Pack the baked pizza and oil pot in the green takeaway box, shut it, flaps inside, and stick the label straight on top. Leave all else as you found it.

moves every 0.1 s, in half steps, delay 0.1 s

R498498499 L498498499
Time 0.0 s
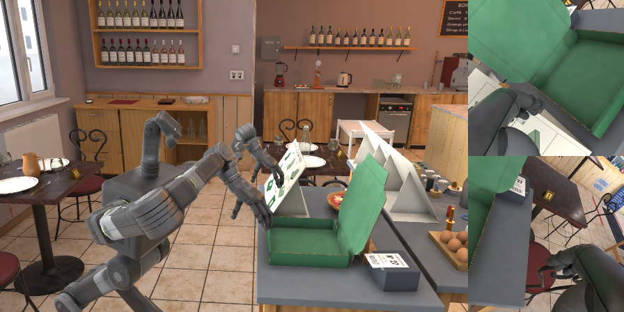C518 R512634497500600500590500456096t515488623i521606624m504606625r487607622l472604602e452598438 L532642594500600500410500544096t515512623i521394624m504394625r487393622l472396602e492643662

R514508499503498500500 L496488499
R540522503507492498500 L496472499
R570540505511488496500 L496460499
R590550507515484495500 L494458498
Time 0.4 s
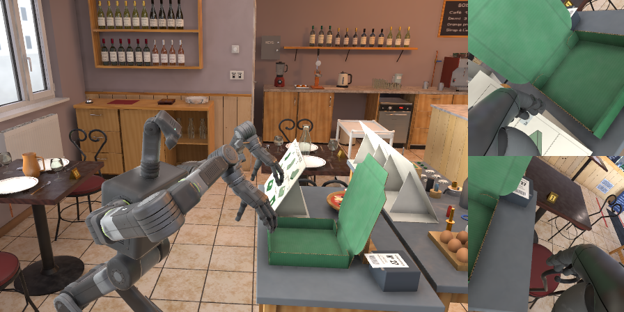C518 R517636497500600503591501459096t515488623i521606624m504606625r487607622l472604602e454600438 L532639594500600500410500544096t515512623i521394624m504394625r487393622l472396602e491641662

R600556507517484493500 L493460499
R603558507517482493500 L494460500
R603558510517482493500 L496470499
R604558509517482493500 L496484499
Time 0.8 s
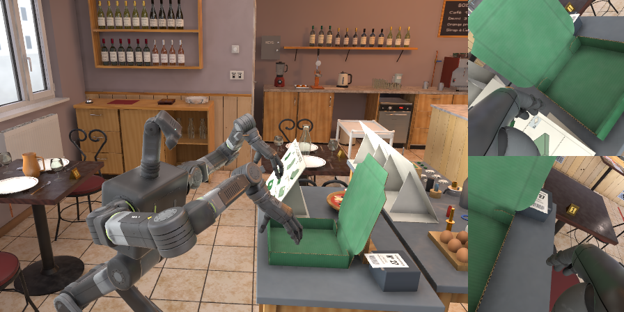C518 R537648499502599514595502470096t515488623i521606624m504606625r487607622l472604602e461611439 L531631594500600500410500544096t515512623i521394624m504394625r487393622l472396602e490632663

R604558509518484492500
R604560509518484492500
R596560512515486492500
R586560514512488495500
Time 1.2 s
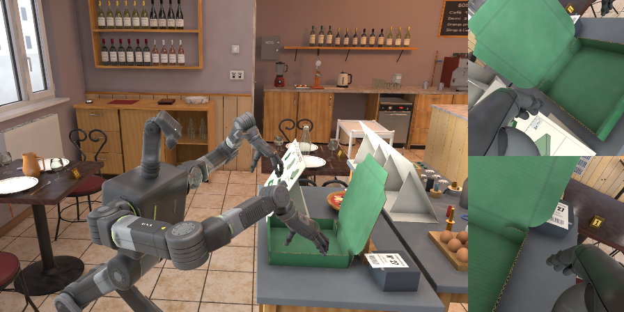C518 R558660501503597525598502481096t515488623i521606624m504606625r487607622l472604602e469623444 L531631594500600500410500544096t515512623i521394624m504394625r487393622l472396602e490631663

R572562518510492495500
R558562519
R544560523503498497500
R536554526
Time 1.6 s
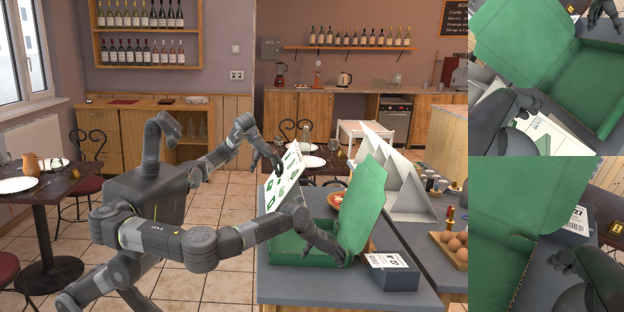C518 R572673505503595531599501486096t515488623i521606624m504606625r487607622l472604602e476633455 L531631594500600500410500544096t515512623i521394624m504394625r487393622l472396602e490631663

R526538528
R513518527
R503502524
R499498523
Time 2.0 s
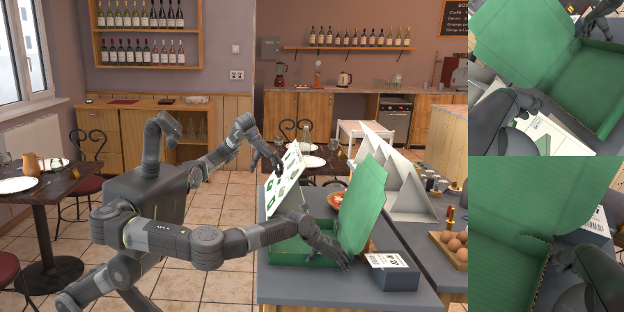C518 R577680510504595531599501487096t515488623i521606624m504606625r487607622l472604602e479637464 L531631594500600500410500544096t515512623i521394624m504394625r487393622l472396602e490630663

R495486509
R490470484
R479440466
R464414468
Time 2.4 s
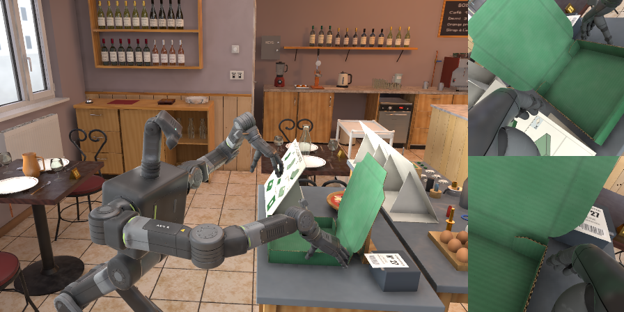C518 R577677510504595531599500487096t515488623i521606624m504606625r487607622l472604602e479636464 L531631594500600500410500544096t515512623i521394624m504394625r487393622l472396602e490630663

R449400477498500499500
R436402476496498499500
R422418471493498499500
R408438465490496499500
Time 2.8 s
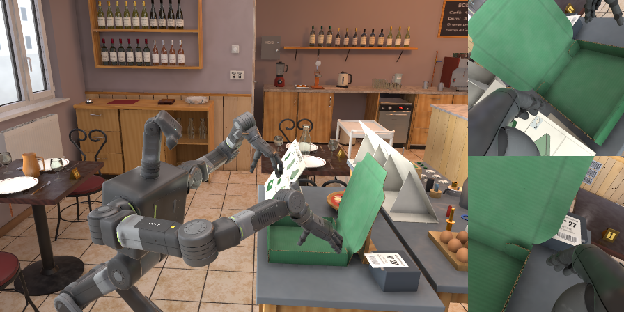C518 R566658505505596529599499487096t515488623i521606624m504606625r487607622l472604602e474627453 L531631594500600500410500544096t515512623i521394624m504394625r487393622l472396602e490631663

R399454460487496499500
R396460457486494501500
R407466464487494499500
R427476474490496499500
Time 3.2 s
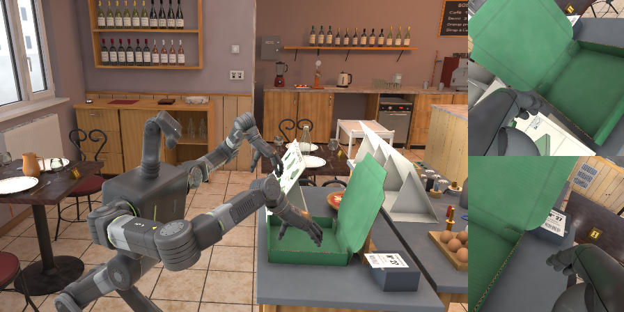C518 R547649497505598521599497490096t515488623i521606624m504606625r487607622l472604602e464620439 L531631594500600500410500544096t515512623i521394624m504394625r487393622l472396602e490631663

R456486483494498500500
R481494491
R494498498
hold
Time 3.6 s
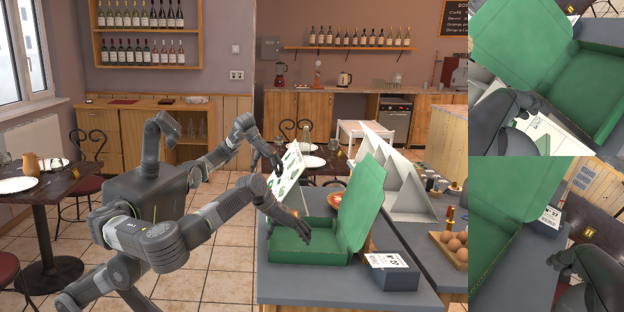C518 R540647495506598517600496491096t515488623i521606624m504606625r487607622l472604602e457617433 L531631594500600500410500544096t515512623i521394624m504394625r487393622l472396602e490631663

hold
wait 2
R496496499 L496496499
R494494498 L494494498
hold
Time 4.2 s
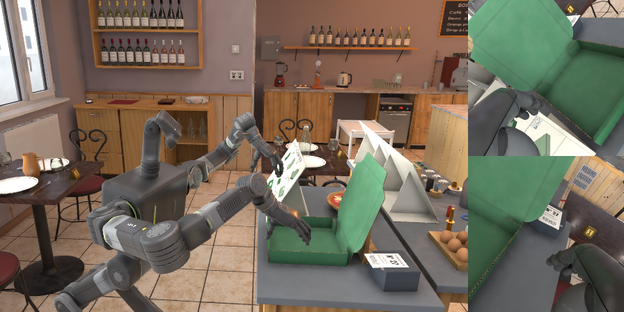C518 R539647495505598517600496491096t515488623i521606624m504606625r487607622l472604602e457617433 L531631594500600500410500544096t515512623i521394624m504394625r487393622l472396602e490631663

hold
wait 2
R497494500 L497494500
R497480500e500488506 L494480500e495484503
R494460500498500499500e496474510 L494462500500500497500e488462505
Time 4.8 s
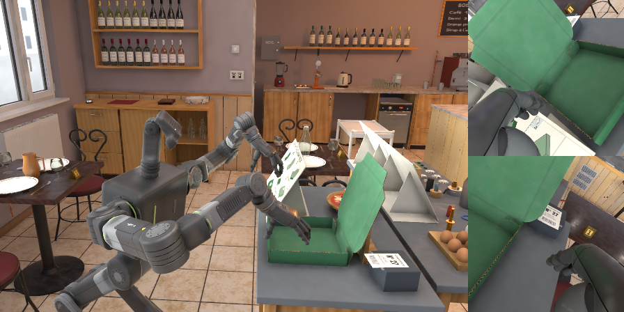C518 R539646494505598517600496491096t515488623i521606624m504606625r487607622l472604602e457617433 L531630594500600500410500544096t515512623i521394624m504394625r487393622l472396602e490630663

R494444500e492460512 L494446500e481440510
R494438500e491452513 L494438500e475424510
R496444499e492454512 L496442499e476424509
R500454497e494458510 L498452499e479434508
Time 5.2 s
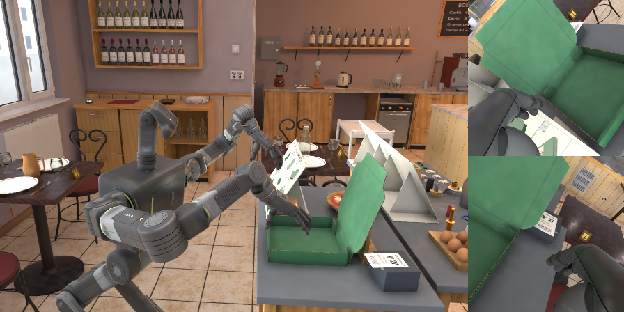C518 R539637495506598517600496491096t515488623i521606624m504606625r487607622l472604602e456610435 L530621594501600500410501544096t515512623i521394624m504394625r487393622l472396602e486619665

R500458497e494458510 L500458497e481440507
R501460498e494460510 L500458497e482442505
R498462499e495464509 L500460497e483444507
R498462499e495462509 L500460497500500500500e482440505
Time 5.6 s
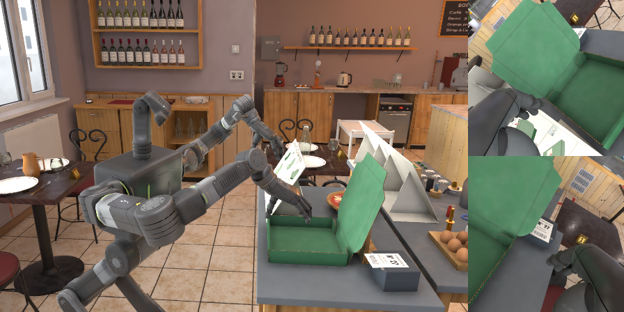C518 R539628495506598517600496491096t515488623i521606624m504606625r487607622l472604602e454601437 L530612594501600500410501544096t515512623i521394624m504394625r487393622l472396602e482605666

R500466497e495464506 L500464497e483444507
R500482497502500501500e496476505 L500478497e488460505
L500490497500500500500e495482503
hold
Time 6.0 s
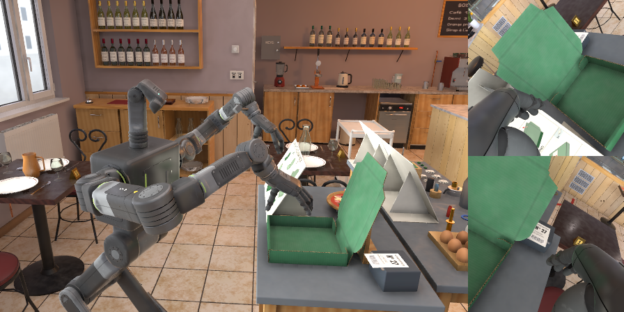C518 R539622495506598517600496491096t515488623i521606624m504606625r487607622l472604602e453595438 L531605594501600500410501544096t515512623i521394624m504394625r487393622l472396602e479594667

hold
hold
hold
hold
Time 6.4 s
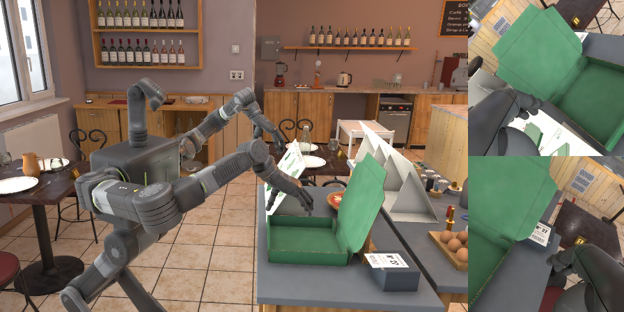C518 R539622495505598517600497491096t515488623i521606624m504606625r487607622l472604602e453595438 L531606594500600500410500544096t515512623i521394624m504394625r487393622l472396602e478593667

B500504499
B499510498
B499518497
B498525495
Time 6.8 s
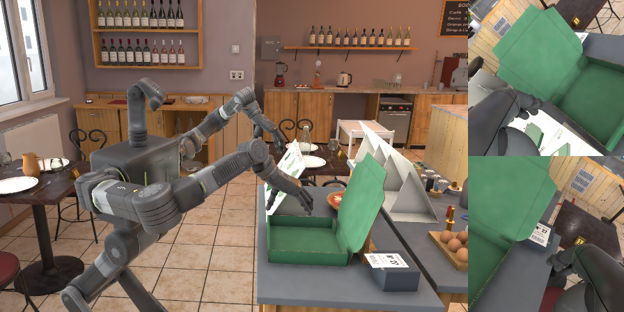C518 R539622495505598518600496491096t515488623i521606624m504606625r487607622l472604602e454594440 L531605594501600500410500545096t515512623i521394624m504394625r487393622l472396602e479593669

L500500506 B498532494
B497539492
B497544492
B497550490
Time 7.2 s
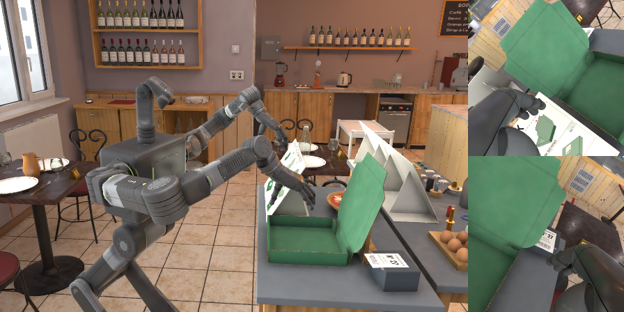C518 R543622504505598517599496490096t515488623i521606624m504606625r487607622l472604602e457594451 L536605603501600500411500546096t515512623i521394624m504394625r487393622l472396602e486593679

B497554490
B497557489
B496561488
B496562488
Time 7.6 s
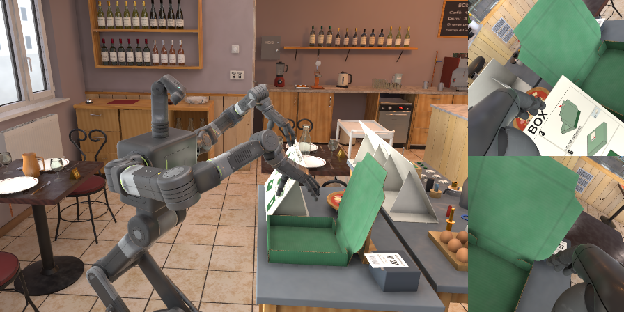C518 R550622520506598517599496487096t515488623i521606624m504606625r487607622l472604602e463594470 L546606619500600500412500548096t515512623i521394624m504394625r487393622l472396602e499593698

B496563488
B496564488
B496562488
B496561488
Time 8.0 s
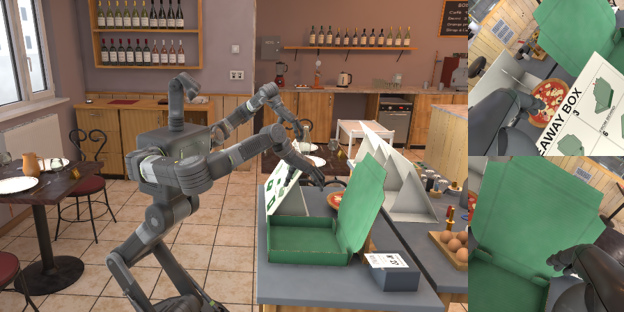C518 R559622540506598517599496483096t515488623i521606624m504606625r487607622l472604602e470594493 L559606639500600500414500551096t515512623i521394624m504394625r487393622l472396602e515593719

B497558488
B497555489
B497551490
B497546491
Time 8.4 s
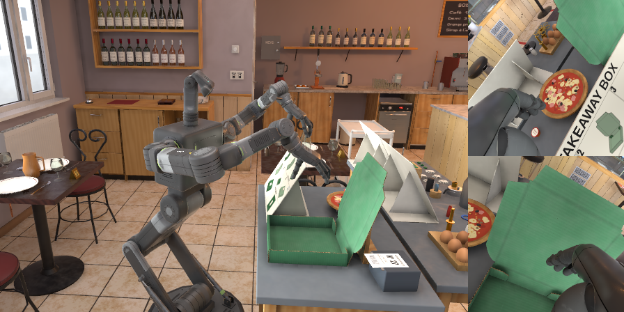C518 R570622560507598516598496479096t515488623i521606624m504606625r487607622l472604602e478595514 L574606659500600500416500555096t515512623i521394624m504394625r487393622l472396602e530593738

B497540492
B498533494
B498527495
B499520496
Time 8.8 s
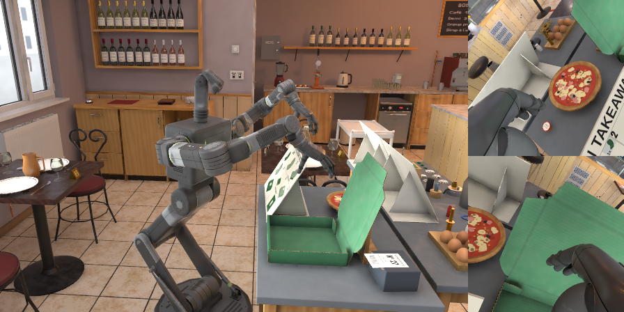C518 R577622572507598516597496477096t515488623i521606624m504606625r487607622l472604602e484595528 L583606672500600500418500557096t515512623i521394624m504394625r487393622l472396602e541593752

B499513498
hold
hold
hold
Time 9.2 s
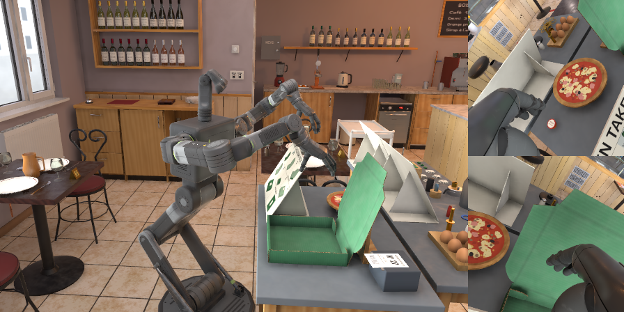C518 R580622577507598516597497476096t515488623i521606624m504606625r487607622l472604602e486595533 L586606676500600500418500557096t515512623i521394624m504394625r487393622l472396602e545592757

hold
hold
hold
hold
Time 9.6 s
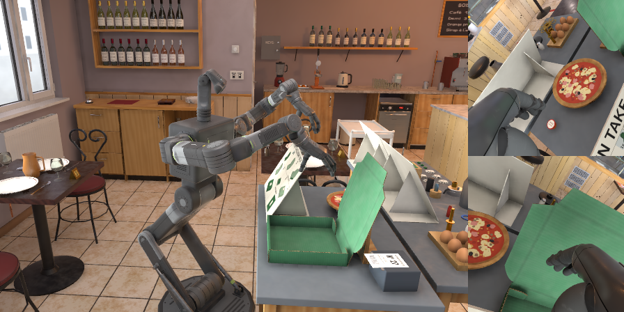C518 R579622576508598516597496477096t515488623i521606624m504606625r487607622l472604602e486594533 L586605675500600500418500557096t515512623i521394624m504394625r487393622l472396602e545593756

hold
hold
hold
hold
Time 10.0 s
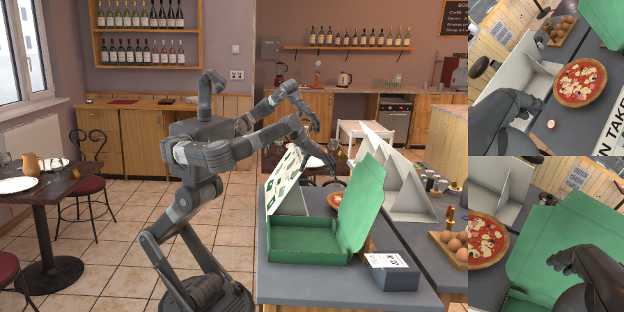C518 R580622576508598516597496476096t515488623i521606624m504606625r487607622l472604602e486594533 L586606676500600500418500557096t515512623i521394624m504394625r487393622l472396602e545593756

L526522501497510500500t500498501i500502501m500503500r500503500l500502501
L554548502496518499500t500492501i500508501m500508500r500509500l500506503
L577570500496524499500t500489501i500511501m500512500r500512500l500508504
L582572497496524499500t500488500i500513500m500512500r500512500
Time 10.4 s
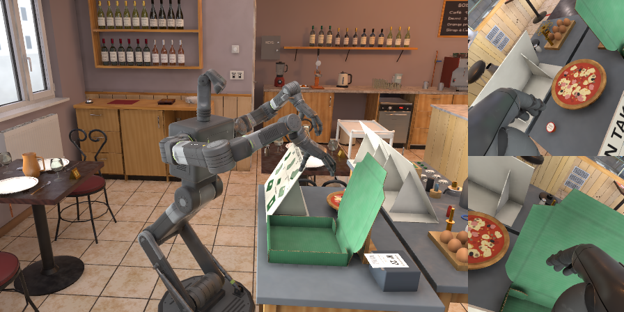C518 R579622576508598516597496476096t515488623i521606624m504606625r487607622l472604602e486594534 L591610676500600498422501562096t515509624i521398625m504397625r488397622l472398604e549602755

L582576497498524499500t500488500i500511500m500512500r500512500l501505502
L579576497497524497500t500496500i500501500m500501500r500506500l501506503
L578574499497522495500t500483500i500508500m500505500r500506500l500509503
L581576499497520495500t500496500i500504500m500504500l500507502
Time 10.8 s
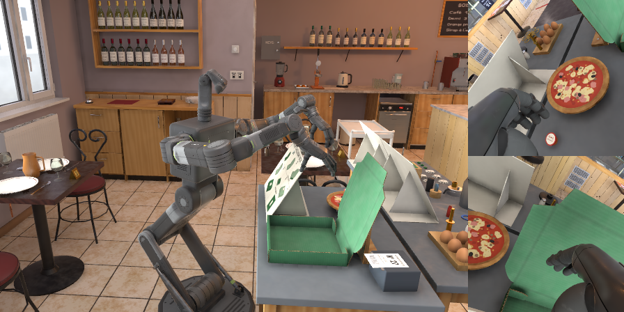C518 R580622576507598516597496476096t515488623i521606624m504606625r487607622l472604602e486594533 L608625676500600496433503574069t515495624i521411626m504411625r488412622l473406607e555619750

L582576497498520496500
L580574493501518496500m500503500
L584572489504518498500
L585570484507518501500
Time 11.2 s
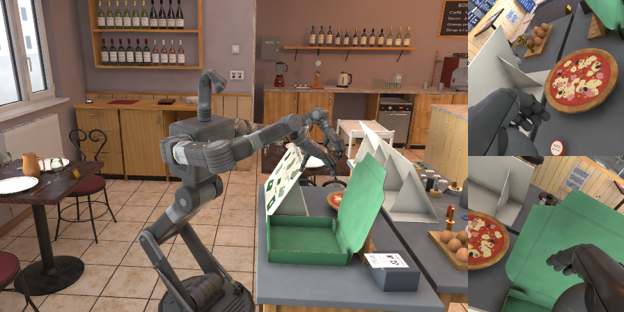C518 R580622576508598516597496476096t515488623i521606624m504606625r487607622l472604602e486594533 L624641675501600494444506583060t515490624i521416626m504415625r488415622l472413609e559629743

L585568481511518502500
L579570479511516502500
L556580485510512501500
L529592491506506500500
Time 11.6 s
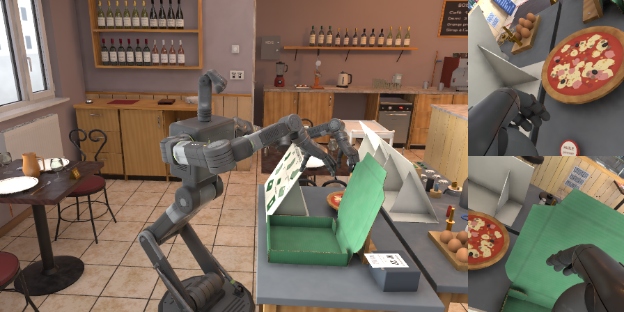C518 R580622576507598516597497476096t515488623i521606624m504606625r487607622l472604602e486594533 L642656672499600500455499589060t515491624i521416626m504416625r488415622l472413609e569635726

L508590499
L499578502
L496544502
L497516500
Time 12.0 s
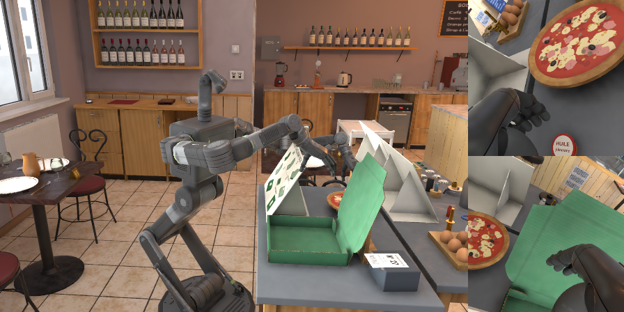C518 R580622577508598516597496476096t515488623i521606624m504606625r487607622l472604602e486594533 L646674671498600503457497590060t515491624i521415626m504416625r488415622l472413609e569640721

hold
L498496499
hold
L497498500
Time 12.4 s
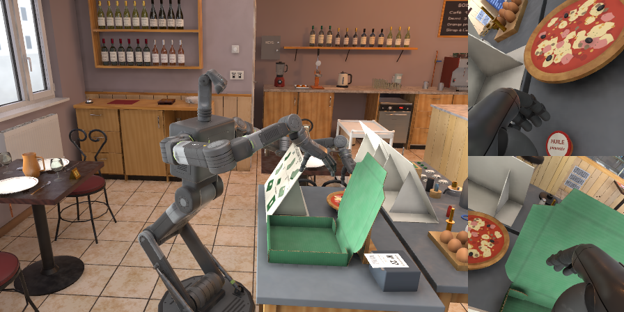C518 R580622576508598516597496476096t515488623i521606624m504606625r487607622l472604602e486594533 L646676671499600503457497590060t515491624i521415626m504416625r488415622l472413609e569641721

L497502500
L497506500
L497510497
L497510497
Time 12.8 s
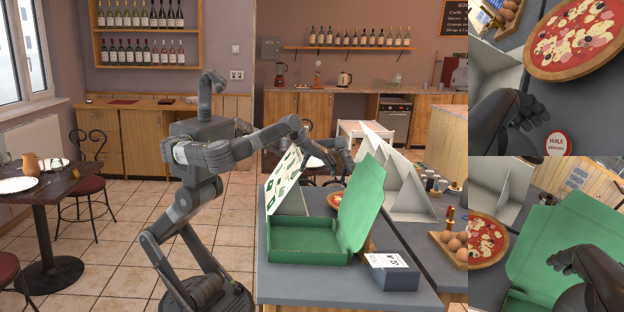C518 R580622576507598516597497476096t515488623i521606624m504606625r487607622l472604602e486594533 L646677671499600503457497590060t515491624i521415626m504416625r488415622l472413609e569641721

L496508499
L497508500
L497508500
L497508500
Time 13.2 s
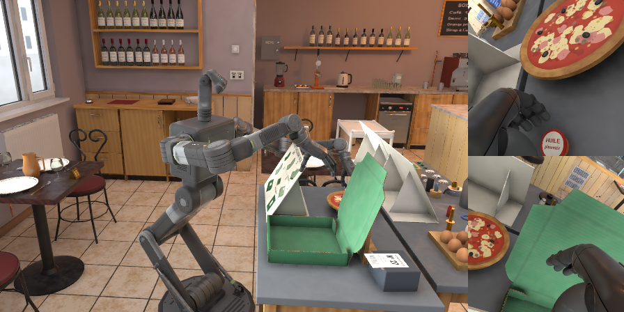C518 R580622576507598516597497476096t515488623i521606624m504606625r487607622l472604602e486594533 L646680670499600503457497590060t515491624i521415626m504416625r488415622l472413609e568642721

L497506500
L498506499
L498508499
L496508499
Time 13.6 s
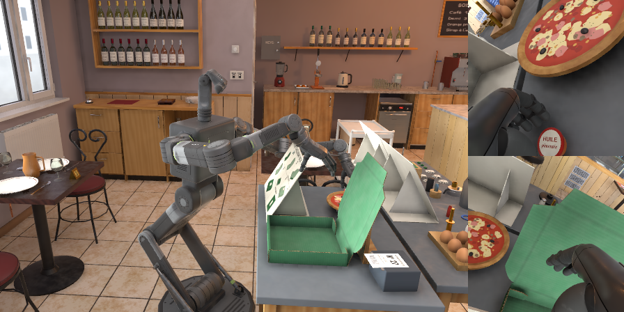C518 R580622576507598516597497476096t515488623i521606624m504606625r487607622l472604602e486594533 L646682671499600503457497590060t515491624i521415626m504416625r488415622l472413609e568643721

L496508499
L497508500
L497510500
L497508500
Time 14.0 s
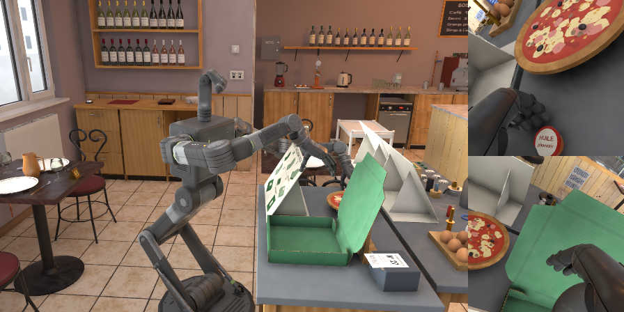C518 R580622576507598516597496476096t515488623i521606624m504606625r487607622l472604602e486594533 L646684670499600503457497590060t515491624i521415626m504416625r488415622l472413609e568644721

L497496500
hold
hold
hold
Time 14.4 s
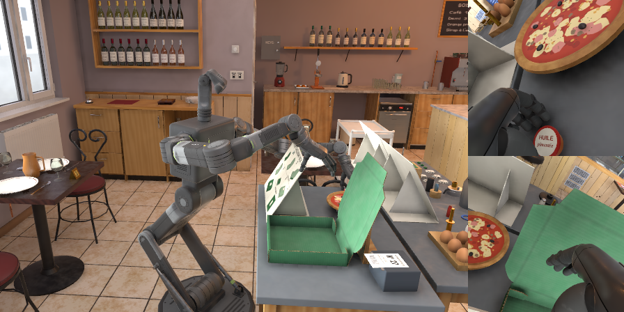C518 R580622576507598516597497476096t515488623i521606624m504606625r487607622l472604602e486594533 L646684671499600503457497590060t515491624i521415626m504416625r488415622l472413609e568644720

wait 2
L496496499t500497500i500502500m500503500r500503500l500502500
L494494500502500501500t500491500i500508500m500508500r500508500l500508500
Lt500488500i500512500m500512500r500512500l500511500
Lt500489500i500512500m500512500r500512500l500511500
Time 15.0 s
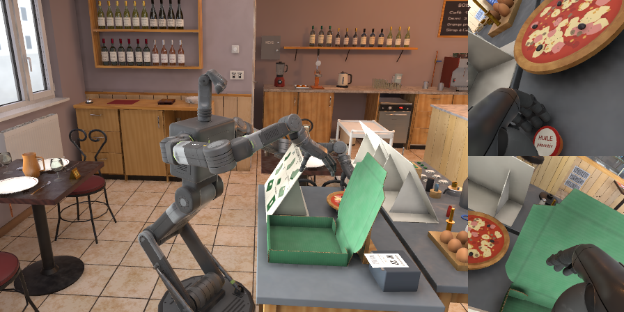C518 R580622576507598516597497476096t515488623i521606624m504606625r487607622l472604602e486594533 L645684671498600503457497590054t515488624i521418626m504419625r488418622l473417609e568644721

Lt500490500i500512500m500512500r500512500l500511500
Lt500492500i500506500m500505500r500505500l500504500
Lt500501500i500501500m500501500r500505500l500505500
Lt500496499i500502499m500501499r500503500l500504500
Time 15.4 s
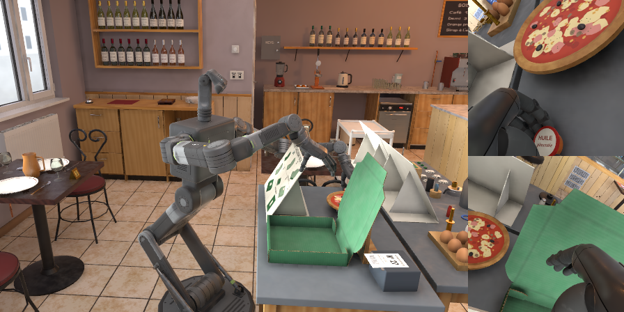C518 R580622576507598516597496476096t515488623i521606624m504606625r487607622l472604602e486594533 L645684671498600503457496590031t515477625i521431626m504431626r488433622l472430609e568644721

Lt500490497i500505498m500503498r500503500
Lt501486496i500507498m500504498
Lt501488497
Lt501490498i499507499m500506499r500502500l500502500
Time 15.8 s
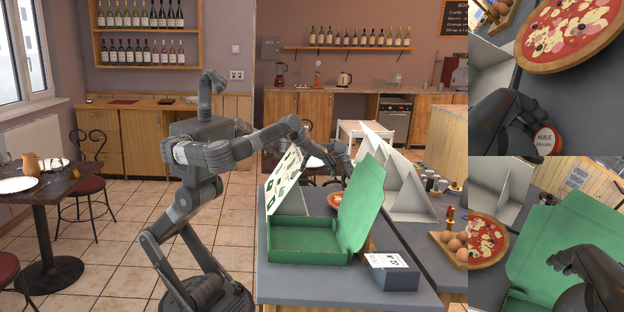C518 R580622576507598516597497476096t515488623i521606624m504606625r487607622l472604602e486594533 L645684671498600503457496590030t515476624i521432625m504431625r488435622l472434609e568644721

Lt500493499i499506499m500505499
hold
Li500506499
hold
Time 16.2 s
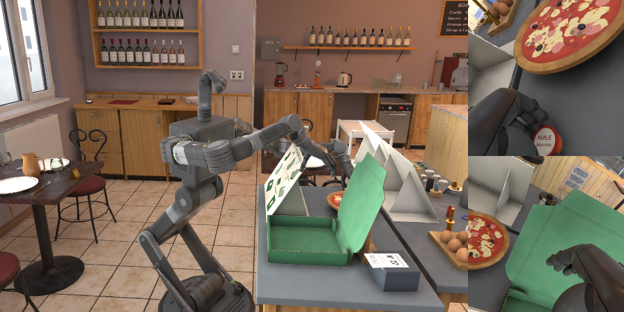C518 R580622576507598516597497476096t515488623i521606624m504606625r487607622l472604602e486594533 L645684671498600503457496590029t515476624i521432625m504432625r488437622l472436609e568644721

R497494500 L497492497
R497474500 L497472497
R496450499 L497448500
R496424499 L499420502
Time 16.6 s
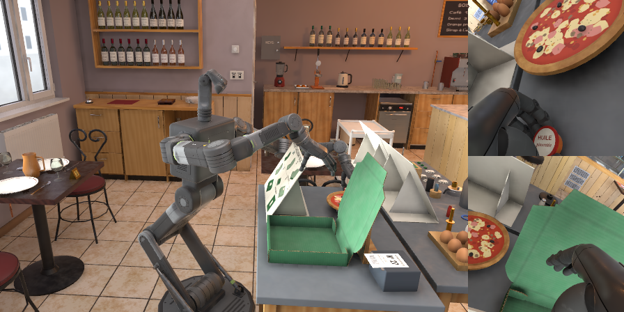C518 R580621576507598516597497477096t515488623i521606624m504606625r487607622l472604602e486594534 L645683670498600503457496590029t515476624i521433625m504432625r488438622l472436609e568643721

R496414499 L497406500
R497422500 L497398500
R497442500 L497402497
R496470499 L498422499
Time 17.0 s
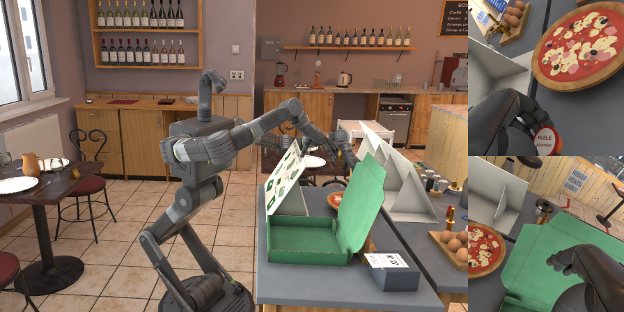C518 R580605576508598516597496477096t515488623i521606624m504606625r487607622l472604602e487586537 L645666671498600503457496590029t515476624i521433625m504432625r488438622l472436609e571637721

L498444499
L497470500
L496486499
hold
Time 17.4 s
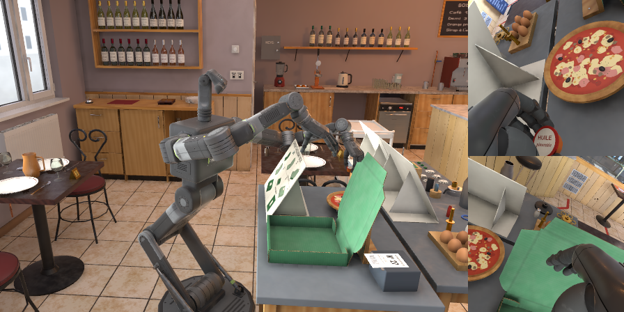C518 R580602576507598516597497477096t515488623i521606624m504606625r487607622l472604602e487584538 L646654670498600503457496590029t515476624i521433625m504432625r488438622l472436609e573633720

hold
hold
B500500501
B500501505
B500503511
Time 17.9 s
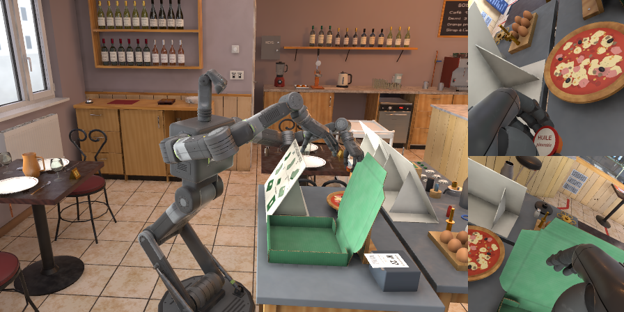C518 R580602577507598516597496477096t515488623i521606624m504606625r487607622l472604602e487584538 L645654671498600503457496590029t515476624i521433625m504432625r488438622l472436609e573633720

B500504518
B499505524
B499506530
B499508536
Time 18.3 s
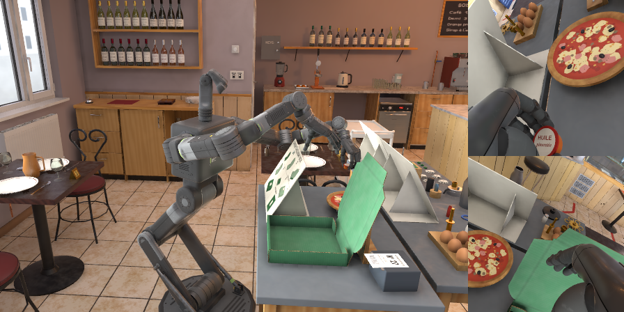C518 R585602585506598517598497482096t515488623i521606624m504606625r487607622l472604602e493584540 L645654683498600503452496588029t515476624i521433625m504432625r488438622l472436609e570633726

B499509542
R498498499 B499510548
B499511553
B498512557
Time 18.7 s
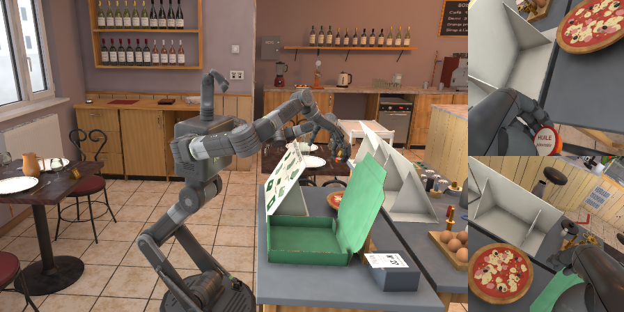C518 R593602604504598517600496495096t515488623i521606624m504606625r487607622l472604602e507584548 L640654709497600503441496581029t515476624i521433625m504432625r488438622l472436609e561633741

B498513561
B498514566
B498515571
B498516574
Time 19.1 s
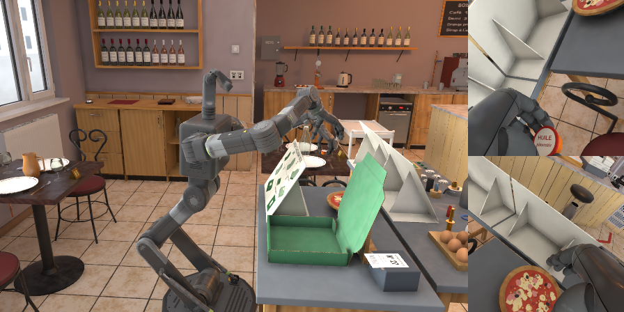C518 R601602634501598518599497513096t515488623i521606624m504606625r487607622l472604602e527584562 L628654745497600502427496569029t515476624i521433625m504432625r488438622l472436609e545633762

B498517576
B497517580
B497517581
B497518584
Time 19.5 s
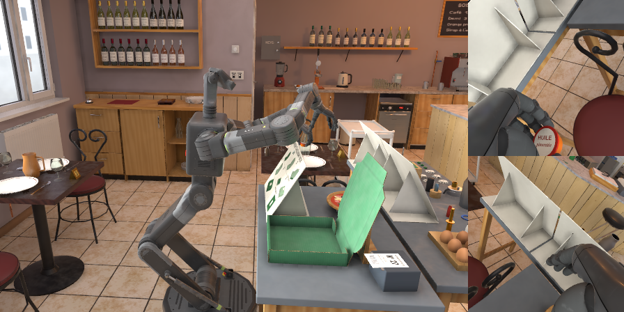C518 R604602672497598518593497536096t515488623i521606624m504606625r487607622l472604602e547584584 L605654787496600501414496550029t515476624i521433625m504432625r488438622l472436609e520633784

B497519587
B497519587
B497519589
B497518588
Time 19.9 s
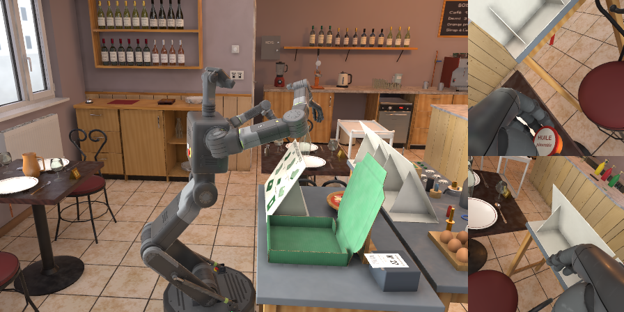C518 R597602708493598517583497555096t515488623i521606624m504606625r487607622l472604602e563584614 L573654820496600501405496530029t515476624i521433625m504432625r488438622l472436609e487633801

B497519589
B497518587
B497518585
B497518585
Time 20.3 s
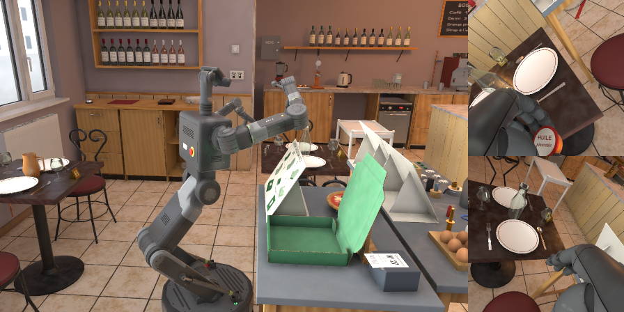C518 R577602752489598514564497577096t515488623i521606624m504606625r487607622l472604602e571584648 L521654853496600500400496501029t515476624i521433625m504432625r488438622l472436609e450633809

B497518583
B497517582
B497517578
B498516575
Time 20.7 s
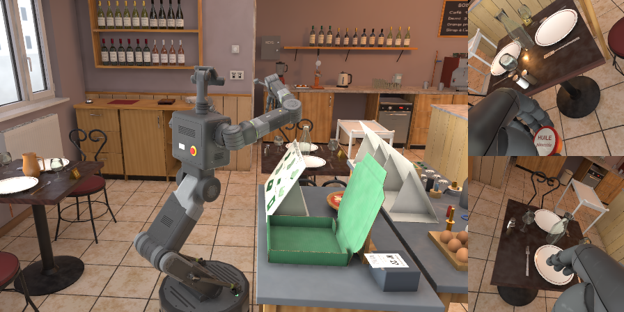C518 R551602783486598511543497590096t515488623i521606624m504606625r487607622l472604602e570584681 L473654867496600499403496477029t515476624i521433625m504432625r488438622l472436609e414633807

B498515571
B498514567
L501496496502500501500 B498514562
L500496497 B498513558
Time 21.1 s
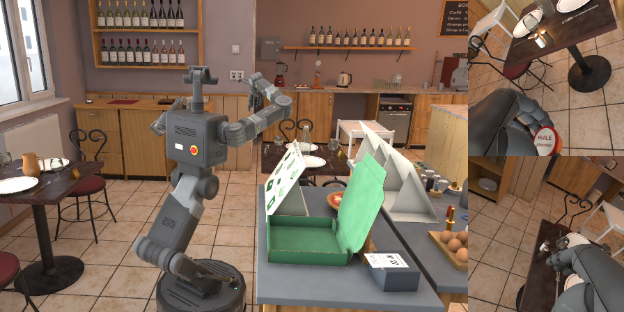C518 R524602804484598507524497597096t515488623i521606624m504606625r487607622l472604602e563584709 L430654870497600498410496458029t515476624i521433625m504432625r488438622l472436609e384633799

B498511554
B499510549
B499509543
B499508538
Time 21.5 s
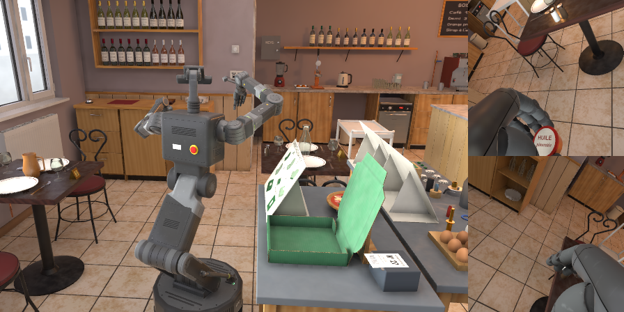C518 R501602815483598505509496600096t515488623i521606624m504606625r487607622l472604602e554584728 L398654866497600498417496444029t515476624i521433625m504432625r488438622l472436609e362633788

B499507532
B500506526
B500504520
B500503514
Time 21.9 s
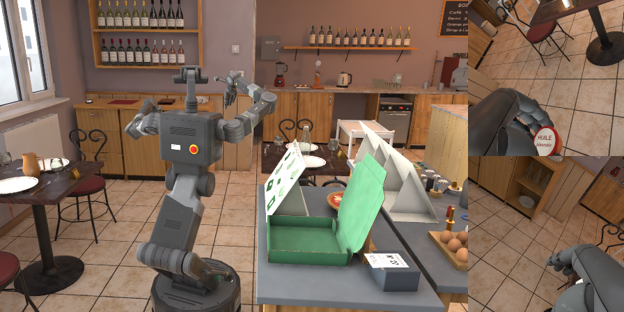C518 R487602821482598503500497600096t515488623i521606624m504606625r487607622l472604602e547584739 L380654862497600498422496437029t515476624i521433625m504432625r488438622l472436609e350633780

B500502508
hold
hold
hold
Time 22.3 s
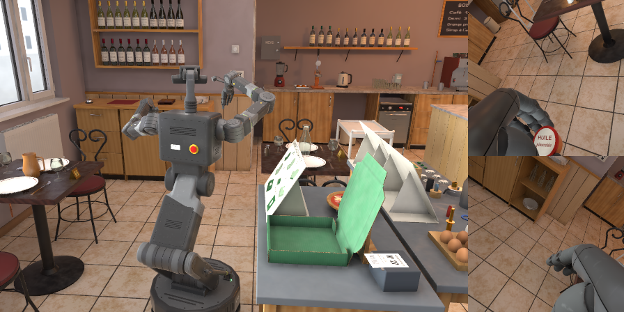C518 R484602822482598503498497600096t515488623i521606624m504606625r487607622l472604602e545584743 L376654861497600497424496435029t515476624i521433625m504432625r488438622l472436609e347633778

R490484462495504506500t500505501i500495501m500495500r500495500l500497502 L521490479500502500500
R477470426487508512500t500510501i500490501m500489500r500489500l500492504 L543482460499504502500
R469458399483510517500t500511501i500488501m500488500r500488500l500491504 L564474439497508503500
R469458393481508518500t500513500i500488500m500488500r500488500l501492504 L575470430499510504500
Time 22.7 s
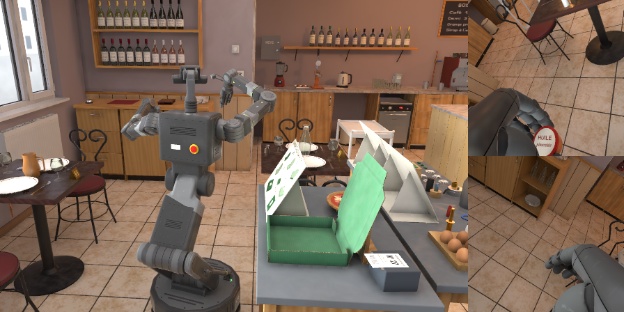C518 R480599813477597498501502600088t515495624i521597626m504599625r488599622l472599605e546583741 L381652856496600497423495437029t515476624i521433625m504432625r488438622l472436609e346634777

R469456393481508518500t500512500i500489500m500488500r500488500l501494503 L581470425499510502500t500489498i499507498m501505499
R467458394480508517500t500512500i500489500m500488500r500488500l500490502 L584470425499510502500t500488497
R466458393480506517500t500513500i500489500m500488500r500488500l500489502 L583470426497510503500t500487497i499508498
R467458392481504518500t500512500i500489500m500488500r500488500l500489500 L583470426497510503500t501487497
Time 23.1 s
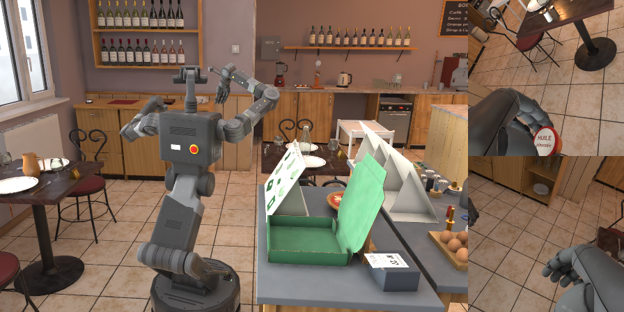C518 R473590792465593489506514599058t515510624i521583626m504583625r488583622l473587609e549578737 L397646842494600497418493442029t515476624i520433625m504432626r488438622l472436609e344635775

R471456390481502518500t500510500i500488500m500488500r500488500l500489500 L584470425496508502500m500505498
R473458388483500517500t500508500i500495500m500495500r500495500l500490500 L583470424496508502500
R473458388483498517500t500502500i500495500m500496500r500496500l500495500e508478478 L583470424497510503500
R474458390483498517500t500503500m500498500l500497500e507476477 L581468425497510503500
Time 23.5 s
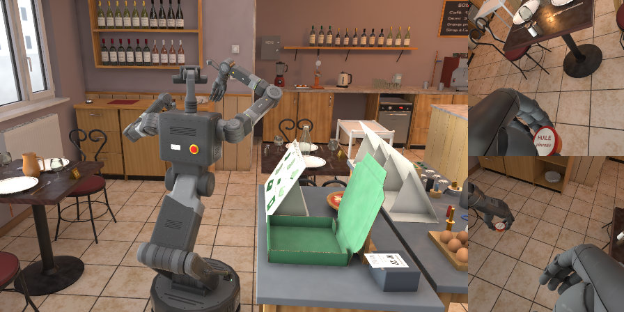C518 R466582770454586479505526596035t515522624i521572626m504572625r488572622l472574609e551575733 L413641827491600495415490448029t515476624i520433625m504432625r488438622l472436609e348636778

R475458388481496515500t500502499i500496499e507478477 L584470425497510503500e532480530
R478460388481494515500t501511498i500494499m500496499e507480480 L583470426497510503500e523462531
R481460385481492515500t500501500i500499500m500499500 L581470425497510503500t501490498i500506498e531458532
R485462383481492515500i500502501 L579470428497510500500t501488497i500507498e540462533
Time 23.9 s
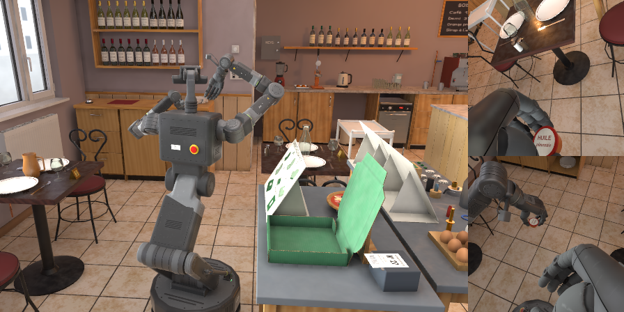C518 R461574748446578468499537593024t516528623i521566625m504568625r488570622l472572609e553570728 L429636812488599495412487454029t515476624i520433625m504432625r488438622l472436609e355633783

R491464383483490514500 L565476440497508500500t501490498e534466527
R495472408486492509500i500502500m500501500 L545482457t500491499i500506499m501504499e525476520
R497484449 L524490476499502502500
R498494485 Li500505499
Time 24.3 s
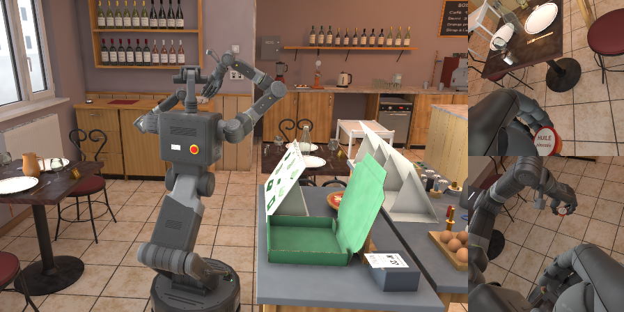C518 R459568728442570458492546588029t515525624i521569626m504569625r488570622l472572609e554567723 L441631802487599494410486458029t515477624i521433625m504432625r488438622l472436609e362626789

hold
R500498500
hold
hold
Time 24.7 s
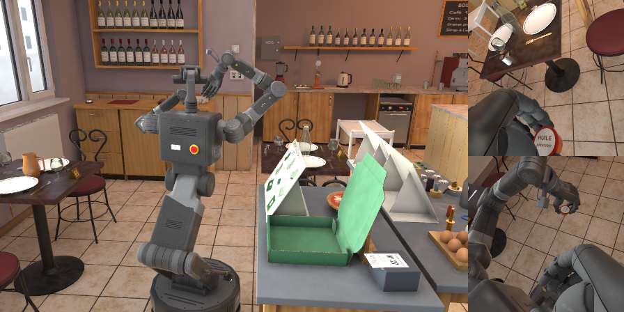C518 R459568728442570457491547588030t515525624i521569625m504569625r488570622l472572609e554567723 L441631801487599494410486458029t515477624i521433625m505432626r488438622l472436609e363626790

hold
L500498500
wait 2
Lt501491498
hold
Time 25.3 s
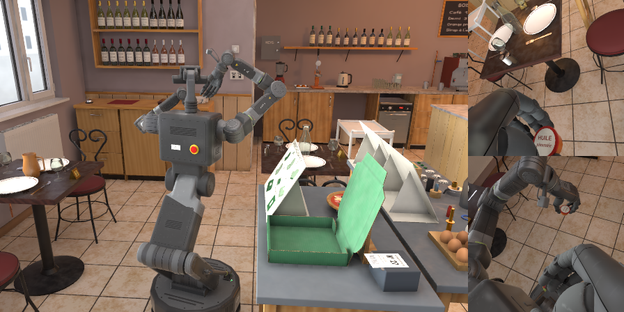C518 R459568728442570457491547588030t515525624i521569625m504569625r488570622l472572609e554567723 L441631802487599494410486458029t515477624i521433625m505432626r488438622l472436609e363626790

hold
R537500482496494502500
R573502465493486502500
R599506451492482503500
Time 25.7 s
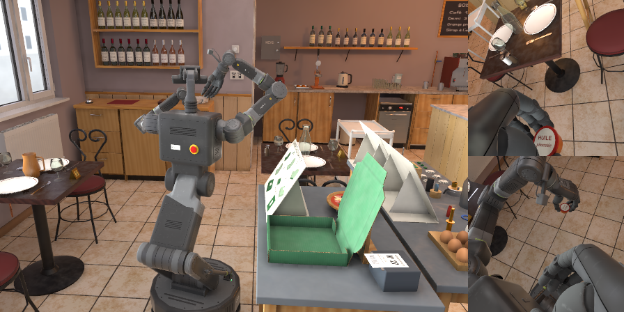C518 R462568726443569455489548587030t515525624i521569625m504569625r488570622l472572609e555568723 L440631802487599494410486458029t515476624i521433625m505432626r488438622l472436609e363626790

R602508441492480501500
R594508428492478501500e555552452
R582510418493474499500e545540449
R566510406494472495500
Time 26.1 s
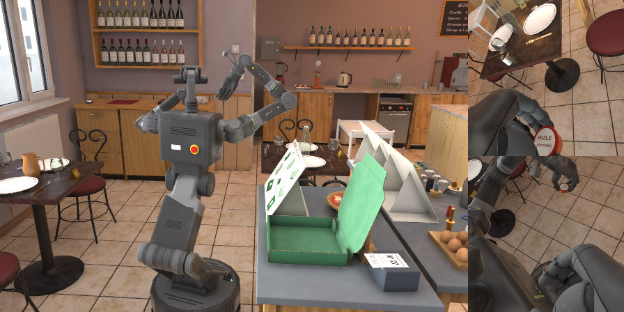C518 R482569713449565444477552582030t515525624i521569625m504569625r488570622l472572609e567579715 L441631802487599494410486458029t515476624i521433625m505432626r488438622l472436609e363626790

R554510396495472493500
R538508390498470490500
R526508385498470487500e508490473
R512508383499470486500e498474477
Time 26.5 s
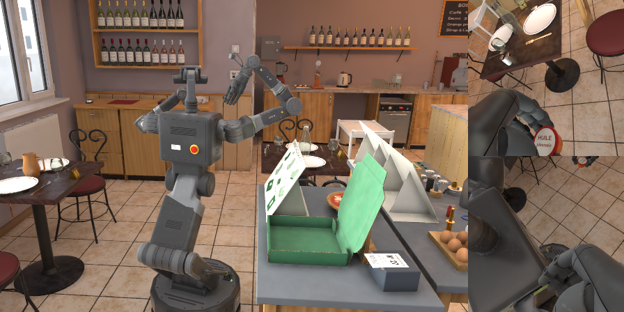C518 R492572692464566434464555575030t515525624i521569625m504569625r488570622l472572609e573584707 L441631801487599494410486458029t515476624i521433625m505432626r488438622l472436609e363626790

R506510381500470482500e492462482
R503514381501470480500e484454491
R502516379501468477500e478444492 Lt502491498m500504498
R505520382501468477500e476444487
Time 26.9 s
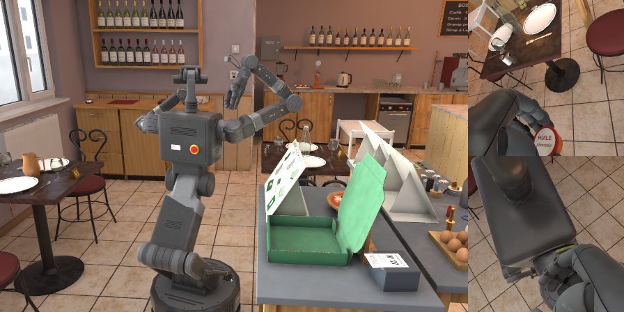C518 R494574672482569430458559569030t515525624i521569625m504569625r488570622l472572609e572577703 L441631801487599494410486458029t515476624i521433625m505432626r488438622l472436609e363626790

R512522383501468477500e473442485
R521524385501470477500e473446482
R529526387500470476500e473448479
R542528394500470476500e477456475
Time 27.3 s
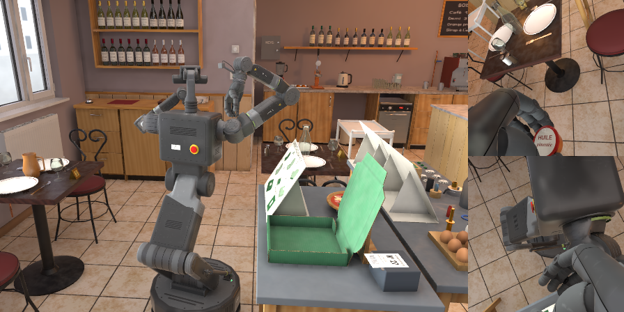C518 R498579646511571430453566559030t515525624i521569625m504569625r488570622l472572609e567566699 L441631801487599494410486458029t516476624i521433625m505432625r488438622l472436609e363625790

R556526400498470477500e484466473
R569526409497472479500e494482473
R581524419497474479500e503496476
R592520434497478482500e509508487
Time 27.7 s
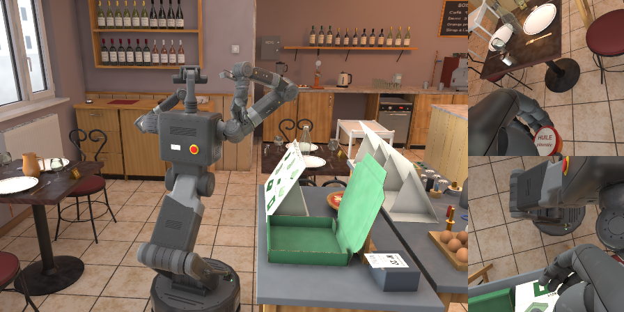C518 R509584629532568434453572551030t515525624i521569625m504569625r488570622l472572609e564560694 L441631801487599494410486458029t516476624i521433625m505432625r488438622l472436609e363626790

R601520445498480485500e504508511
R609520457498484487500e504514522 Lt499491498m500504499
R610522468499486489500e498510536
R613524480501490490500e503518530
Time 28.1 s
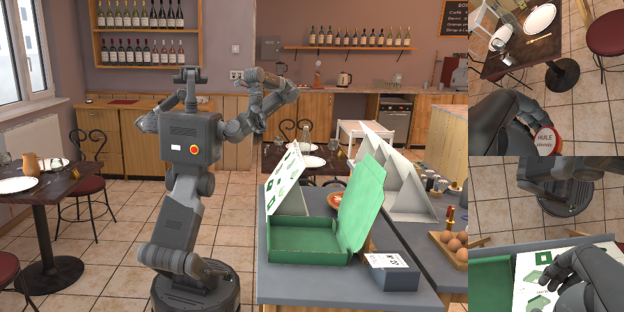C518 R531589616548562439455578543030t515525624i521569625m504569625r488570622l472572609e565562694 L441631801487599494410486458029t516476624i521433625m504432625r488438622l472436609e363626790

R612526487502492489500e511526530
R613530495502498491500e504524535
R614534504502502491500e501526541
R613536516504504493500
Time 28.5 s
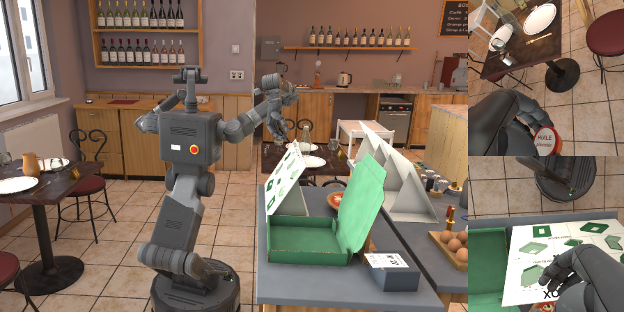C518 R551594613554561441457580543030t515525624i521569625m504569625r488570622l472572609e567566700 L441631801487599494410486458029t515476624i521433625m504432625r488438622l472436609e363626790

R610540527504508493500
R606546537504510495500
R601550543503514497500
R597556550501516498500
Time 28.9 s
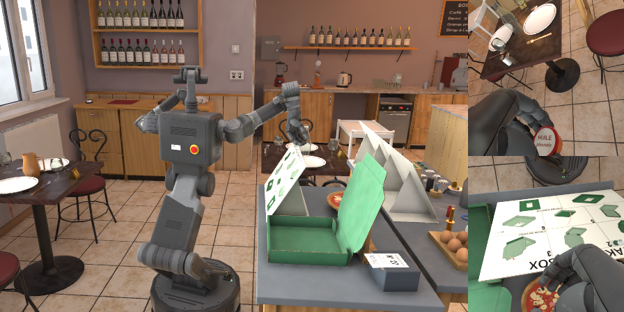C518 R573603617553560440463580547030t515525624i521569625m504569625r488570622l472572609e569575709 L441631801487599494410486458029t515476624i521433625m504432625r488438622l472436609e363626790

R592560556500516500500
R583564560500516500500
R579568561499516502500
R574574562499518502500
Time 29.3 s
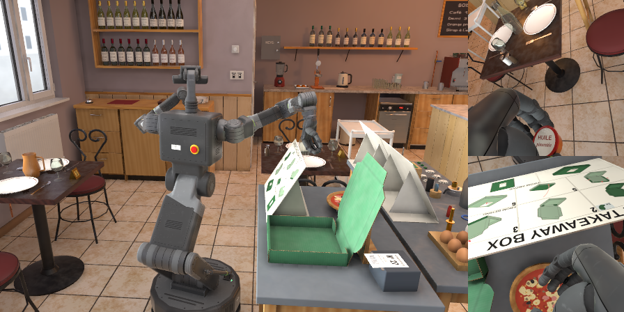C518 R593617628544560433469580551030t515525624i521569625m504569625r488570622l472572609e568588719 L441631801487599494410486458029t515476624i521433625m504432625r488438622l472436609e363626790

R568576562496518502500
R564580561496518502500
R560584563494516500500
R557586563496516499500
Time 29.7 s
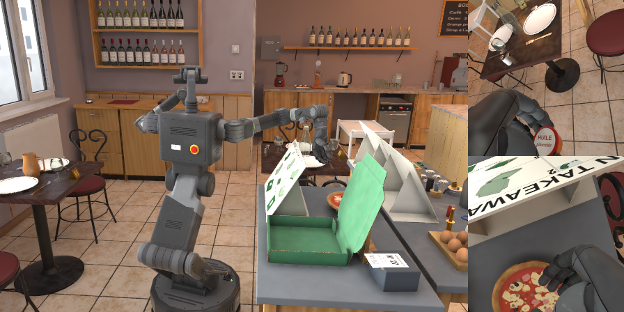C518 R607633640534558426474581552030t515525624i521569625m504569625r488570622l472572609e565601727 L441631801487599494410486458029t515476624i521433625m504432625r488438622l472436609e363626790

R552586562496516499500
R552586559495514496500
R551588558495512496500
R549594551497512495500
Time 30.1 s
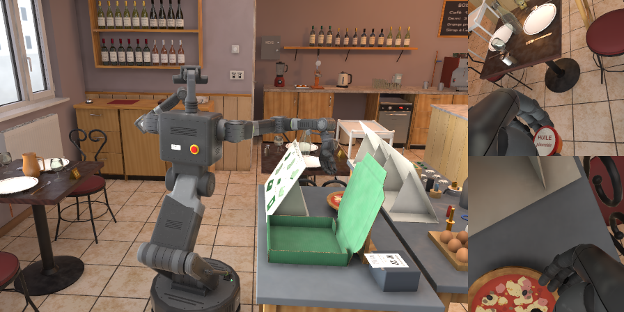C518 R618650652526555421480584551030t515525624i521569625m504569625r488570622l472572609e562612732 L441631802487599494410486458029t515476624i521433625m504432625r488438622l472436609e363626790

R541598538498510496500
R529592515498506496500
R517574496
R506544490
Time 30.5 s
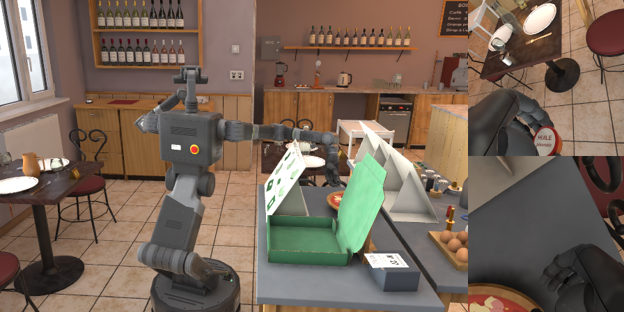C518 R626669658522552418485585550030t515525624i521569625m504569625r488570622l472572609e561623731 L441631802487599494410486458029t515476624i521433625m504432625r488438622l472436609e363626790

R500516494
hold
hold
hold
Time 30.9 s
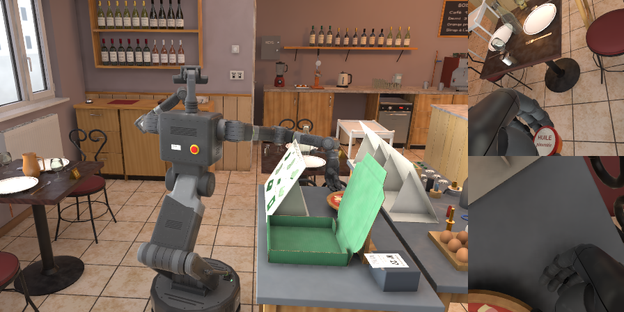C518 R626674657523553418485585551030t515525624i521569625m504569625r488570622l472572609e561626730 L441631802487599494410486458029t515476624i521433625m504432625r488438622l472436609e363626790

hold
hold
R496496502
hold
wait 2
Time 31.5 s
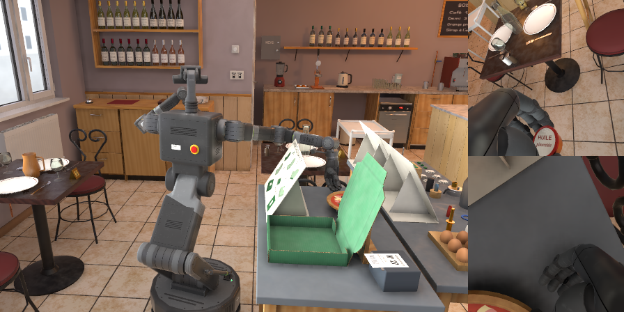C518 R626673658523553418485585551030t515525624i521569625m504569625r488570622l472572609e561626730 L441631802487599494410486458029t515476624i521433625m504432625r488438622l472436609e363626790

R502502483
R505508467 Lt501491499
R506512457
R509512460
R506512466
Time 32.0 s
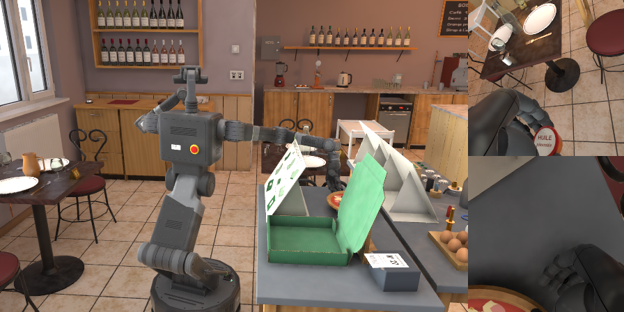C518 R627675653523553418485585551030t515525624i521569625m504569625r488570622l472572609e563627727 L441631802487599494410486458029t515476624i521433625m504432625r488438622l472436609e363626790

R505512473
R504514477
R503512481
R497508497
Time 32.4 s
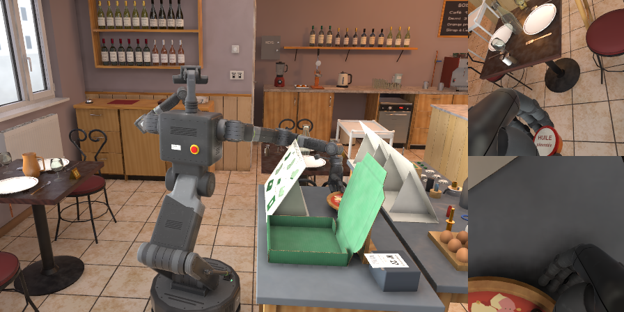C518 R629678647523553418485585551030t515525624i521569625m504569625r488570622l472572609e566628723 L441631801487599494410486458029t516476625i521433625m504432625r488438622l472436609e363626790

R491502519e489510512
R488498532
R489498533
R489498530
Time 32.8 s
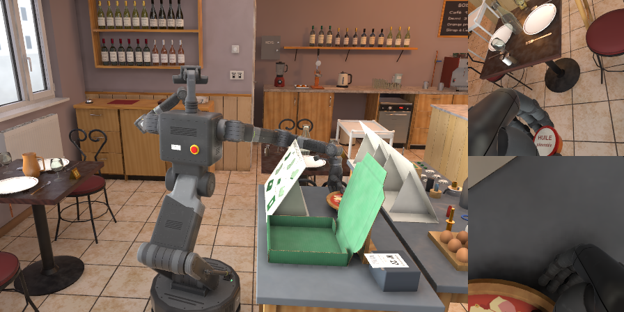C518 R628679649523553418485585551031t515523624i521569625m504568625r488570622l472572609e565630724 L441631801487599494410486458029t516476625i521433625m504432625r488438622l472436609e363626790

R490498526t500502500m500502501
R493498518
hold
Rt500503500m500502500
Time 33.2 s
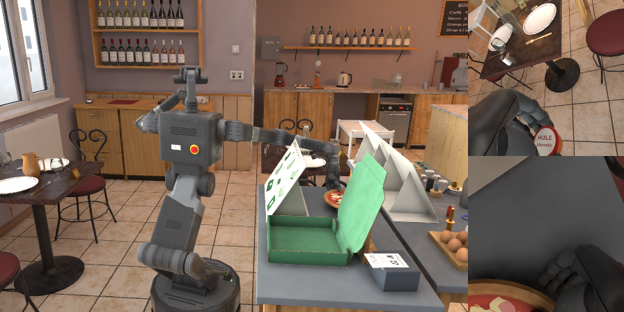C518 R626679654523553418485585551031t515523625i521569625m504568625r488570622l472572609e562629728 L441631801487599494410486458029t516476625i521433625m504432625r488438622l472436609e363626790

hold
Rm500503500
R498496499498500499500
R498492490494500498500
R498486485487500497500t500502499
R497484479484500497500
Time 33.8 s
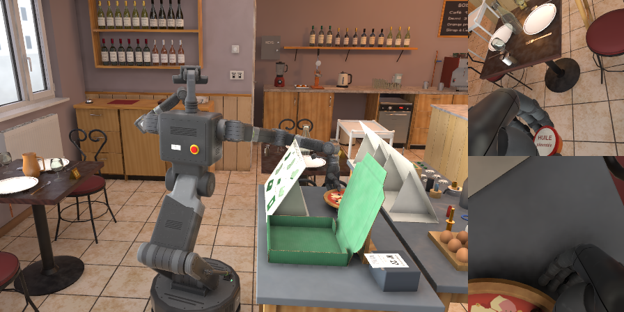C518 R626679654523552418486586550030t515525625i521569625m504570625r488570622l472572609e562630728 L441631801487599494410486458029t516476625i521433625m504432625r488438622l472436609e363626790

R497484479486500495500t500499500m500499500
R497488479486500495500m500498500
R498492485486500495500
R499496486486500495500t500499500
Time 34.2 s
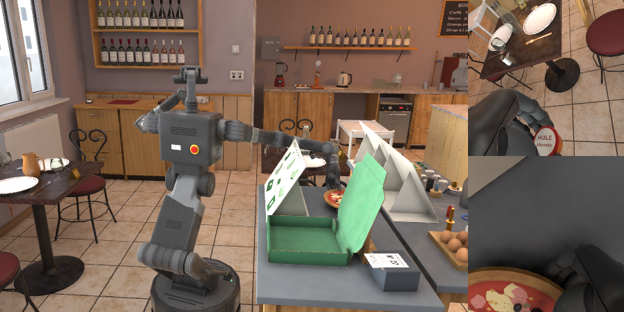C518 R626676650524542413488591541030t515525624i521569625m504570625r488570622l472572609e560633728 L441631802487599494410486458029t516476625i521433625m504432625r488438622l472436609e363626790

R499496486486500495500
R499496486486500495500
R499496486486500495500
R501496487486500495500
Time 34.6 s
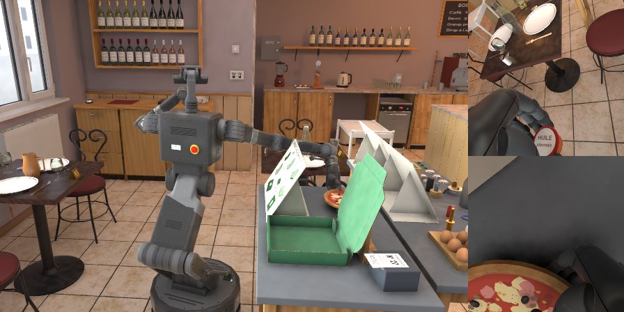C518 R627675647525533409491595531030t515524624i521569625m504569625r488570622l472572609e558637728 L441631802487599494410486458029t516476625i521433625m504432625r488438622l472436609e363626790

R501496490487500497500
R500498494
hold
hold
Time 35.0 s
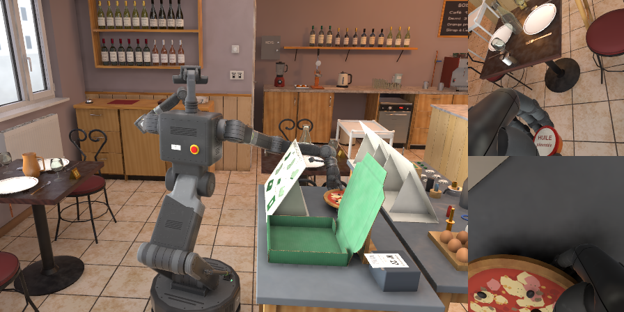C518 R627675645526524407493597523030t515524624i521569625m504569625r488570622l472572609e557641728 L441631802487599494410486458029t516476625i521433625m504432625r488438622l472436609e363626790

R497498500498500499500t500501500i500499500m500499500r500499500l500499500
R497498500496500499500t500505500i500495500m500495500r500495500l500495500
R497498503493500496500r500495500
R497496503490500496500t500505500i500495500m500495500r500495500l500495500
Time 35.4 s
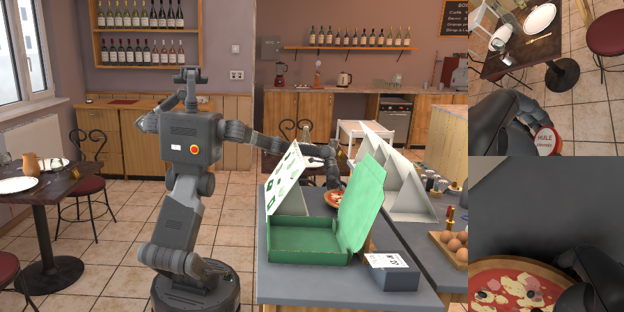C518 R627675645526523406493597522025t515527624i521567626m504567625r488567622l472569609e556642728 L441631802487599494410486458029t516476625i521433625m504432625r488438622l472436609e363626790

R497494503488500495500t500504500i500500499m500500499r500500499l501500500
R496494502487500497500t500500499i500499500m500499500r500499500l500499500
R497494503481500494500t501508498i500495499m500497499r500498499l500499500
R497494503474500493500t502519493i500487497m500493498
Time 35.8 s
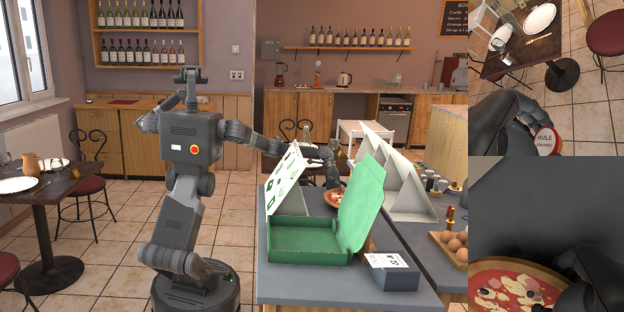C518 R627675645526514405496599513020t515531624i521566626m504566626r487566622l472567609e554645728 L441631801487599494410486458029t516476625i521433625m504432625r488438622l472436609e363626790

R496492505471500491500t503530487i499482493m500490496r500495499l500498499
R496490505471500491500t503524488i499484494l500497499
R497488503473500492500t502516493m500493498l500498500
R497488500474500493500t501510497i500489497m500495499
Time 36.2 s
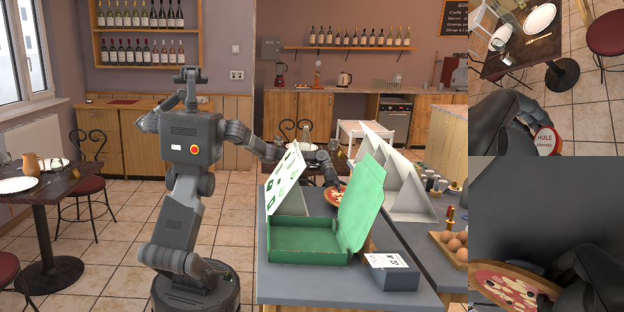C518 R627673646527494404501600494002t516544620i521560624m504561624r487561621l472564609e548653727 L441631802487599494410486458029t516476625i521433625m504432625r488438622l472436609e363626790

R497484500477500493500t501509497i500490497m500496499r500499500
R497482500480498493500t501507497i500493498m501498499l500499500
R497474500484500494500t501503499i499495499m501499500
R496466499490500496500t500500499i499497499m500499500
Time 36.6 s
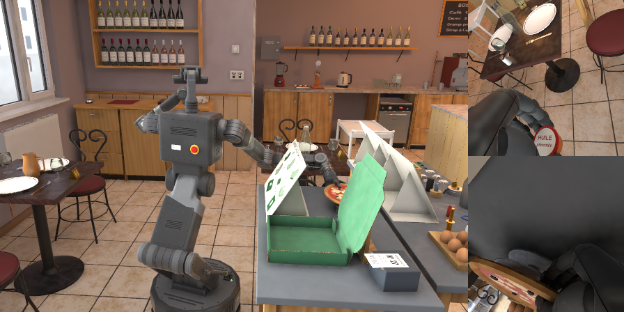C518 R627670647527479406506598480003t516542621i521559625m504561624r487561621l472563609e545660725 L441631801487599494410486458029t516476625i521433625m504432625r488438622l472436609e363626790

R493452499t500499500m500499500
R490442499496500499500i500497499r500501500
R486428501t501506498i500496499
R484420500t501512496i500493498m500498499l500499500
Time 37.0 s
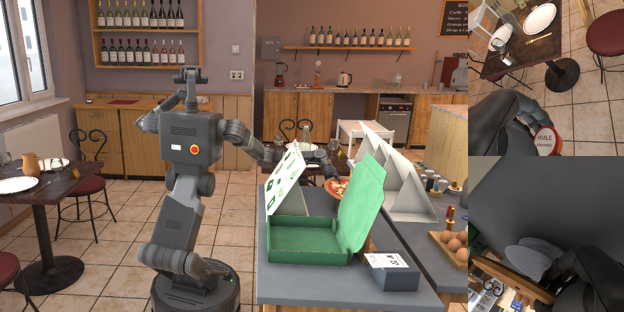C518 R626661647526476407506597477009t516537622i521561625m504562625r487562621l472563609e544658726 L441631801487599494410486458029t516476625i521433625m504432625r488438622l472436609e363626790

R487418499t501513495m500497499
R493420499i500491497m500495499r500499500
R497408500t501508497i500490497r500498500l500499500
R498394499
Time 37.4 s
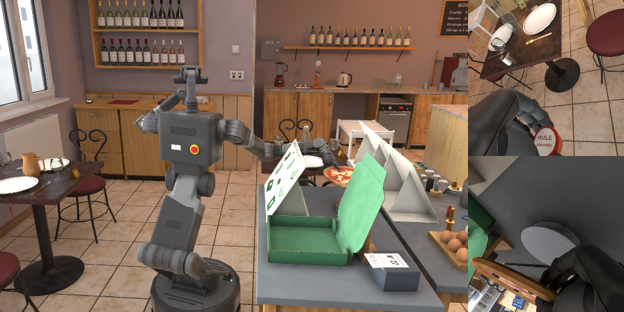C518 R624645647526476407506597477004t516542621i521561625m504562625r487562621l472562609e546652730 L441631802487599494410486458029t516476625i521433625m504432625r488438622l472436609e363626790

R498382499t500507498i499491497r500498499
R498382499t500506498i499492497
R498380499t500505499i499493498m500497499
R497382497t500504499i500494498
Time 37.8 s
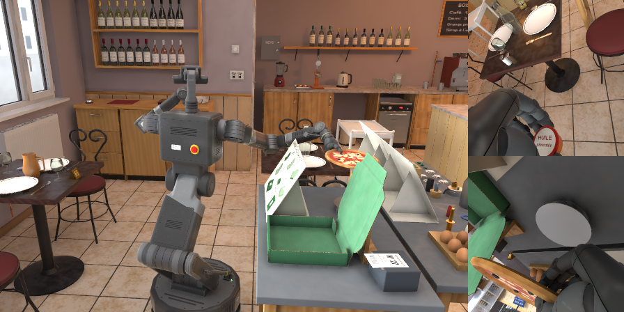C518 R624623647526476407506597477004t516541621i521560625m504561625r487561621l472561609e552641733 L441631802487599494410486458029t516476625i521433625m504432625r488438622l472436609e363626790

R496384499t500504499i500495499m500498499r501500500
R497384500r500501501
R497382500t500503499i500495499
R498382499
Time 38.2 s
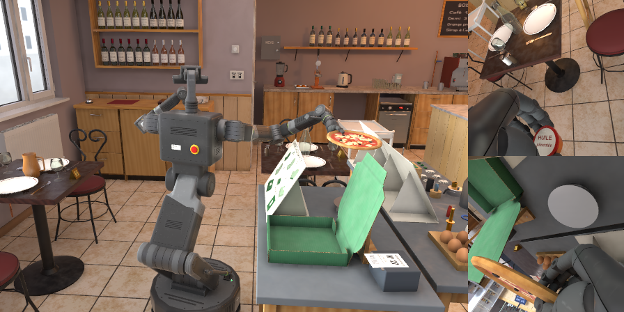C518 R624601647526476406506597477007t516540622i521561625m504562625r488562622l472561609e557627734 L441631802487599494410486458029t516476625i521433625m504432625r488438622l472436609e363626790

R497380497t500502499i500495498r500499500
R497382497m500498499
R496384499t500504499
R496388499t501507498i499495499r500498499
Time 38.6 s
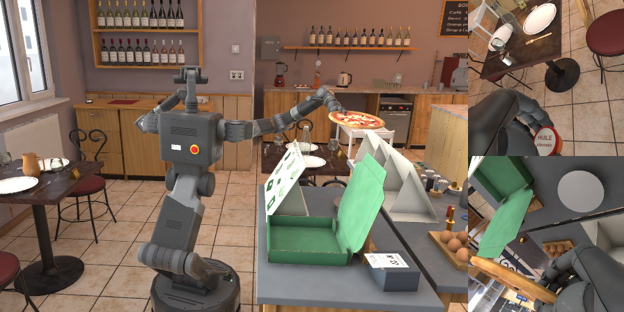C518 R624578647526476406506597477009t516538622i521561625m504562625r487562622l472561609e562612732 L441631802487599494410486458029t516476625i521433625m504432625r488438622l472436609e363626790

R497408500t501511496i499492498m500496499l500499500
R497432497t501511496
R498464499t501509497i500491497m500495499
Rt500506498
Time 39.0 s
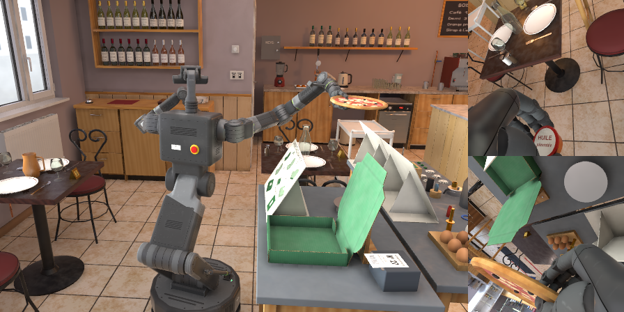C518 R624562647526476406506597477005t516541621i521561625m504562625r487561621l472560609e564598729 L441631801487599494410486458029t516476625i521433625m504432625r488438622l472436609e363626790

Rt500505499i500492498
R496496499t500504499i500493498m500497499
Rt500504499i499494498 Lt500490497i500504499m500503499
Rt500503499i499495498r501500500
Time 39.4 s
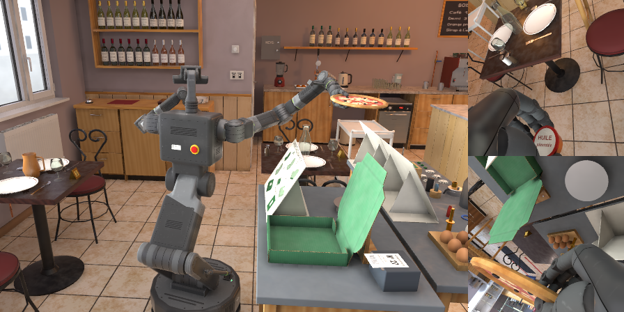C518 R624561647526476407506597476006t516540622i521560625m504561625r487561621l472560609e564597728 L441631802487599494410486458029t516476625i521433625m504432625r488438622l472436609e363626790

Rt500501500i500496499m501498500
R496496499t500501500
hold
Rt500502499i500496499m500498499r499501500
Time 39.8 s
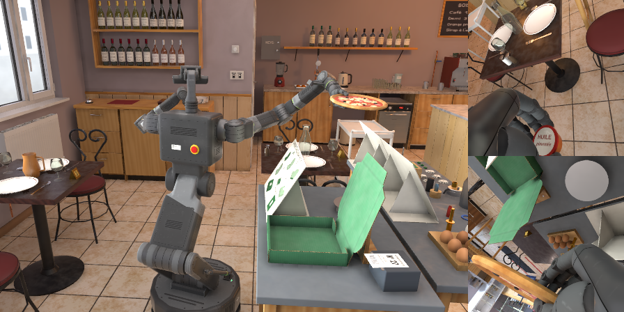C518 R624561647526476407506597476009t516538623i521561625m504562626r488562621l472560609e564598728 L441631802487599494410486458029t515475624i521432625m504431625r488438622l472436609e363626790

Rt500502499
Rt500501499i499497499
Rt501504499r500499500 Lt500492499i499506499m500505499
Rt501508497i499495498 B499499499
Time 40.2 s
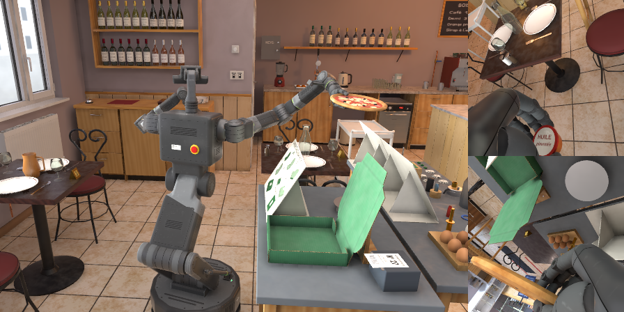C518 R624561647526476407506597476011t516536623i521561625m504562625r487563621l472560609e564598728 L441631802487599494410486458029t515475624i521432625m504431625r488438622l472436609e363626790

R496494499t502511496i500493498m500496499 B496496493
Rt501511497i500492498r500498499 B492492485
Rt501510497i500491497m500495498r501497499 B487487476
Ri499490497m500494498l500499500 B483482468
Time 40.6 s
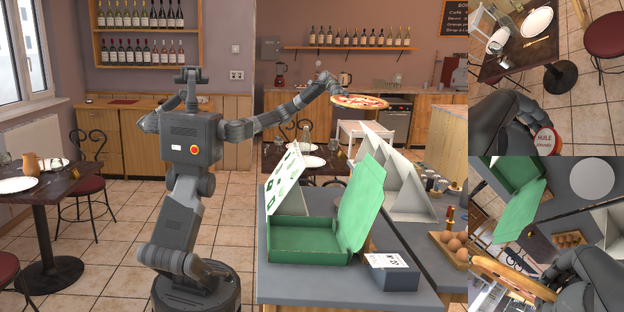C518 R623561640523475406506597476006t517541621i521562625m504562625r487562621l472560609e566597724 L445632799487599494409486461029t515476624i521433625m504432625r488438622l472436609e366626789

Rt500507498 B478478460
Rt500505498i500491497m500495498r500499500 B474474453
Rt500504499i500492498m500496499 B469470446
Rt500503499i500493498 B467468441
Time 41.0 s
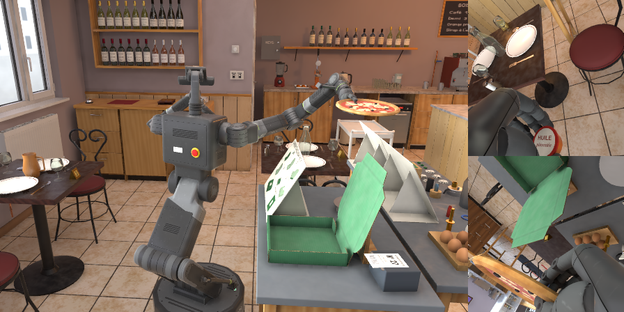C518 R622561605512476404503597476006t517541622i521561625m504562625r488561621l472559609e574597699 L464631786486599496405486472029t515476624i521433625m504432625r488438622l472436609e382626786

Rm500497499 B463465434
Rt500503499i500494498 B460462429
Rt499502499i500495498 B457460425
Rr499500500 B455459422
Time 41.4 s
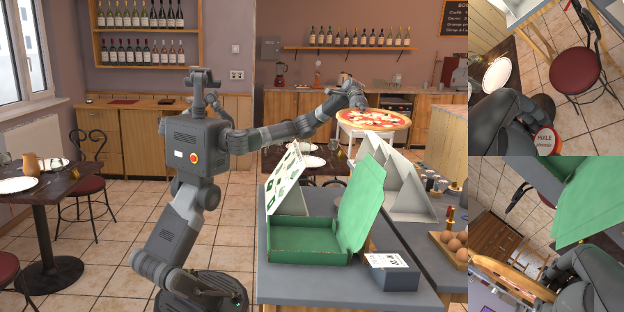C518 R609561552492476403498597476008t516539622i521561625m504562625r488561621l472559609e581597655 L491631759486599499401485491029t515476624i521433625m504432625r488438622l472436609e409626777

R494496500t500504499 B453457418
Rt501508498i499494499 B452456416
Rt501511497i499492498m501496499r500499500 B451455414
Rt501510497 B451455414
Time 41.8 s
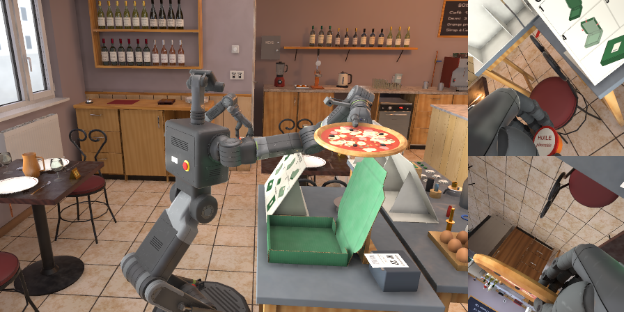C518 R585561499472476407493597477008t516539622i521562625m504562625r487561621l472559609e577597599 L512631727486599502402485512029t515476624i521433625m504432625r488438622l472436609e439626758

Rt500506498r501499500 B451455414
Rt499502499i500493498r501498500 B451455415
Rt499501499i500494498 B453457418
Rt499501500m500497499r500499500 B455459421
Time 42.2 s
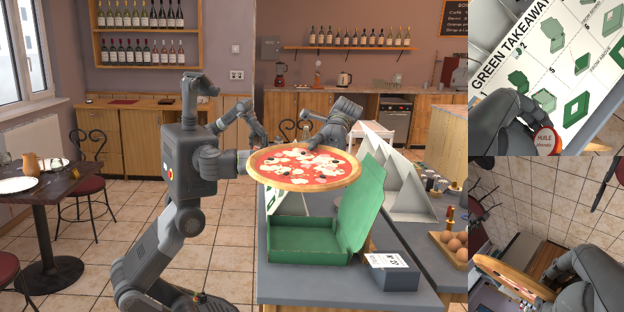C518 R536561437448476418486597480007t516540622i521562625m504562626r488561622l472559609e559597543 L529631677487599506409485539029t515476624i521433625m504432625r488438622l472436609e465626731

Ri500495499 L498500506498500499500 B456460423
Rt500505499i500495499 B459462428
Rt501507498 B462464433
Rt501505498 B466467439
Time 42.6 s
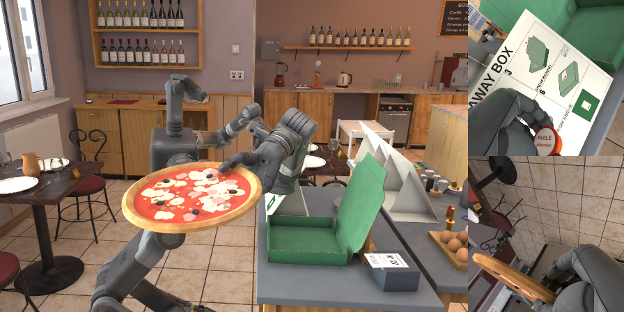C518 R486561401431476432482597483009t516538623i521562626m504562626r487561622l472559609e532597498 L533631636489599508420486558029t515476624i521433625m504432625r488438622l472436609e482626703

Rt501503499 B470470445
Ri500495499 B474474452
Rt500503499 B478478459
Rt500504499 B482482467
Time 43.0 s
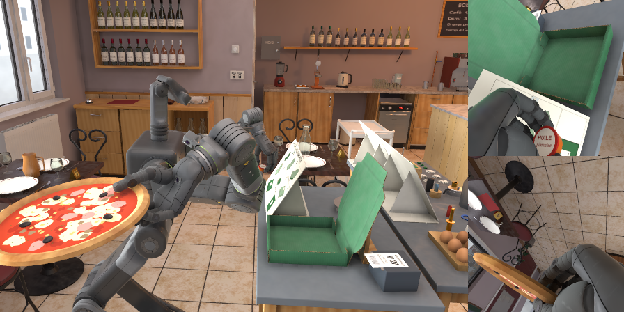C518 R451561384422476442480597486009t516538622i521562626m504562626r487561622l472559609e506598470 L530631610490599510429486569029t515476624i521433625m504432625r488438622l472436609e491626680

B486486475
B490491483
B495495491
Rt500503499
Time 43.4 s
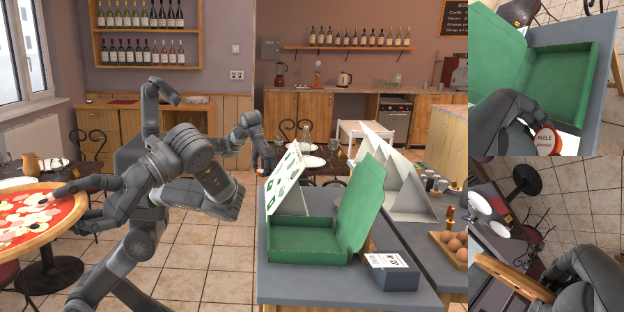C518 R430561376418476449479597487009t516538623i521562626m504562626r487561622l472559609e492598458 L527631595491599511435486574029t515476624i521433625m504432625r488438622l472436609e493626668

Ri500496499
Rt500502500m500498499
Rt500503499
hold
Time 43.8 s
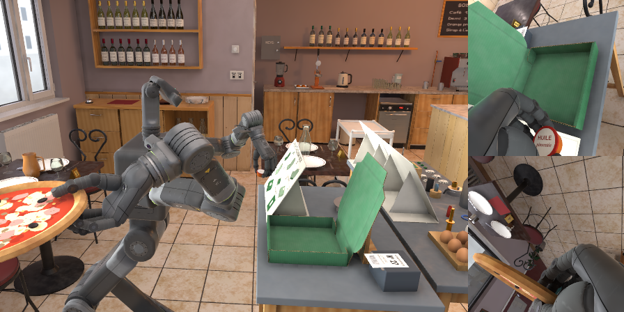C518 R430561377418475449479597487011t516537623i522562626m504562625r487561622l472559609e491598457 L527632595491599510435486575029t515476624i521433625m504432625r488438622l472436609e493626667

hold
hold
Rt500505498i499495498m500497499
Rt500506498
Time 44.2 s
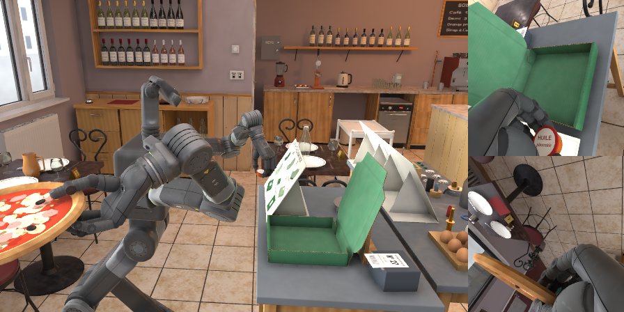C518 R429561376417476449479597488010t516537623i522562626m504562625r487561622l472559609e491598457 L527631594491599511435486575029t515476624i521433625m504432625r488438622l472436609e494626667

hold
Rt501508497i500493498m500496498
R498494509500502503500t501511496i500491497m500495498 L504510495502500501500
R497490521500508506500 L514530483505500504500
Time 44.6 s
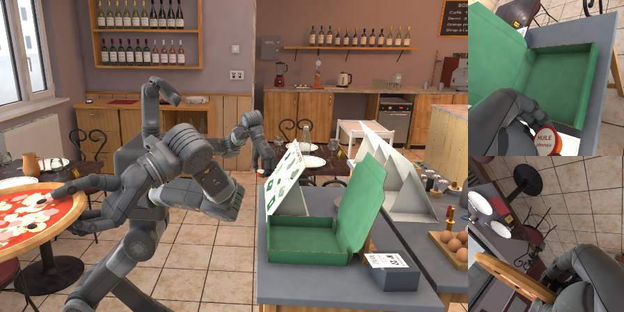C518 R429561376417476449479597488008t516540622i521562625m504562625r487561622l472559609e491598457 L527631595491599511435486575029t515476624i521433625m504432625r488438622l472436609e493626667

R499484531502512510500t501510497i499490497m500494498r500498500 L528554471508500507500
R501482538502514513500i499490497 L537572461509502508500
R502478549504520514500 L541582456511502509500
R502474568505528518500t500507497r500498499 L541584453511500509500t500489498
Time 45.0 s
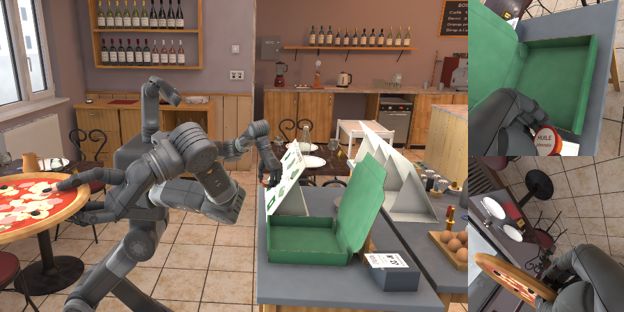C518 R429559382415472455472596492005t517542621i521562625m504562625r487560622l472559609e491599457 L533643588486598516436479574029t515476624i521433625m504432625r488438622l472436609e497629662

R503468579506532521500t500506498i500491497m500495498 L541582453511500509500t500488497i500506498
R503468585506534521500t499504498m500496498 L539580455510500506500t500486497i500507498m500505498
R504468586504536520500t499504499i500492498r500499500 L534570461509502505500t500487497
R506468585504538520500i500493498 L525552471507500504500
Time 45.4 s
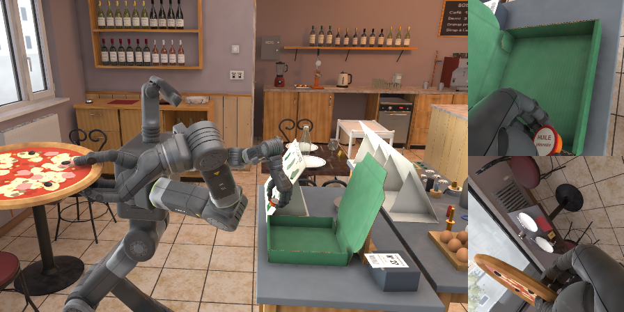C518 R431553398412462472460592504006t517541621i521561625m504561625r487560622l472559609e492604457 L541660579479595524438469572029t515476624i521432625m504431625r488438622l472436609e502635650

R507468583504538520500t500506498m501496499 L514530483503500503500
R508470582504538517500
R510472583502540515500
R512472580502540515500 L499498504
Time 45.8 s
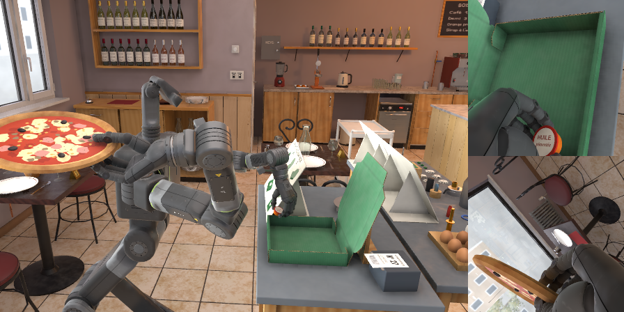C518 R433547415412453493452586518006t516540621i521561625m504561625r487560622l472559609e492608456 L544665575477594526439466572029t514476624i521432625m504431625r488438622l472436609e503637645

R515474577501540514500
R518476574501540514500
R518476571499540513500t500505499
R520476568497540513500
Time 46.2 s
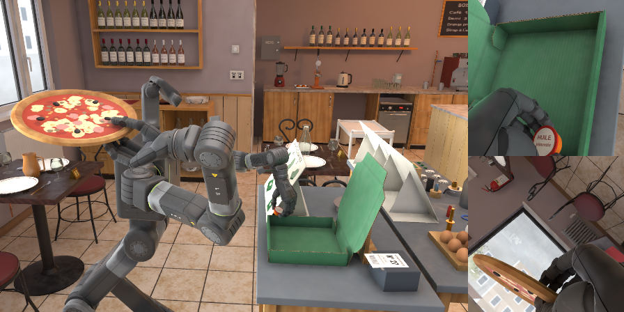C518 R437543431418445516452581532006t516540621i521561625m504561625r487560622l472559609e490611454 L544665576478594526439466572029t514476624i521432625m504431625r488438622l472436609e503637645

R523478568497540513500
R526480565497540513500i499494498m500497499r500499500
R527480561495540512500
R529480558495540512500t499504499
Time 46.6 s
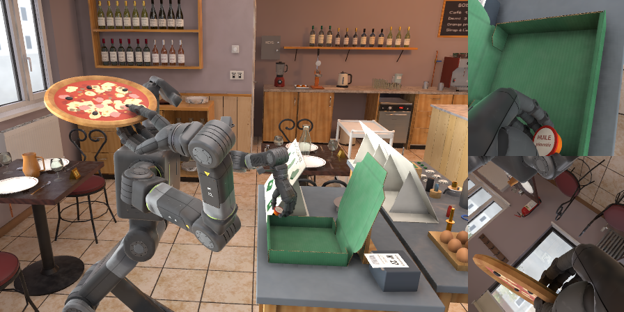C518 R443539444429440537456579543007t516540622i521561625m504562625r487560622l472559609e487613451 L544665576478594526439466572029t514476624i521432625m504431625r488438622l472436609e503637645

R531482556495540512500
R533484553494540513500 Lt502487497
R534486549492540512500i500495499m500497499
R536488547492540512500t500504499
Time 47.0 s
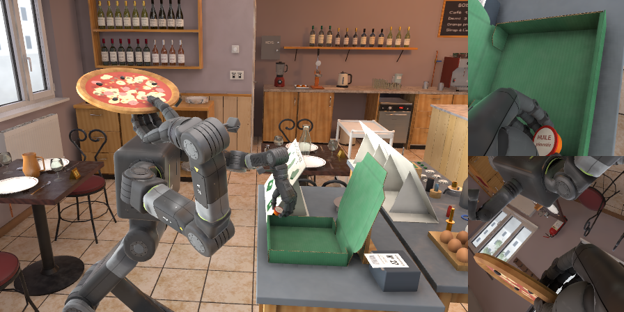C518 R451536455447437557463578551008t516539622i521562625m504562625r487560622l472559609e483614446 L544665576478594526439466572028t515476624i521432625m504431625r488438622l472436609e503637645

R540490545492540512500
R541492544492538512500t500503499m500497499 Lt500492498i500505499m501504499
R543496542491538511500t500502499i500495499m500498499
R542498540491538511500
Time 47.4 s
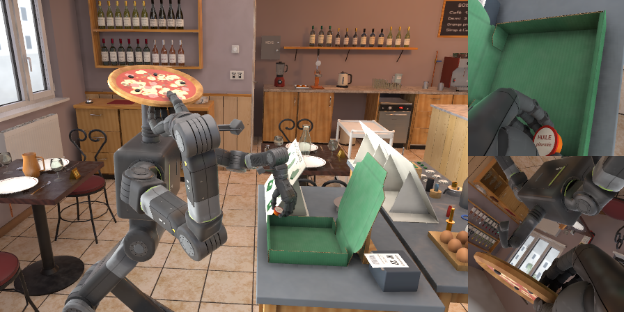C518 R459535463466438571471578555009t516539623i521562626m504562625r487560622l472559609e478614442 L544665576478594526439466572029t515476624i521432625m504432625r488438622l472436609e503637645

R545500539489538512500i500496499
R547502538489538512500t500505498i500495498
R549506538489538512500t500507498e482506487
R551508536488538511500t500507498i500494498m500497499e485504490
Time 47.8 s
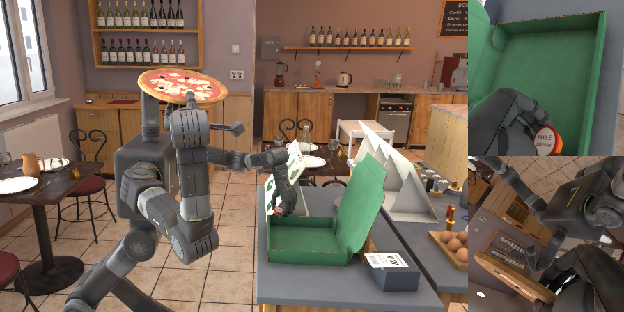C518 R470536471490442581479581555010t516537622i521562625m504562625r487560622l472559609e474615439 L544665576478594526439466572029t515476624i521432625m504431625r488438622l472436609e503637645

R549512538488538511500t501510497i500492498m500496499
R552516540486538509500t501510496i499491497m500495498r500498499
R554524545485538508500
R554530547485536508500t500507497
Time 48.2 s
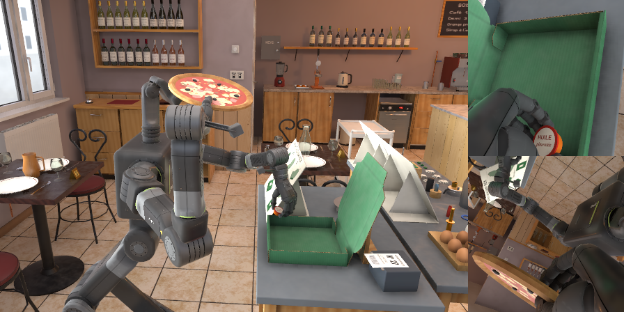C518 R483540479519451585489585551005t516541621i521562625m504561625r487560622l472559609e470615436 L544665576478594526439466572029t515476624i521432625m504431625r488438622l472436609e503637645

R557540553483536507500t500506499i500492498
R561546558483534507500
R562556562482532505500t501508498i500491498
R560562565482530505500t501507497i500492498
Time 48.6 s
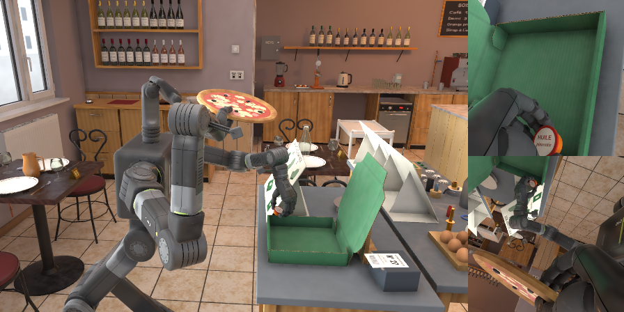C518 R496549489542463583496591542006t516540622i521562625m504561625r487560622l472559609e467617434 L544665576478594526439466572029t515476624i521432625m504431625r488438622l472436609e503637645

R558568567483528504500t501505498i499493498m500497499
R556574567485524502500t500501499i499495498r500499500e502530507
R550572562486520501500t500501500e508536509
R540562551489516501500i500494498m500498499
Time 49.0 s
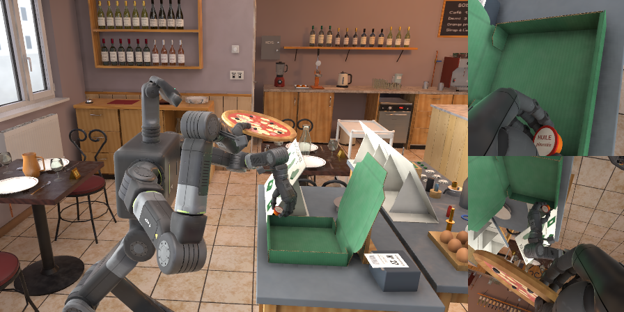C518 R509564501557475578500595531008t516539622i521562625m504561625r487560622l472559609e466622435 L544665576478594526439466572029t515476624i521432625m504431625r488438622l472436609e503637645

R533550542493512499500t501507498i500493498m500497499
R525540532494508498500t501510496i500492498
R519534527496506499500
R516532524496504499500i499491498m501496499
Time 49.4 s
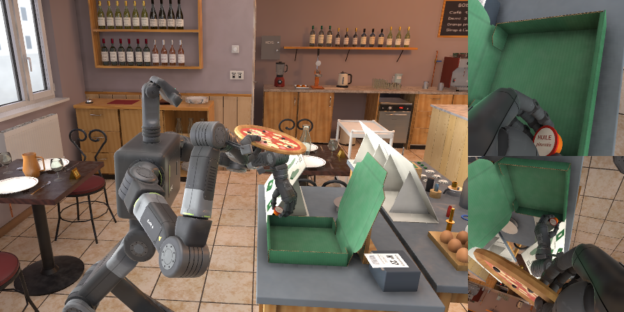C518 R516574508563479575502597526007t516540622i521562625m504562625r487560622l472559609e468626436 L544665576478594526439466572029t515476624i521432625m504431625r488438622l472436609e503637645

R513524519t501506498i499491497r501498500
R505510512498502499500t501506498
Rm500496498
R497494503501500498500t501505499i500492498 Lt501491498
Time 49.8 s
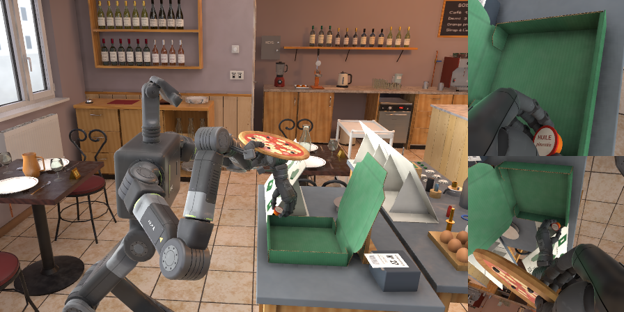C518 R519580511565481574503597523005t516541621i521562625m504561625r488559622l472559609e468628437 L544665576478594526439466572029t515476624i521432625m504431625r488438622l472436609e503637645

R497496503504500498500
Rm500497499
R497496503503500497500
Rt500506498i499493498
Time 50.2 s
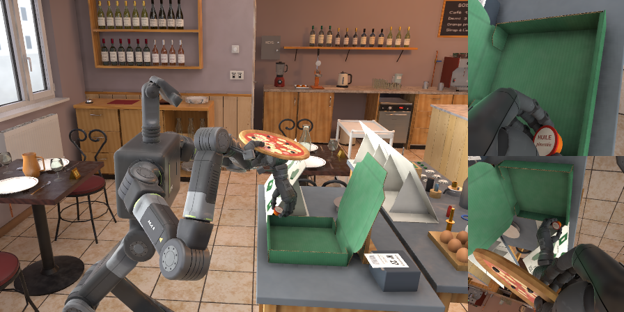C518 R519579511565480573503597524007t516540622i521562625m504561625r488559622l472559609e468629437 L544665576478594526439466572029t516476624i521432625m504431625r488438622l472436609e503637645

Rt500504499i499494498m500498499
Rt500503499
hold
R496498502
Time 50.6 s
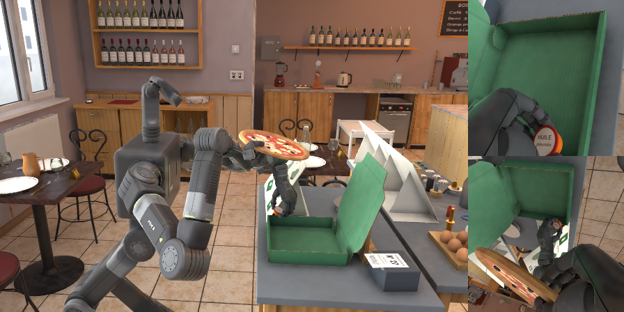C518 R519579511565479573504597524008t516539622i521562625m504561625r488559622l472559609e468629437 L544665576478594526439466572029t516476624i521432625m504431625r488438622l472436609e503637645

Rt501506498i500493498 L497498503
Rt501507498
Ri500492498m500497499
Rt501507498
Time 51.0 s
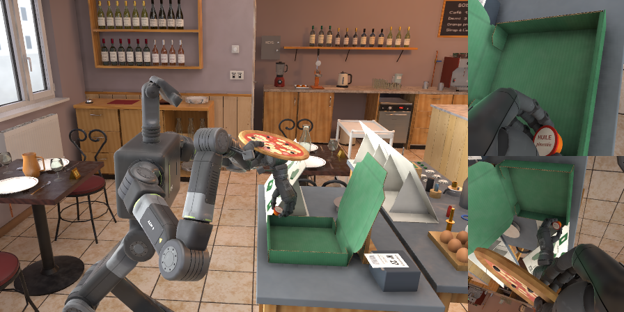C518 R519580511565479573504597524007t516540622i521562625m504561625r488559622l472559609e468629437 L544665576478594526439466572029t516476624i521432625m504431625r488438622l472436609e503637645

hold
L500502503
Rt500504498i499493498 L502522504
Rt500504499 L503542503
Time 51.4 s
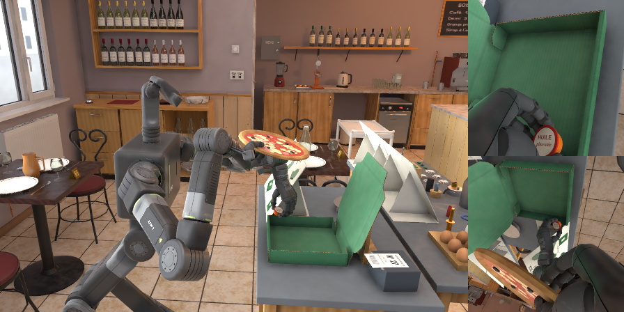C518 R519580511565479573504597524007t517540622i522562626m504561625r488559623l472559609e468629437 L544666576478594526439466572029t516476624i521432625m504431625r488438622l472436609e503637645

Rt500503499 L503548503
Rt500505499 L500542503
Rt500506498 L497536503
Rm500498499 L495532503
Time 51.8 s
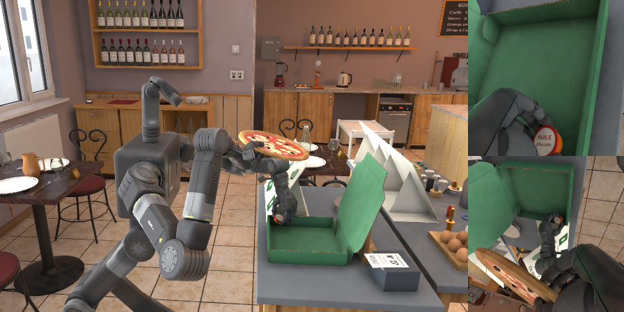C518 R519580511565479573504597524008t516539622i521562626m504561625r488559623l472559609e468629437 L545675576478594526439466572029t516476624i521432625m504431625r488438622l472436609e501641645

Rt501505498 L497530503
L497528503
L497518503
Rt500506498i500492497m500497499
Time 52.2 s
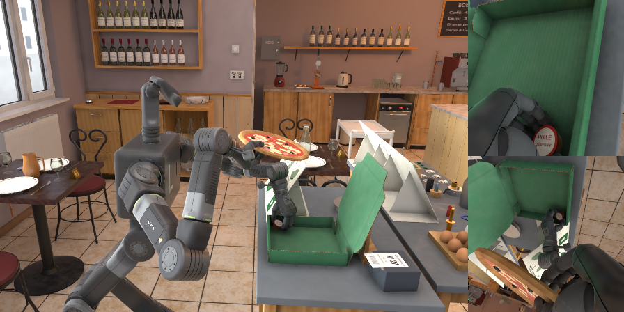C518 R519580511565479573504597524007t517540622i521562626m504562625r488559623l472559609e468629437 L544681576478594526439466572029t516476624i521432625m504431625r488438622l472436609e500644646

hold
Rt500507498i500492498
Rt501509497i499491498r500498499 Lt501492499m500505498
Rm500496499 Lt501496499i500502499m500502499
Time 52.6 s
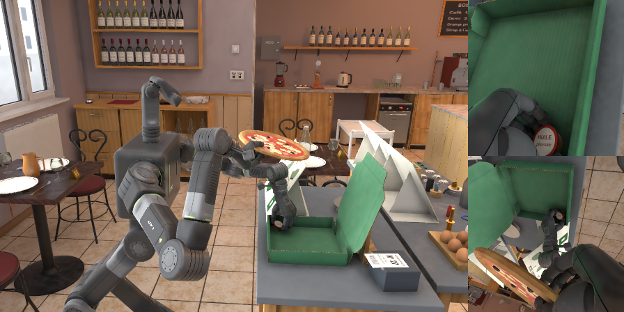C518 R519580511565479573504597524007t516540622i522562625m504561625r488559623l472559609e468629437 L544682577478594526439466572029t516476624i521432625m504431625r488438622l472436609e499644646

Ri499490497 Lt499500500i500499500m500499500
Rt501506498i500492497 Lt500501500r500499500l500499500
Rt500504499i500493498m501498499r500499500 Lt500501500i500498500m500498500r500498500l500498500
Rt500503499i500494498 Lt500502500i500498500m500498500r500497500l500497500
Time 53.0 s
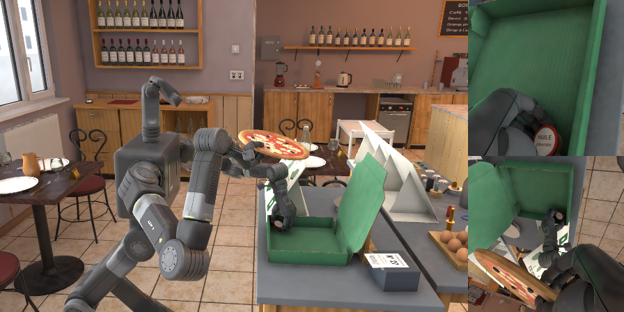C518 R519580511565479573504597524005t516541621i521562625m504561625r487559622l472559609e468629437 L544682577478594526439466572032t516478624i521431625m504430625r488437622l472435609e499644646

Rt500503499 Lt500503500i500497500m500497500r500496500l500496500
Rt500503499 Lt500506500i500494500m500494500r500490500l500490500
Rt500505498 Li500494500r500489500l500488500
Rt501506498i499493498 Lt500503500r500491500
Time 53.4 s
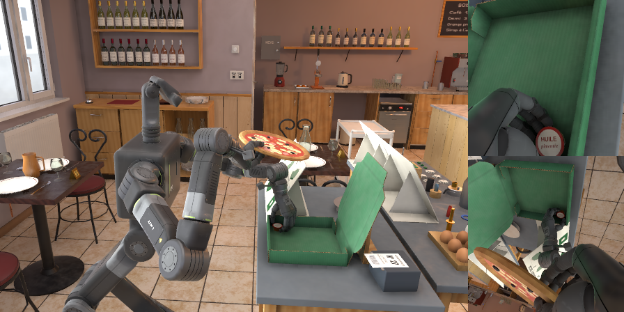C518 R519580511565479573504597524008t516539622i522562625m505561625r487559623l472559609e468629437 L544682577478594526439466572041t516482624i521426625m504425625r488429622l472427610e499644646

Rt501507498i499492498
Rt501507498
Rr500498499 Li499498500
L500498500i499497500
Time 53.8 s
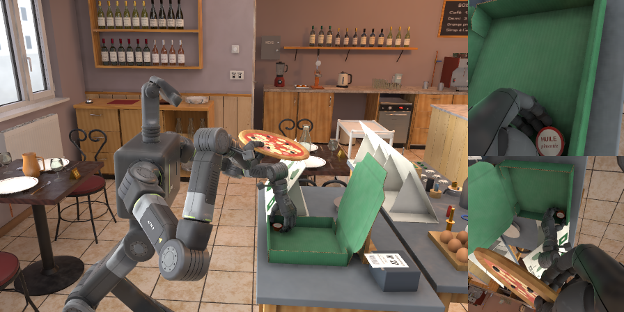C518 R519580511565479573504597524007t516540622i521562626m505561625r487559623l472559609e468629437 L544682577478594526439466572045t515484624i521424625m504423625r488423622l472421610e499644646

hold
L501482498
Rt500505498r500499500 L503460497
L504430495i501500500
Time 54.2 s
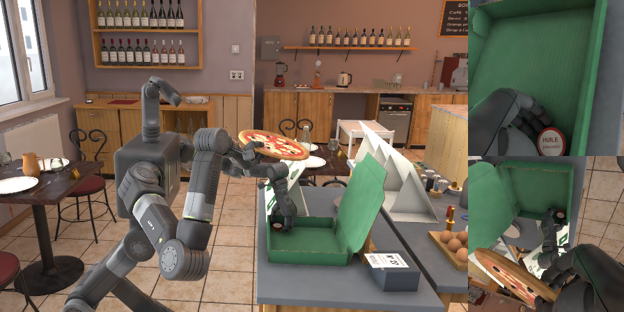C518 R519580511565479573504597524006t516540622i521562626m505561625r487559622l472559609e468629437 L545680576478594526439466572046t515484624i520422625m504423625r488423622l472421610e500644645

R496496502t500504499 L502406494i501501500
Rr500498499 L502406494
L501422496i500501500
Rt501506498i500493498 L500452500
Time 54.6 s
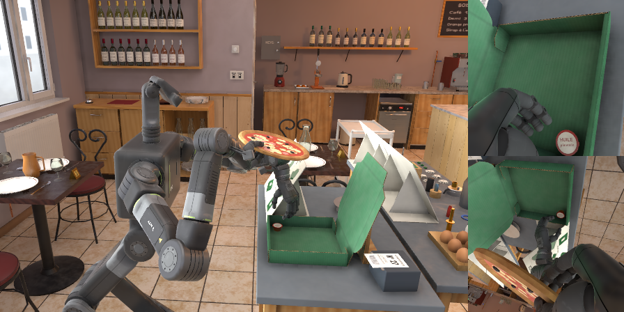C518 R519580511565479573504597524008t516539622i521562625m505561625r487559622l472559609e467629437 L546663575478594526439466572046t515484624i521423625m504423625r488423622l472421610e504637643

L500478503
L499494502
hold
hold
hold
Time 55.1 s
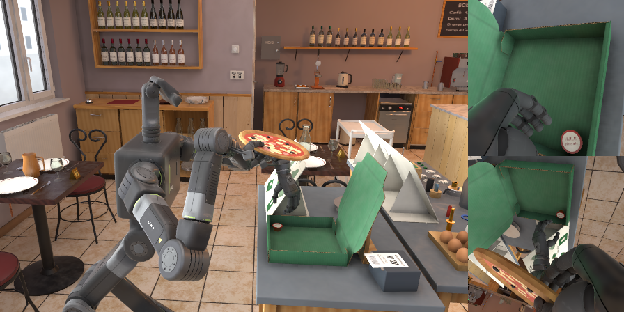C518 R519580511565479573504597524007t516540622i522562626m505561625r487559622l472559609e467629437 L546659575478594526439466572046t515484624i521423625m504423625r488423622l472421610e505634642

Lt499503501i500495501m500498500r500501499
Lt499512502i501486502m500490501r500516493l501506500
Lt500522500i502477500m501480501r501530476l505527490
Lt500523498i502478498m502475500r502532458l507540468
Lt500517497m502481498r503520458l505529457
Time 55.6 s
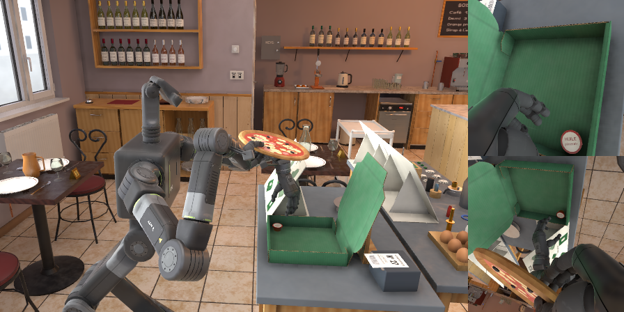C518 R519580511565479573504597524007t516540622i522562625m505561625r487559622l472559609e467629437 L546659574478594526439466572079t515500625i523404627m505408627r488448605l475440605e505634642

Li501494498m501490498l501511465
Lm501496499l501501484
Lr500500494l501501494
Li500497499r500499495l501500496
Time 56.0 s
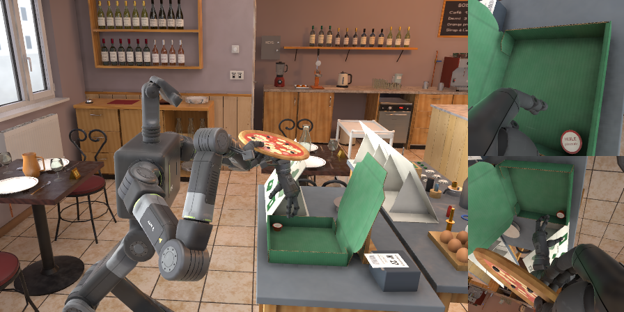C518 R519580511565479573504597524007t516540622i522562626m505561625r487559622l472559609e467629437 L546659574478594526439466572096t515512623i524398625m506394625r490461570l479461563e505634642

L497492503498498499500t500491502i500502500m500505501
L498470506491488498500t500485502i500508500m500511501e498488514
L496446507486478495500t500484501i500510500m500513500
R497496503 L496432510481470494500t500489500m500511500
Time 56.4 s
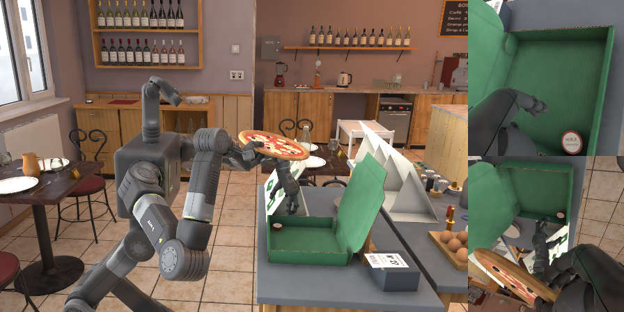C518 R519580511565479573504597524007t516540622i522562626m505561625r487559622l472559609e467629437 L546656575477595521435469570084t515501625i523404627m507401626r490460566l479461560e505633643

R500504506 L495430512478468494500t500490500i500507499m500511500
R511524512500502497500 L497432513478468494500t500488500i500510500m500512500
R523548523498504496500 L498434514478468494500t500487500i500511500m500512500
R535570533498506496500 L498438514478468494500i500511500m500512500
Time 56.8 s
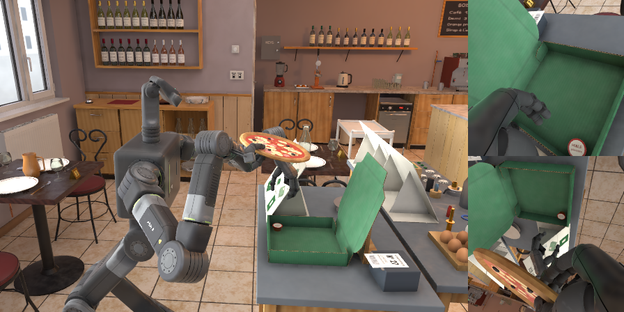C518 R520583512565479573505597523007t516540622i522562626m505561625r487559622l472559609e467630437 L546643576479598503421481558056t515487625i523415626m507416626r490460566l479461560e504631648

R542584537497508495500 L500440516476468495500t500498500i500504500m500505500
R545592539497508495500e492562525 L500444516477468496500t500499500i500505500m500504500
R542590540495508493500e493562529 L501448517478468494500t500499499i500502499m500502499l500500499
R542592540497508495500 L501452517478468494500t500501500i500501500m500501500
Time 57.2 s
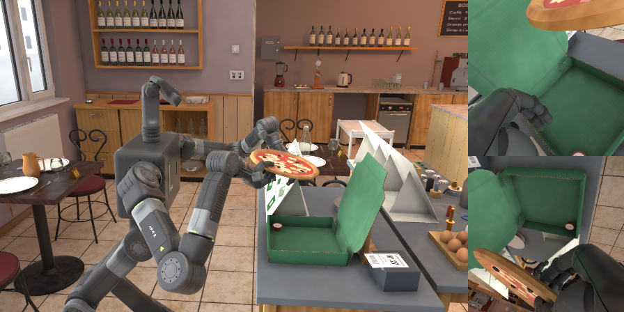C518 R528598518568479571508597521007t517540622i522562626m505561625r487559622l472559609e465641440 L546633578483597485410491543044t515482625i523422626m507424626r490460566l479461560e502629652

R542590540497508495500 L503456518477470496500t500498500i500501500m500501500
R544594538497508495500 L503458518477470496500t501493499i500504500m500503499r500500499l500500499
R544592538495508493500 L505462518480472496500t500499500i500501500m499500500r500501500l500500501
R544592538495510493500 L504470514483476496500i501500500m500499500r500500501l500500501
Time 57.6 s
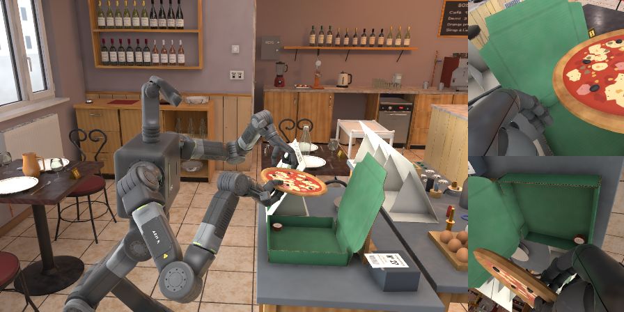C518 R539619526571479567513598517007t517540622i522562626m505561625r487559622l472559609e464652447 L547623581492594466402500521036t515477624i523426625m506427625r490460565l479461559e500629656

R545592539497510495500 L504478511487482497500i500499500r500500501
R544590538495508496500 L502482510489484498500
R542584534495508496500 L502484510490486499500
R533566526497506495500
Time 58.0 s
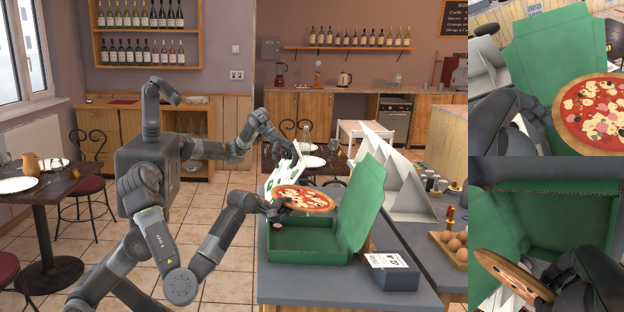C518 R548638534574480564516598512007t517540622i522562626m505561625r487559622l472559609e462663455 L549618583499590456400503508040t515480624i523426625m506425625r490460566l479461560e499630658

R521544518498504496500
R508520509
hold
hold
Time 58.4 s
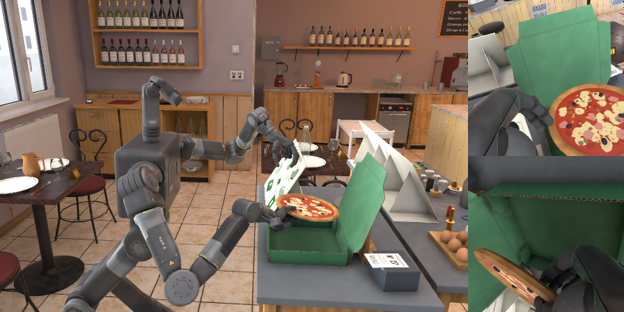C518 R552646537575479563518598510007t517540622i522562626m505561625r487559622l472559609e461668460 L549618583500589455400503505040t515480624i523426625m506425625r490460566l479461560e499630658

hold
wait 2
R500496497
R501494496 L497498497
Rt499505499i499492498m499498500r501499500
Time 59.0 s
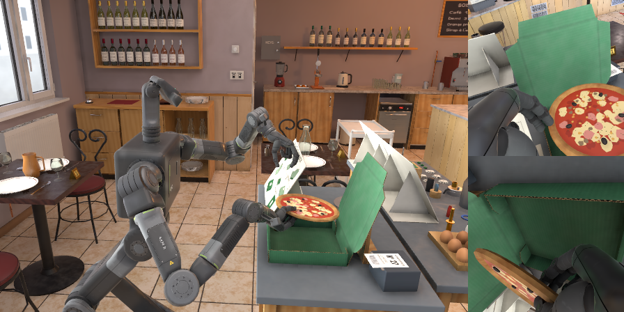C518 R552646537575480563518598510007t517540622i522562626m505561625r487559622l472559609e461668460 L549618583500589455400503506040t515480624i523426625m506425625r490460566l479461560e499630658

hold
hold
Rt500504499i500493498m500499500
R497504500500500500500t500500499i500495499 L499496502498498499500
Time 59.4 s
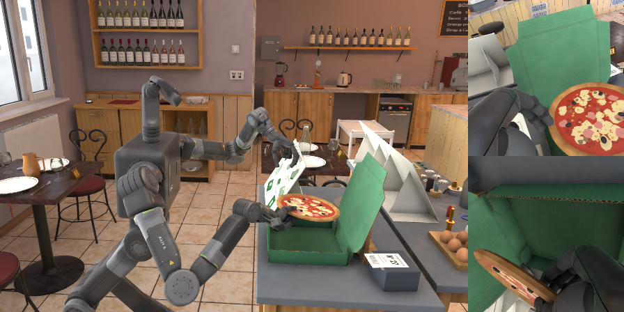C518 R552646537575480563518598510008t516539622i521562626m504562626r488559622l472559609e461668460 L549618583500589455400503506040t515480624i523426625m506425625r490460566l479461560e499630658

R500522497496498502500t500498501i500496499m501500500 L500490506494492498500
R504542495492496503500t500498501i499497499 L502486510490488499500
R505550497489494506500t500501500i499496499 L502484510489484498500
R507546498491494508500r500499500 L505482512486482498500
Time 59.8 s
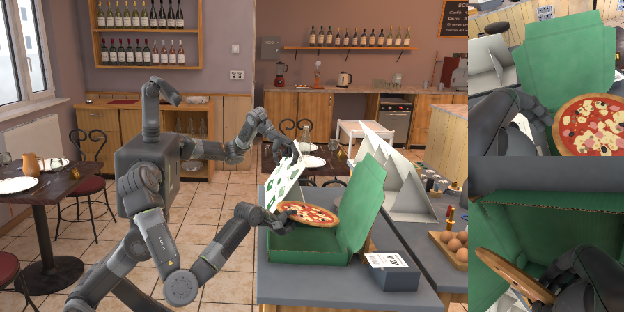C518 R553652536574484565516599506014t516534624i521563626m504562626r488559623l472559609e461668460 L550616584503587451400504500040t515480624i523426625m506425625r490460566l479461560e498630658

R507532501491496508500m499499500 L507478517481476497500
R505522504491500508500t500504499 L508476521479472497500
R505514507491500508500t500505498i500494498 L511476523477468496500
R505512507493500508500 L513478525477466496500
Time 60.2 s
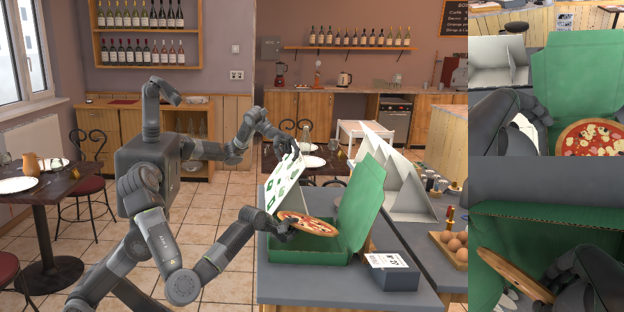C518 R554659536574493567510600500013t516535623i521563626m504563626r487559623l472559609e462667460 L552613586512581443401505485040t515480624i523426625m506425625r490460566l479461560e497631660

R506510508493500508500 L511480523476468497500
R505512507492502509500t500506498i500493498m501498499r500498499 L513480525476468497500
R505510507493502508500t501510497i500491497 L513482525476468497500
R505512507493502508500t501511496i499490497m500497498 L512482526476468495500
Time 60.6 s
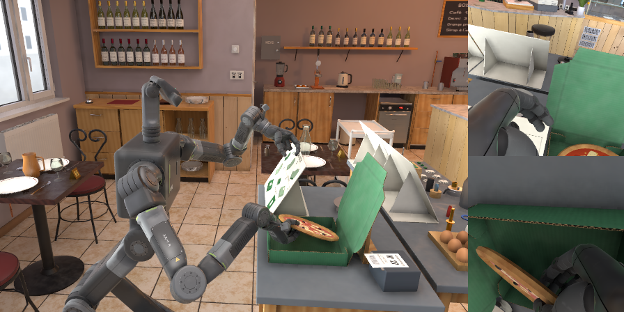C518 R556663538574502567503600494010t516537622i521563626m504562626r487559623l472559609e466666462 L556608592530569434408501460040t515480624i523426625m506425625r490460566l479461560e495634661

R505510507493500508500t501511497 L510486525474468496500e493510502
R505508507495500506500t500508498i499489497m500496499r500497499 L510488522479472497500e496508502
R502504504497500503500t500507498 L505490512489482498500e500502500
Rt500506498 L500496503496494499500
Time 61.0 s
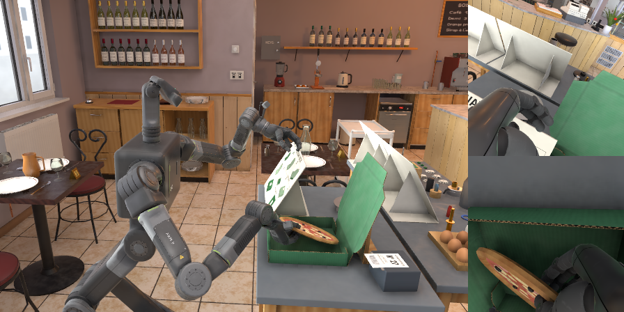C518 R557666540574510566497599489006t517541622i521563626m504562625r487559622l472559609e469665464 L559605597545558432418495442040t515480624i523426625m506425625r490460566l479461560e494636662

Rt500504498i500491497
Rt499502500i500493498m500498499 L497498497500500500500
R497498497500500500500t499501500i500494498r500498499
R495498496496500505500t500501500i500497500m500499500r500499500 L500496503497496500500
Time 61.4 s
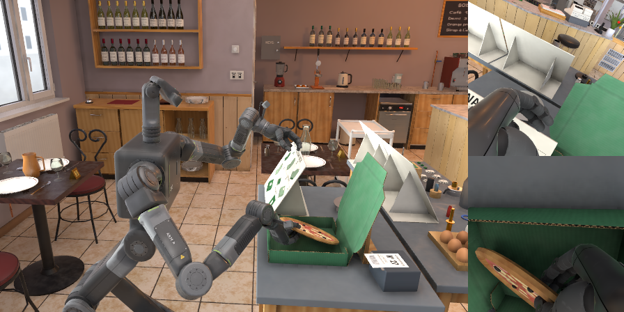C518 R557666540574510566497599489007t516540622i521563626m504562626r487559622l472559609e469665464 L559605597546557432419495441040t515480624i523426625m506425625r490460566l479461560e494636662

R494498495492502512500i500501500m500501500r500501500 L503494508493490499500
R492498493490502518500t501501499i500501500l500501500 L504494511489486498500
R492498493487500521500t500499500i500501500m500502500r500502500l500502500 L504494511489484498500
R491498492486500522500t500497500i500502500m500502500r500502500l500503500 L507492514484480497500
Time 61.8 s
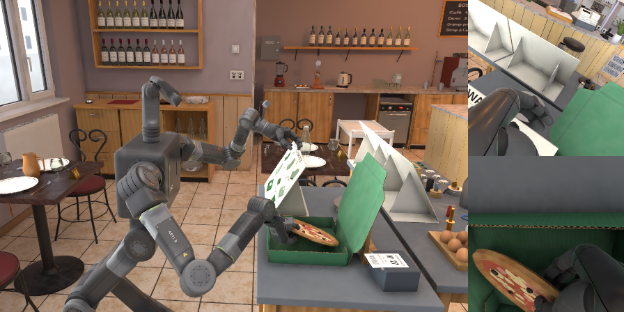C518 R557666539573520565488598483009t517540622i521565626m504563626r487560623l472560609e472663465 L561604598551553432423492436040t515480624i523426625m506425625r490460566l479461560e494637661

R491498492486500525500t500496500i500503499m500504499r500504499l500505500 L510488519480474496500
R492498493486502525500t499487502i500509499m500510499r500510499l500510500 L510488522477472496500
R494496495485500524500t499480503i500515499m501516499r500516499l498517500 L511488523476470497500
R494496495485500524500t499476502i499520498m500517499r500522498l499518501 L510490519479474497500
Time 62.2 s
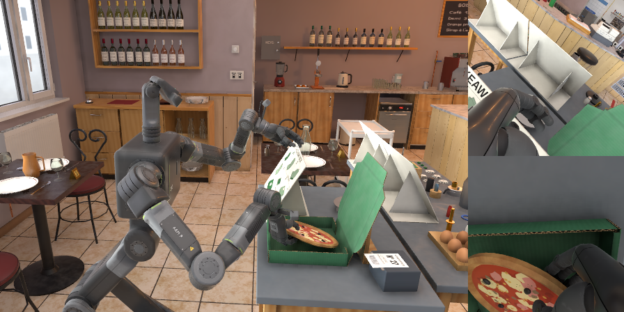C518 R555667537569538562472592474026t516531623i521572626m504571625r487570622l472569609e479658467 L563602602563543435435484426040t515480624i523426625m506425625r490460566l479461560e494639659

R495498493485500524500t499477501i500516500m500516500r501526496l501522498 L507492514484480497500
R495500496485500524500t500480500i500513500m500514500r502523497l502521494 L502494507491490498500
R495500496486500522500m500510501r501509500l501514495
R495502496486498522500m500505500r500499502l501504498e530470518
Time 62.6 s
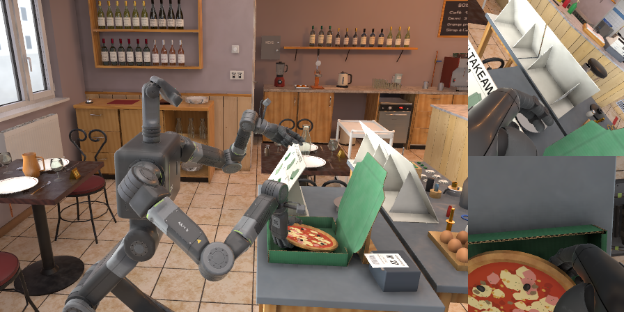C518 R554668536561555557458583465075t515504625i521594625m504592625r488600619l472597606e485653470 L565601605571535439444477421040t515480624i523426625m506425625r490460566l479461560e495640657

R497502497486498522500m500501500r500495502l500499501e530460511
R500502497487498521500i500499501e530454508
R501504498489500519500l500497501e527456508
R501508498490500521500i500498501r500499500e525458508
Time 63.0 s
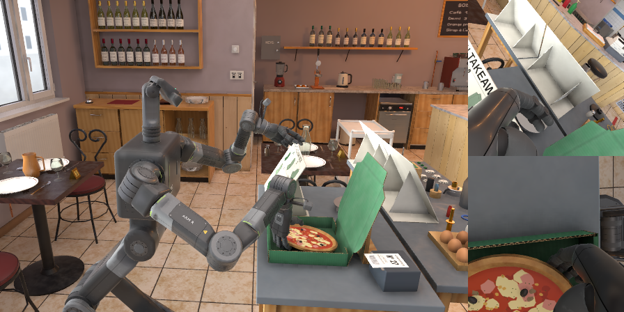C518 R554670535551568552447573457081t515500625i521596625m504595625r488596621l473596607e491646473 L565601605571535439444477421040t515480624i523426625m506425625r490460566l479461560e495640657

R501510498491498519500i500497500e525458511
R503508500491498519500e522464514
R502508501491498516500e520470517
R500510500491498513500i500498500e517476517
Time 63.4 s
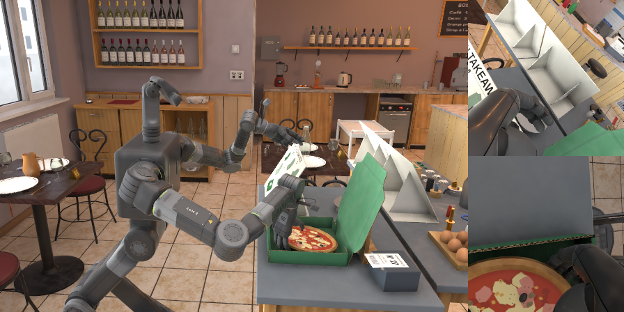C518 R554672535541577548438562453080t515500625i521595625m504595625r488595621l474592608e495638475 L565601605571535439444477421040t515480624i523426625m506425625r490460566l479461560e495640657

R498508499491498511500e512480516
R498508499491498511500e513482519
R500508500491498511500e513480519
R500510500491500508500e513482519
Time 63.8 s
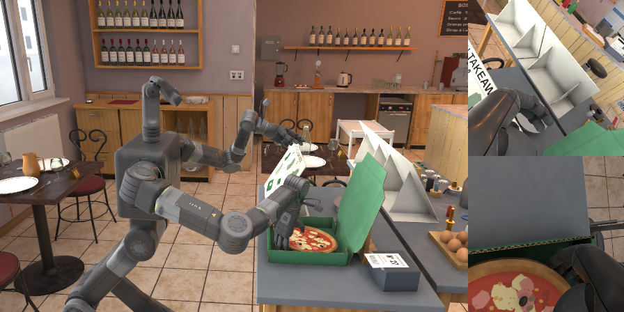C518 R554675535534583543434554448080t515500625i521594625m504595625r488595621l474592608e498634478 L565601605571535439444477421040t515480624i523426625m506425625r490460566l479461560e495640657

R499510502491500508500e511482518
R497508500492500509500e510484516
R497506497493498508500e509484514
R495504496493498508500
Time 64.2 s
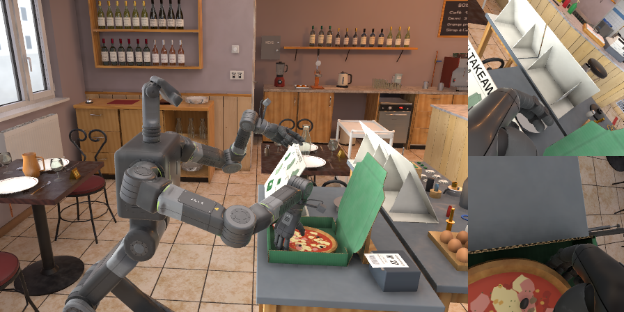C518 R554678535529588538431547445080t515500625i521594625m504595625r488595621l474592608e501630481 L565601605571535439444477421040t515480624i523426625m506425625r490460566l479461560e495640657

R495504496493498508500e508484512
R495496496493500508500
R495480496495500506500i499499501e508472507
R491480495495498506500e506474505
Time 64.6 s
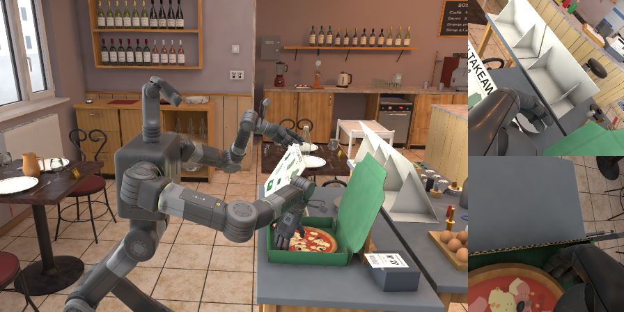C518 R554678535524591535429541442080t515500625i521593625m504595625r488595621l474592608e502628483 L565601605571535439444477421040t515480624i523426625m506425625r490460566l479461560e495640657

R492486493495498506500i500501500e505476504
R495482496e505474504 L497498497500498500500
R500464500e507462504
R502444504e509448505
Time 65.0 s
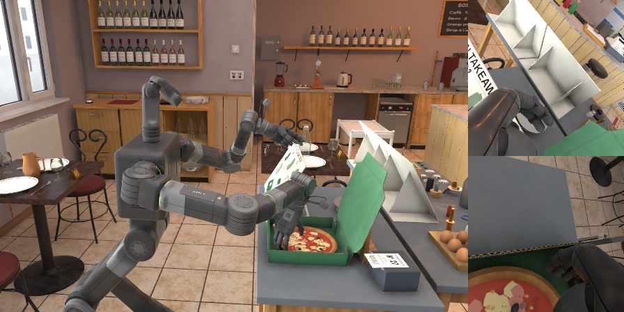C518 R553674534521592532429537441080t515500625i521594626m504595625r488595621l474592608e503622484 L565601605572535440444477420040t515480624i523426625m506425625r490460566l479461560e495640657

R502432504e509434505
R503422503e505424504
R502416501e502420507
R500424500e499428507
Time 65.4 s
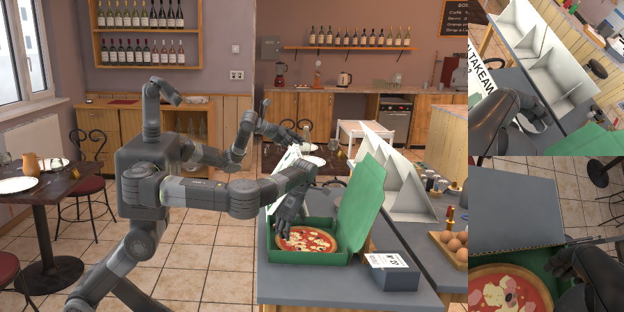C518 R554661535521592532429537441080t515500625i521594626m504595625r488595621l474592608e504610485 L565601605572535440444477420040t515480624i523426625m506425625r490460566l479461560e495640657

R498442499e499442510
R498468499e498468506
Re499484504
hold
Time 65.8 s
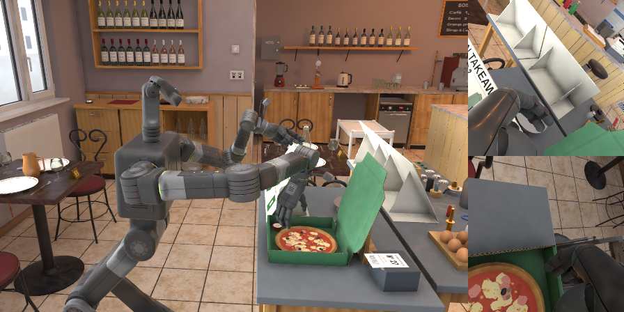C518 R554651535521592532429537441080t515500625i521594626m504595625r488595621l474592608e504598486 L565601605572535440444477420040t515480624i523426625m506425625r490460566l479461560e495640657

hold
hold
hold
hold
R497498497 L497496497
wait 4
Rt500498500i501503500m500501500r500497500l499503499
Rt500494500i501507500m501504500r499480496l500491502
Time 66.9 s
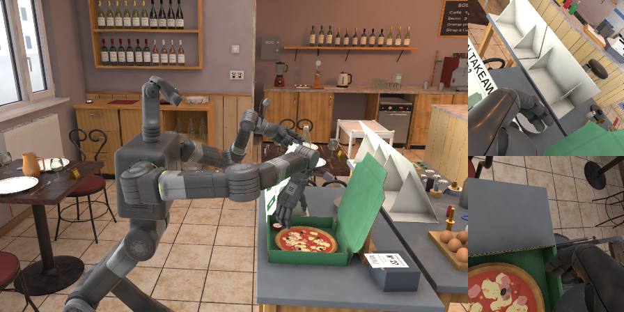C518 R554651535521592532429537441080t515500625i521594626m504595625r488595621l474592608e504598486 L565601605572535440444477420040t515480624i523426625m506425625r490460566l479461560e495640657

Rt500491499i502506500m502508500r501455479l504462497
Rt500491499i502508499m502510500r502451455l506446474
Rr502469452l504461455
Rt500497499r501491472l501485458
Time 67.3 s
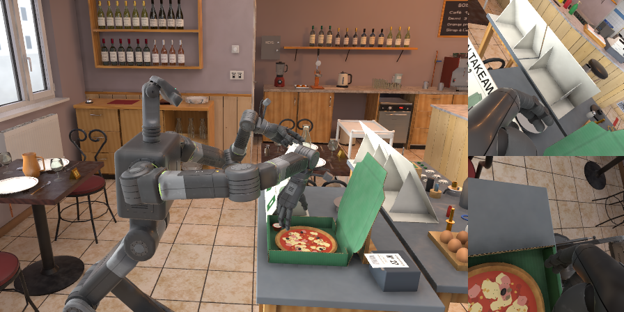C518 R554651535521592532429537441096t515491624i523602625m506603625r489549599l478554603e504598486 L565601605572535440444477420040t515480624i523426625m506425625r490460566l479461560e495640657

Rr501499492l499501479
Rr500500498l501500495
Rr500500496l501500497
Rr500500496
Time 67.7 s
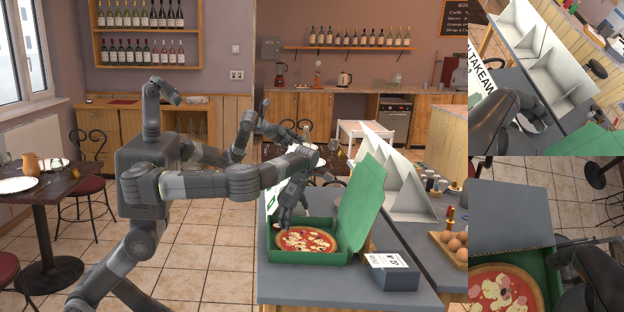C518 R554651535521592532429537441096t515488623i524606624m506606625r490540570l478539562e504598486 L565601605572535440444477420040t515480624i523426625m506425625r490460566l479461560e495640657

R497498497500502500500t500506501i500495501m500499500 L498496496
R498496493509518505500t500513502i500490501m500493500 L512498471501504498500
R501492490522538511500t500517501i500486501m500488500 L530500438504508495500
R505490486530554518500t500514500i500488500m500488500 L546502410505512494500e533494450
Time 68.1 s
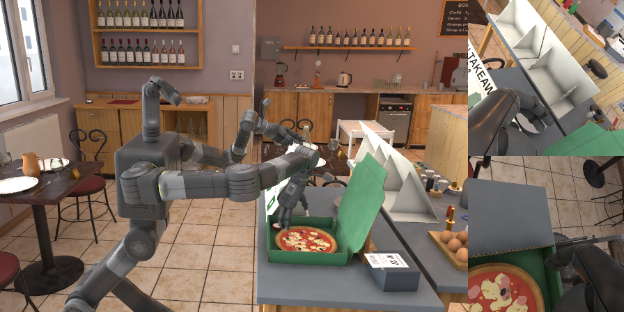C518 R554651535521592533426537444093t515494624i523600625m506604625r490540567l479539560e504598485 L566601604571535439444478420040t515480624i523426625m506425625r490460566l479461560e496640656

R505490486534558522500t500511500i500489500m500488500 L554504401507512492500e533492444
R505488486534560525500t499512500i500489500m500488500 L556508400505514494500e530494441
R505484488533558526500t500510500i500489500m500488500 L553512400504514493500e526498437
R506484490530556529500i500490500m500488500 L549522402502512491500e520506438
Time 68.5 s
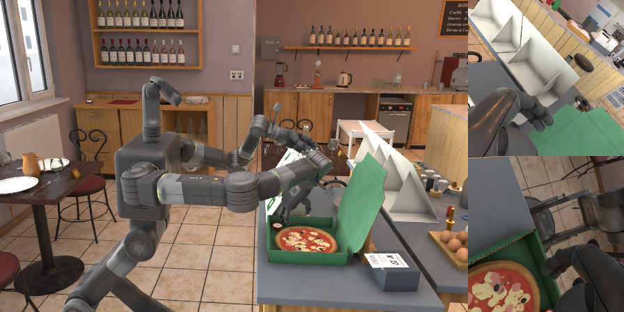C518 R555649533524587544407533485060t515511624i523584626m506588625r490540567l479539560e502603478 L577602585567535435436483425040t515480624i523426625m506425625r490460566l479461560e503639645

R509484489531558532500t500503500i500495500m500495500 L547534403501510490500e514512438
R511484488532558533500t500502500i500497500m500495500 L542552409498508490500
R512482486531556535500t500505499i500497499m500497499r500500499l500500499 L533568417495506490500
R515482486531554535500t500499500i500499500m500499500l500501500 L522584426494506489500
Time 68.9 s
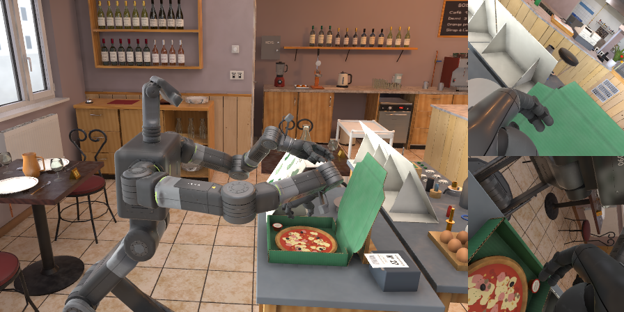C518 R557646531525582552405511529044t515518624i523575626m506577625r490540567l479539560e501608472 L586609566564532430430487430040t515480624i523426625m506425625r490460566l479461560e505641633

R516482488529554536500t500503500i500498500m500498500 L513592434491504489500e476556466
R517484486529554536500t501511498i500494499m500494498r500501498l500500498 L507596443489502488500e471558469
R519484487531552538500t500500501i500501500m500499500r500501500l500499500 L505600443488502489500e468558464
R520484486532552539500t500497500r500500501 L503602442488502489500e465558458
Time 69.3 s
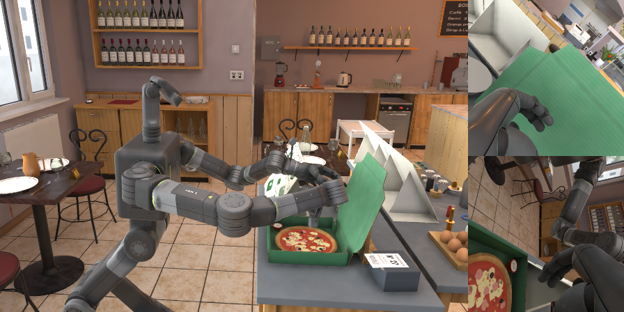C518 R561643529526577558423480561035t515523624i523572625m506573625r490540565l479540559e497614466 L590626552564524427427489433040t515480624i523426625m506425625r490460566l479461560e501651625

R522484487531550540500t499494501 L503598444489502491500e466550457
R523482486533550542500i500501500 L502590449492502491500e469542457
R525482487534548540500 L501576459492502493500e475532459
R526480485537548540500 L515548473494500495500e491512465
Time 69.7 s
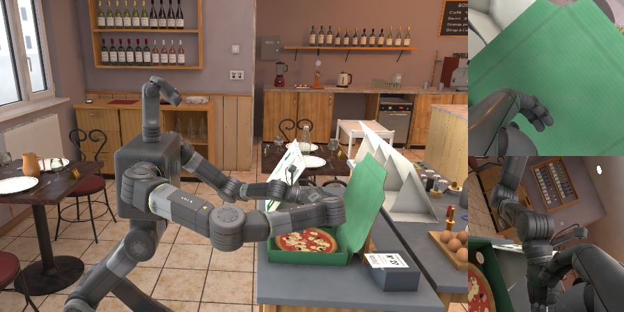C518 R566640526527571565458448574040t515520624i523574625m506574625r490540566l478539560e493620459 L591646540564514424425489435040t515480624i523426625m506425625r490460566l479461560e495662617

R526480485537546540500 L533520489497500497500
R527480484537546540500 L544498498
R529482485538544541500 L541496501
R527482484540544540500 L533496502
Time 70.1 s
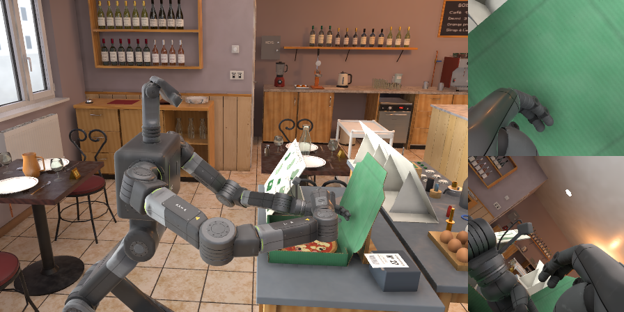C518 R572636523530562573500424565040t515520624i523574625m506574625r490540566l478539560e486626453 L597652536564511424425489435040t515480624i523426625m506425625r490460566l479461560e495662611

R526482485540544540500 L526496501
R526482483540546540500 L523496501
R529484482540544540500 L524498500m500496501
R531486482540544540500 L524500500m500495502
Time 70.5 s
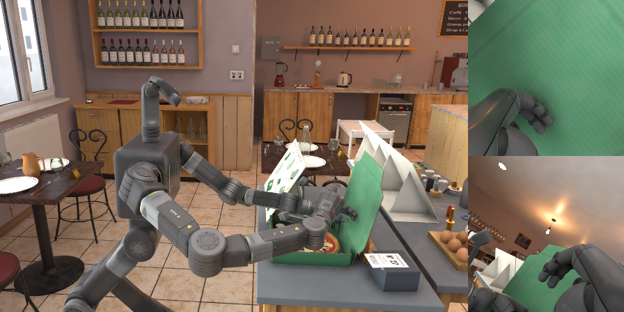C518 R578632519538550578539415536040t515520624i523574625m506574625r490540566l478539560e480631448 L602652536564511424425489435038t515480624i523426625m506430624r490460566l479461560e497658608

R533486481541544541500 L526500501m500493502
R533488481541544541500 L520500501m500492502
R533488481541544541500 Li501496501m500491502
R531486482540544543500 Lm500489502
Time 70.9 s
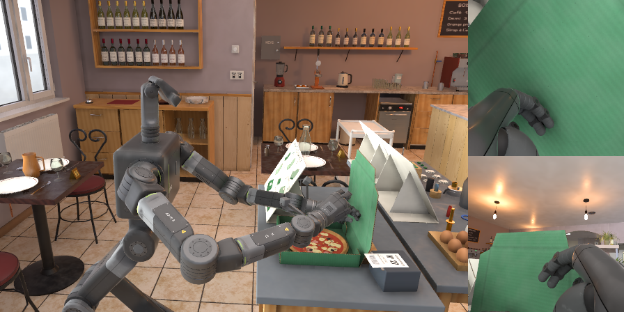C518 R584629515548540578567426497040t515520624i523574625m506574625r490540566l478539560e476634445 L606652536564511424425490435035t515480624i523430624m506432624r490460566l479461560e498656606

R531486482538544541500 Li502494501m500488502
R532484485538544541500 Li502493501m500487503
R532486485541544541500 Li502492501m500486503
R529484485541546541500 Li502491502m500485503
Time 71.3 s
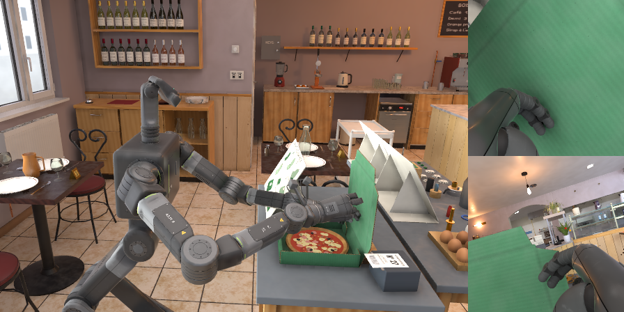C518 R590626511560535572578453458040t515520624i523574625m506574625r490540566l478539560e477635447 L606652535565511424425490434035t515480624i523430625m506431624r490460566l479461560e498656606

R527486484540546540500 Lm500485502
R525484487541546538500 Li502491501m500485502
R525484487541546538500 Li501490501m500485502
R523488489539544534500e544482549 Lm500484502
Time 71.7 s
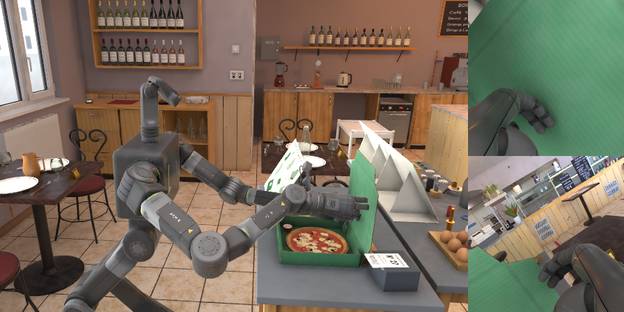C518 R595623507570533563570486430040t515520624i523574625m506574625r490540566l478539560e484635454 L605652535565511424425489435037t515480624i524429625m506429625r490460566l479461560e498656605

R522490490533542529500e543476548 Li502490501m500484501
R528494492523530520500 Li502489501
R537498498 L514502505m500484501
R542500497
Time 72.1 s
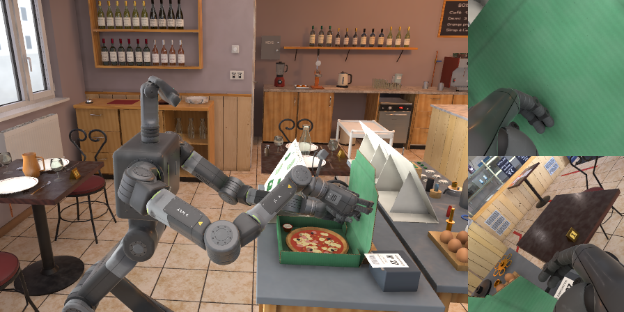C518 R599621504580534550546520413040t515520624i523574625m506574625r490540566l478539560e492632463 L605651535564511424425489435038t515480624i523428625m506428625r490460566l479461560e498656605

R540500500 Li502489500m500484501
R527500500
R514500502 Li502488501m501483502
hold
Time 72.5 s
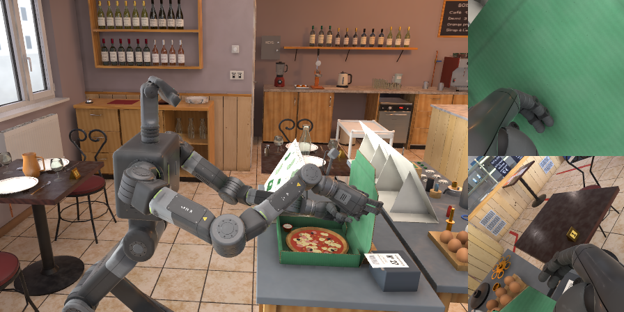C518 R606620504580535548543523413040t515520624i523574625m506574625r490540566l478539560e495630467 L605652535564511424425489435039t515480624i524427625m506427625r490460566l479461560e498657605

hold
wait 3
R507504504 Li502488501
R509506505
R510506506
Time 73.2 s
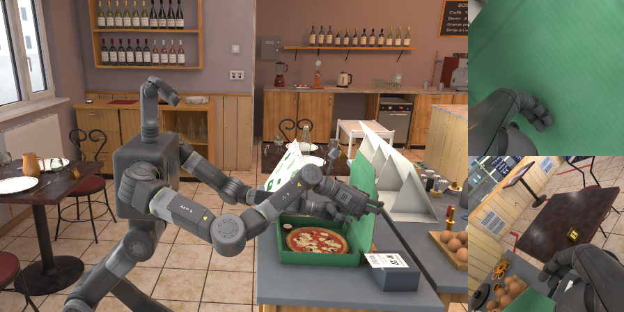C518 R607620503580535548543522412040t515520624i523574625m506574625r490540566l478539560e495630467 L605652535564511424425489435039t515480624i524426625m506426625r490460566l479461560e498657605

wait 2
Li501488501
Lm500485501
R506502505
R515502516
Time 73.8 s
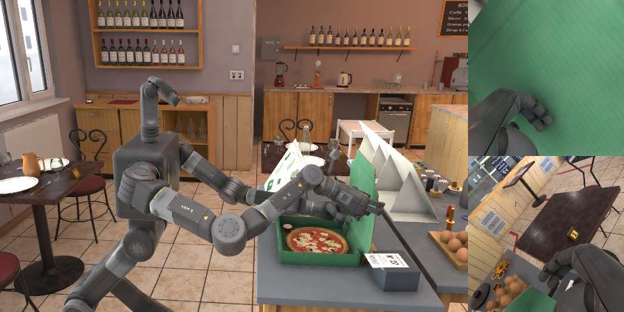C518 R607621504580535548543522412040t515520624i523574625m506574625r490540566l478539560e496630468 L605652535564511424425489435040t515481624i524426625m506426625r490460566l479461560e498657605

R524502527
R518502537 L518502507i502488501
R503502540
R482500530 Lm501485502
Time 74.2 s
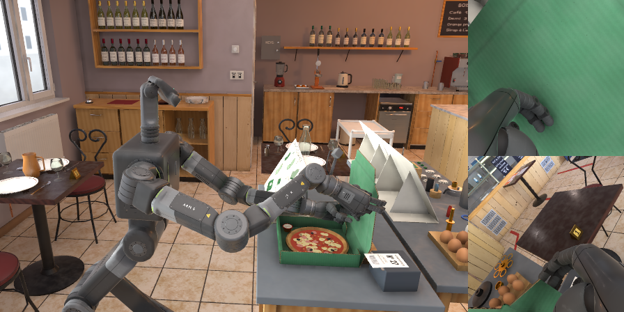C518 R610621508580535548543522413040t515520624i523574625m506574625r490540566l478539560e498629472 L605651535564511424425489435039t515481624i523426625m506426625r490460566l479461560e498657605

R470500519e492508488 Li502487501
R464502517e490506481
R465502525m500496499
R470502535m499492498
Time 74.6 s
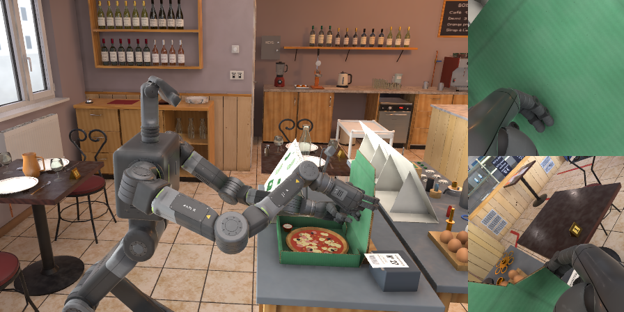C518 R605621512580535548543522412044t515520624i524577625m507580627r490540566l478539560e497630471 L605652535565511424425489434039t515481624i524427625m506426625r490460566l479461560e498657605

R475502544i500496500m499489497
R485502553500500503500i499494500m498486497
R494502559i499491499m498484496 Li502486501
R508502560i499490499m498483496
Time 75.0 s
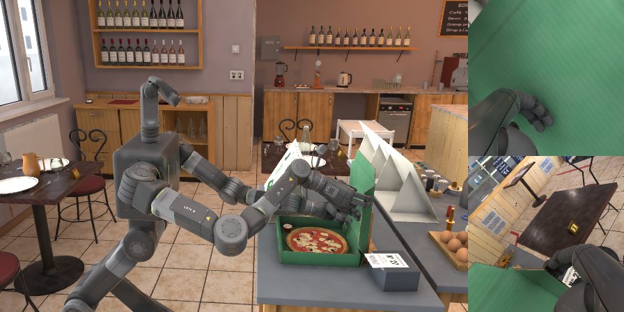C518 R601621517581535547542522412047t515519624i525580626m508583627r490540566l478539560e497632472 L605652535565511425425489434039t515481624i524426625m506426626r490460566l479461560e498657605

R522504559i499489499m499483496
R535502552i499489499m499483496
R543504545i499487499
R542506537i500484499m500503501 Lm500488500
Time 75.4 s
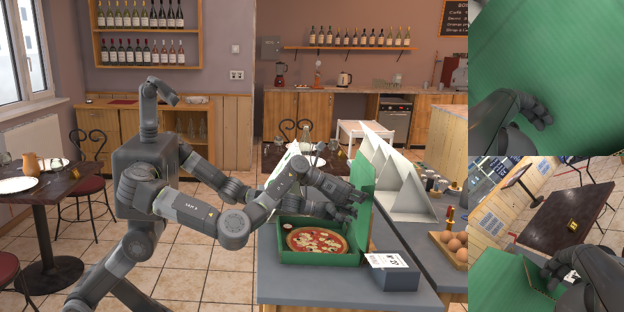C518 R602621523582536545539522411040t515520624i523581626m506567623r490540566l478539560e499631479 L604651535565511425425490434042t515481624i524424625m506424626r490460566l479461560e498657605

R531508532i500484499m501509503 Li501489501m500489500
Ri501497500m501509503
Ri502506502
Ri502508502m500504501
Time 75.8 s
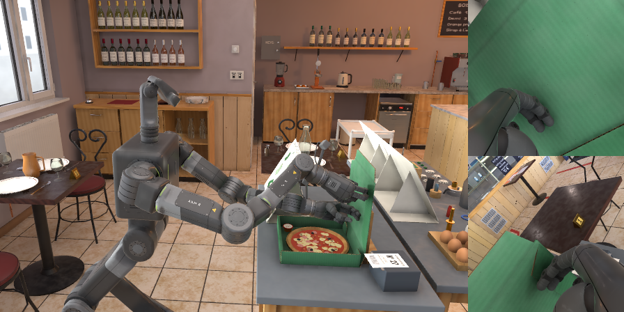C518 R606621528581536547542522412031t515520624i522561623m506571624r490540566l478539560e501630483 L605651535564511424425489435039t515481624i523427625m506426625r490460566l479461560e498656605

R500502494i502511502m500505501e496496483 Li502486501m501487502
R482502487i502513502m500505501
R463502484i502514502m500504501
R447502488i502516502m500504501 Li502485501m501486502
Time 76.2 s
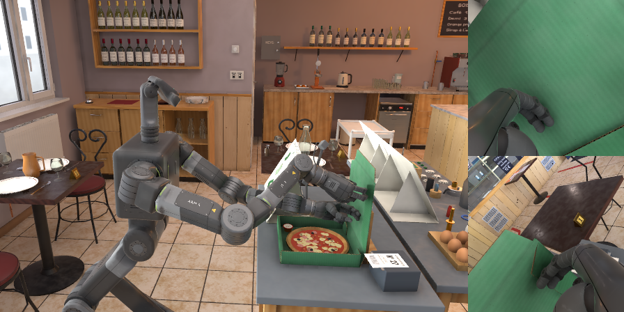C518 R604621529580535548543522412034t515520624i523564624m506573625r490540566l478539560e501630481 L605651535564511424425489435039t515481624i524427625m506427625r490460566l479461560e498656605

R451516508501498496500i502517502 L503502505
R464542535502492489500i502514501m500499500 L479502508e493514526
R483568556502486483500i500502500 L463486521500498506500
R492580570504482477500i499495500m500498500e476560509 L459456541502496513500m500497500
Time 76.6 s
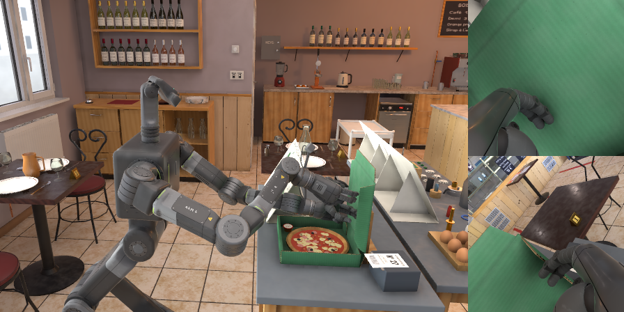C518 R594624529580532550545522413044t515520624i525581626m506577626r490540566l478539560e497636476 L603652535564511424425489435047t515481624i525420627m507417627r490460566l479461560e497658607

R496580571504480474500i499493500e476564519 L465424552504494520500i499505500m499509499
R499582568505480473500e467580538 L477406560506490524500i498511499m499512498
R512578559504484477500e467584559 L487404560508490528500i498512499
R529580552502490486500t493500500e479562569 L493388557506490527500
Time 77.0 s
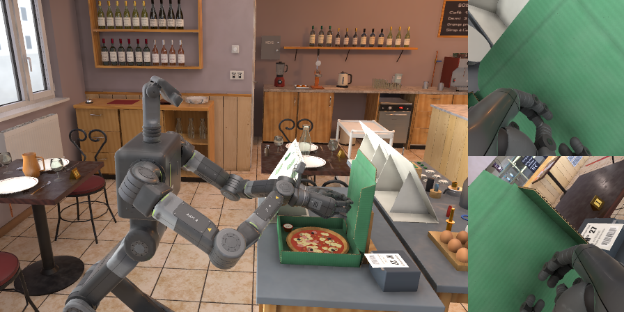C518 R594638543578517561559515421041t522519625i524575626m506575626r490540566l478539560e492649480 L598642545567521428431482430044t511479624i524419626m506421626r490460566l479461560e499656616

R544590538495496493500t481503501 L494366559505492525500t508505501
R497498497500500500500t468508502e501500498 L498500499498500499500t514509502i500502500m500502500e498500499
R479482497t460507504 L497526473497504495500t523515505
Rt471493500 Lt521520506
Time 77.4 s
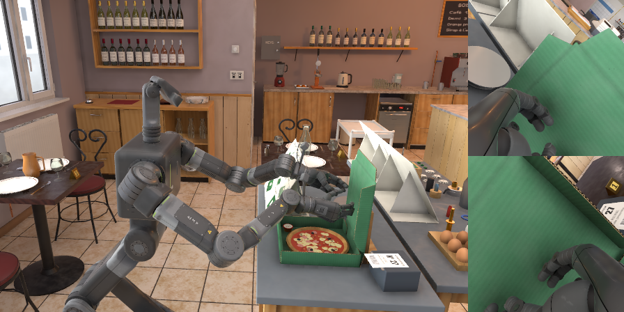C518 R599645549574514566564517425031t534528623i524575626m506575626r490540566l478539560e491654486 L599632557569528433436480426024t498464619i523426626m506425625r490460566l479461560e502651621

Rt490495499 Lt509511501
R500496500t492497499 L499502502502498504500t507506500
Rt503497501 Lt500499500
R497504495t508498502 L501484508t493495500
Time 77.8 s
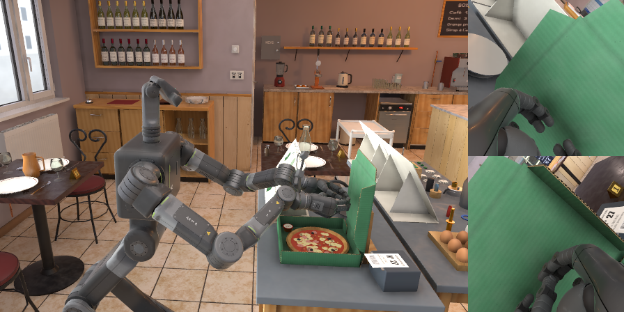C518 R597640550574510566564515425038t503522623i524575626m506575626r490540566l478539560e491654486 L598640552567530432436479427044t524486625i523427626m506427625r490460566l479461560e501653619

R496512486t511498502e489518501 L507470517t492494500
R503532487497502497500e481530513 L510458525
R513546498494502495500t504500500e485530527 L511454530502498504500
R527548515494502495500e499514541 L503434540502496513500t499499500
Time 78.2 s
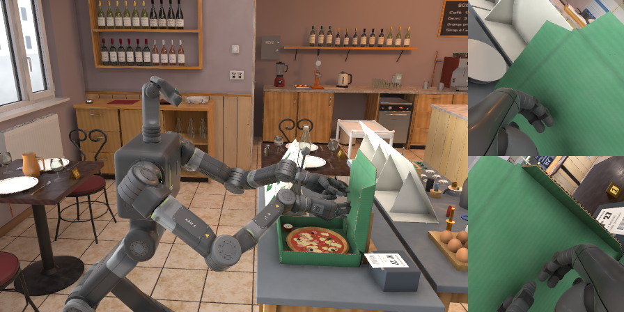C518 R597643548575510566564514425041t513519625i524575626m506575626r490540566l478539560e489657486 L600635555567530432436479426038t516480625i523427626m506427625r490460566l479461560e503650620

R539540529e512498550 L495418551503492521500
R540524530 L496416565503490524500
R534514519 L503432579504490522500
R529502507 L515456593504492517500
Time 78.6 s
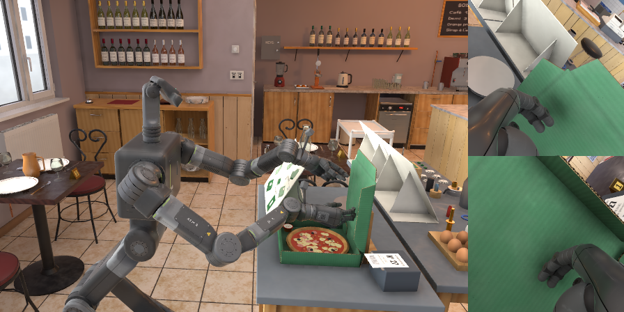C518 R604651552575510565564510424040t515520624i524575626m506575626r490540566l478539560e490658495 L600622565566539436442473423038t515479625i523427626m506427625r490460566l479461560e507640622

R523500501 L526480597503496508500e503472545
R518498500i500502500 L542500592503496505500
R517498502i500504500 L552506580
R514498502500498500500i500506501m501508502 L556506551
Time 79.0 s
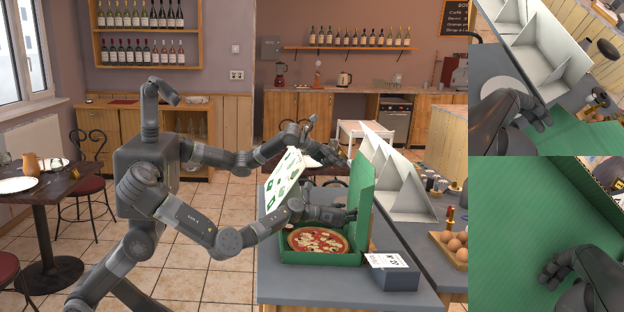C518 R607652553576510564563510423035t515520624i524570625m506569624r490540566l478539560e492656499 L604616583566546440447470420038t515479625i523427626m506427625r490460566l479461560e509634630

Ri500508501m501509502 L551502521
Ri500509501m501511503 L534500498
Ri500510501m501512503 L517500496
Ri500511501m501513503 L506502500502498501500
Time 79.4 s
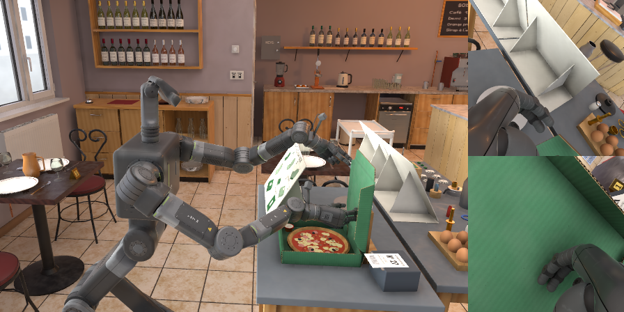C518 R607652553577511563562510422034t515520624i523569625m506568624r490540566l478539560e492656499 L614617589565546440448470420038t515479625i523427626m506427625r490460566l479461560e510630629

Ri500511501m501514503
Ri501511501m502514503
Ri501512501m502514502 L509502492500500500500
Rm502514502 L519502482
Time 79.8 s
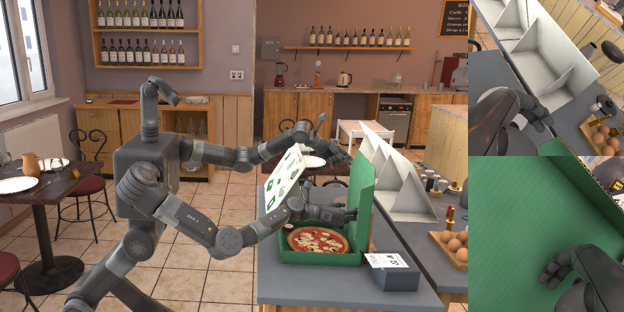C518 R607652553577511563562510422037t515520624i523571625m506571625r490540566l478539560e492656499 L614617590566547441449470419038t515479625i523427626m506427625r490460566l479461560e510629628

Ri501512501m502514502 L521500470
Rm502514502 L513500464
Ri501512501 L496502468
Rm502515502 L482502479
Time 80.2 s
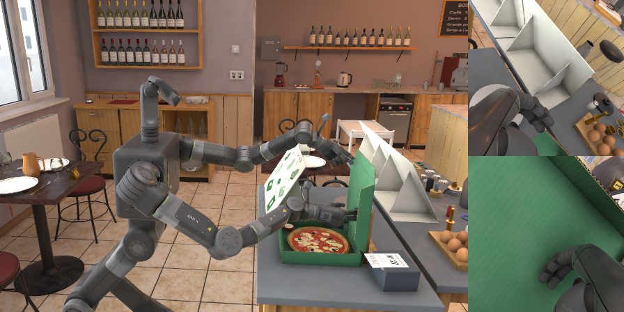C518 R607652553577510563562510422038t515520624i524572625m506572625r490540566l478539560e492656499 L616616585566547441448470420038t515479625i523427626m506427625r490460566l479461560e511627624

Ri501513502 L471502488m500501500
Rm502516502 L465502491e493520520
Ri501514502 L465502488m499507499
Rm503516502 L466504481m498511498
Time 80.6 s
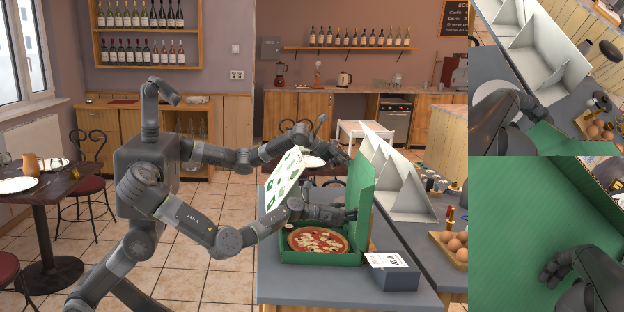C518 R607652553577510563562510422038t515520624i524572625m506572625r490540566l478539560e491656499 L611616582566546441448471419042t515479625i523426626m508419627r490460566l479461560e511630625

L470504471i500502500m498513497
Ri501515501m503517502 L475504462i500503499m498515496
Ri501516501 L481504454i500504499m498516495
L491504450i499505499m498517495
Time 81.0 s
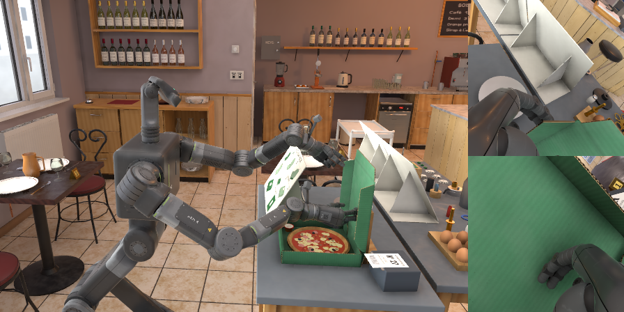C518 R607652553577510563562510422038t515520624i524572625m506573625r490540566l478539560e491657499 L605616579567546441449471419043t515479625i524424626m507420627r490460566l479461560e510633625

Rm502516502 L499502449i499506499m498517495
Ri500516501 L512502450i499507499
Rm502515501 L524504452i499507499m499514496
L534504455i499509499m500508498
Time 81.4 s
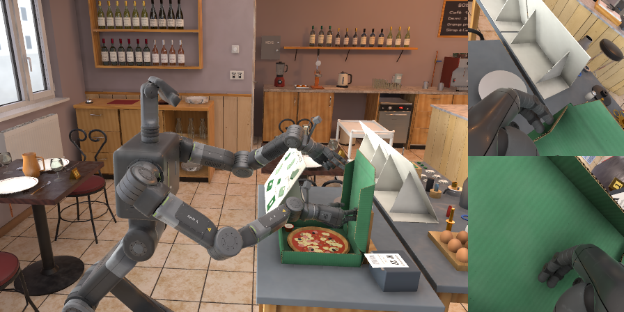C518 R606652554577510563562510422040t515520624i524574626m506575626r490540566l478539560e491657499 L604616572567547442450471418037t515479625i524423625m505431624r490460566l479461560e511632620

Ri501515500 L537506463i500511499m501494502
Ri501514500m502512501 L529506470i500511499m501490503
Rm502511501 Lm501490503
R521500494i502515500
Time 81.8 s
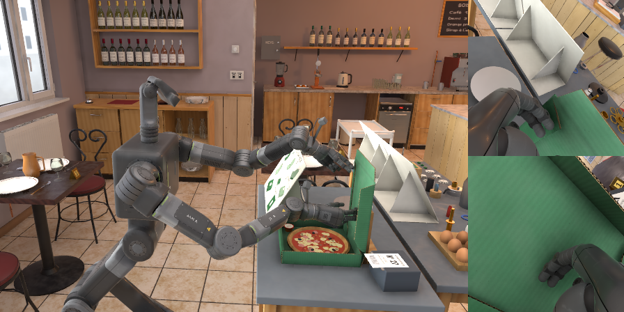C518 R606652554577510563563510423041t515519624i523574625m506576626r490540566l478539560e492656499 L608616567566547442450471419031t515479625i522435623m506432624r490460566l479461560e512629615

Li502496502
Rm502511501 L508502494i502494502
Rm502511501 L493502502i503492503
L474502512i503490502e492520533
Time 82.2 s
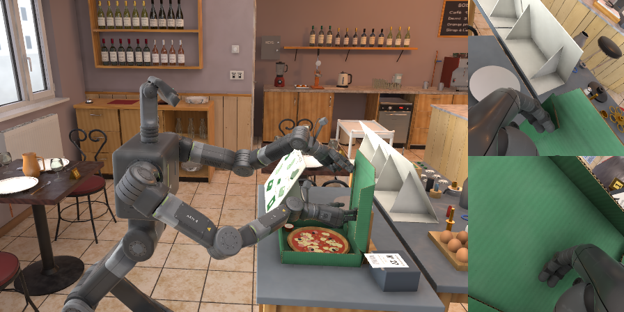C518 R606652554577511563562510422041t515519624i524574625m506576626r490540566l478539560e492656500 L608616567566547441449470419033t515479625i522436624m506427625r490460566l479461560e512629615

L451502513501502498500i503491502
Rm502511502 L438500504505504497500i502491501
L454492492521512492500
L483484486537520485500i499499500
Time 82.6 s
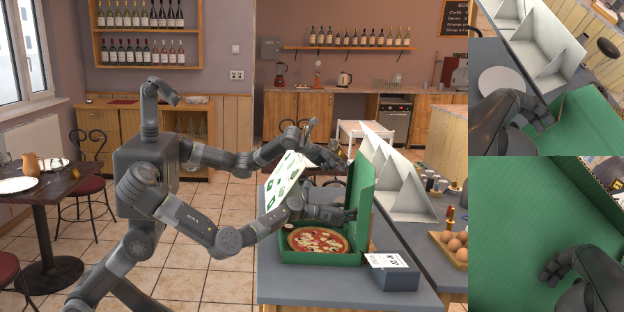C518 R606652554577511563562510422040t515519624i524574625m507575625r490540566l478539560e492656500 L599616568566547441448472419038t515479625i526424626m506427625r490460566l479461560e510634621

L505478488550526480500i498503499
Ri501516501 L511478488552528477500e505474531
L512476492552528477500
L512478492549528477500
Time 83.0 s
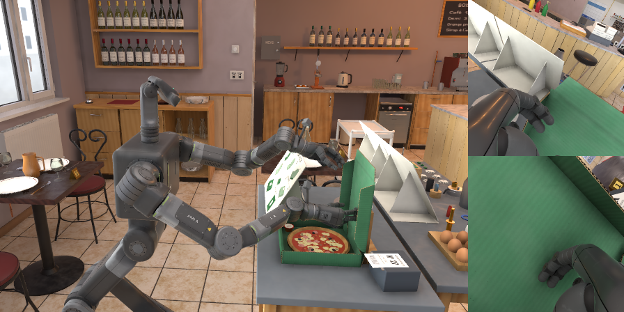C518 R606652554577511563562510422040t515519624i524574625m507574625r490540566l478539560e492656500 L596612566564555446434504425038t515479625i524426625m506427625r490460566l479461560e510631626

Rm501511502 L512478489549528477500i500501500
L512478489549528477500
L512478489549528477500
Rm501510502 L512478489549526477500e499468528
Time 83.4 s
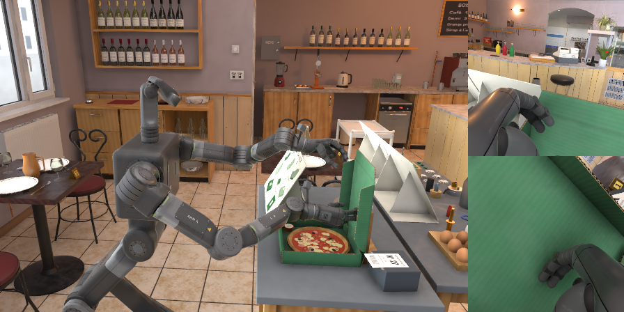C518 R606652554577510563562510422040t515519624i523574625m506575625r490540566l478539560e492656499 L597608565564562455425539446037t515479625i524427625m506427625r490460566l479461560e511627631

L512480489551526475500
Ri502517501 L512478489552528477500
L512482489551528478500
L514480491549528477500
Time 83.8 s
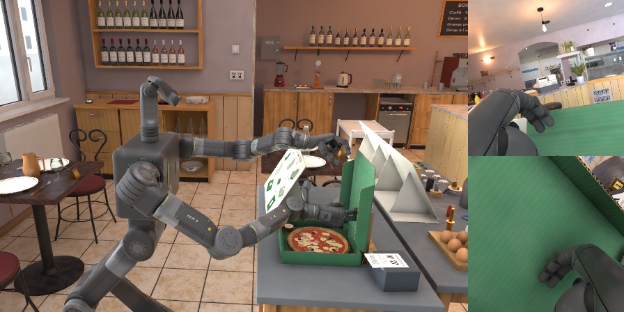C518 R606652554577510563562510422040t515519624i523574625m506574625r490540566l478539560e492656500 L599603563568565465427565479037t515479625i524427625m506427625r490460566l479461560e510621636

L519482490545526479500
L531482492543522482500
L545490491527514487500e505464491
L552496492512508495500
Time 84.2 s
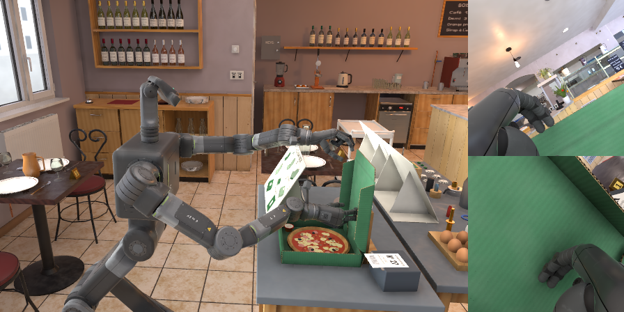C518 R606652554577510563562510422040t515519624i523574625m506574626r490540566l478539560e491656499 L602599562572564475437576515037t515479625i524427625m506427625r490460566l479461560e510614639

Ri502518501 L541502496
hold
hold
Ri503519500 L506502500
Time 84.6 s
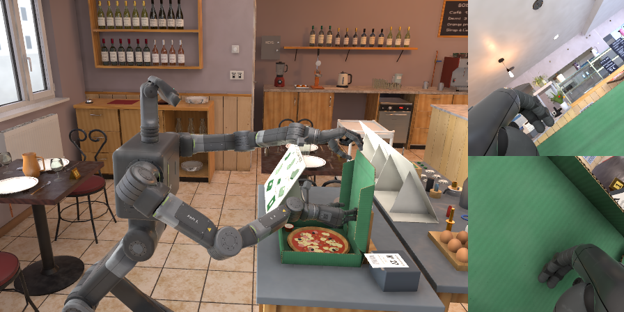C518 R606652554577510563562510422039t515519624i523573626m506574626r490540566l478539560e491656499 L608598561573564476439577521037t515479625i524427625m506427625r490460566l479461560e511610636

hold
Ri503519500 L514508496
L530516497
L534528498
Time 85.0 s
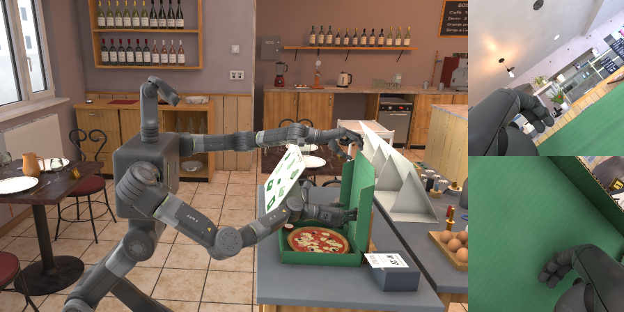C518 R606652554577510563562510422040t515519624i524573626m507574626r490540566l478539560e491656499 L609598561573564475440577521037t515479625i524427625m506427625r490460566l479461560e511610636

Ri503520500m501510501 L523538498
L500538497
L483532501
L473524503
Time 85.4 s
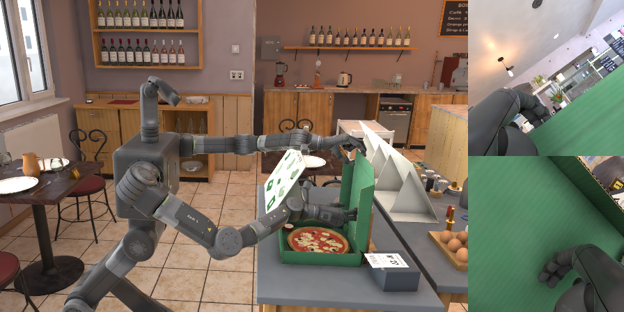C518 R606652554577510563562510422039t515519624i524573625m507574625r490540566l478539560e491656499 L611604560573564475440577521038t515479625i524424625m506427625r490460566l479461560e512614634

L469524502i499505500
L467528501i499508500
Ri502521500 L473538500i499510499m500503499
L482546500i499512499m500505499e491528516
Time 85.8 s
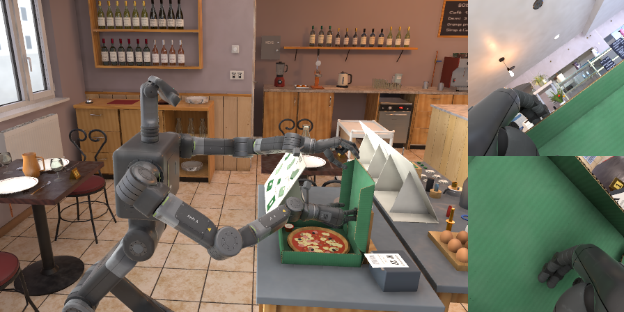C518 R606652554577510563562510423039t515519624i524573625m507574625r490540566l478539560e491656499 L604608561573563475440577520043t515479625i524420626m506423626r490460566l479461560e510618638

L493552499i499513499m500506499e494524510
L507552498i499512498m500507499
L521552497i499511498m500507499
L534548498m500509498
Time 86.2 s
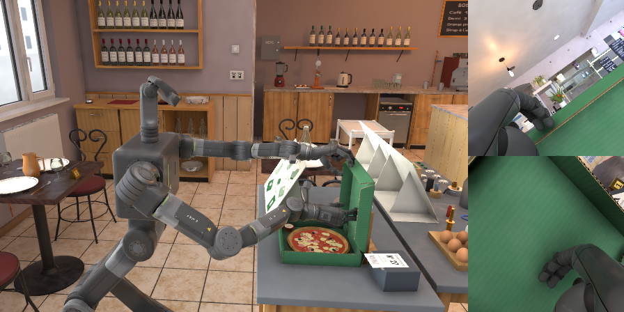C518 R606652554577510563563510423040t515519624i524574625m506575625r490540566l478539560e492656499 L602615561574563475441578521037t515479625i523431625m506423626r490460566l479461560e509623641

L542544497i500498500
Rm500508502 L541534499i501494501m500508499
L528516498i501494501
Lm500498502
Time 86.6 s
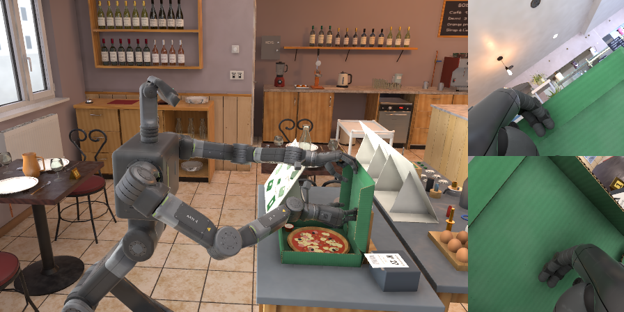C518 R606652554577510563563510423040t515519624i523574625m506575626r490540566l478539560e492656500 L607620561573563475440577521032t515479625i523431625m506434623r490460566l479461560e509626637

Ri503520499 Li500496501m500495503
Rm501507501 Lm500493503
Rt500502500i502510501m501502501 L511508502i500496501m500492503
Rt500505500i501500501m500496500 L496504502t500506500i500489501m500484503
Ri500497501m500495500 L476498503t500511500i500481500m500475503
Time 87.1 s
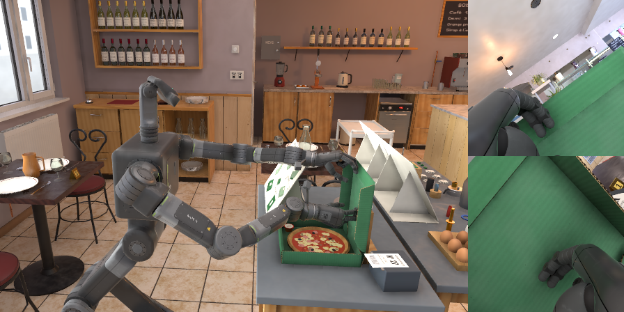C518 R606652553577511563562510422038t515520624i524574625m506574626r490540566l478539560e492656500 L607620561573563475440577521033t515479625i523429625m506434624r490460566l479461560e509626637

Rt500502500i500501501m500499500 L458486503t500512500i500480499m500473501e491496532
Rt501511498i500498500m500498500r500500498l501501499 L448476505i500492499m500478499e491490535
Rt500501500i500503501m501505502r500500499l500501500 L445464502502496504500i500501500m499486499e496478523
R509498505i501504501m501507502r500501500 L450452496502490510500i500505501m500502500e505464504
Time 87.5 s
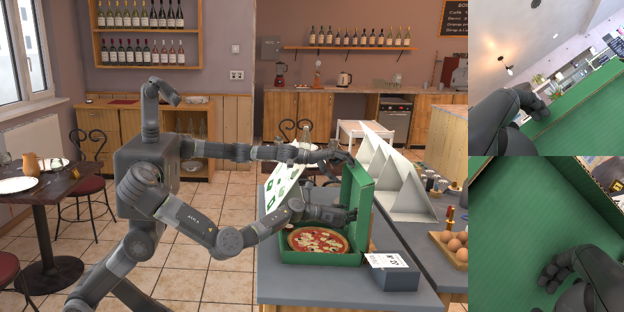C518 R608652552577511563562510422021t515528624i523565624m506563623r490540565l479539559e492656499 L599617561573564476440577521069t515491625i523410625m506405625r490460566l479461560e508626642

R484496497i501507502m501510503r500500501l500500501 L471444485504484517500m500510500
R457496486498496499500m501511503 L494452473506478524500i500502500m500511500
R432494459487496499500m501508502e469526420 L519464469508476531500m500506500
R422492437473496500500i500499499m500499500e468514397 L532472467508478533500
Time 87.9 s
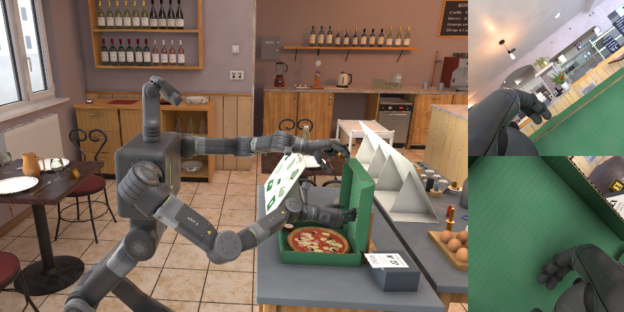C518 R603652551576511564563509423032t515525624i524571626m507572626r490540566l479539560e490658496 L595609559567573486428568515063t515492625i523415626m506413625r490460566l479461560e510617638

R432488422457496500500e474492393 L549484471507484535500
R449490421449496501500m499496499e482476399 L561494476504488535500
R464490423445496499500e485462405 L558502485503490530500
R468492424443496501500 L546504490503492521500
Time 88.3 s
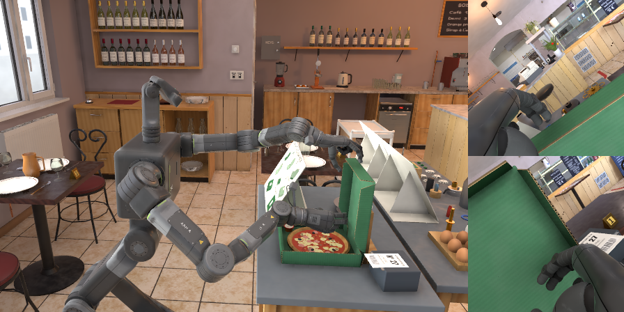C518 R591651536575530559565487425030t515525624i524570625m506570626r490540566l479539560e484658476 L604607553548588495413548509063t515492625i523415625m506414625r490460566l479461560e514605620

R468490424442496500500 L525502495502496510500
R465490424442494500500 L510500501
R467490426443494501500e475450425
R467490426443496501500e474446429
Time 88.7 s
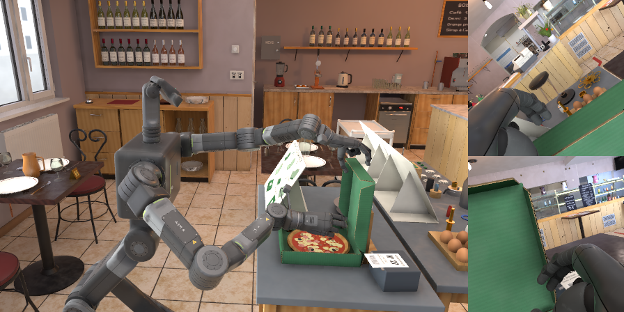C518 R585651520573551546567460437030t515525624i524570625m506570625r490540566l479539560e480650460 L609608552541591498409541507063t515492625i523415625m506414625r490460566l479461560e513600608

R468492427445496499500e472450435 L497498503
R468494427445496499500e468454443
R468492427443496501500e465454446
R468492430443496501500e463456451
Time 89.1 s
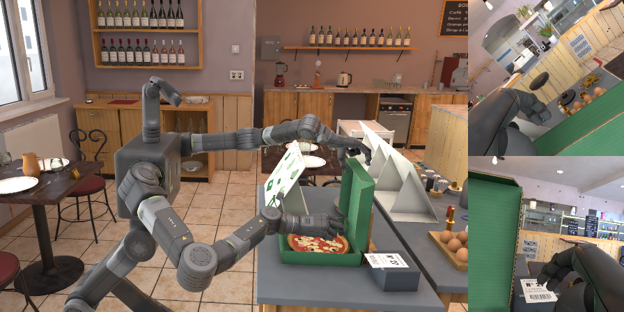C518 R579650504572565525568440458030t515525624i524570625m506570625r490540566l479539560e474640446 L609608552541591498409541507063t515492625i523415625m506414625r490460566l479461560e513600608

R467494429443496501500e460458455
R469494433446496501500e459462459
R475494444456498499500e467470468
R480496459466498499500
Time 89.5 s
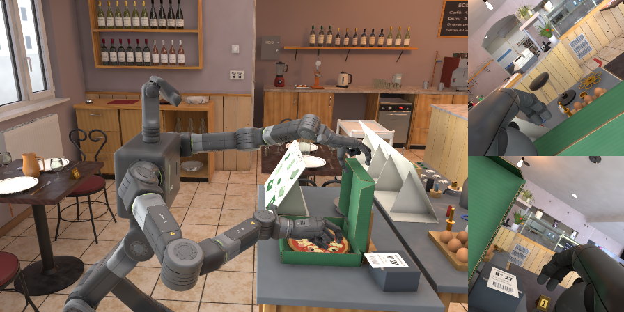C518 R573650491571570504570430482030t515525624i524570625m506570625r490540566l479539560e466632437 L609608552542591498409542507063t515492625i523415625m506414625r490460566l479461560e513600609

R489496480482498500500
R495498493
hold
hold
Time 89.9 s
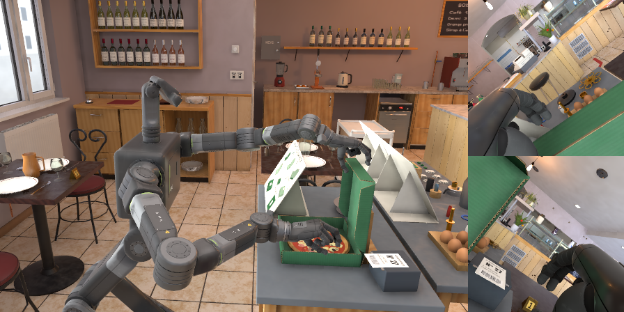C518 R571650485571570494570428494030t515525624i524570625m506570625r490540566l479539560e463629434 L609608552542591498409542507063t515492625i523415625m506414625r490460566l479461560e513600609

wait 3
R495496503 L496498505
R492492503 L498498506
R493492502
R496494502
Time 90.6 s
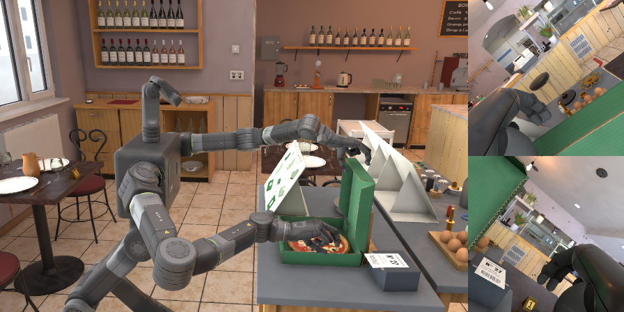C518 R570649485571570494570429494030t515525624i524570625m506570625r490540566l479539560e462629434 L609608552542591498409542507063t515492625i523415625m506414625r490460566l479461560e513600609

hold
L497498503
hold
L499502504
L503514503500500497500
L505526504
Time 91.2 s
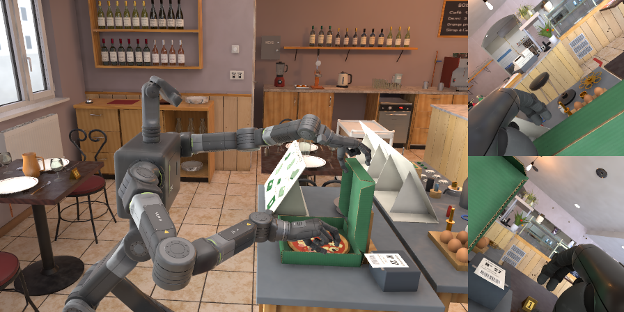C518 R570649485571570494570428494030t515525624i524570625m506570625r490540566l479539560e462628434 L609609553542591498409542507063t515492625i523415625m506414625r490460566l479461560e513600609

L497536503500500500500
L479536506500500503500
L448522505
L421512508e499524565
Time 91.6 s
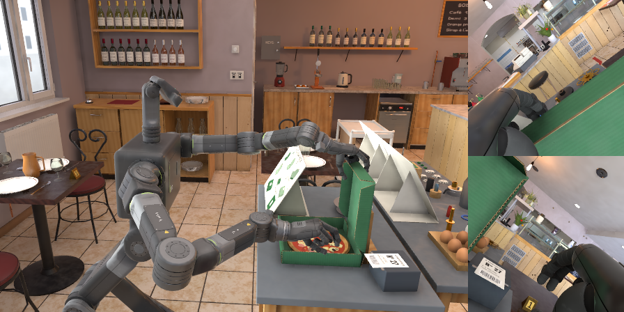C518 R570649485571570494570429494030t515525624i524570625m506570625r490540566l479539560e462628434 L608615553542591498409542507063t515492625i523415625m506414625r490460566l479461560e514605611

L404508509498500496500
L401514509500500494500
L406518508498500493500
L408524508500500494500
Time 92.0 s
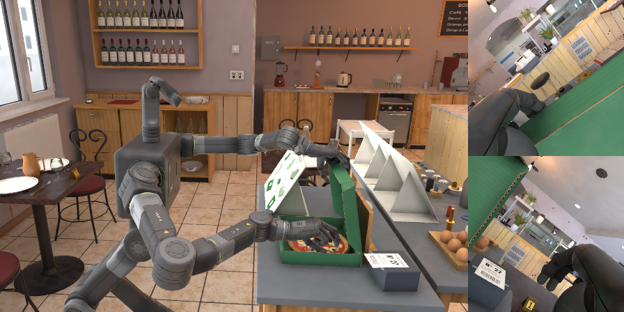C518 R570649485571570494570428494030t515525624i524570625m506570625r490540566l479539560e462628434 L590618554545589497411545507063t515492625i523415625m506414625r490460566l479461560e514610624

L411530507501500493500e490530542
L411536507499500492500m500501500e490528536
L414542507498500490500e489532530
L417548507499500489500e489538525
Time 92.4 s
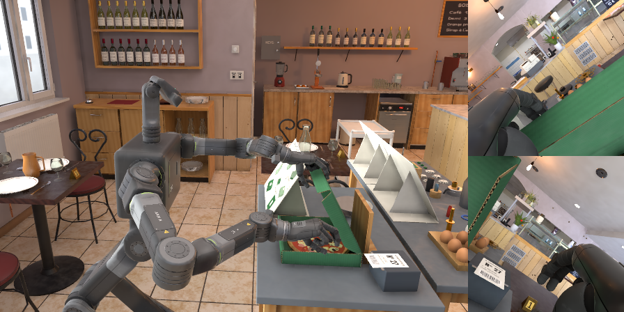C518 R570649485571570494570428494030t515525624i524570625m506570625r490540566l479539560e462628434 L573625555550586497414550506063t515492625i523414625m506414625r490460566l479461560e512617633

L422556507501500487500i501501500e487542521
L427562508501500487500e486548519
L432568507499500489500e485548514
L441566507499500489500i500501500e485546511
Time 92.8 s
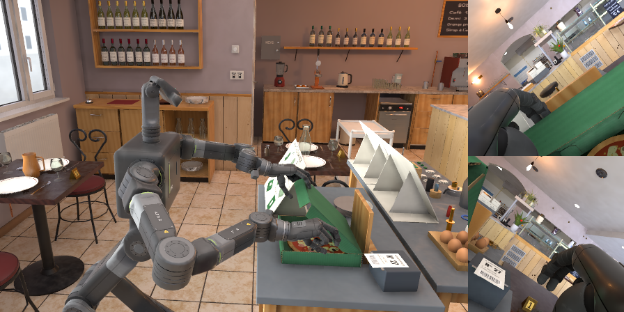C518 R570649485571570494570428494030t515525624i524570625m506570625r490540566l479539560e462628434 L558636557558581496419558506063t515492625i524414625m506414625r490460566l479461560e509625638

L454556505499500489500m501501500e486538507
L466542502i499501500
L482522503500500497500m500501500
L493506502
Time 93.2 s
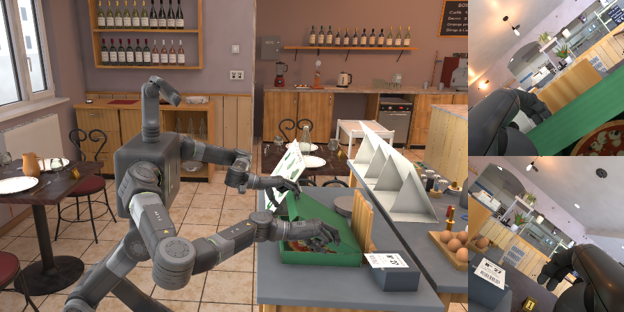C518 R570649485571570494570428494030t515525624i524570625m506570625r490540566l479539560e462628434 L550646557563578496423563506062t515492625i524415625m507415625r490460566l479461560e506633640

hold
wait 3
L500498503
hold
L500498503
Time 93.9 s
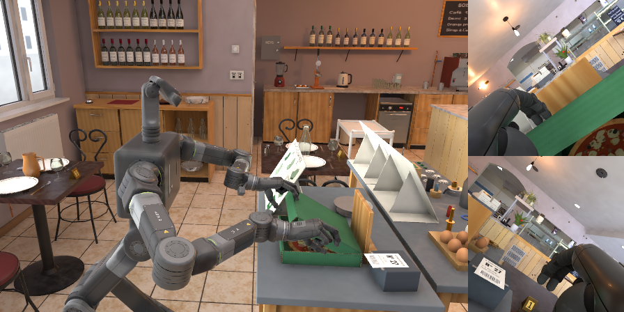C518 R570649485571570494570429494030t515525624i524570625m506570625r490540566l479539560e462628434 L550647557563577496423563506062t515492625i524415625m506415625r490460566l479461560e506634640

L500498503
hold
hold
L495510503500500494500i500502500m500502500
L492520503499500492500t500495500i500507500m500507500
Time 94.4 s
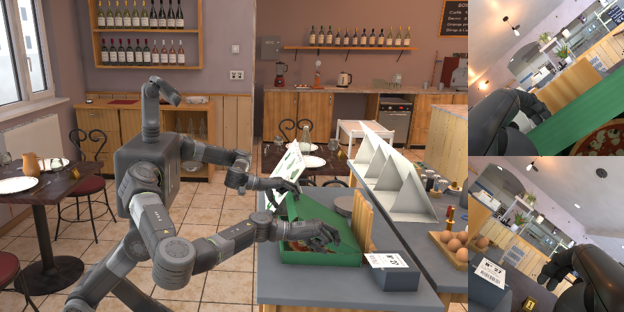C518 R570649485571570494570429494030t515525624i524570625m506570625r490540566l479539560e462628434 L550647557563577496423563506062t515492625i524415625m506415625r490460566l479461560e506634640

L489528504499500489500t500490500i500512500m500512500
L490526502499500486500t500490500i500512500m500512500
L490526502499500486500t500490500i500511500m500510500
L493526502499500489500t500491500i500506500e496514499
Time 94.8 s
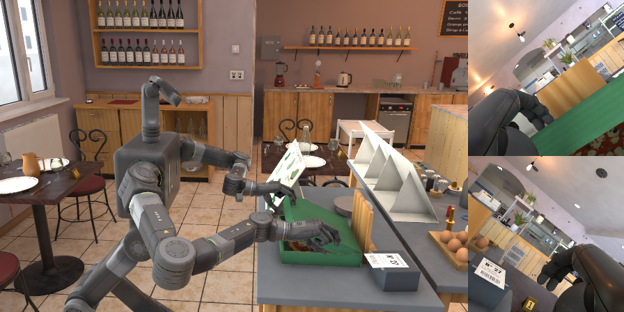C518 R570649485571570494570429494030t515525624i524570625m506570625r490540566l479539560e462628434 L549651557568574496427568506047t515486625i524423626m506423626r490460566l479461560e505638640

L499522502500500497500t500500499i500501499m500501499r500500499l500500499
L506520502499500504500t500497499i500501499m500501499r500500498l500500498
L511518502499500507500t500498499r500500497l501500497
L513518503500500506500t500494499i500504500m500504500r500500497
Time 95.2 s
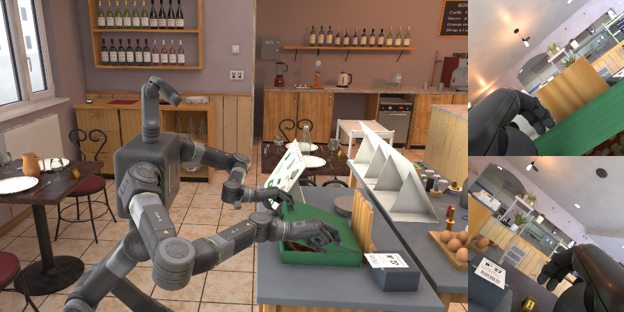C518 R570649485571570494570429494030t515525624i524570625m506570625r490540566l479539560e462629434 L549656557571570495430571506034t515479624i524430625m506430625r490460565l478461559e504640640

L511518502r500500497l500499498
L509520502500500500500t500494499i500504500m500504500r500499498l500499498
L504520501500500497500t500494499r500499498
L502518501500500494500t501494499i499503499m500503499
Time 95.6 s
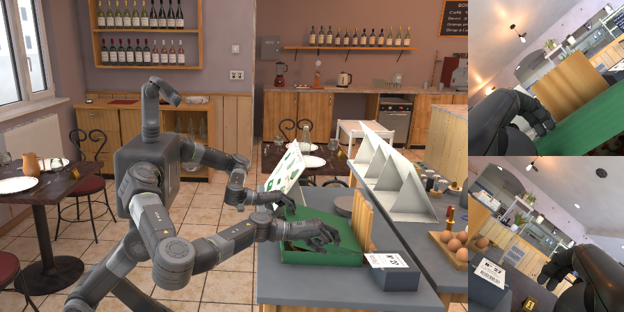C518 R570649485571570494570428494030t515525624i524570625m506570625r490540566l479539560e462629434 L551660557569572496428569506028t515477624i524433625m506433625r490460562l479460556e503641641

L499518502500500494500
L499518502i500502500
L499514502499500504500m500502500l500500499e500500500
L500510503499500513500e503494500
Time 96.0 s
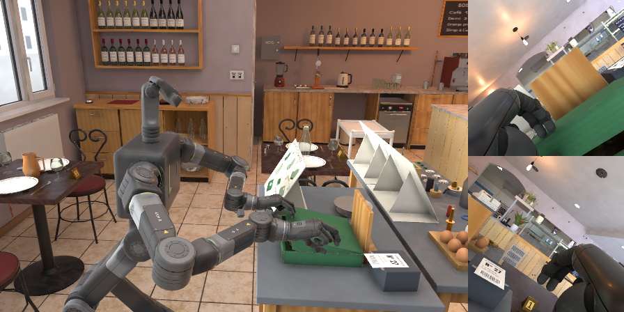C518 R570649485571570494570428494030t515525624i524570625m506570625r490540566l479539560e462629434 L551664557571570496430571506026t515476624i523435624m506435624r490459561l479460555e502644640

L502508501501500520500t500494499i500502500m500502500r500499499e504490501
L503506503502500523500m500502500r499499498l500500499e504490498
L503504503502500528500t500496500
L502502504502500531500t500498500i500499500m500501500
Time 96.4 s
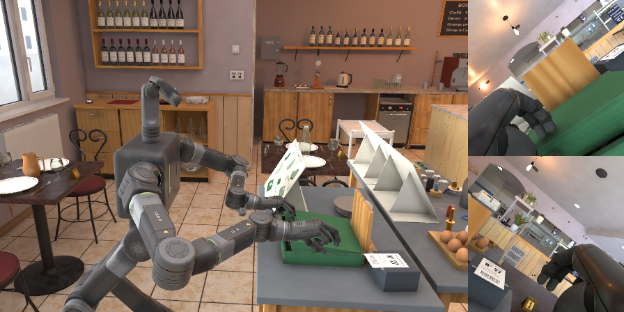C518 R570649485571570494570428494030t515525624i524570625m506570625r490540566l479539560e462628434 L551667557563578496423563506023t515474624i524437625m506436624r490458560l479460554e503642640

L500500503502500523500t500499500r500500501l501500501
Lt500499500m500499500
Lt500499500r500501502l501500502
Lt500499500r500501502l500501502
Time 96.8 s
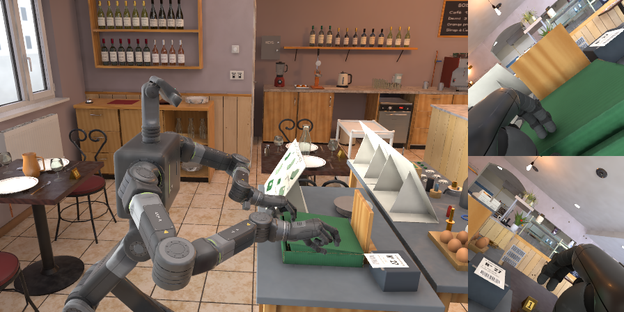C518 R570649485571570494570429494030t515525624i524570625m506570625r490540566l479539560e462628434 L551667557550586497414551507025t515476624i524436625m506436625r490458560l479460554e503641640

Lt500499500r500501503l500501502
Lt500499500
L496498502500500503500t500502500i500497501m500497501l500500501
L490500502499500507500t500507500i500489501m500490501r500500502l500500502
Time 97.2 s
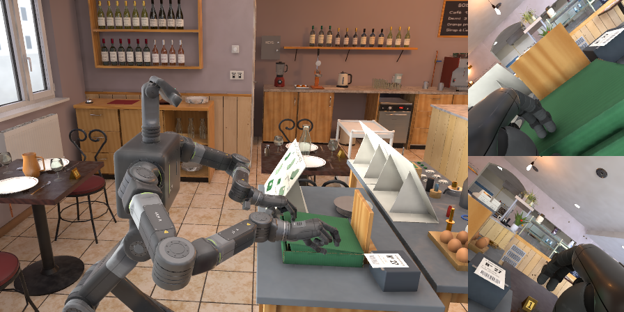C518 R570649485571570494570429494030t515525624i524570625m506570625r490540566l479539560e462628434 L551667557551586497414551507026t515476624i524436625m506435625r490460563l478461557e503641640

L489500504499500513500t500511500i500484501m500485501r500500502
L489500504501498517500t500510500i500486500m500487500r500500502
L490502502501500514500m500492500l501500501
L489508501501500508500r500500501
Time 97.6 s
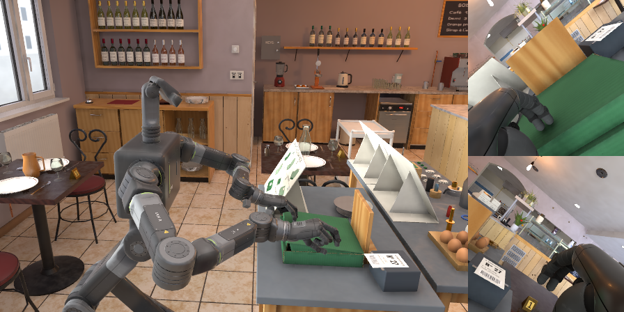C518 R570649485571570494570429494030t515525624i524570625m506570625r490540566l479539560e462628434 L550668558545589497411545507046t515484624i524423626m507423626r490460565l478461559e504640640

L487514502
L486516504500500503500
L487518502e499504502
L490518502
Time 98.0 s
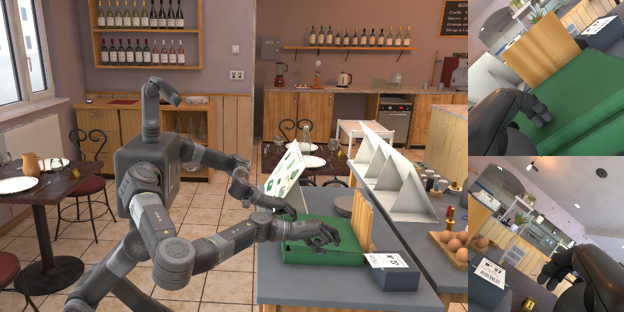C518 R570649485571570494570428494030t515525624i524570625m506570625r490540566l479539560e462628434 L547671558540592498409540507056t515488624i524418626m507418626r490460566l479461559e503641640

L493518502
L495516503m499501499
L495514503
L497510503
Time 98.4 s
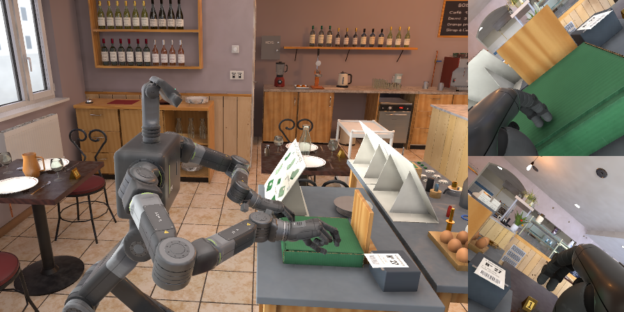C518 R570649485571570494570429494030t515525624i524570625m506570625r490540566l479539560e462629434 L546674558539592498408539507056t515488624i524418626m506418625r490460566l479461559e503643640

L499508502m500501500
L499508502
hold
hold
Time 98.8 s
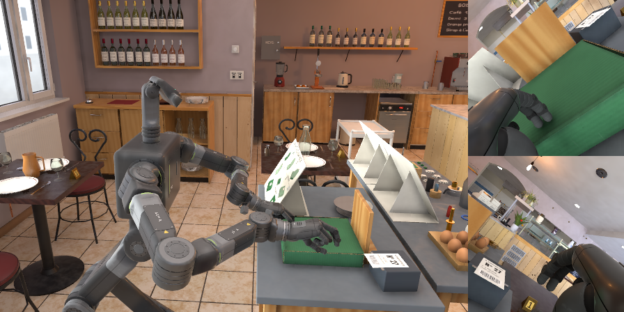C518 R570649485571570494570428494030t515525624i524570625m506570625r490540566l479539560e462629434 L546676558540592498408540507055t515489624i524418626m506418625r490460566l479461559e502644640

L497476503t500495500i500504500m501504501
L499450507500500500500t500490500i500510500m501510501
L506420524498500496500t500488500i500512500m500512500e510458519
L510410543499500492500t500496499i500502499m500502499e505450539
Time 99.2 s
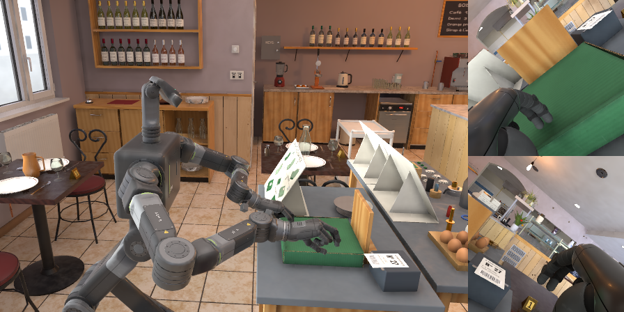C518 R570649485571570494570429494030t515525624i524570625m506570625r490540566l479539560e462629434 L546672558540592498408540507047t515484624i524422626m507422626r490460566l479461559e503642640

L513402562499500489500t500501500i500502500m500502500e497446556
L513404570499500489500t500498500i500502500m500502500e487450563
L516406573499500489500t500496500i500505500r500500499e482450566
L518406574501500487500t500499500i500502500r500501500e476452567
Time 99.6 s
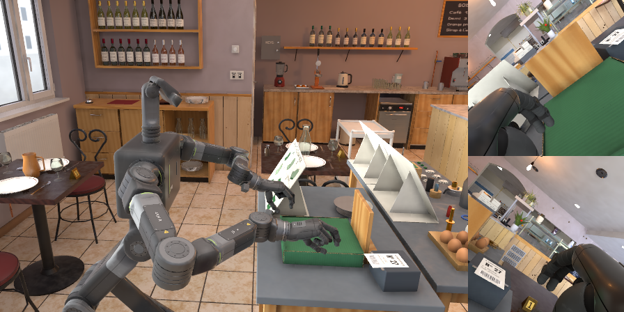C518 R570649485571570494570428494030t515525624i524570625m506570625r490540566l479539560e462628434 L549654568546589497411546507036t515480624i524428626m506428625r490460566l479461559e502632650

L516406573499500486500t500499500i500502500r500501500e472452566
L516404573499500486500t500493499i500504499m500503499r500500499l500500499
L516406573498500487500t500499500i500501500m500501500r500499500l500500501
L515406571498500487500i500499500
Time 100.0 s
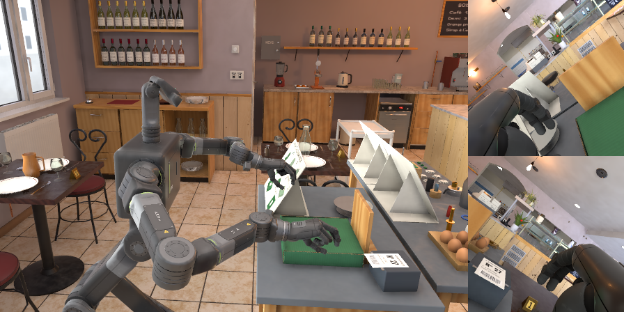C518 R570649485571570494570429494030t515525624i524570625m506570625r490540566l479539560e462629434 L553636583553585497416553506029t515476624i524432625m506431625r490460566l479461559e497623664

L516404573499500486500t500502501m500499501r500500501l500500501
L515406571501500487500e455458551
L516406573501500487500e454460547
L515406571498500487500e455464540
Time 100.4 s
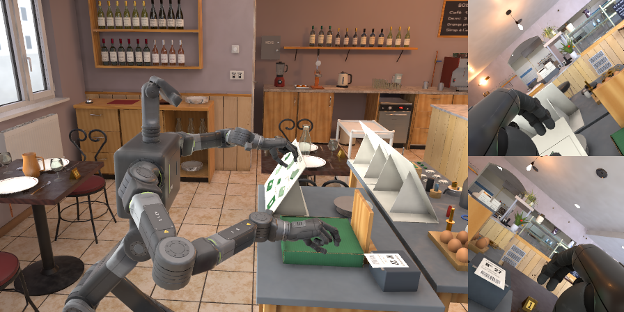C518 R570649485571570494570428494030t515525624i524570625m506570625r490540566l479539560e462628434 L557617597560580496421561506029t515476625i524431625m506431625r490460566l479461560e489615674

L515408571498500487500
L515412568498500487500
L512426556499500489500
L507446541499500492500
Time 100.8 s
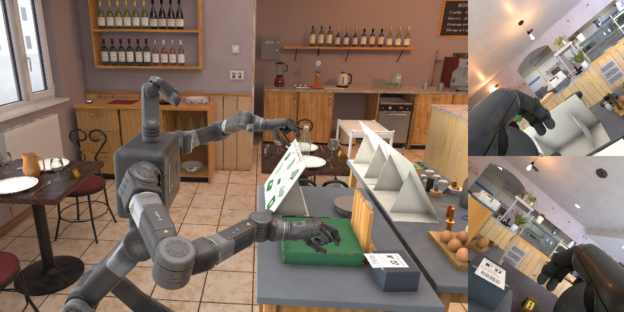C518 R570649485571570494570428494030t515525624i524570625m506570625r490540566l479539560e462628434 L560599611567574495426567506029t515475625i524431625m506431626r490460566l479461560e480609682

L503468521
L501488508
hold
hold
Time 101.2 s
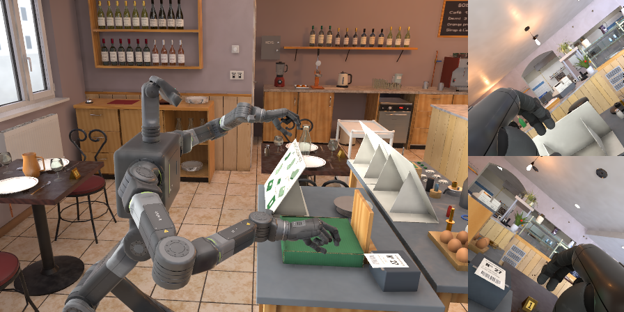C518 R570649485571570494570428494030t515525624i524570625m506570625r490540566l479539560e462628434 L562591616569572495428570506029t515475625i524431625m506431626r490460566l479461560e477607684

hold
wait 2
L497498497
hold
L497498497
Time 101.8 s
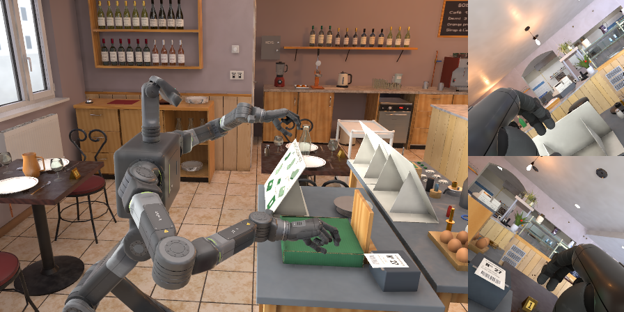C518 R570649485571570494570428494030t515525624i524570625m506570625r490540566l479539560e462628434 L562592616570572495428570505029t515475625i524431625m506431626r490460566l479461560e477608684

hold
hold
hold
R519504509500498497500
R542512518500496494500
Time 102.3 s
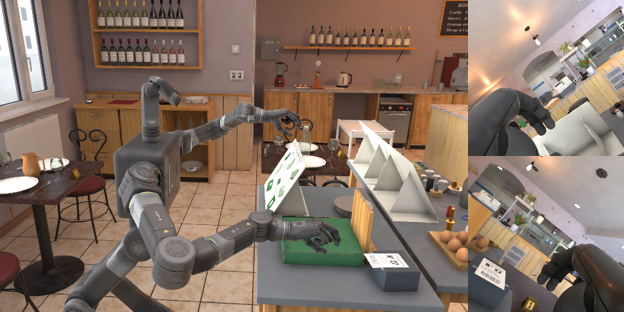C518 R570649485571570494570428494030t515525624i524570625m506570625r490540566l479539560e462628434 L562592616570572495429570505029t515475625i524431625m506431626r490460566l479461560e477608684

R569520528499494492500
R583522533498492490500
R590524536499492489500e559532557
R589526535499492489500e558530561
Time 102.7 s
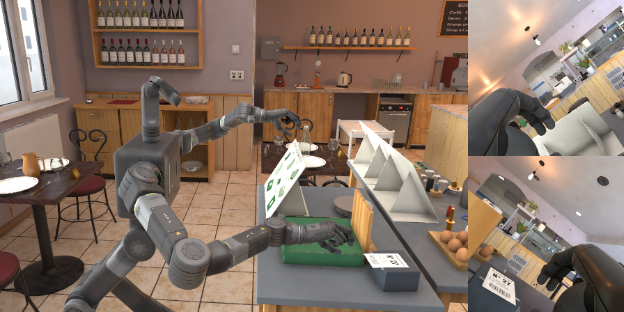C518 R585653491575566497566425498030t515525624i524570625m506570625r490540566l479539560e470634441 L562592616570572495428570505029t515475625i524431625m506431626r490460566l479461560e477608684

R574538530499492489500e547538562
R557552523499494492500e534546559
R529556512e516542543
R510550504e505532525
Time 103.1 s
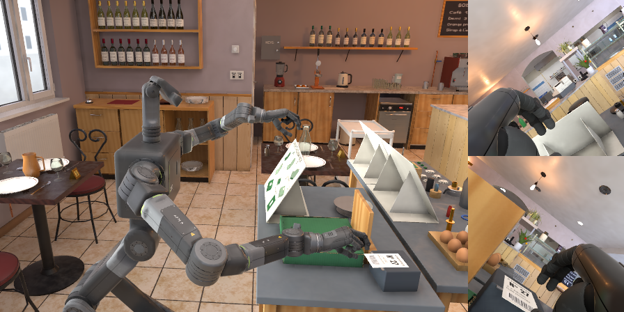C518 R599662496579561500561421501030t515525624i524570625m506570625r490540566l479539560e480641452 L562592616569572495428570505029t515475625i524431625m506431626r490460566l479461560e477608684

R500528500
hold
R498498499
hold
hold
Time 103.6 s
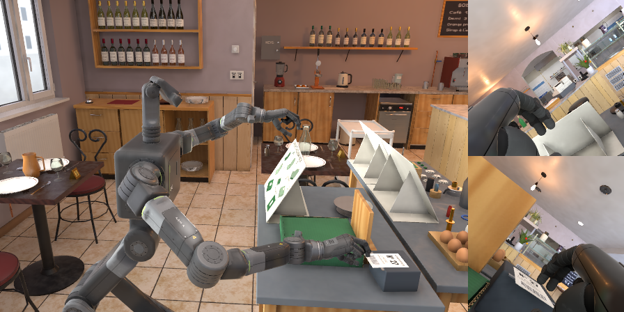C518 R600667497579561500561421501030t515525624i524570625m506570625r490540566l479539560e480645456 L562592616570572495429570505029t515475625i524431625m506431626r490460566l479461560e477608684

hold
hold
R498496496
hold
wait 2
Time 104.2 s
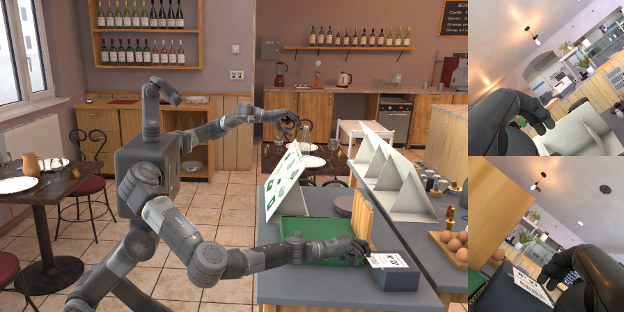C518 R600667496579561500561421501030t515525624i524570625m506570625r490540566l479539560e480645456 L562592616570572495428570505029t515475625i524431625m506431626r490460566l479461560e477608684

R513500501
R528500501
R536500502
R531500501
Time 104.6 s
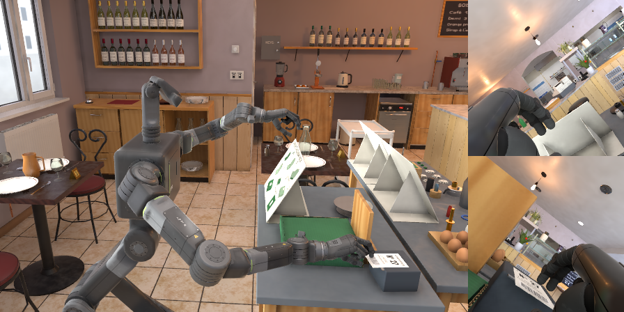C518 R604667496579561500561421501030t515525624i524570625m506570625r490540566l479539560e482645458 L562592616570572495429570505029t515475625i524431625m506431626r490460566l479461560e477608684

R520500501
hold
hold
hold
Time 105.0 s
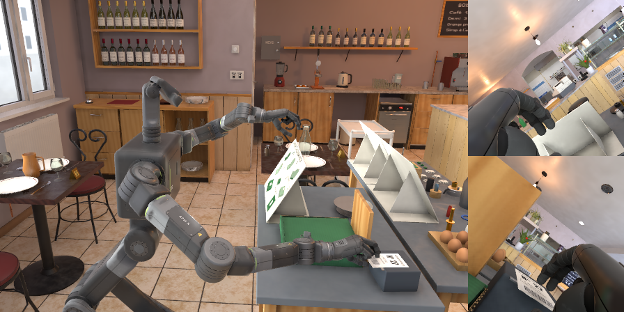C518 R608668497579561500561421501030t515525624i524570625m506570625r490540566l479539560e485646462 L562592616569572495428570505029t515475625i524431625m506431626r490460566l479461560e477608684

hold
Rt500503500i500498500m500497500
Rt500505500i500496500m500495500
Ri500496500m500495500
Rt500505500i500496500m500495500
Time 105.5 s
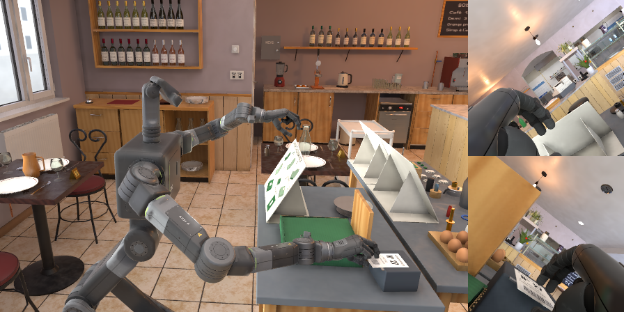C518 R607668497579561500561421501024t515528624i524567625m506566625r490540566l479539560e485646462 L562592616570572495429570505029t515475625i524431625m506431626r490460566l479461560e477608684

Rt500504500i500496500m500495500
Rt500504500i500496500m500495500
Rt500504500i500496500m500495500
Rt500504500i500496500m500495500
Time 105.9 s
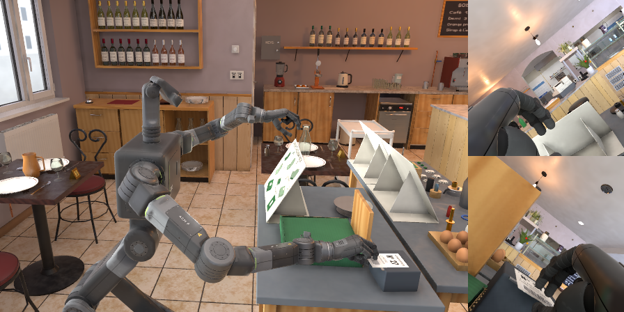C518 R607668497579561500561421501013t515533624i524562625m506560626r490540566l479539560e485646462 L562592616570572495429570505029t515475625i524431625m506431626r490460566l479461560e477608684

Rt500505500i500495500m500495500
Rt500505500i500495500m500494500
Rt500505500i500495500m500494500
Ri500495500m500499499
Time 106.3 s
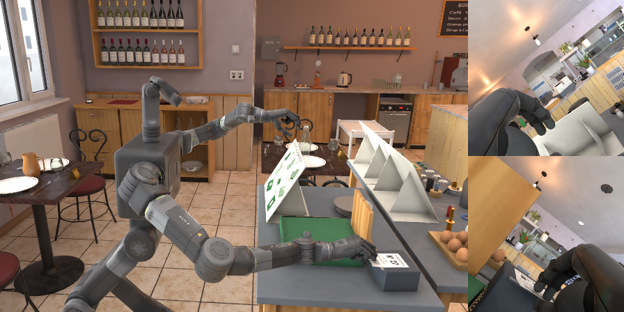C518 R607668497579561500561421501003t515537625i524557625m506554626r490540566l479539560e485646462 L562592616570572495429570505029t515475625i524431625m506431626r490460566l479461560e477608684

Rt500501499i500495500
Rt500506498i499499499m500496498
Rt501510497i499498498m500493498r500500498l500500498
R498498499t501514496i498497498m500492498r500500497l501500497
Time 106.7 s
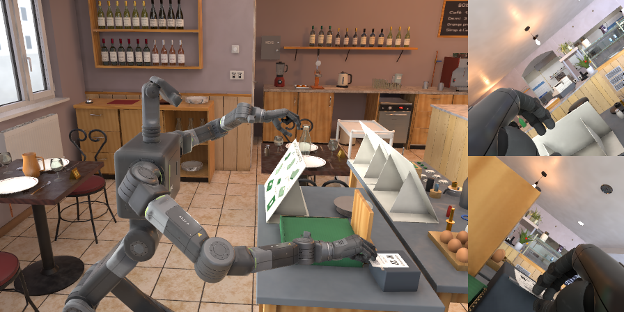C518 R607668497579561500561421501001t515538625i524553626m506554625r490540566l479539560e485646462 L562592616570572495429570505029t515475625i524431625m506431626r490460566l479461560e477608684

Rm499492497r500500497
Ri499496499r500500497l501501497
Rr500500497
Rr500500497l500500498
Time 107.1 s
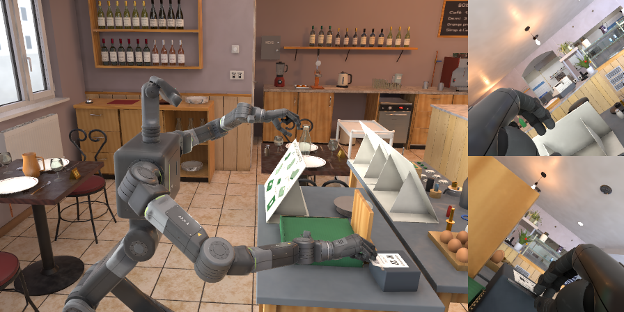C518 R607667497580560500560420501000t515540624i523553625m506554626r490540562l479540556e485646462 L562592616570572495429570505029t515475625i524431625m506431626r490460566l479461560e478608684

Rr500500497l500500498
hold
R498490499m500491495r500501497l500501498
R494468498
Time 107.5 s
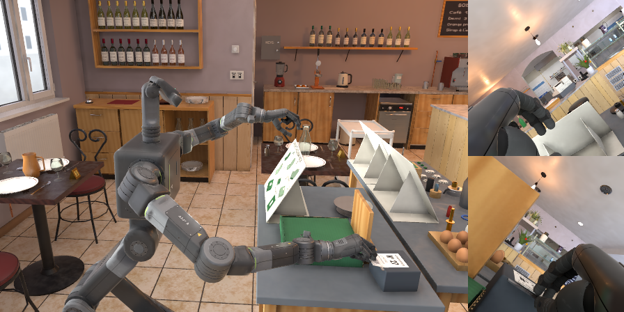C518 R607667497580561500560420501000t515540624i523553625m506554626r490540559l479540554e485646462 L562592616570572495429570505029t515475625i524431625m506431626r490460566l479461560e478608684

R490444499e501464474
R484426500i499496498m498492496r499501499l500501498e501454469
R483410501e502446470
R485400502e502442470
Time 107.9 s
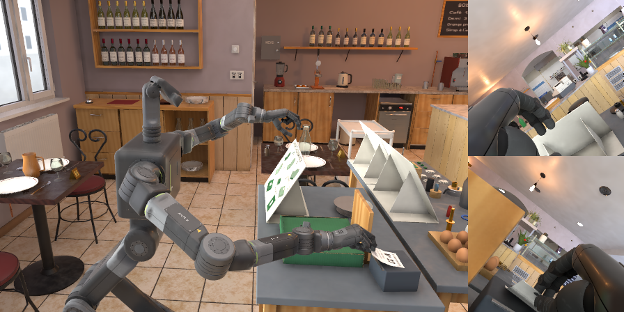C518 R606656497579561500561421501000t515541624i523553625m506552625r490541557l478541552e485640457 L562592616570572495429570505029t515475625i524431625m506431626r490460566l479461560e477608684

R467408514m500494497r500501499e496446468
R435442531496500502500e483464464
R413474554495502503500e481486473
R411496571496502502500e491508492
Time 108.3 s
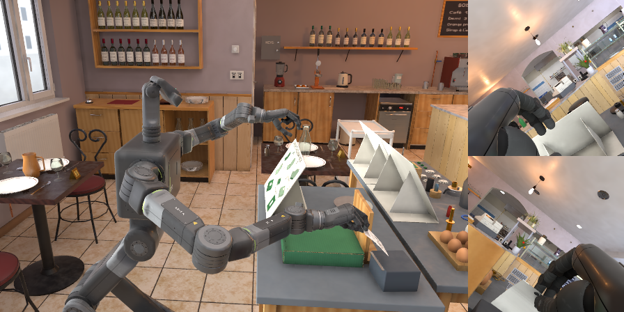C518 R597642501579561499561421502000t515541624i523554625m506552625r490542556l478542551e483630451 L562592616570572495428570505029t515475625i524431625m506431626r490460566l479461560e477608684

R422506589497504497500e507524517
R440512599498504493500e523534541
R452512610501506490500e532540560
R458512615502506489500e536542574
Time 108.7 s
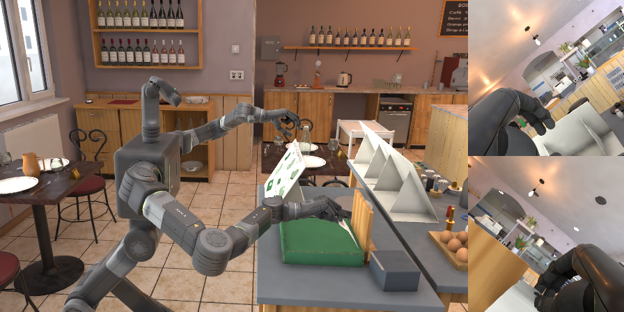C518 R583643518580559496559420502000t515541624i523554625m506552625r490542556l478542551e484633453 L562592616570572495429570505029t515475625i524431625m506431626r490460566l479461560e478608684

R461508615503506487500e535542584
R465508610503506487500e533540590
R470508598503506487500e528536586
R478504577504504490500e520526571
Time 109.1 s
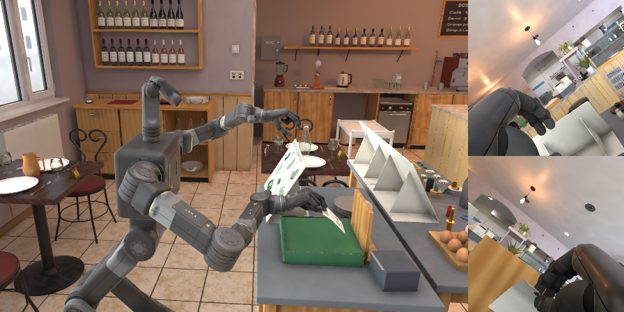C518 R577645541585552493552415498000t515541624i523554625m506552625r490542556l478542551e491642469 L562592616570572495428570505029t515475625i524431625m506431626r490460566l479461560e477608684

R485502548501502493500t500510497m499495498r500501500
R493500520
hold
hold
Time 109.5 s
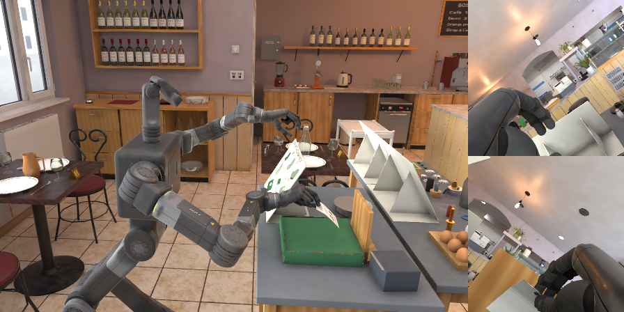C518 R575646550587549492549413497000t515542624i523554625m506552626r490543556l478542551e494645479 L562592616570572495428570505029t515475625i524431625m506431626r490460566l479461560e478608684

hold
R496518499496500502500
R491538498492500501500
R491548498489498501500
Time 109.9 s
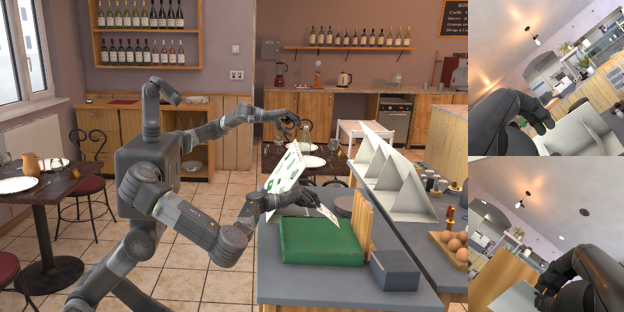C518 R574648550587549491549413498000t515542624i523554625m506552626r490543556l478542551e494646479 L562592616570572495429570505029t515475625i524431625m506431626r490460566l479461560e478608684

R493542496492498501500t499509496m500494497
R493534499e496506502
R490528499499500504500
R489520501501500508500
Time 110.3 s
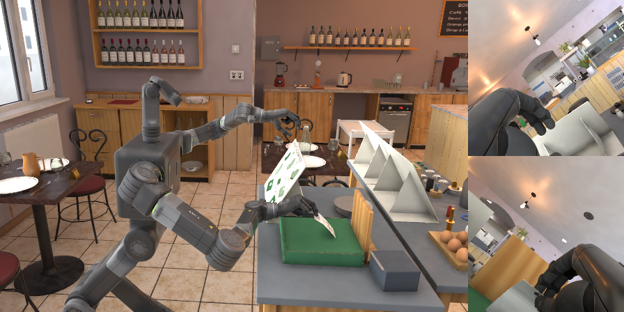C518 R573656549586549490550413503000t515541624i523553625m506552626r490543556l478542551e492649479 L562592616570572495429570505029t515475625i524431625m506431626r490460566l479461560e478608684

R487520499501500514500
R486514498501500514500
R487514497501500514500
R490512499502500513500
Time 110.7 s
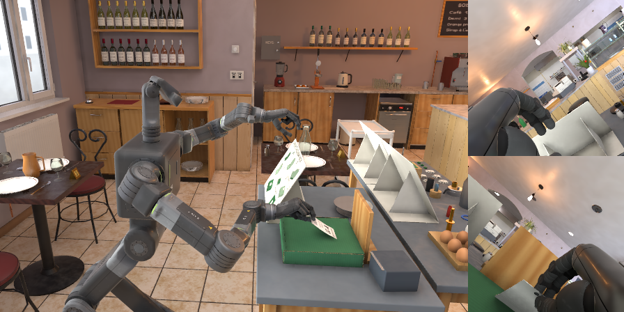C518 R571661550582557490557418503000t515541624i523553625m506552626r490543556l478542551e491650478 L562592616570572495428570505029t515475625i524431625m506431626r490460566l479461560e477608684

R493510499502500513500
R493506499501500511500
R494506498501500511500
R496508499501500511500
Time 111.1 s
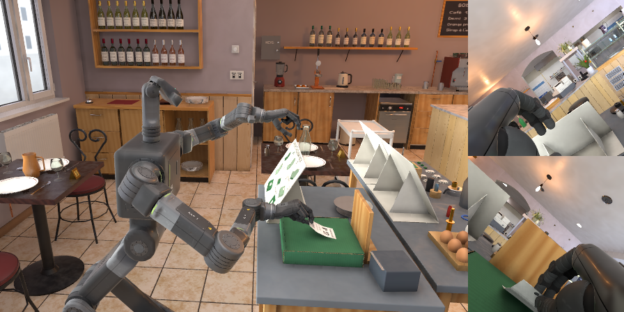C518 R569663550577563491563423502000t515541624i523553625m506552626r490543556l478542551e491650478 L562592616570572495428570505029t515475625i524431625m506431626r490460566l479461560e477608684

R496508499502500513500
R496506499501500511500
R497504497501500511500
R497504497501500511500
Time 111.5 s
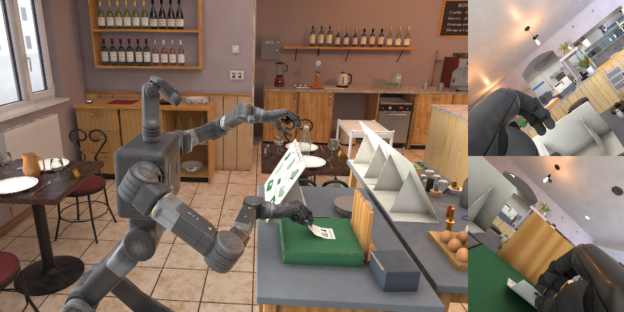C518 R569665550572569491569428501000t515541624i523553625m506552626r490543556l478542551e491650478 L562592616570572495428570505029t515475625i524431625m506431626r490460566l479461560e477608684

R496504499502500510500
R496504499501500508500
R497504497501500508500e507492501
hold
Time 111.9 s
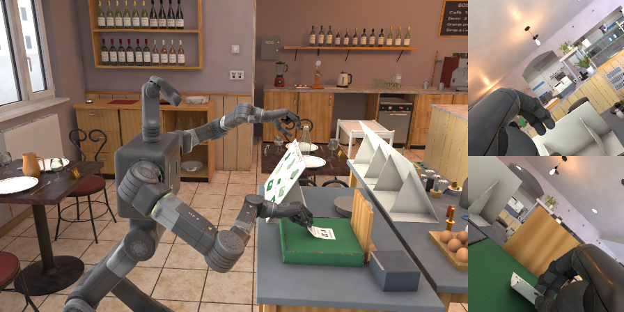C518 R568667550566574491575434501000t515541624i523553625m506552626r490543556l478542551e491650478 L562592616570572495428570505029t515475625i524431625m506431626r490460566l479461560e478608684

hold
hold
hold
hold
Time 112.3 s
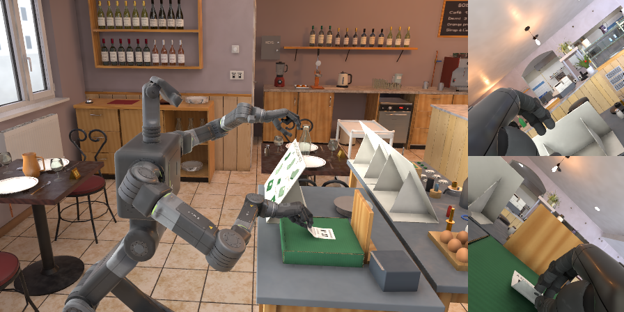C518 R568667550565575492576435501000t515541624i523553625m506552626r490543556l478542551e492649478 L562592616570572495428570505029t515475625i524431625m506431626r490460566l479461560e478608684

hold
hold
R495500496
hold
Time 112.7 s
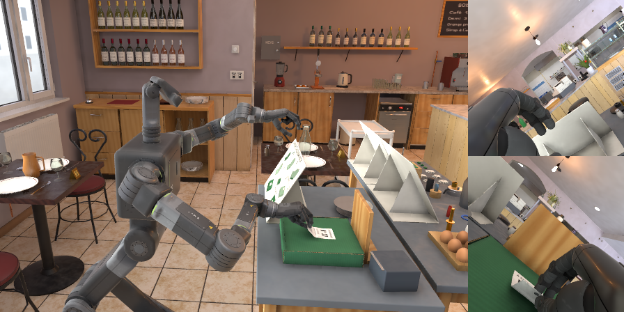C518 R568667550565575492576435501000t515541624i523553625m506552626r490543556l478542551e492649478 L562592616570572495429570505029t515475625i524431625m506431626r490460566l479461560e478608684

hold
hold
R503496497501500514500t499505499i500498500m500497499
R508496497502498531500t499500500i500499500m500499500
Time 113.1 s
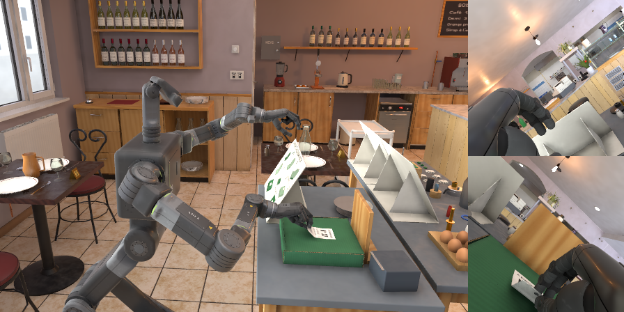C518 R568668550565576492576435501000t515541624i523553625m506552626r490543556l478542551e492649478 L562592616570572495428570505029t515475625i524431625m506431626r490460566l479461560e478608684

R514494496502498549500t500499500i500501500m500501500
R515498498503496564500t500498500i500502500m500502500e528452517
R517500496505494571500t500498500i500503500m500503500e531446525
R518504497505494573500t500497500i500503500m500503500
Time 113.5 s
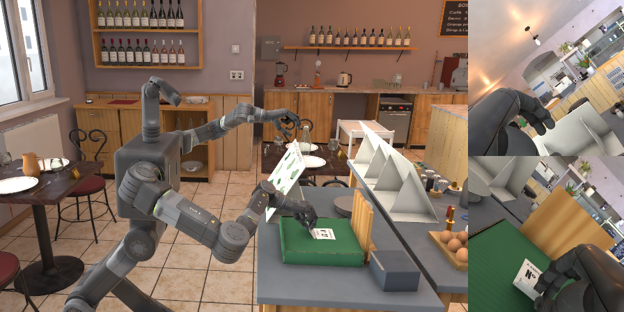C518 R570668549540591493592460501000t515540624i523555625m506553626r490543556l478542551e495643480 L562592616570572495429570505029t515475625i524431625m506431626r490460566l479461560e478608684

R515510498505494568500t500490500i500509500m500510500r500498503l500499503
R514514499504496559500t500486500i500509500m500511499r500497504
R508514499503496542500t500488499r500498506l501498506
R503510500502498528500t499492500m500503500l500499504
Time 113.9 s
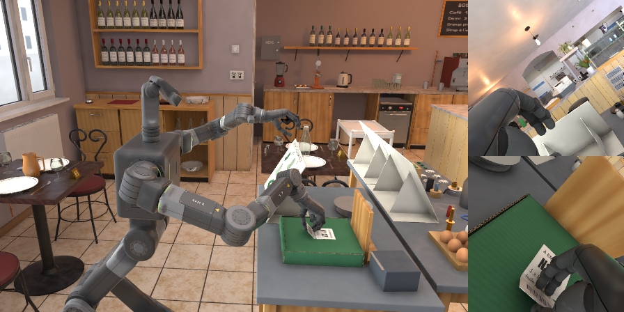C518 R571670550491600498599509504021t515528624i523564625m506564625r490540559l478541553e501634488 L562592616570572495428570505029t515475625i524431625m506431626r490460566l479461560e477608684

R498504499l500500503
R497500497502500504500t499498500r500500502l500500502
R495500496t499500500r500500502
Rm500498499r500500503l501499502
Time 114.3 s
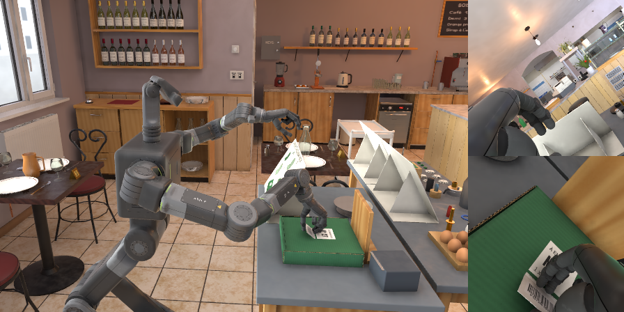C518 R571671550482598499598518505026t515524624i523565625m506565625r490540564l478540558e502633492 L562592616570572495429570505029t515475625i524431625m506431626r490460566l479461560e477607684

Rt500511498i500496499m500495498r500500501l501500500
Rt501520495i499492498m499491496r500500497l501500498
Rt502524493i499490497m499490496r500500497
Rt502514495i499494498m500494497
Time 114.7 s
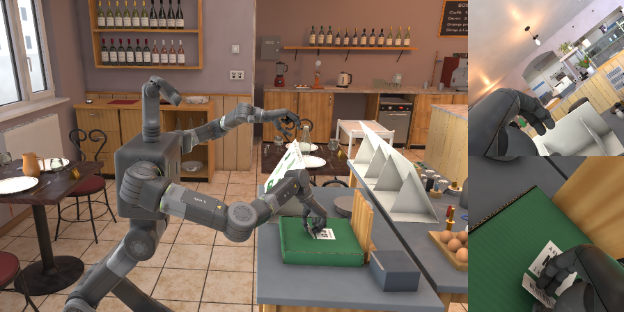C518 R571672549482598499598518505007t516538621i523561624m506559623r490540563l479539557e502633491 L562592616570572495429570505029t515475625i524431625m506431626r490460566l479461560e477607684

R493498499t500493502i500506501m500507502r500500501l500500501
R490498499t499475505i501517502m500517503r500500502l500500502
R491498498t498471505i501519502m500521503
R491498498t498472503i501517501r500500502l500500502
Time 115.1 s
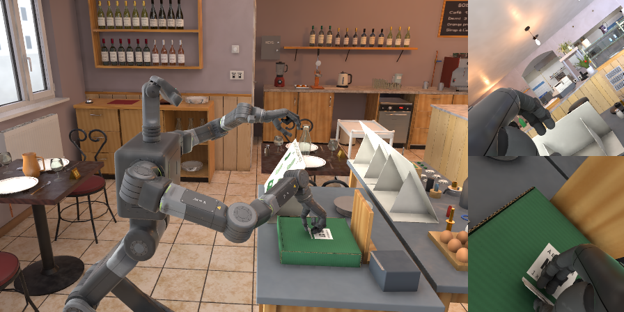C518 R570672550482598499598518505019t516533622i523565624m506567624r490540564l479539558e502633491 L562592616570572495429570505029t515475625i524431625m506431626r490460566l479461560e477607684

R491498498t498478501i501518502m501512502r500500502
R491498498t499490500
R494500498t500501500i500508501
R494500498t501505500i500506500
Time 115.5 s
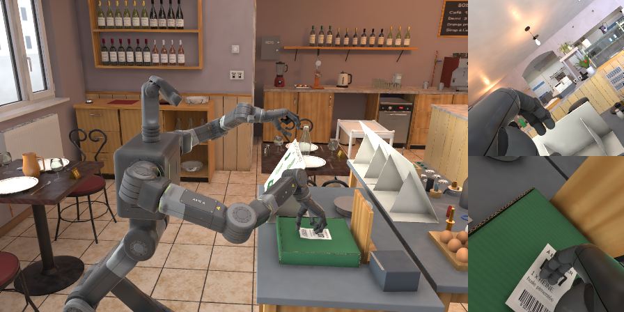C518 R569671550482598499598518505056t514509624i524580625m506580625r490540566l479539560e502633490 L561592616570572495429570505029t515475625i524431625m506431626r490460566l479461560e477607684

R494502498
R495502496t500502500
R495502496t500501500i501503500
Rm500499500
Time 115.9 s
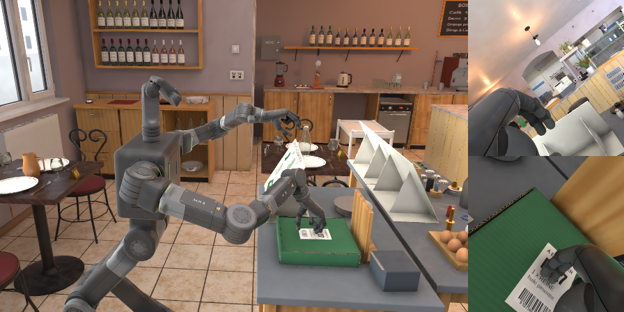C518 R568671550482598499598518505053t515514624i523582625m507581625r490540566l479539560e502633490 L562592616570572495428570505029t515475625i524431625m506431626r490460566l479461560e477608684

Ri501501501
Ri500500501
R496502499i500499501m499499500
R484502500i500499500m500499500
R472502499i500498500m500499500
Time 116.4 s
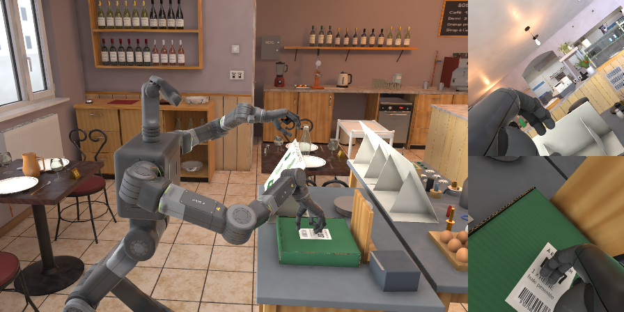C518 R568671550483598499598517505053t515514624i524583626m506580625r490540566l479539560e502634489 L562592616570572495429570505029t515475625i524431625m506431626r490460566l479461560e477607684

R464502498i500497500
R463500500i500497500
R463500500i500497500
R463498500i500497500
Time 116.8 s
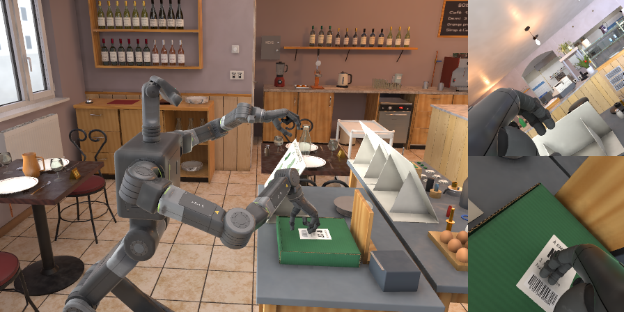C518 R562671550482598499598518505051t515514624i524581626m506580625r490540566l479539560e500636487 L562592616570572495429570505029t515475625i524431625m506431626r490460566l479461560e477607684

R466498499i500498499
R473498500
R498498499i500501500
R527500497
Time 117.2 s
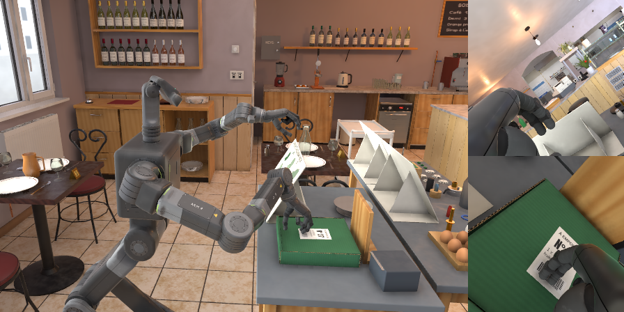C518 R556671550482598499598518505050t515514624i524578625m506580625r490540566l479539560e499637484 L562592616570572495429570505029t515475625i524431625m506431626r490460566l479461560e477607684

R546500495
R552502495
R551504494
R551506494i500503500
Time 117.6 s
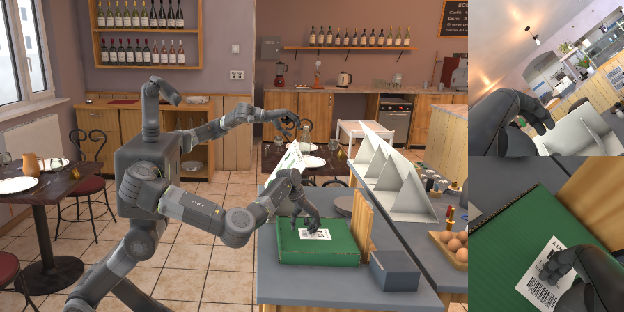C518 R565671550482598499598518505048t515514624i524576625m506578625r490540566l479539560e500635488 L562592616570572495429570505029t515475625i524431625m506431626r490460566l479461560e477607684

R551508494i500504500
R551508494i500506500m500503500
R549508492i501508501m500504501
R541510493i501509501m500505501
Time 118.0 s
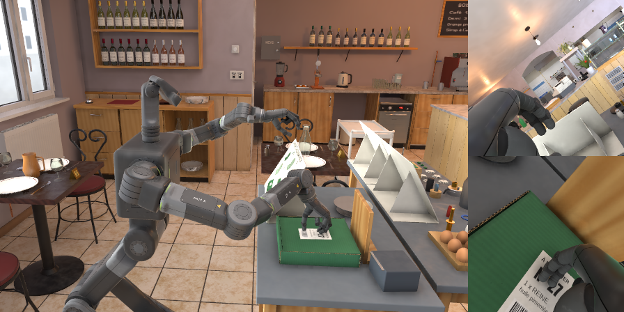C518 R575671549482598499598518506047t515514624i523574624m506577624r490540566l479539560e503632494 L561592616570572495429570505029t515475625i524431625m506431626r490460566l479461560e477607684

R525510493i501510501
Ri501511501m500506501
Ri501512501m500506502
Ri501512501m500506502
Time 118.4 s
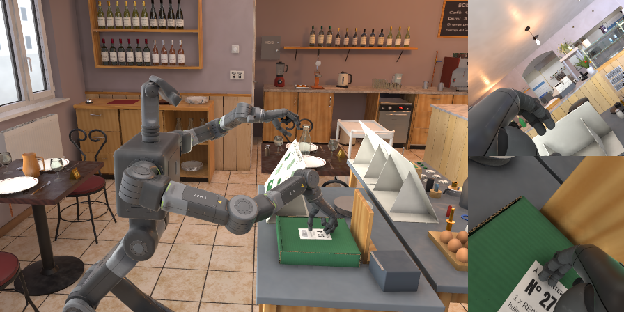C518 R580671549483598499598517506048t515514624i523575625m506578624r490540566l479539560e504630498 L561592616570572495429570505029t515475625i524431625m506431626r490460566l479461560e478608684

Ri501512501
R500490497500500497500i501512501m500506502
R501472496499500489500
R500452482500500479500i500506500m500502500
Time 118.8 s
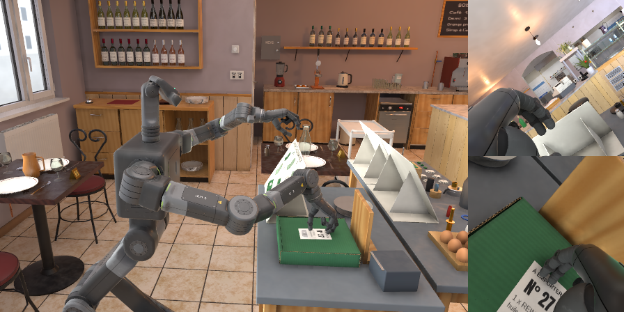C518 R580670549484599499599516506055t515514624i524586626m506583626r490540566l479539560e504630497 L562592616570572495429570505029t515475625i524431625m506431626r490460566l479461560e478608684

R493438462501500466500i499494500m500497499
R484442436500502457500i499492500m500496499
R477458414501506453500i500493499
R475474398501508453500
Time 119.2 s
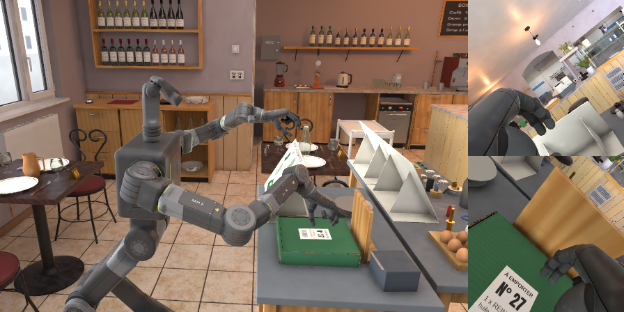C518 R580659540509600498600491505052t515514624i524582626m506580626r490540566l479539560e501632484 L562592616570572495429570505029t515475625i524431625m506431626r490460566l479461560e478607684

R476480391501508453500e434530384
R476482394500506452500e427526392
R475482395500506452500e421524402
R475482395501508453500e415526412
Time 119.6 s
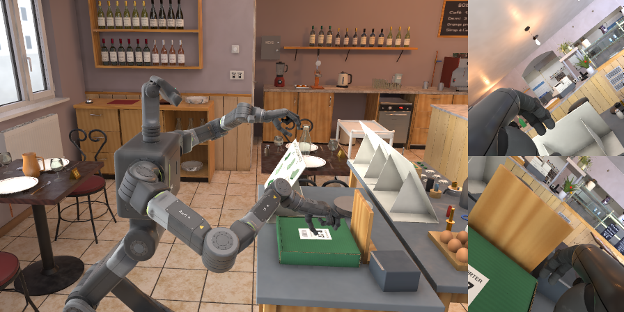C518 R576655519541591497591459500051t515514624i524580625m506580626r490540566l479539560e489638462 L562592616570572495428570505029t515475625i524431625m506431626r490460566l479461560e477607684

R476482397501508453500e414524425
R480486411500506460500e422520440
R484490433499504467500e439514457
R491492458500502479500
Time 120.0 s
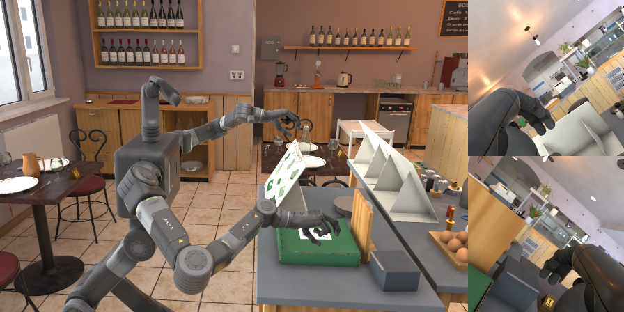C518 R573651501565576495576435496051t515514624i524580625m506580626r490540566l479539560e472642446 L562592616570572495429570505029t515475625i524431625m506431626r490460566l479461560e477608684

R495496482
hold
hold
hold
hold
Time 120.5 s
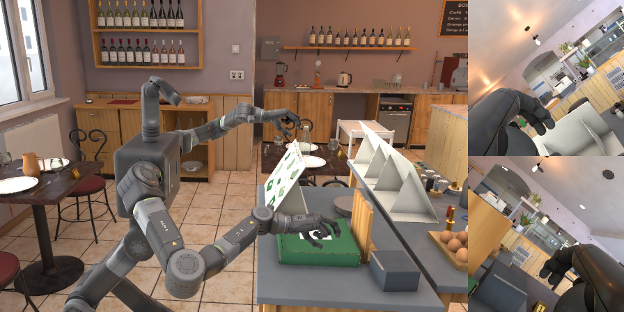C518 R572651497570571495571430496051t515514624i524580625m506580626r490540566l479539560e467643443 L562592616570572495428570505029t515475625i524431625m506431626r490460566l479461560e477607684

hold
hold
R500500500500502500500
hold
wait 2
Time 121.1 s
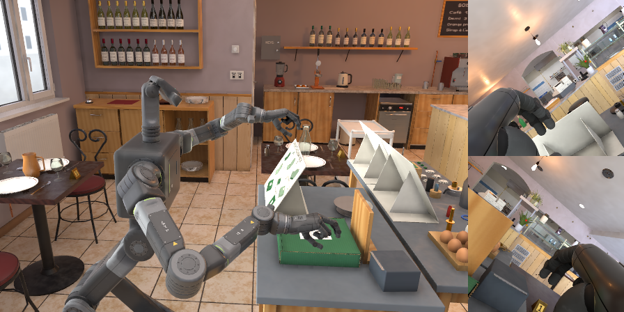C518 R573651497570571494571430495051t515514624i524580625m506580626r490540566l479539560e467643443 L562592616570572495428570505029t515475625i524431625m506431626r490460566l479461560e477607684

hold
hold
hold
hold
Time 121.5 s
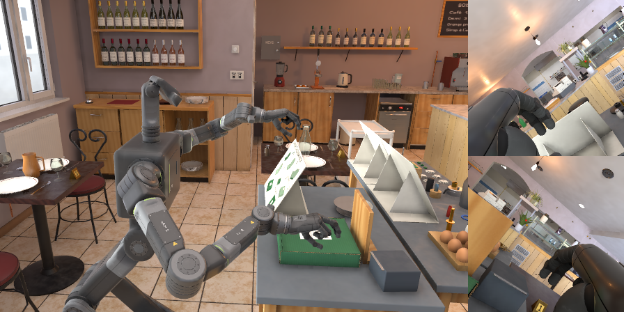C518 R572651497570571494571430495051t515514624i524580625m506580626r490540566l479539560e467643443 L562592616570572495429570505029t515475625i524431625m506431626r490460566l479461560e477607684

hold
hold
hold
hold
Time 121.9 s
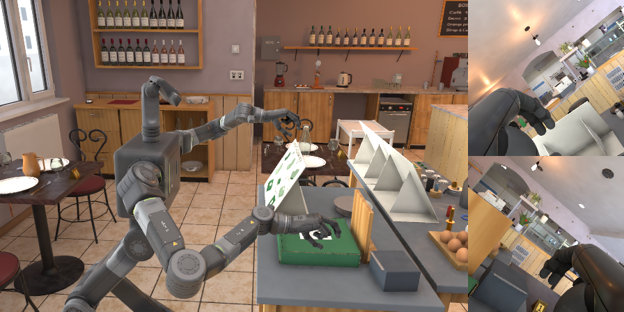C518 R572651497570571494571430495051t515514624i524580625m506580626r490540566l479539560e467643443 L562592616570572495429570505029t515475625i524431625m506431626r490460566l479461560e477607684

done
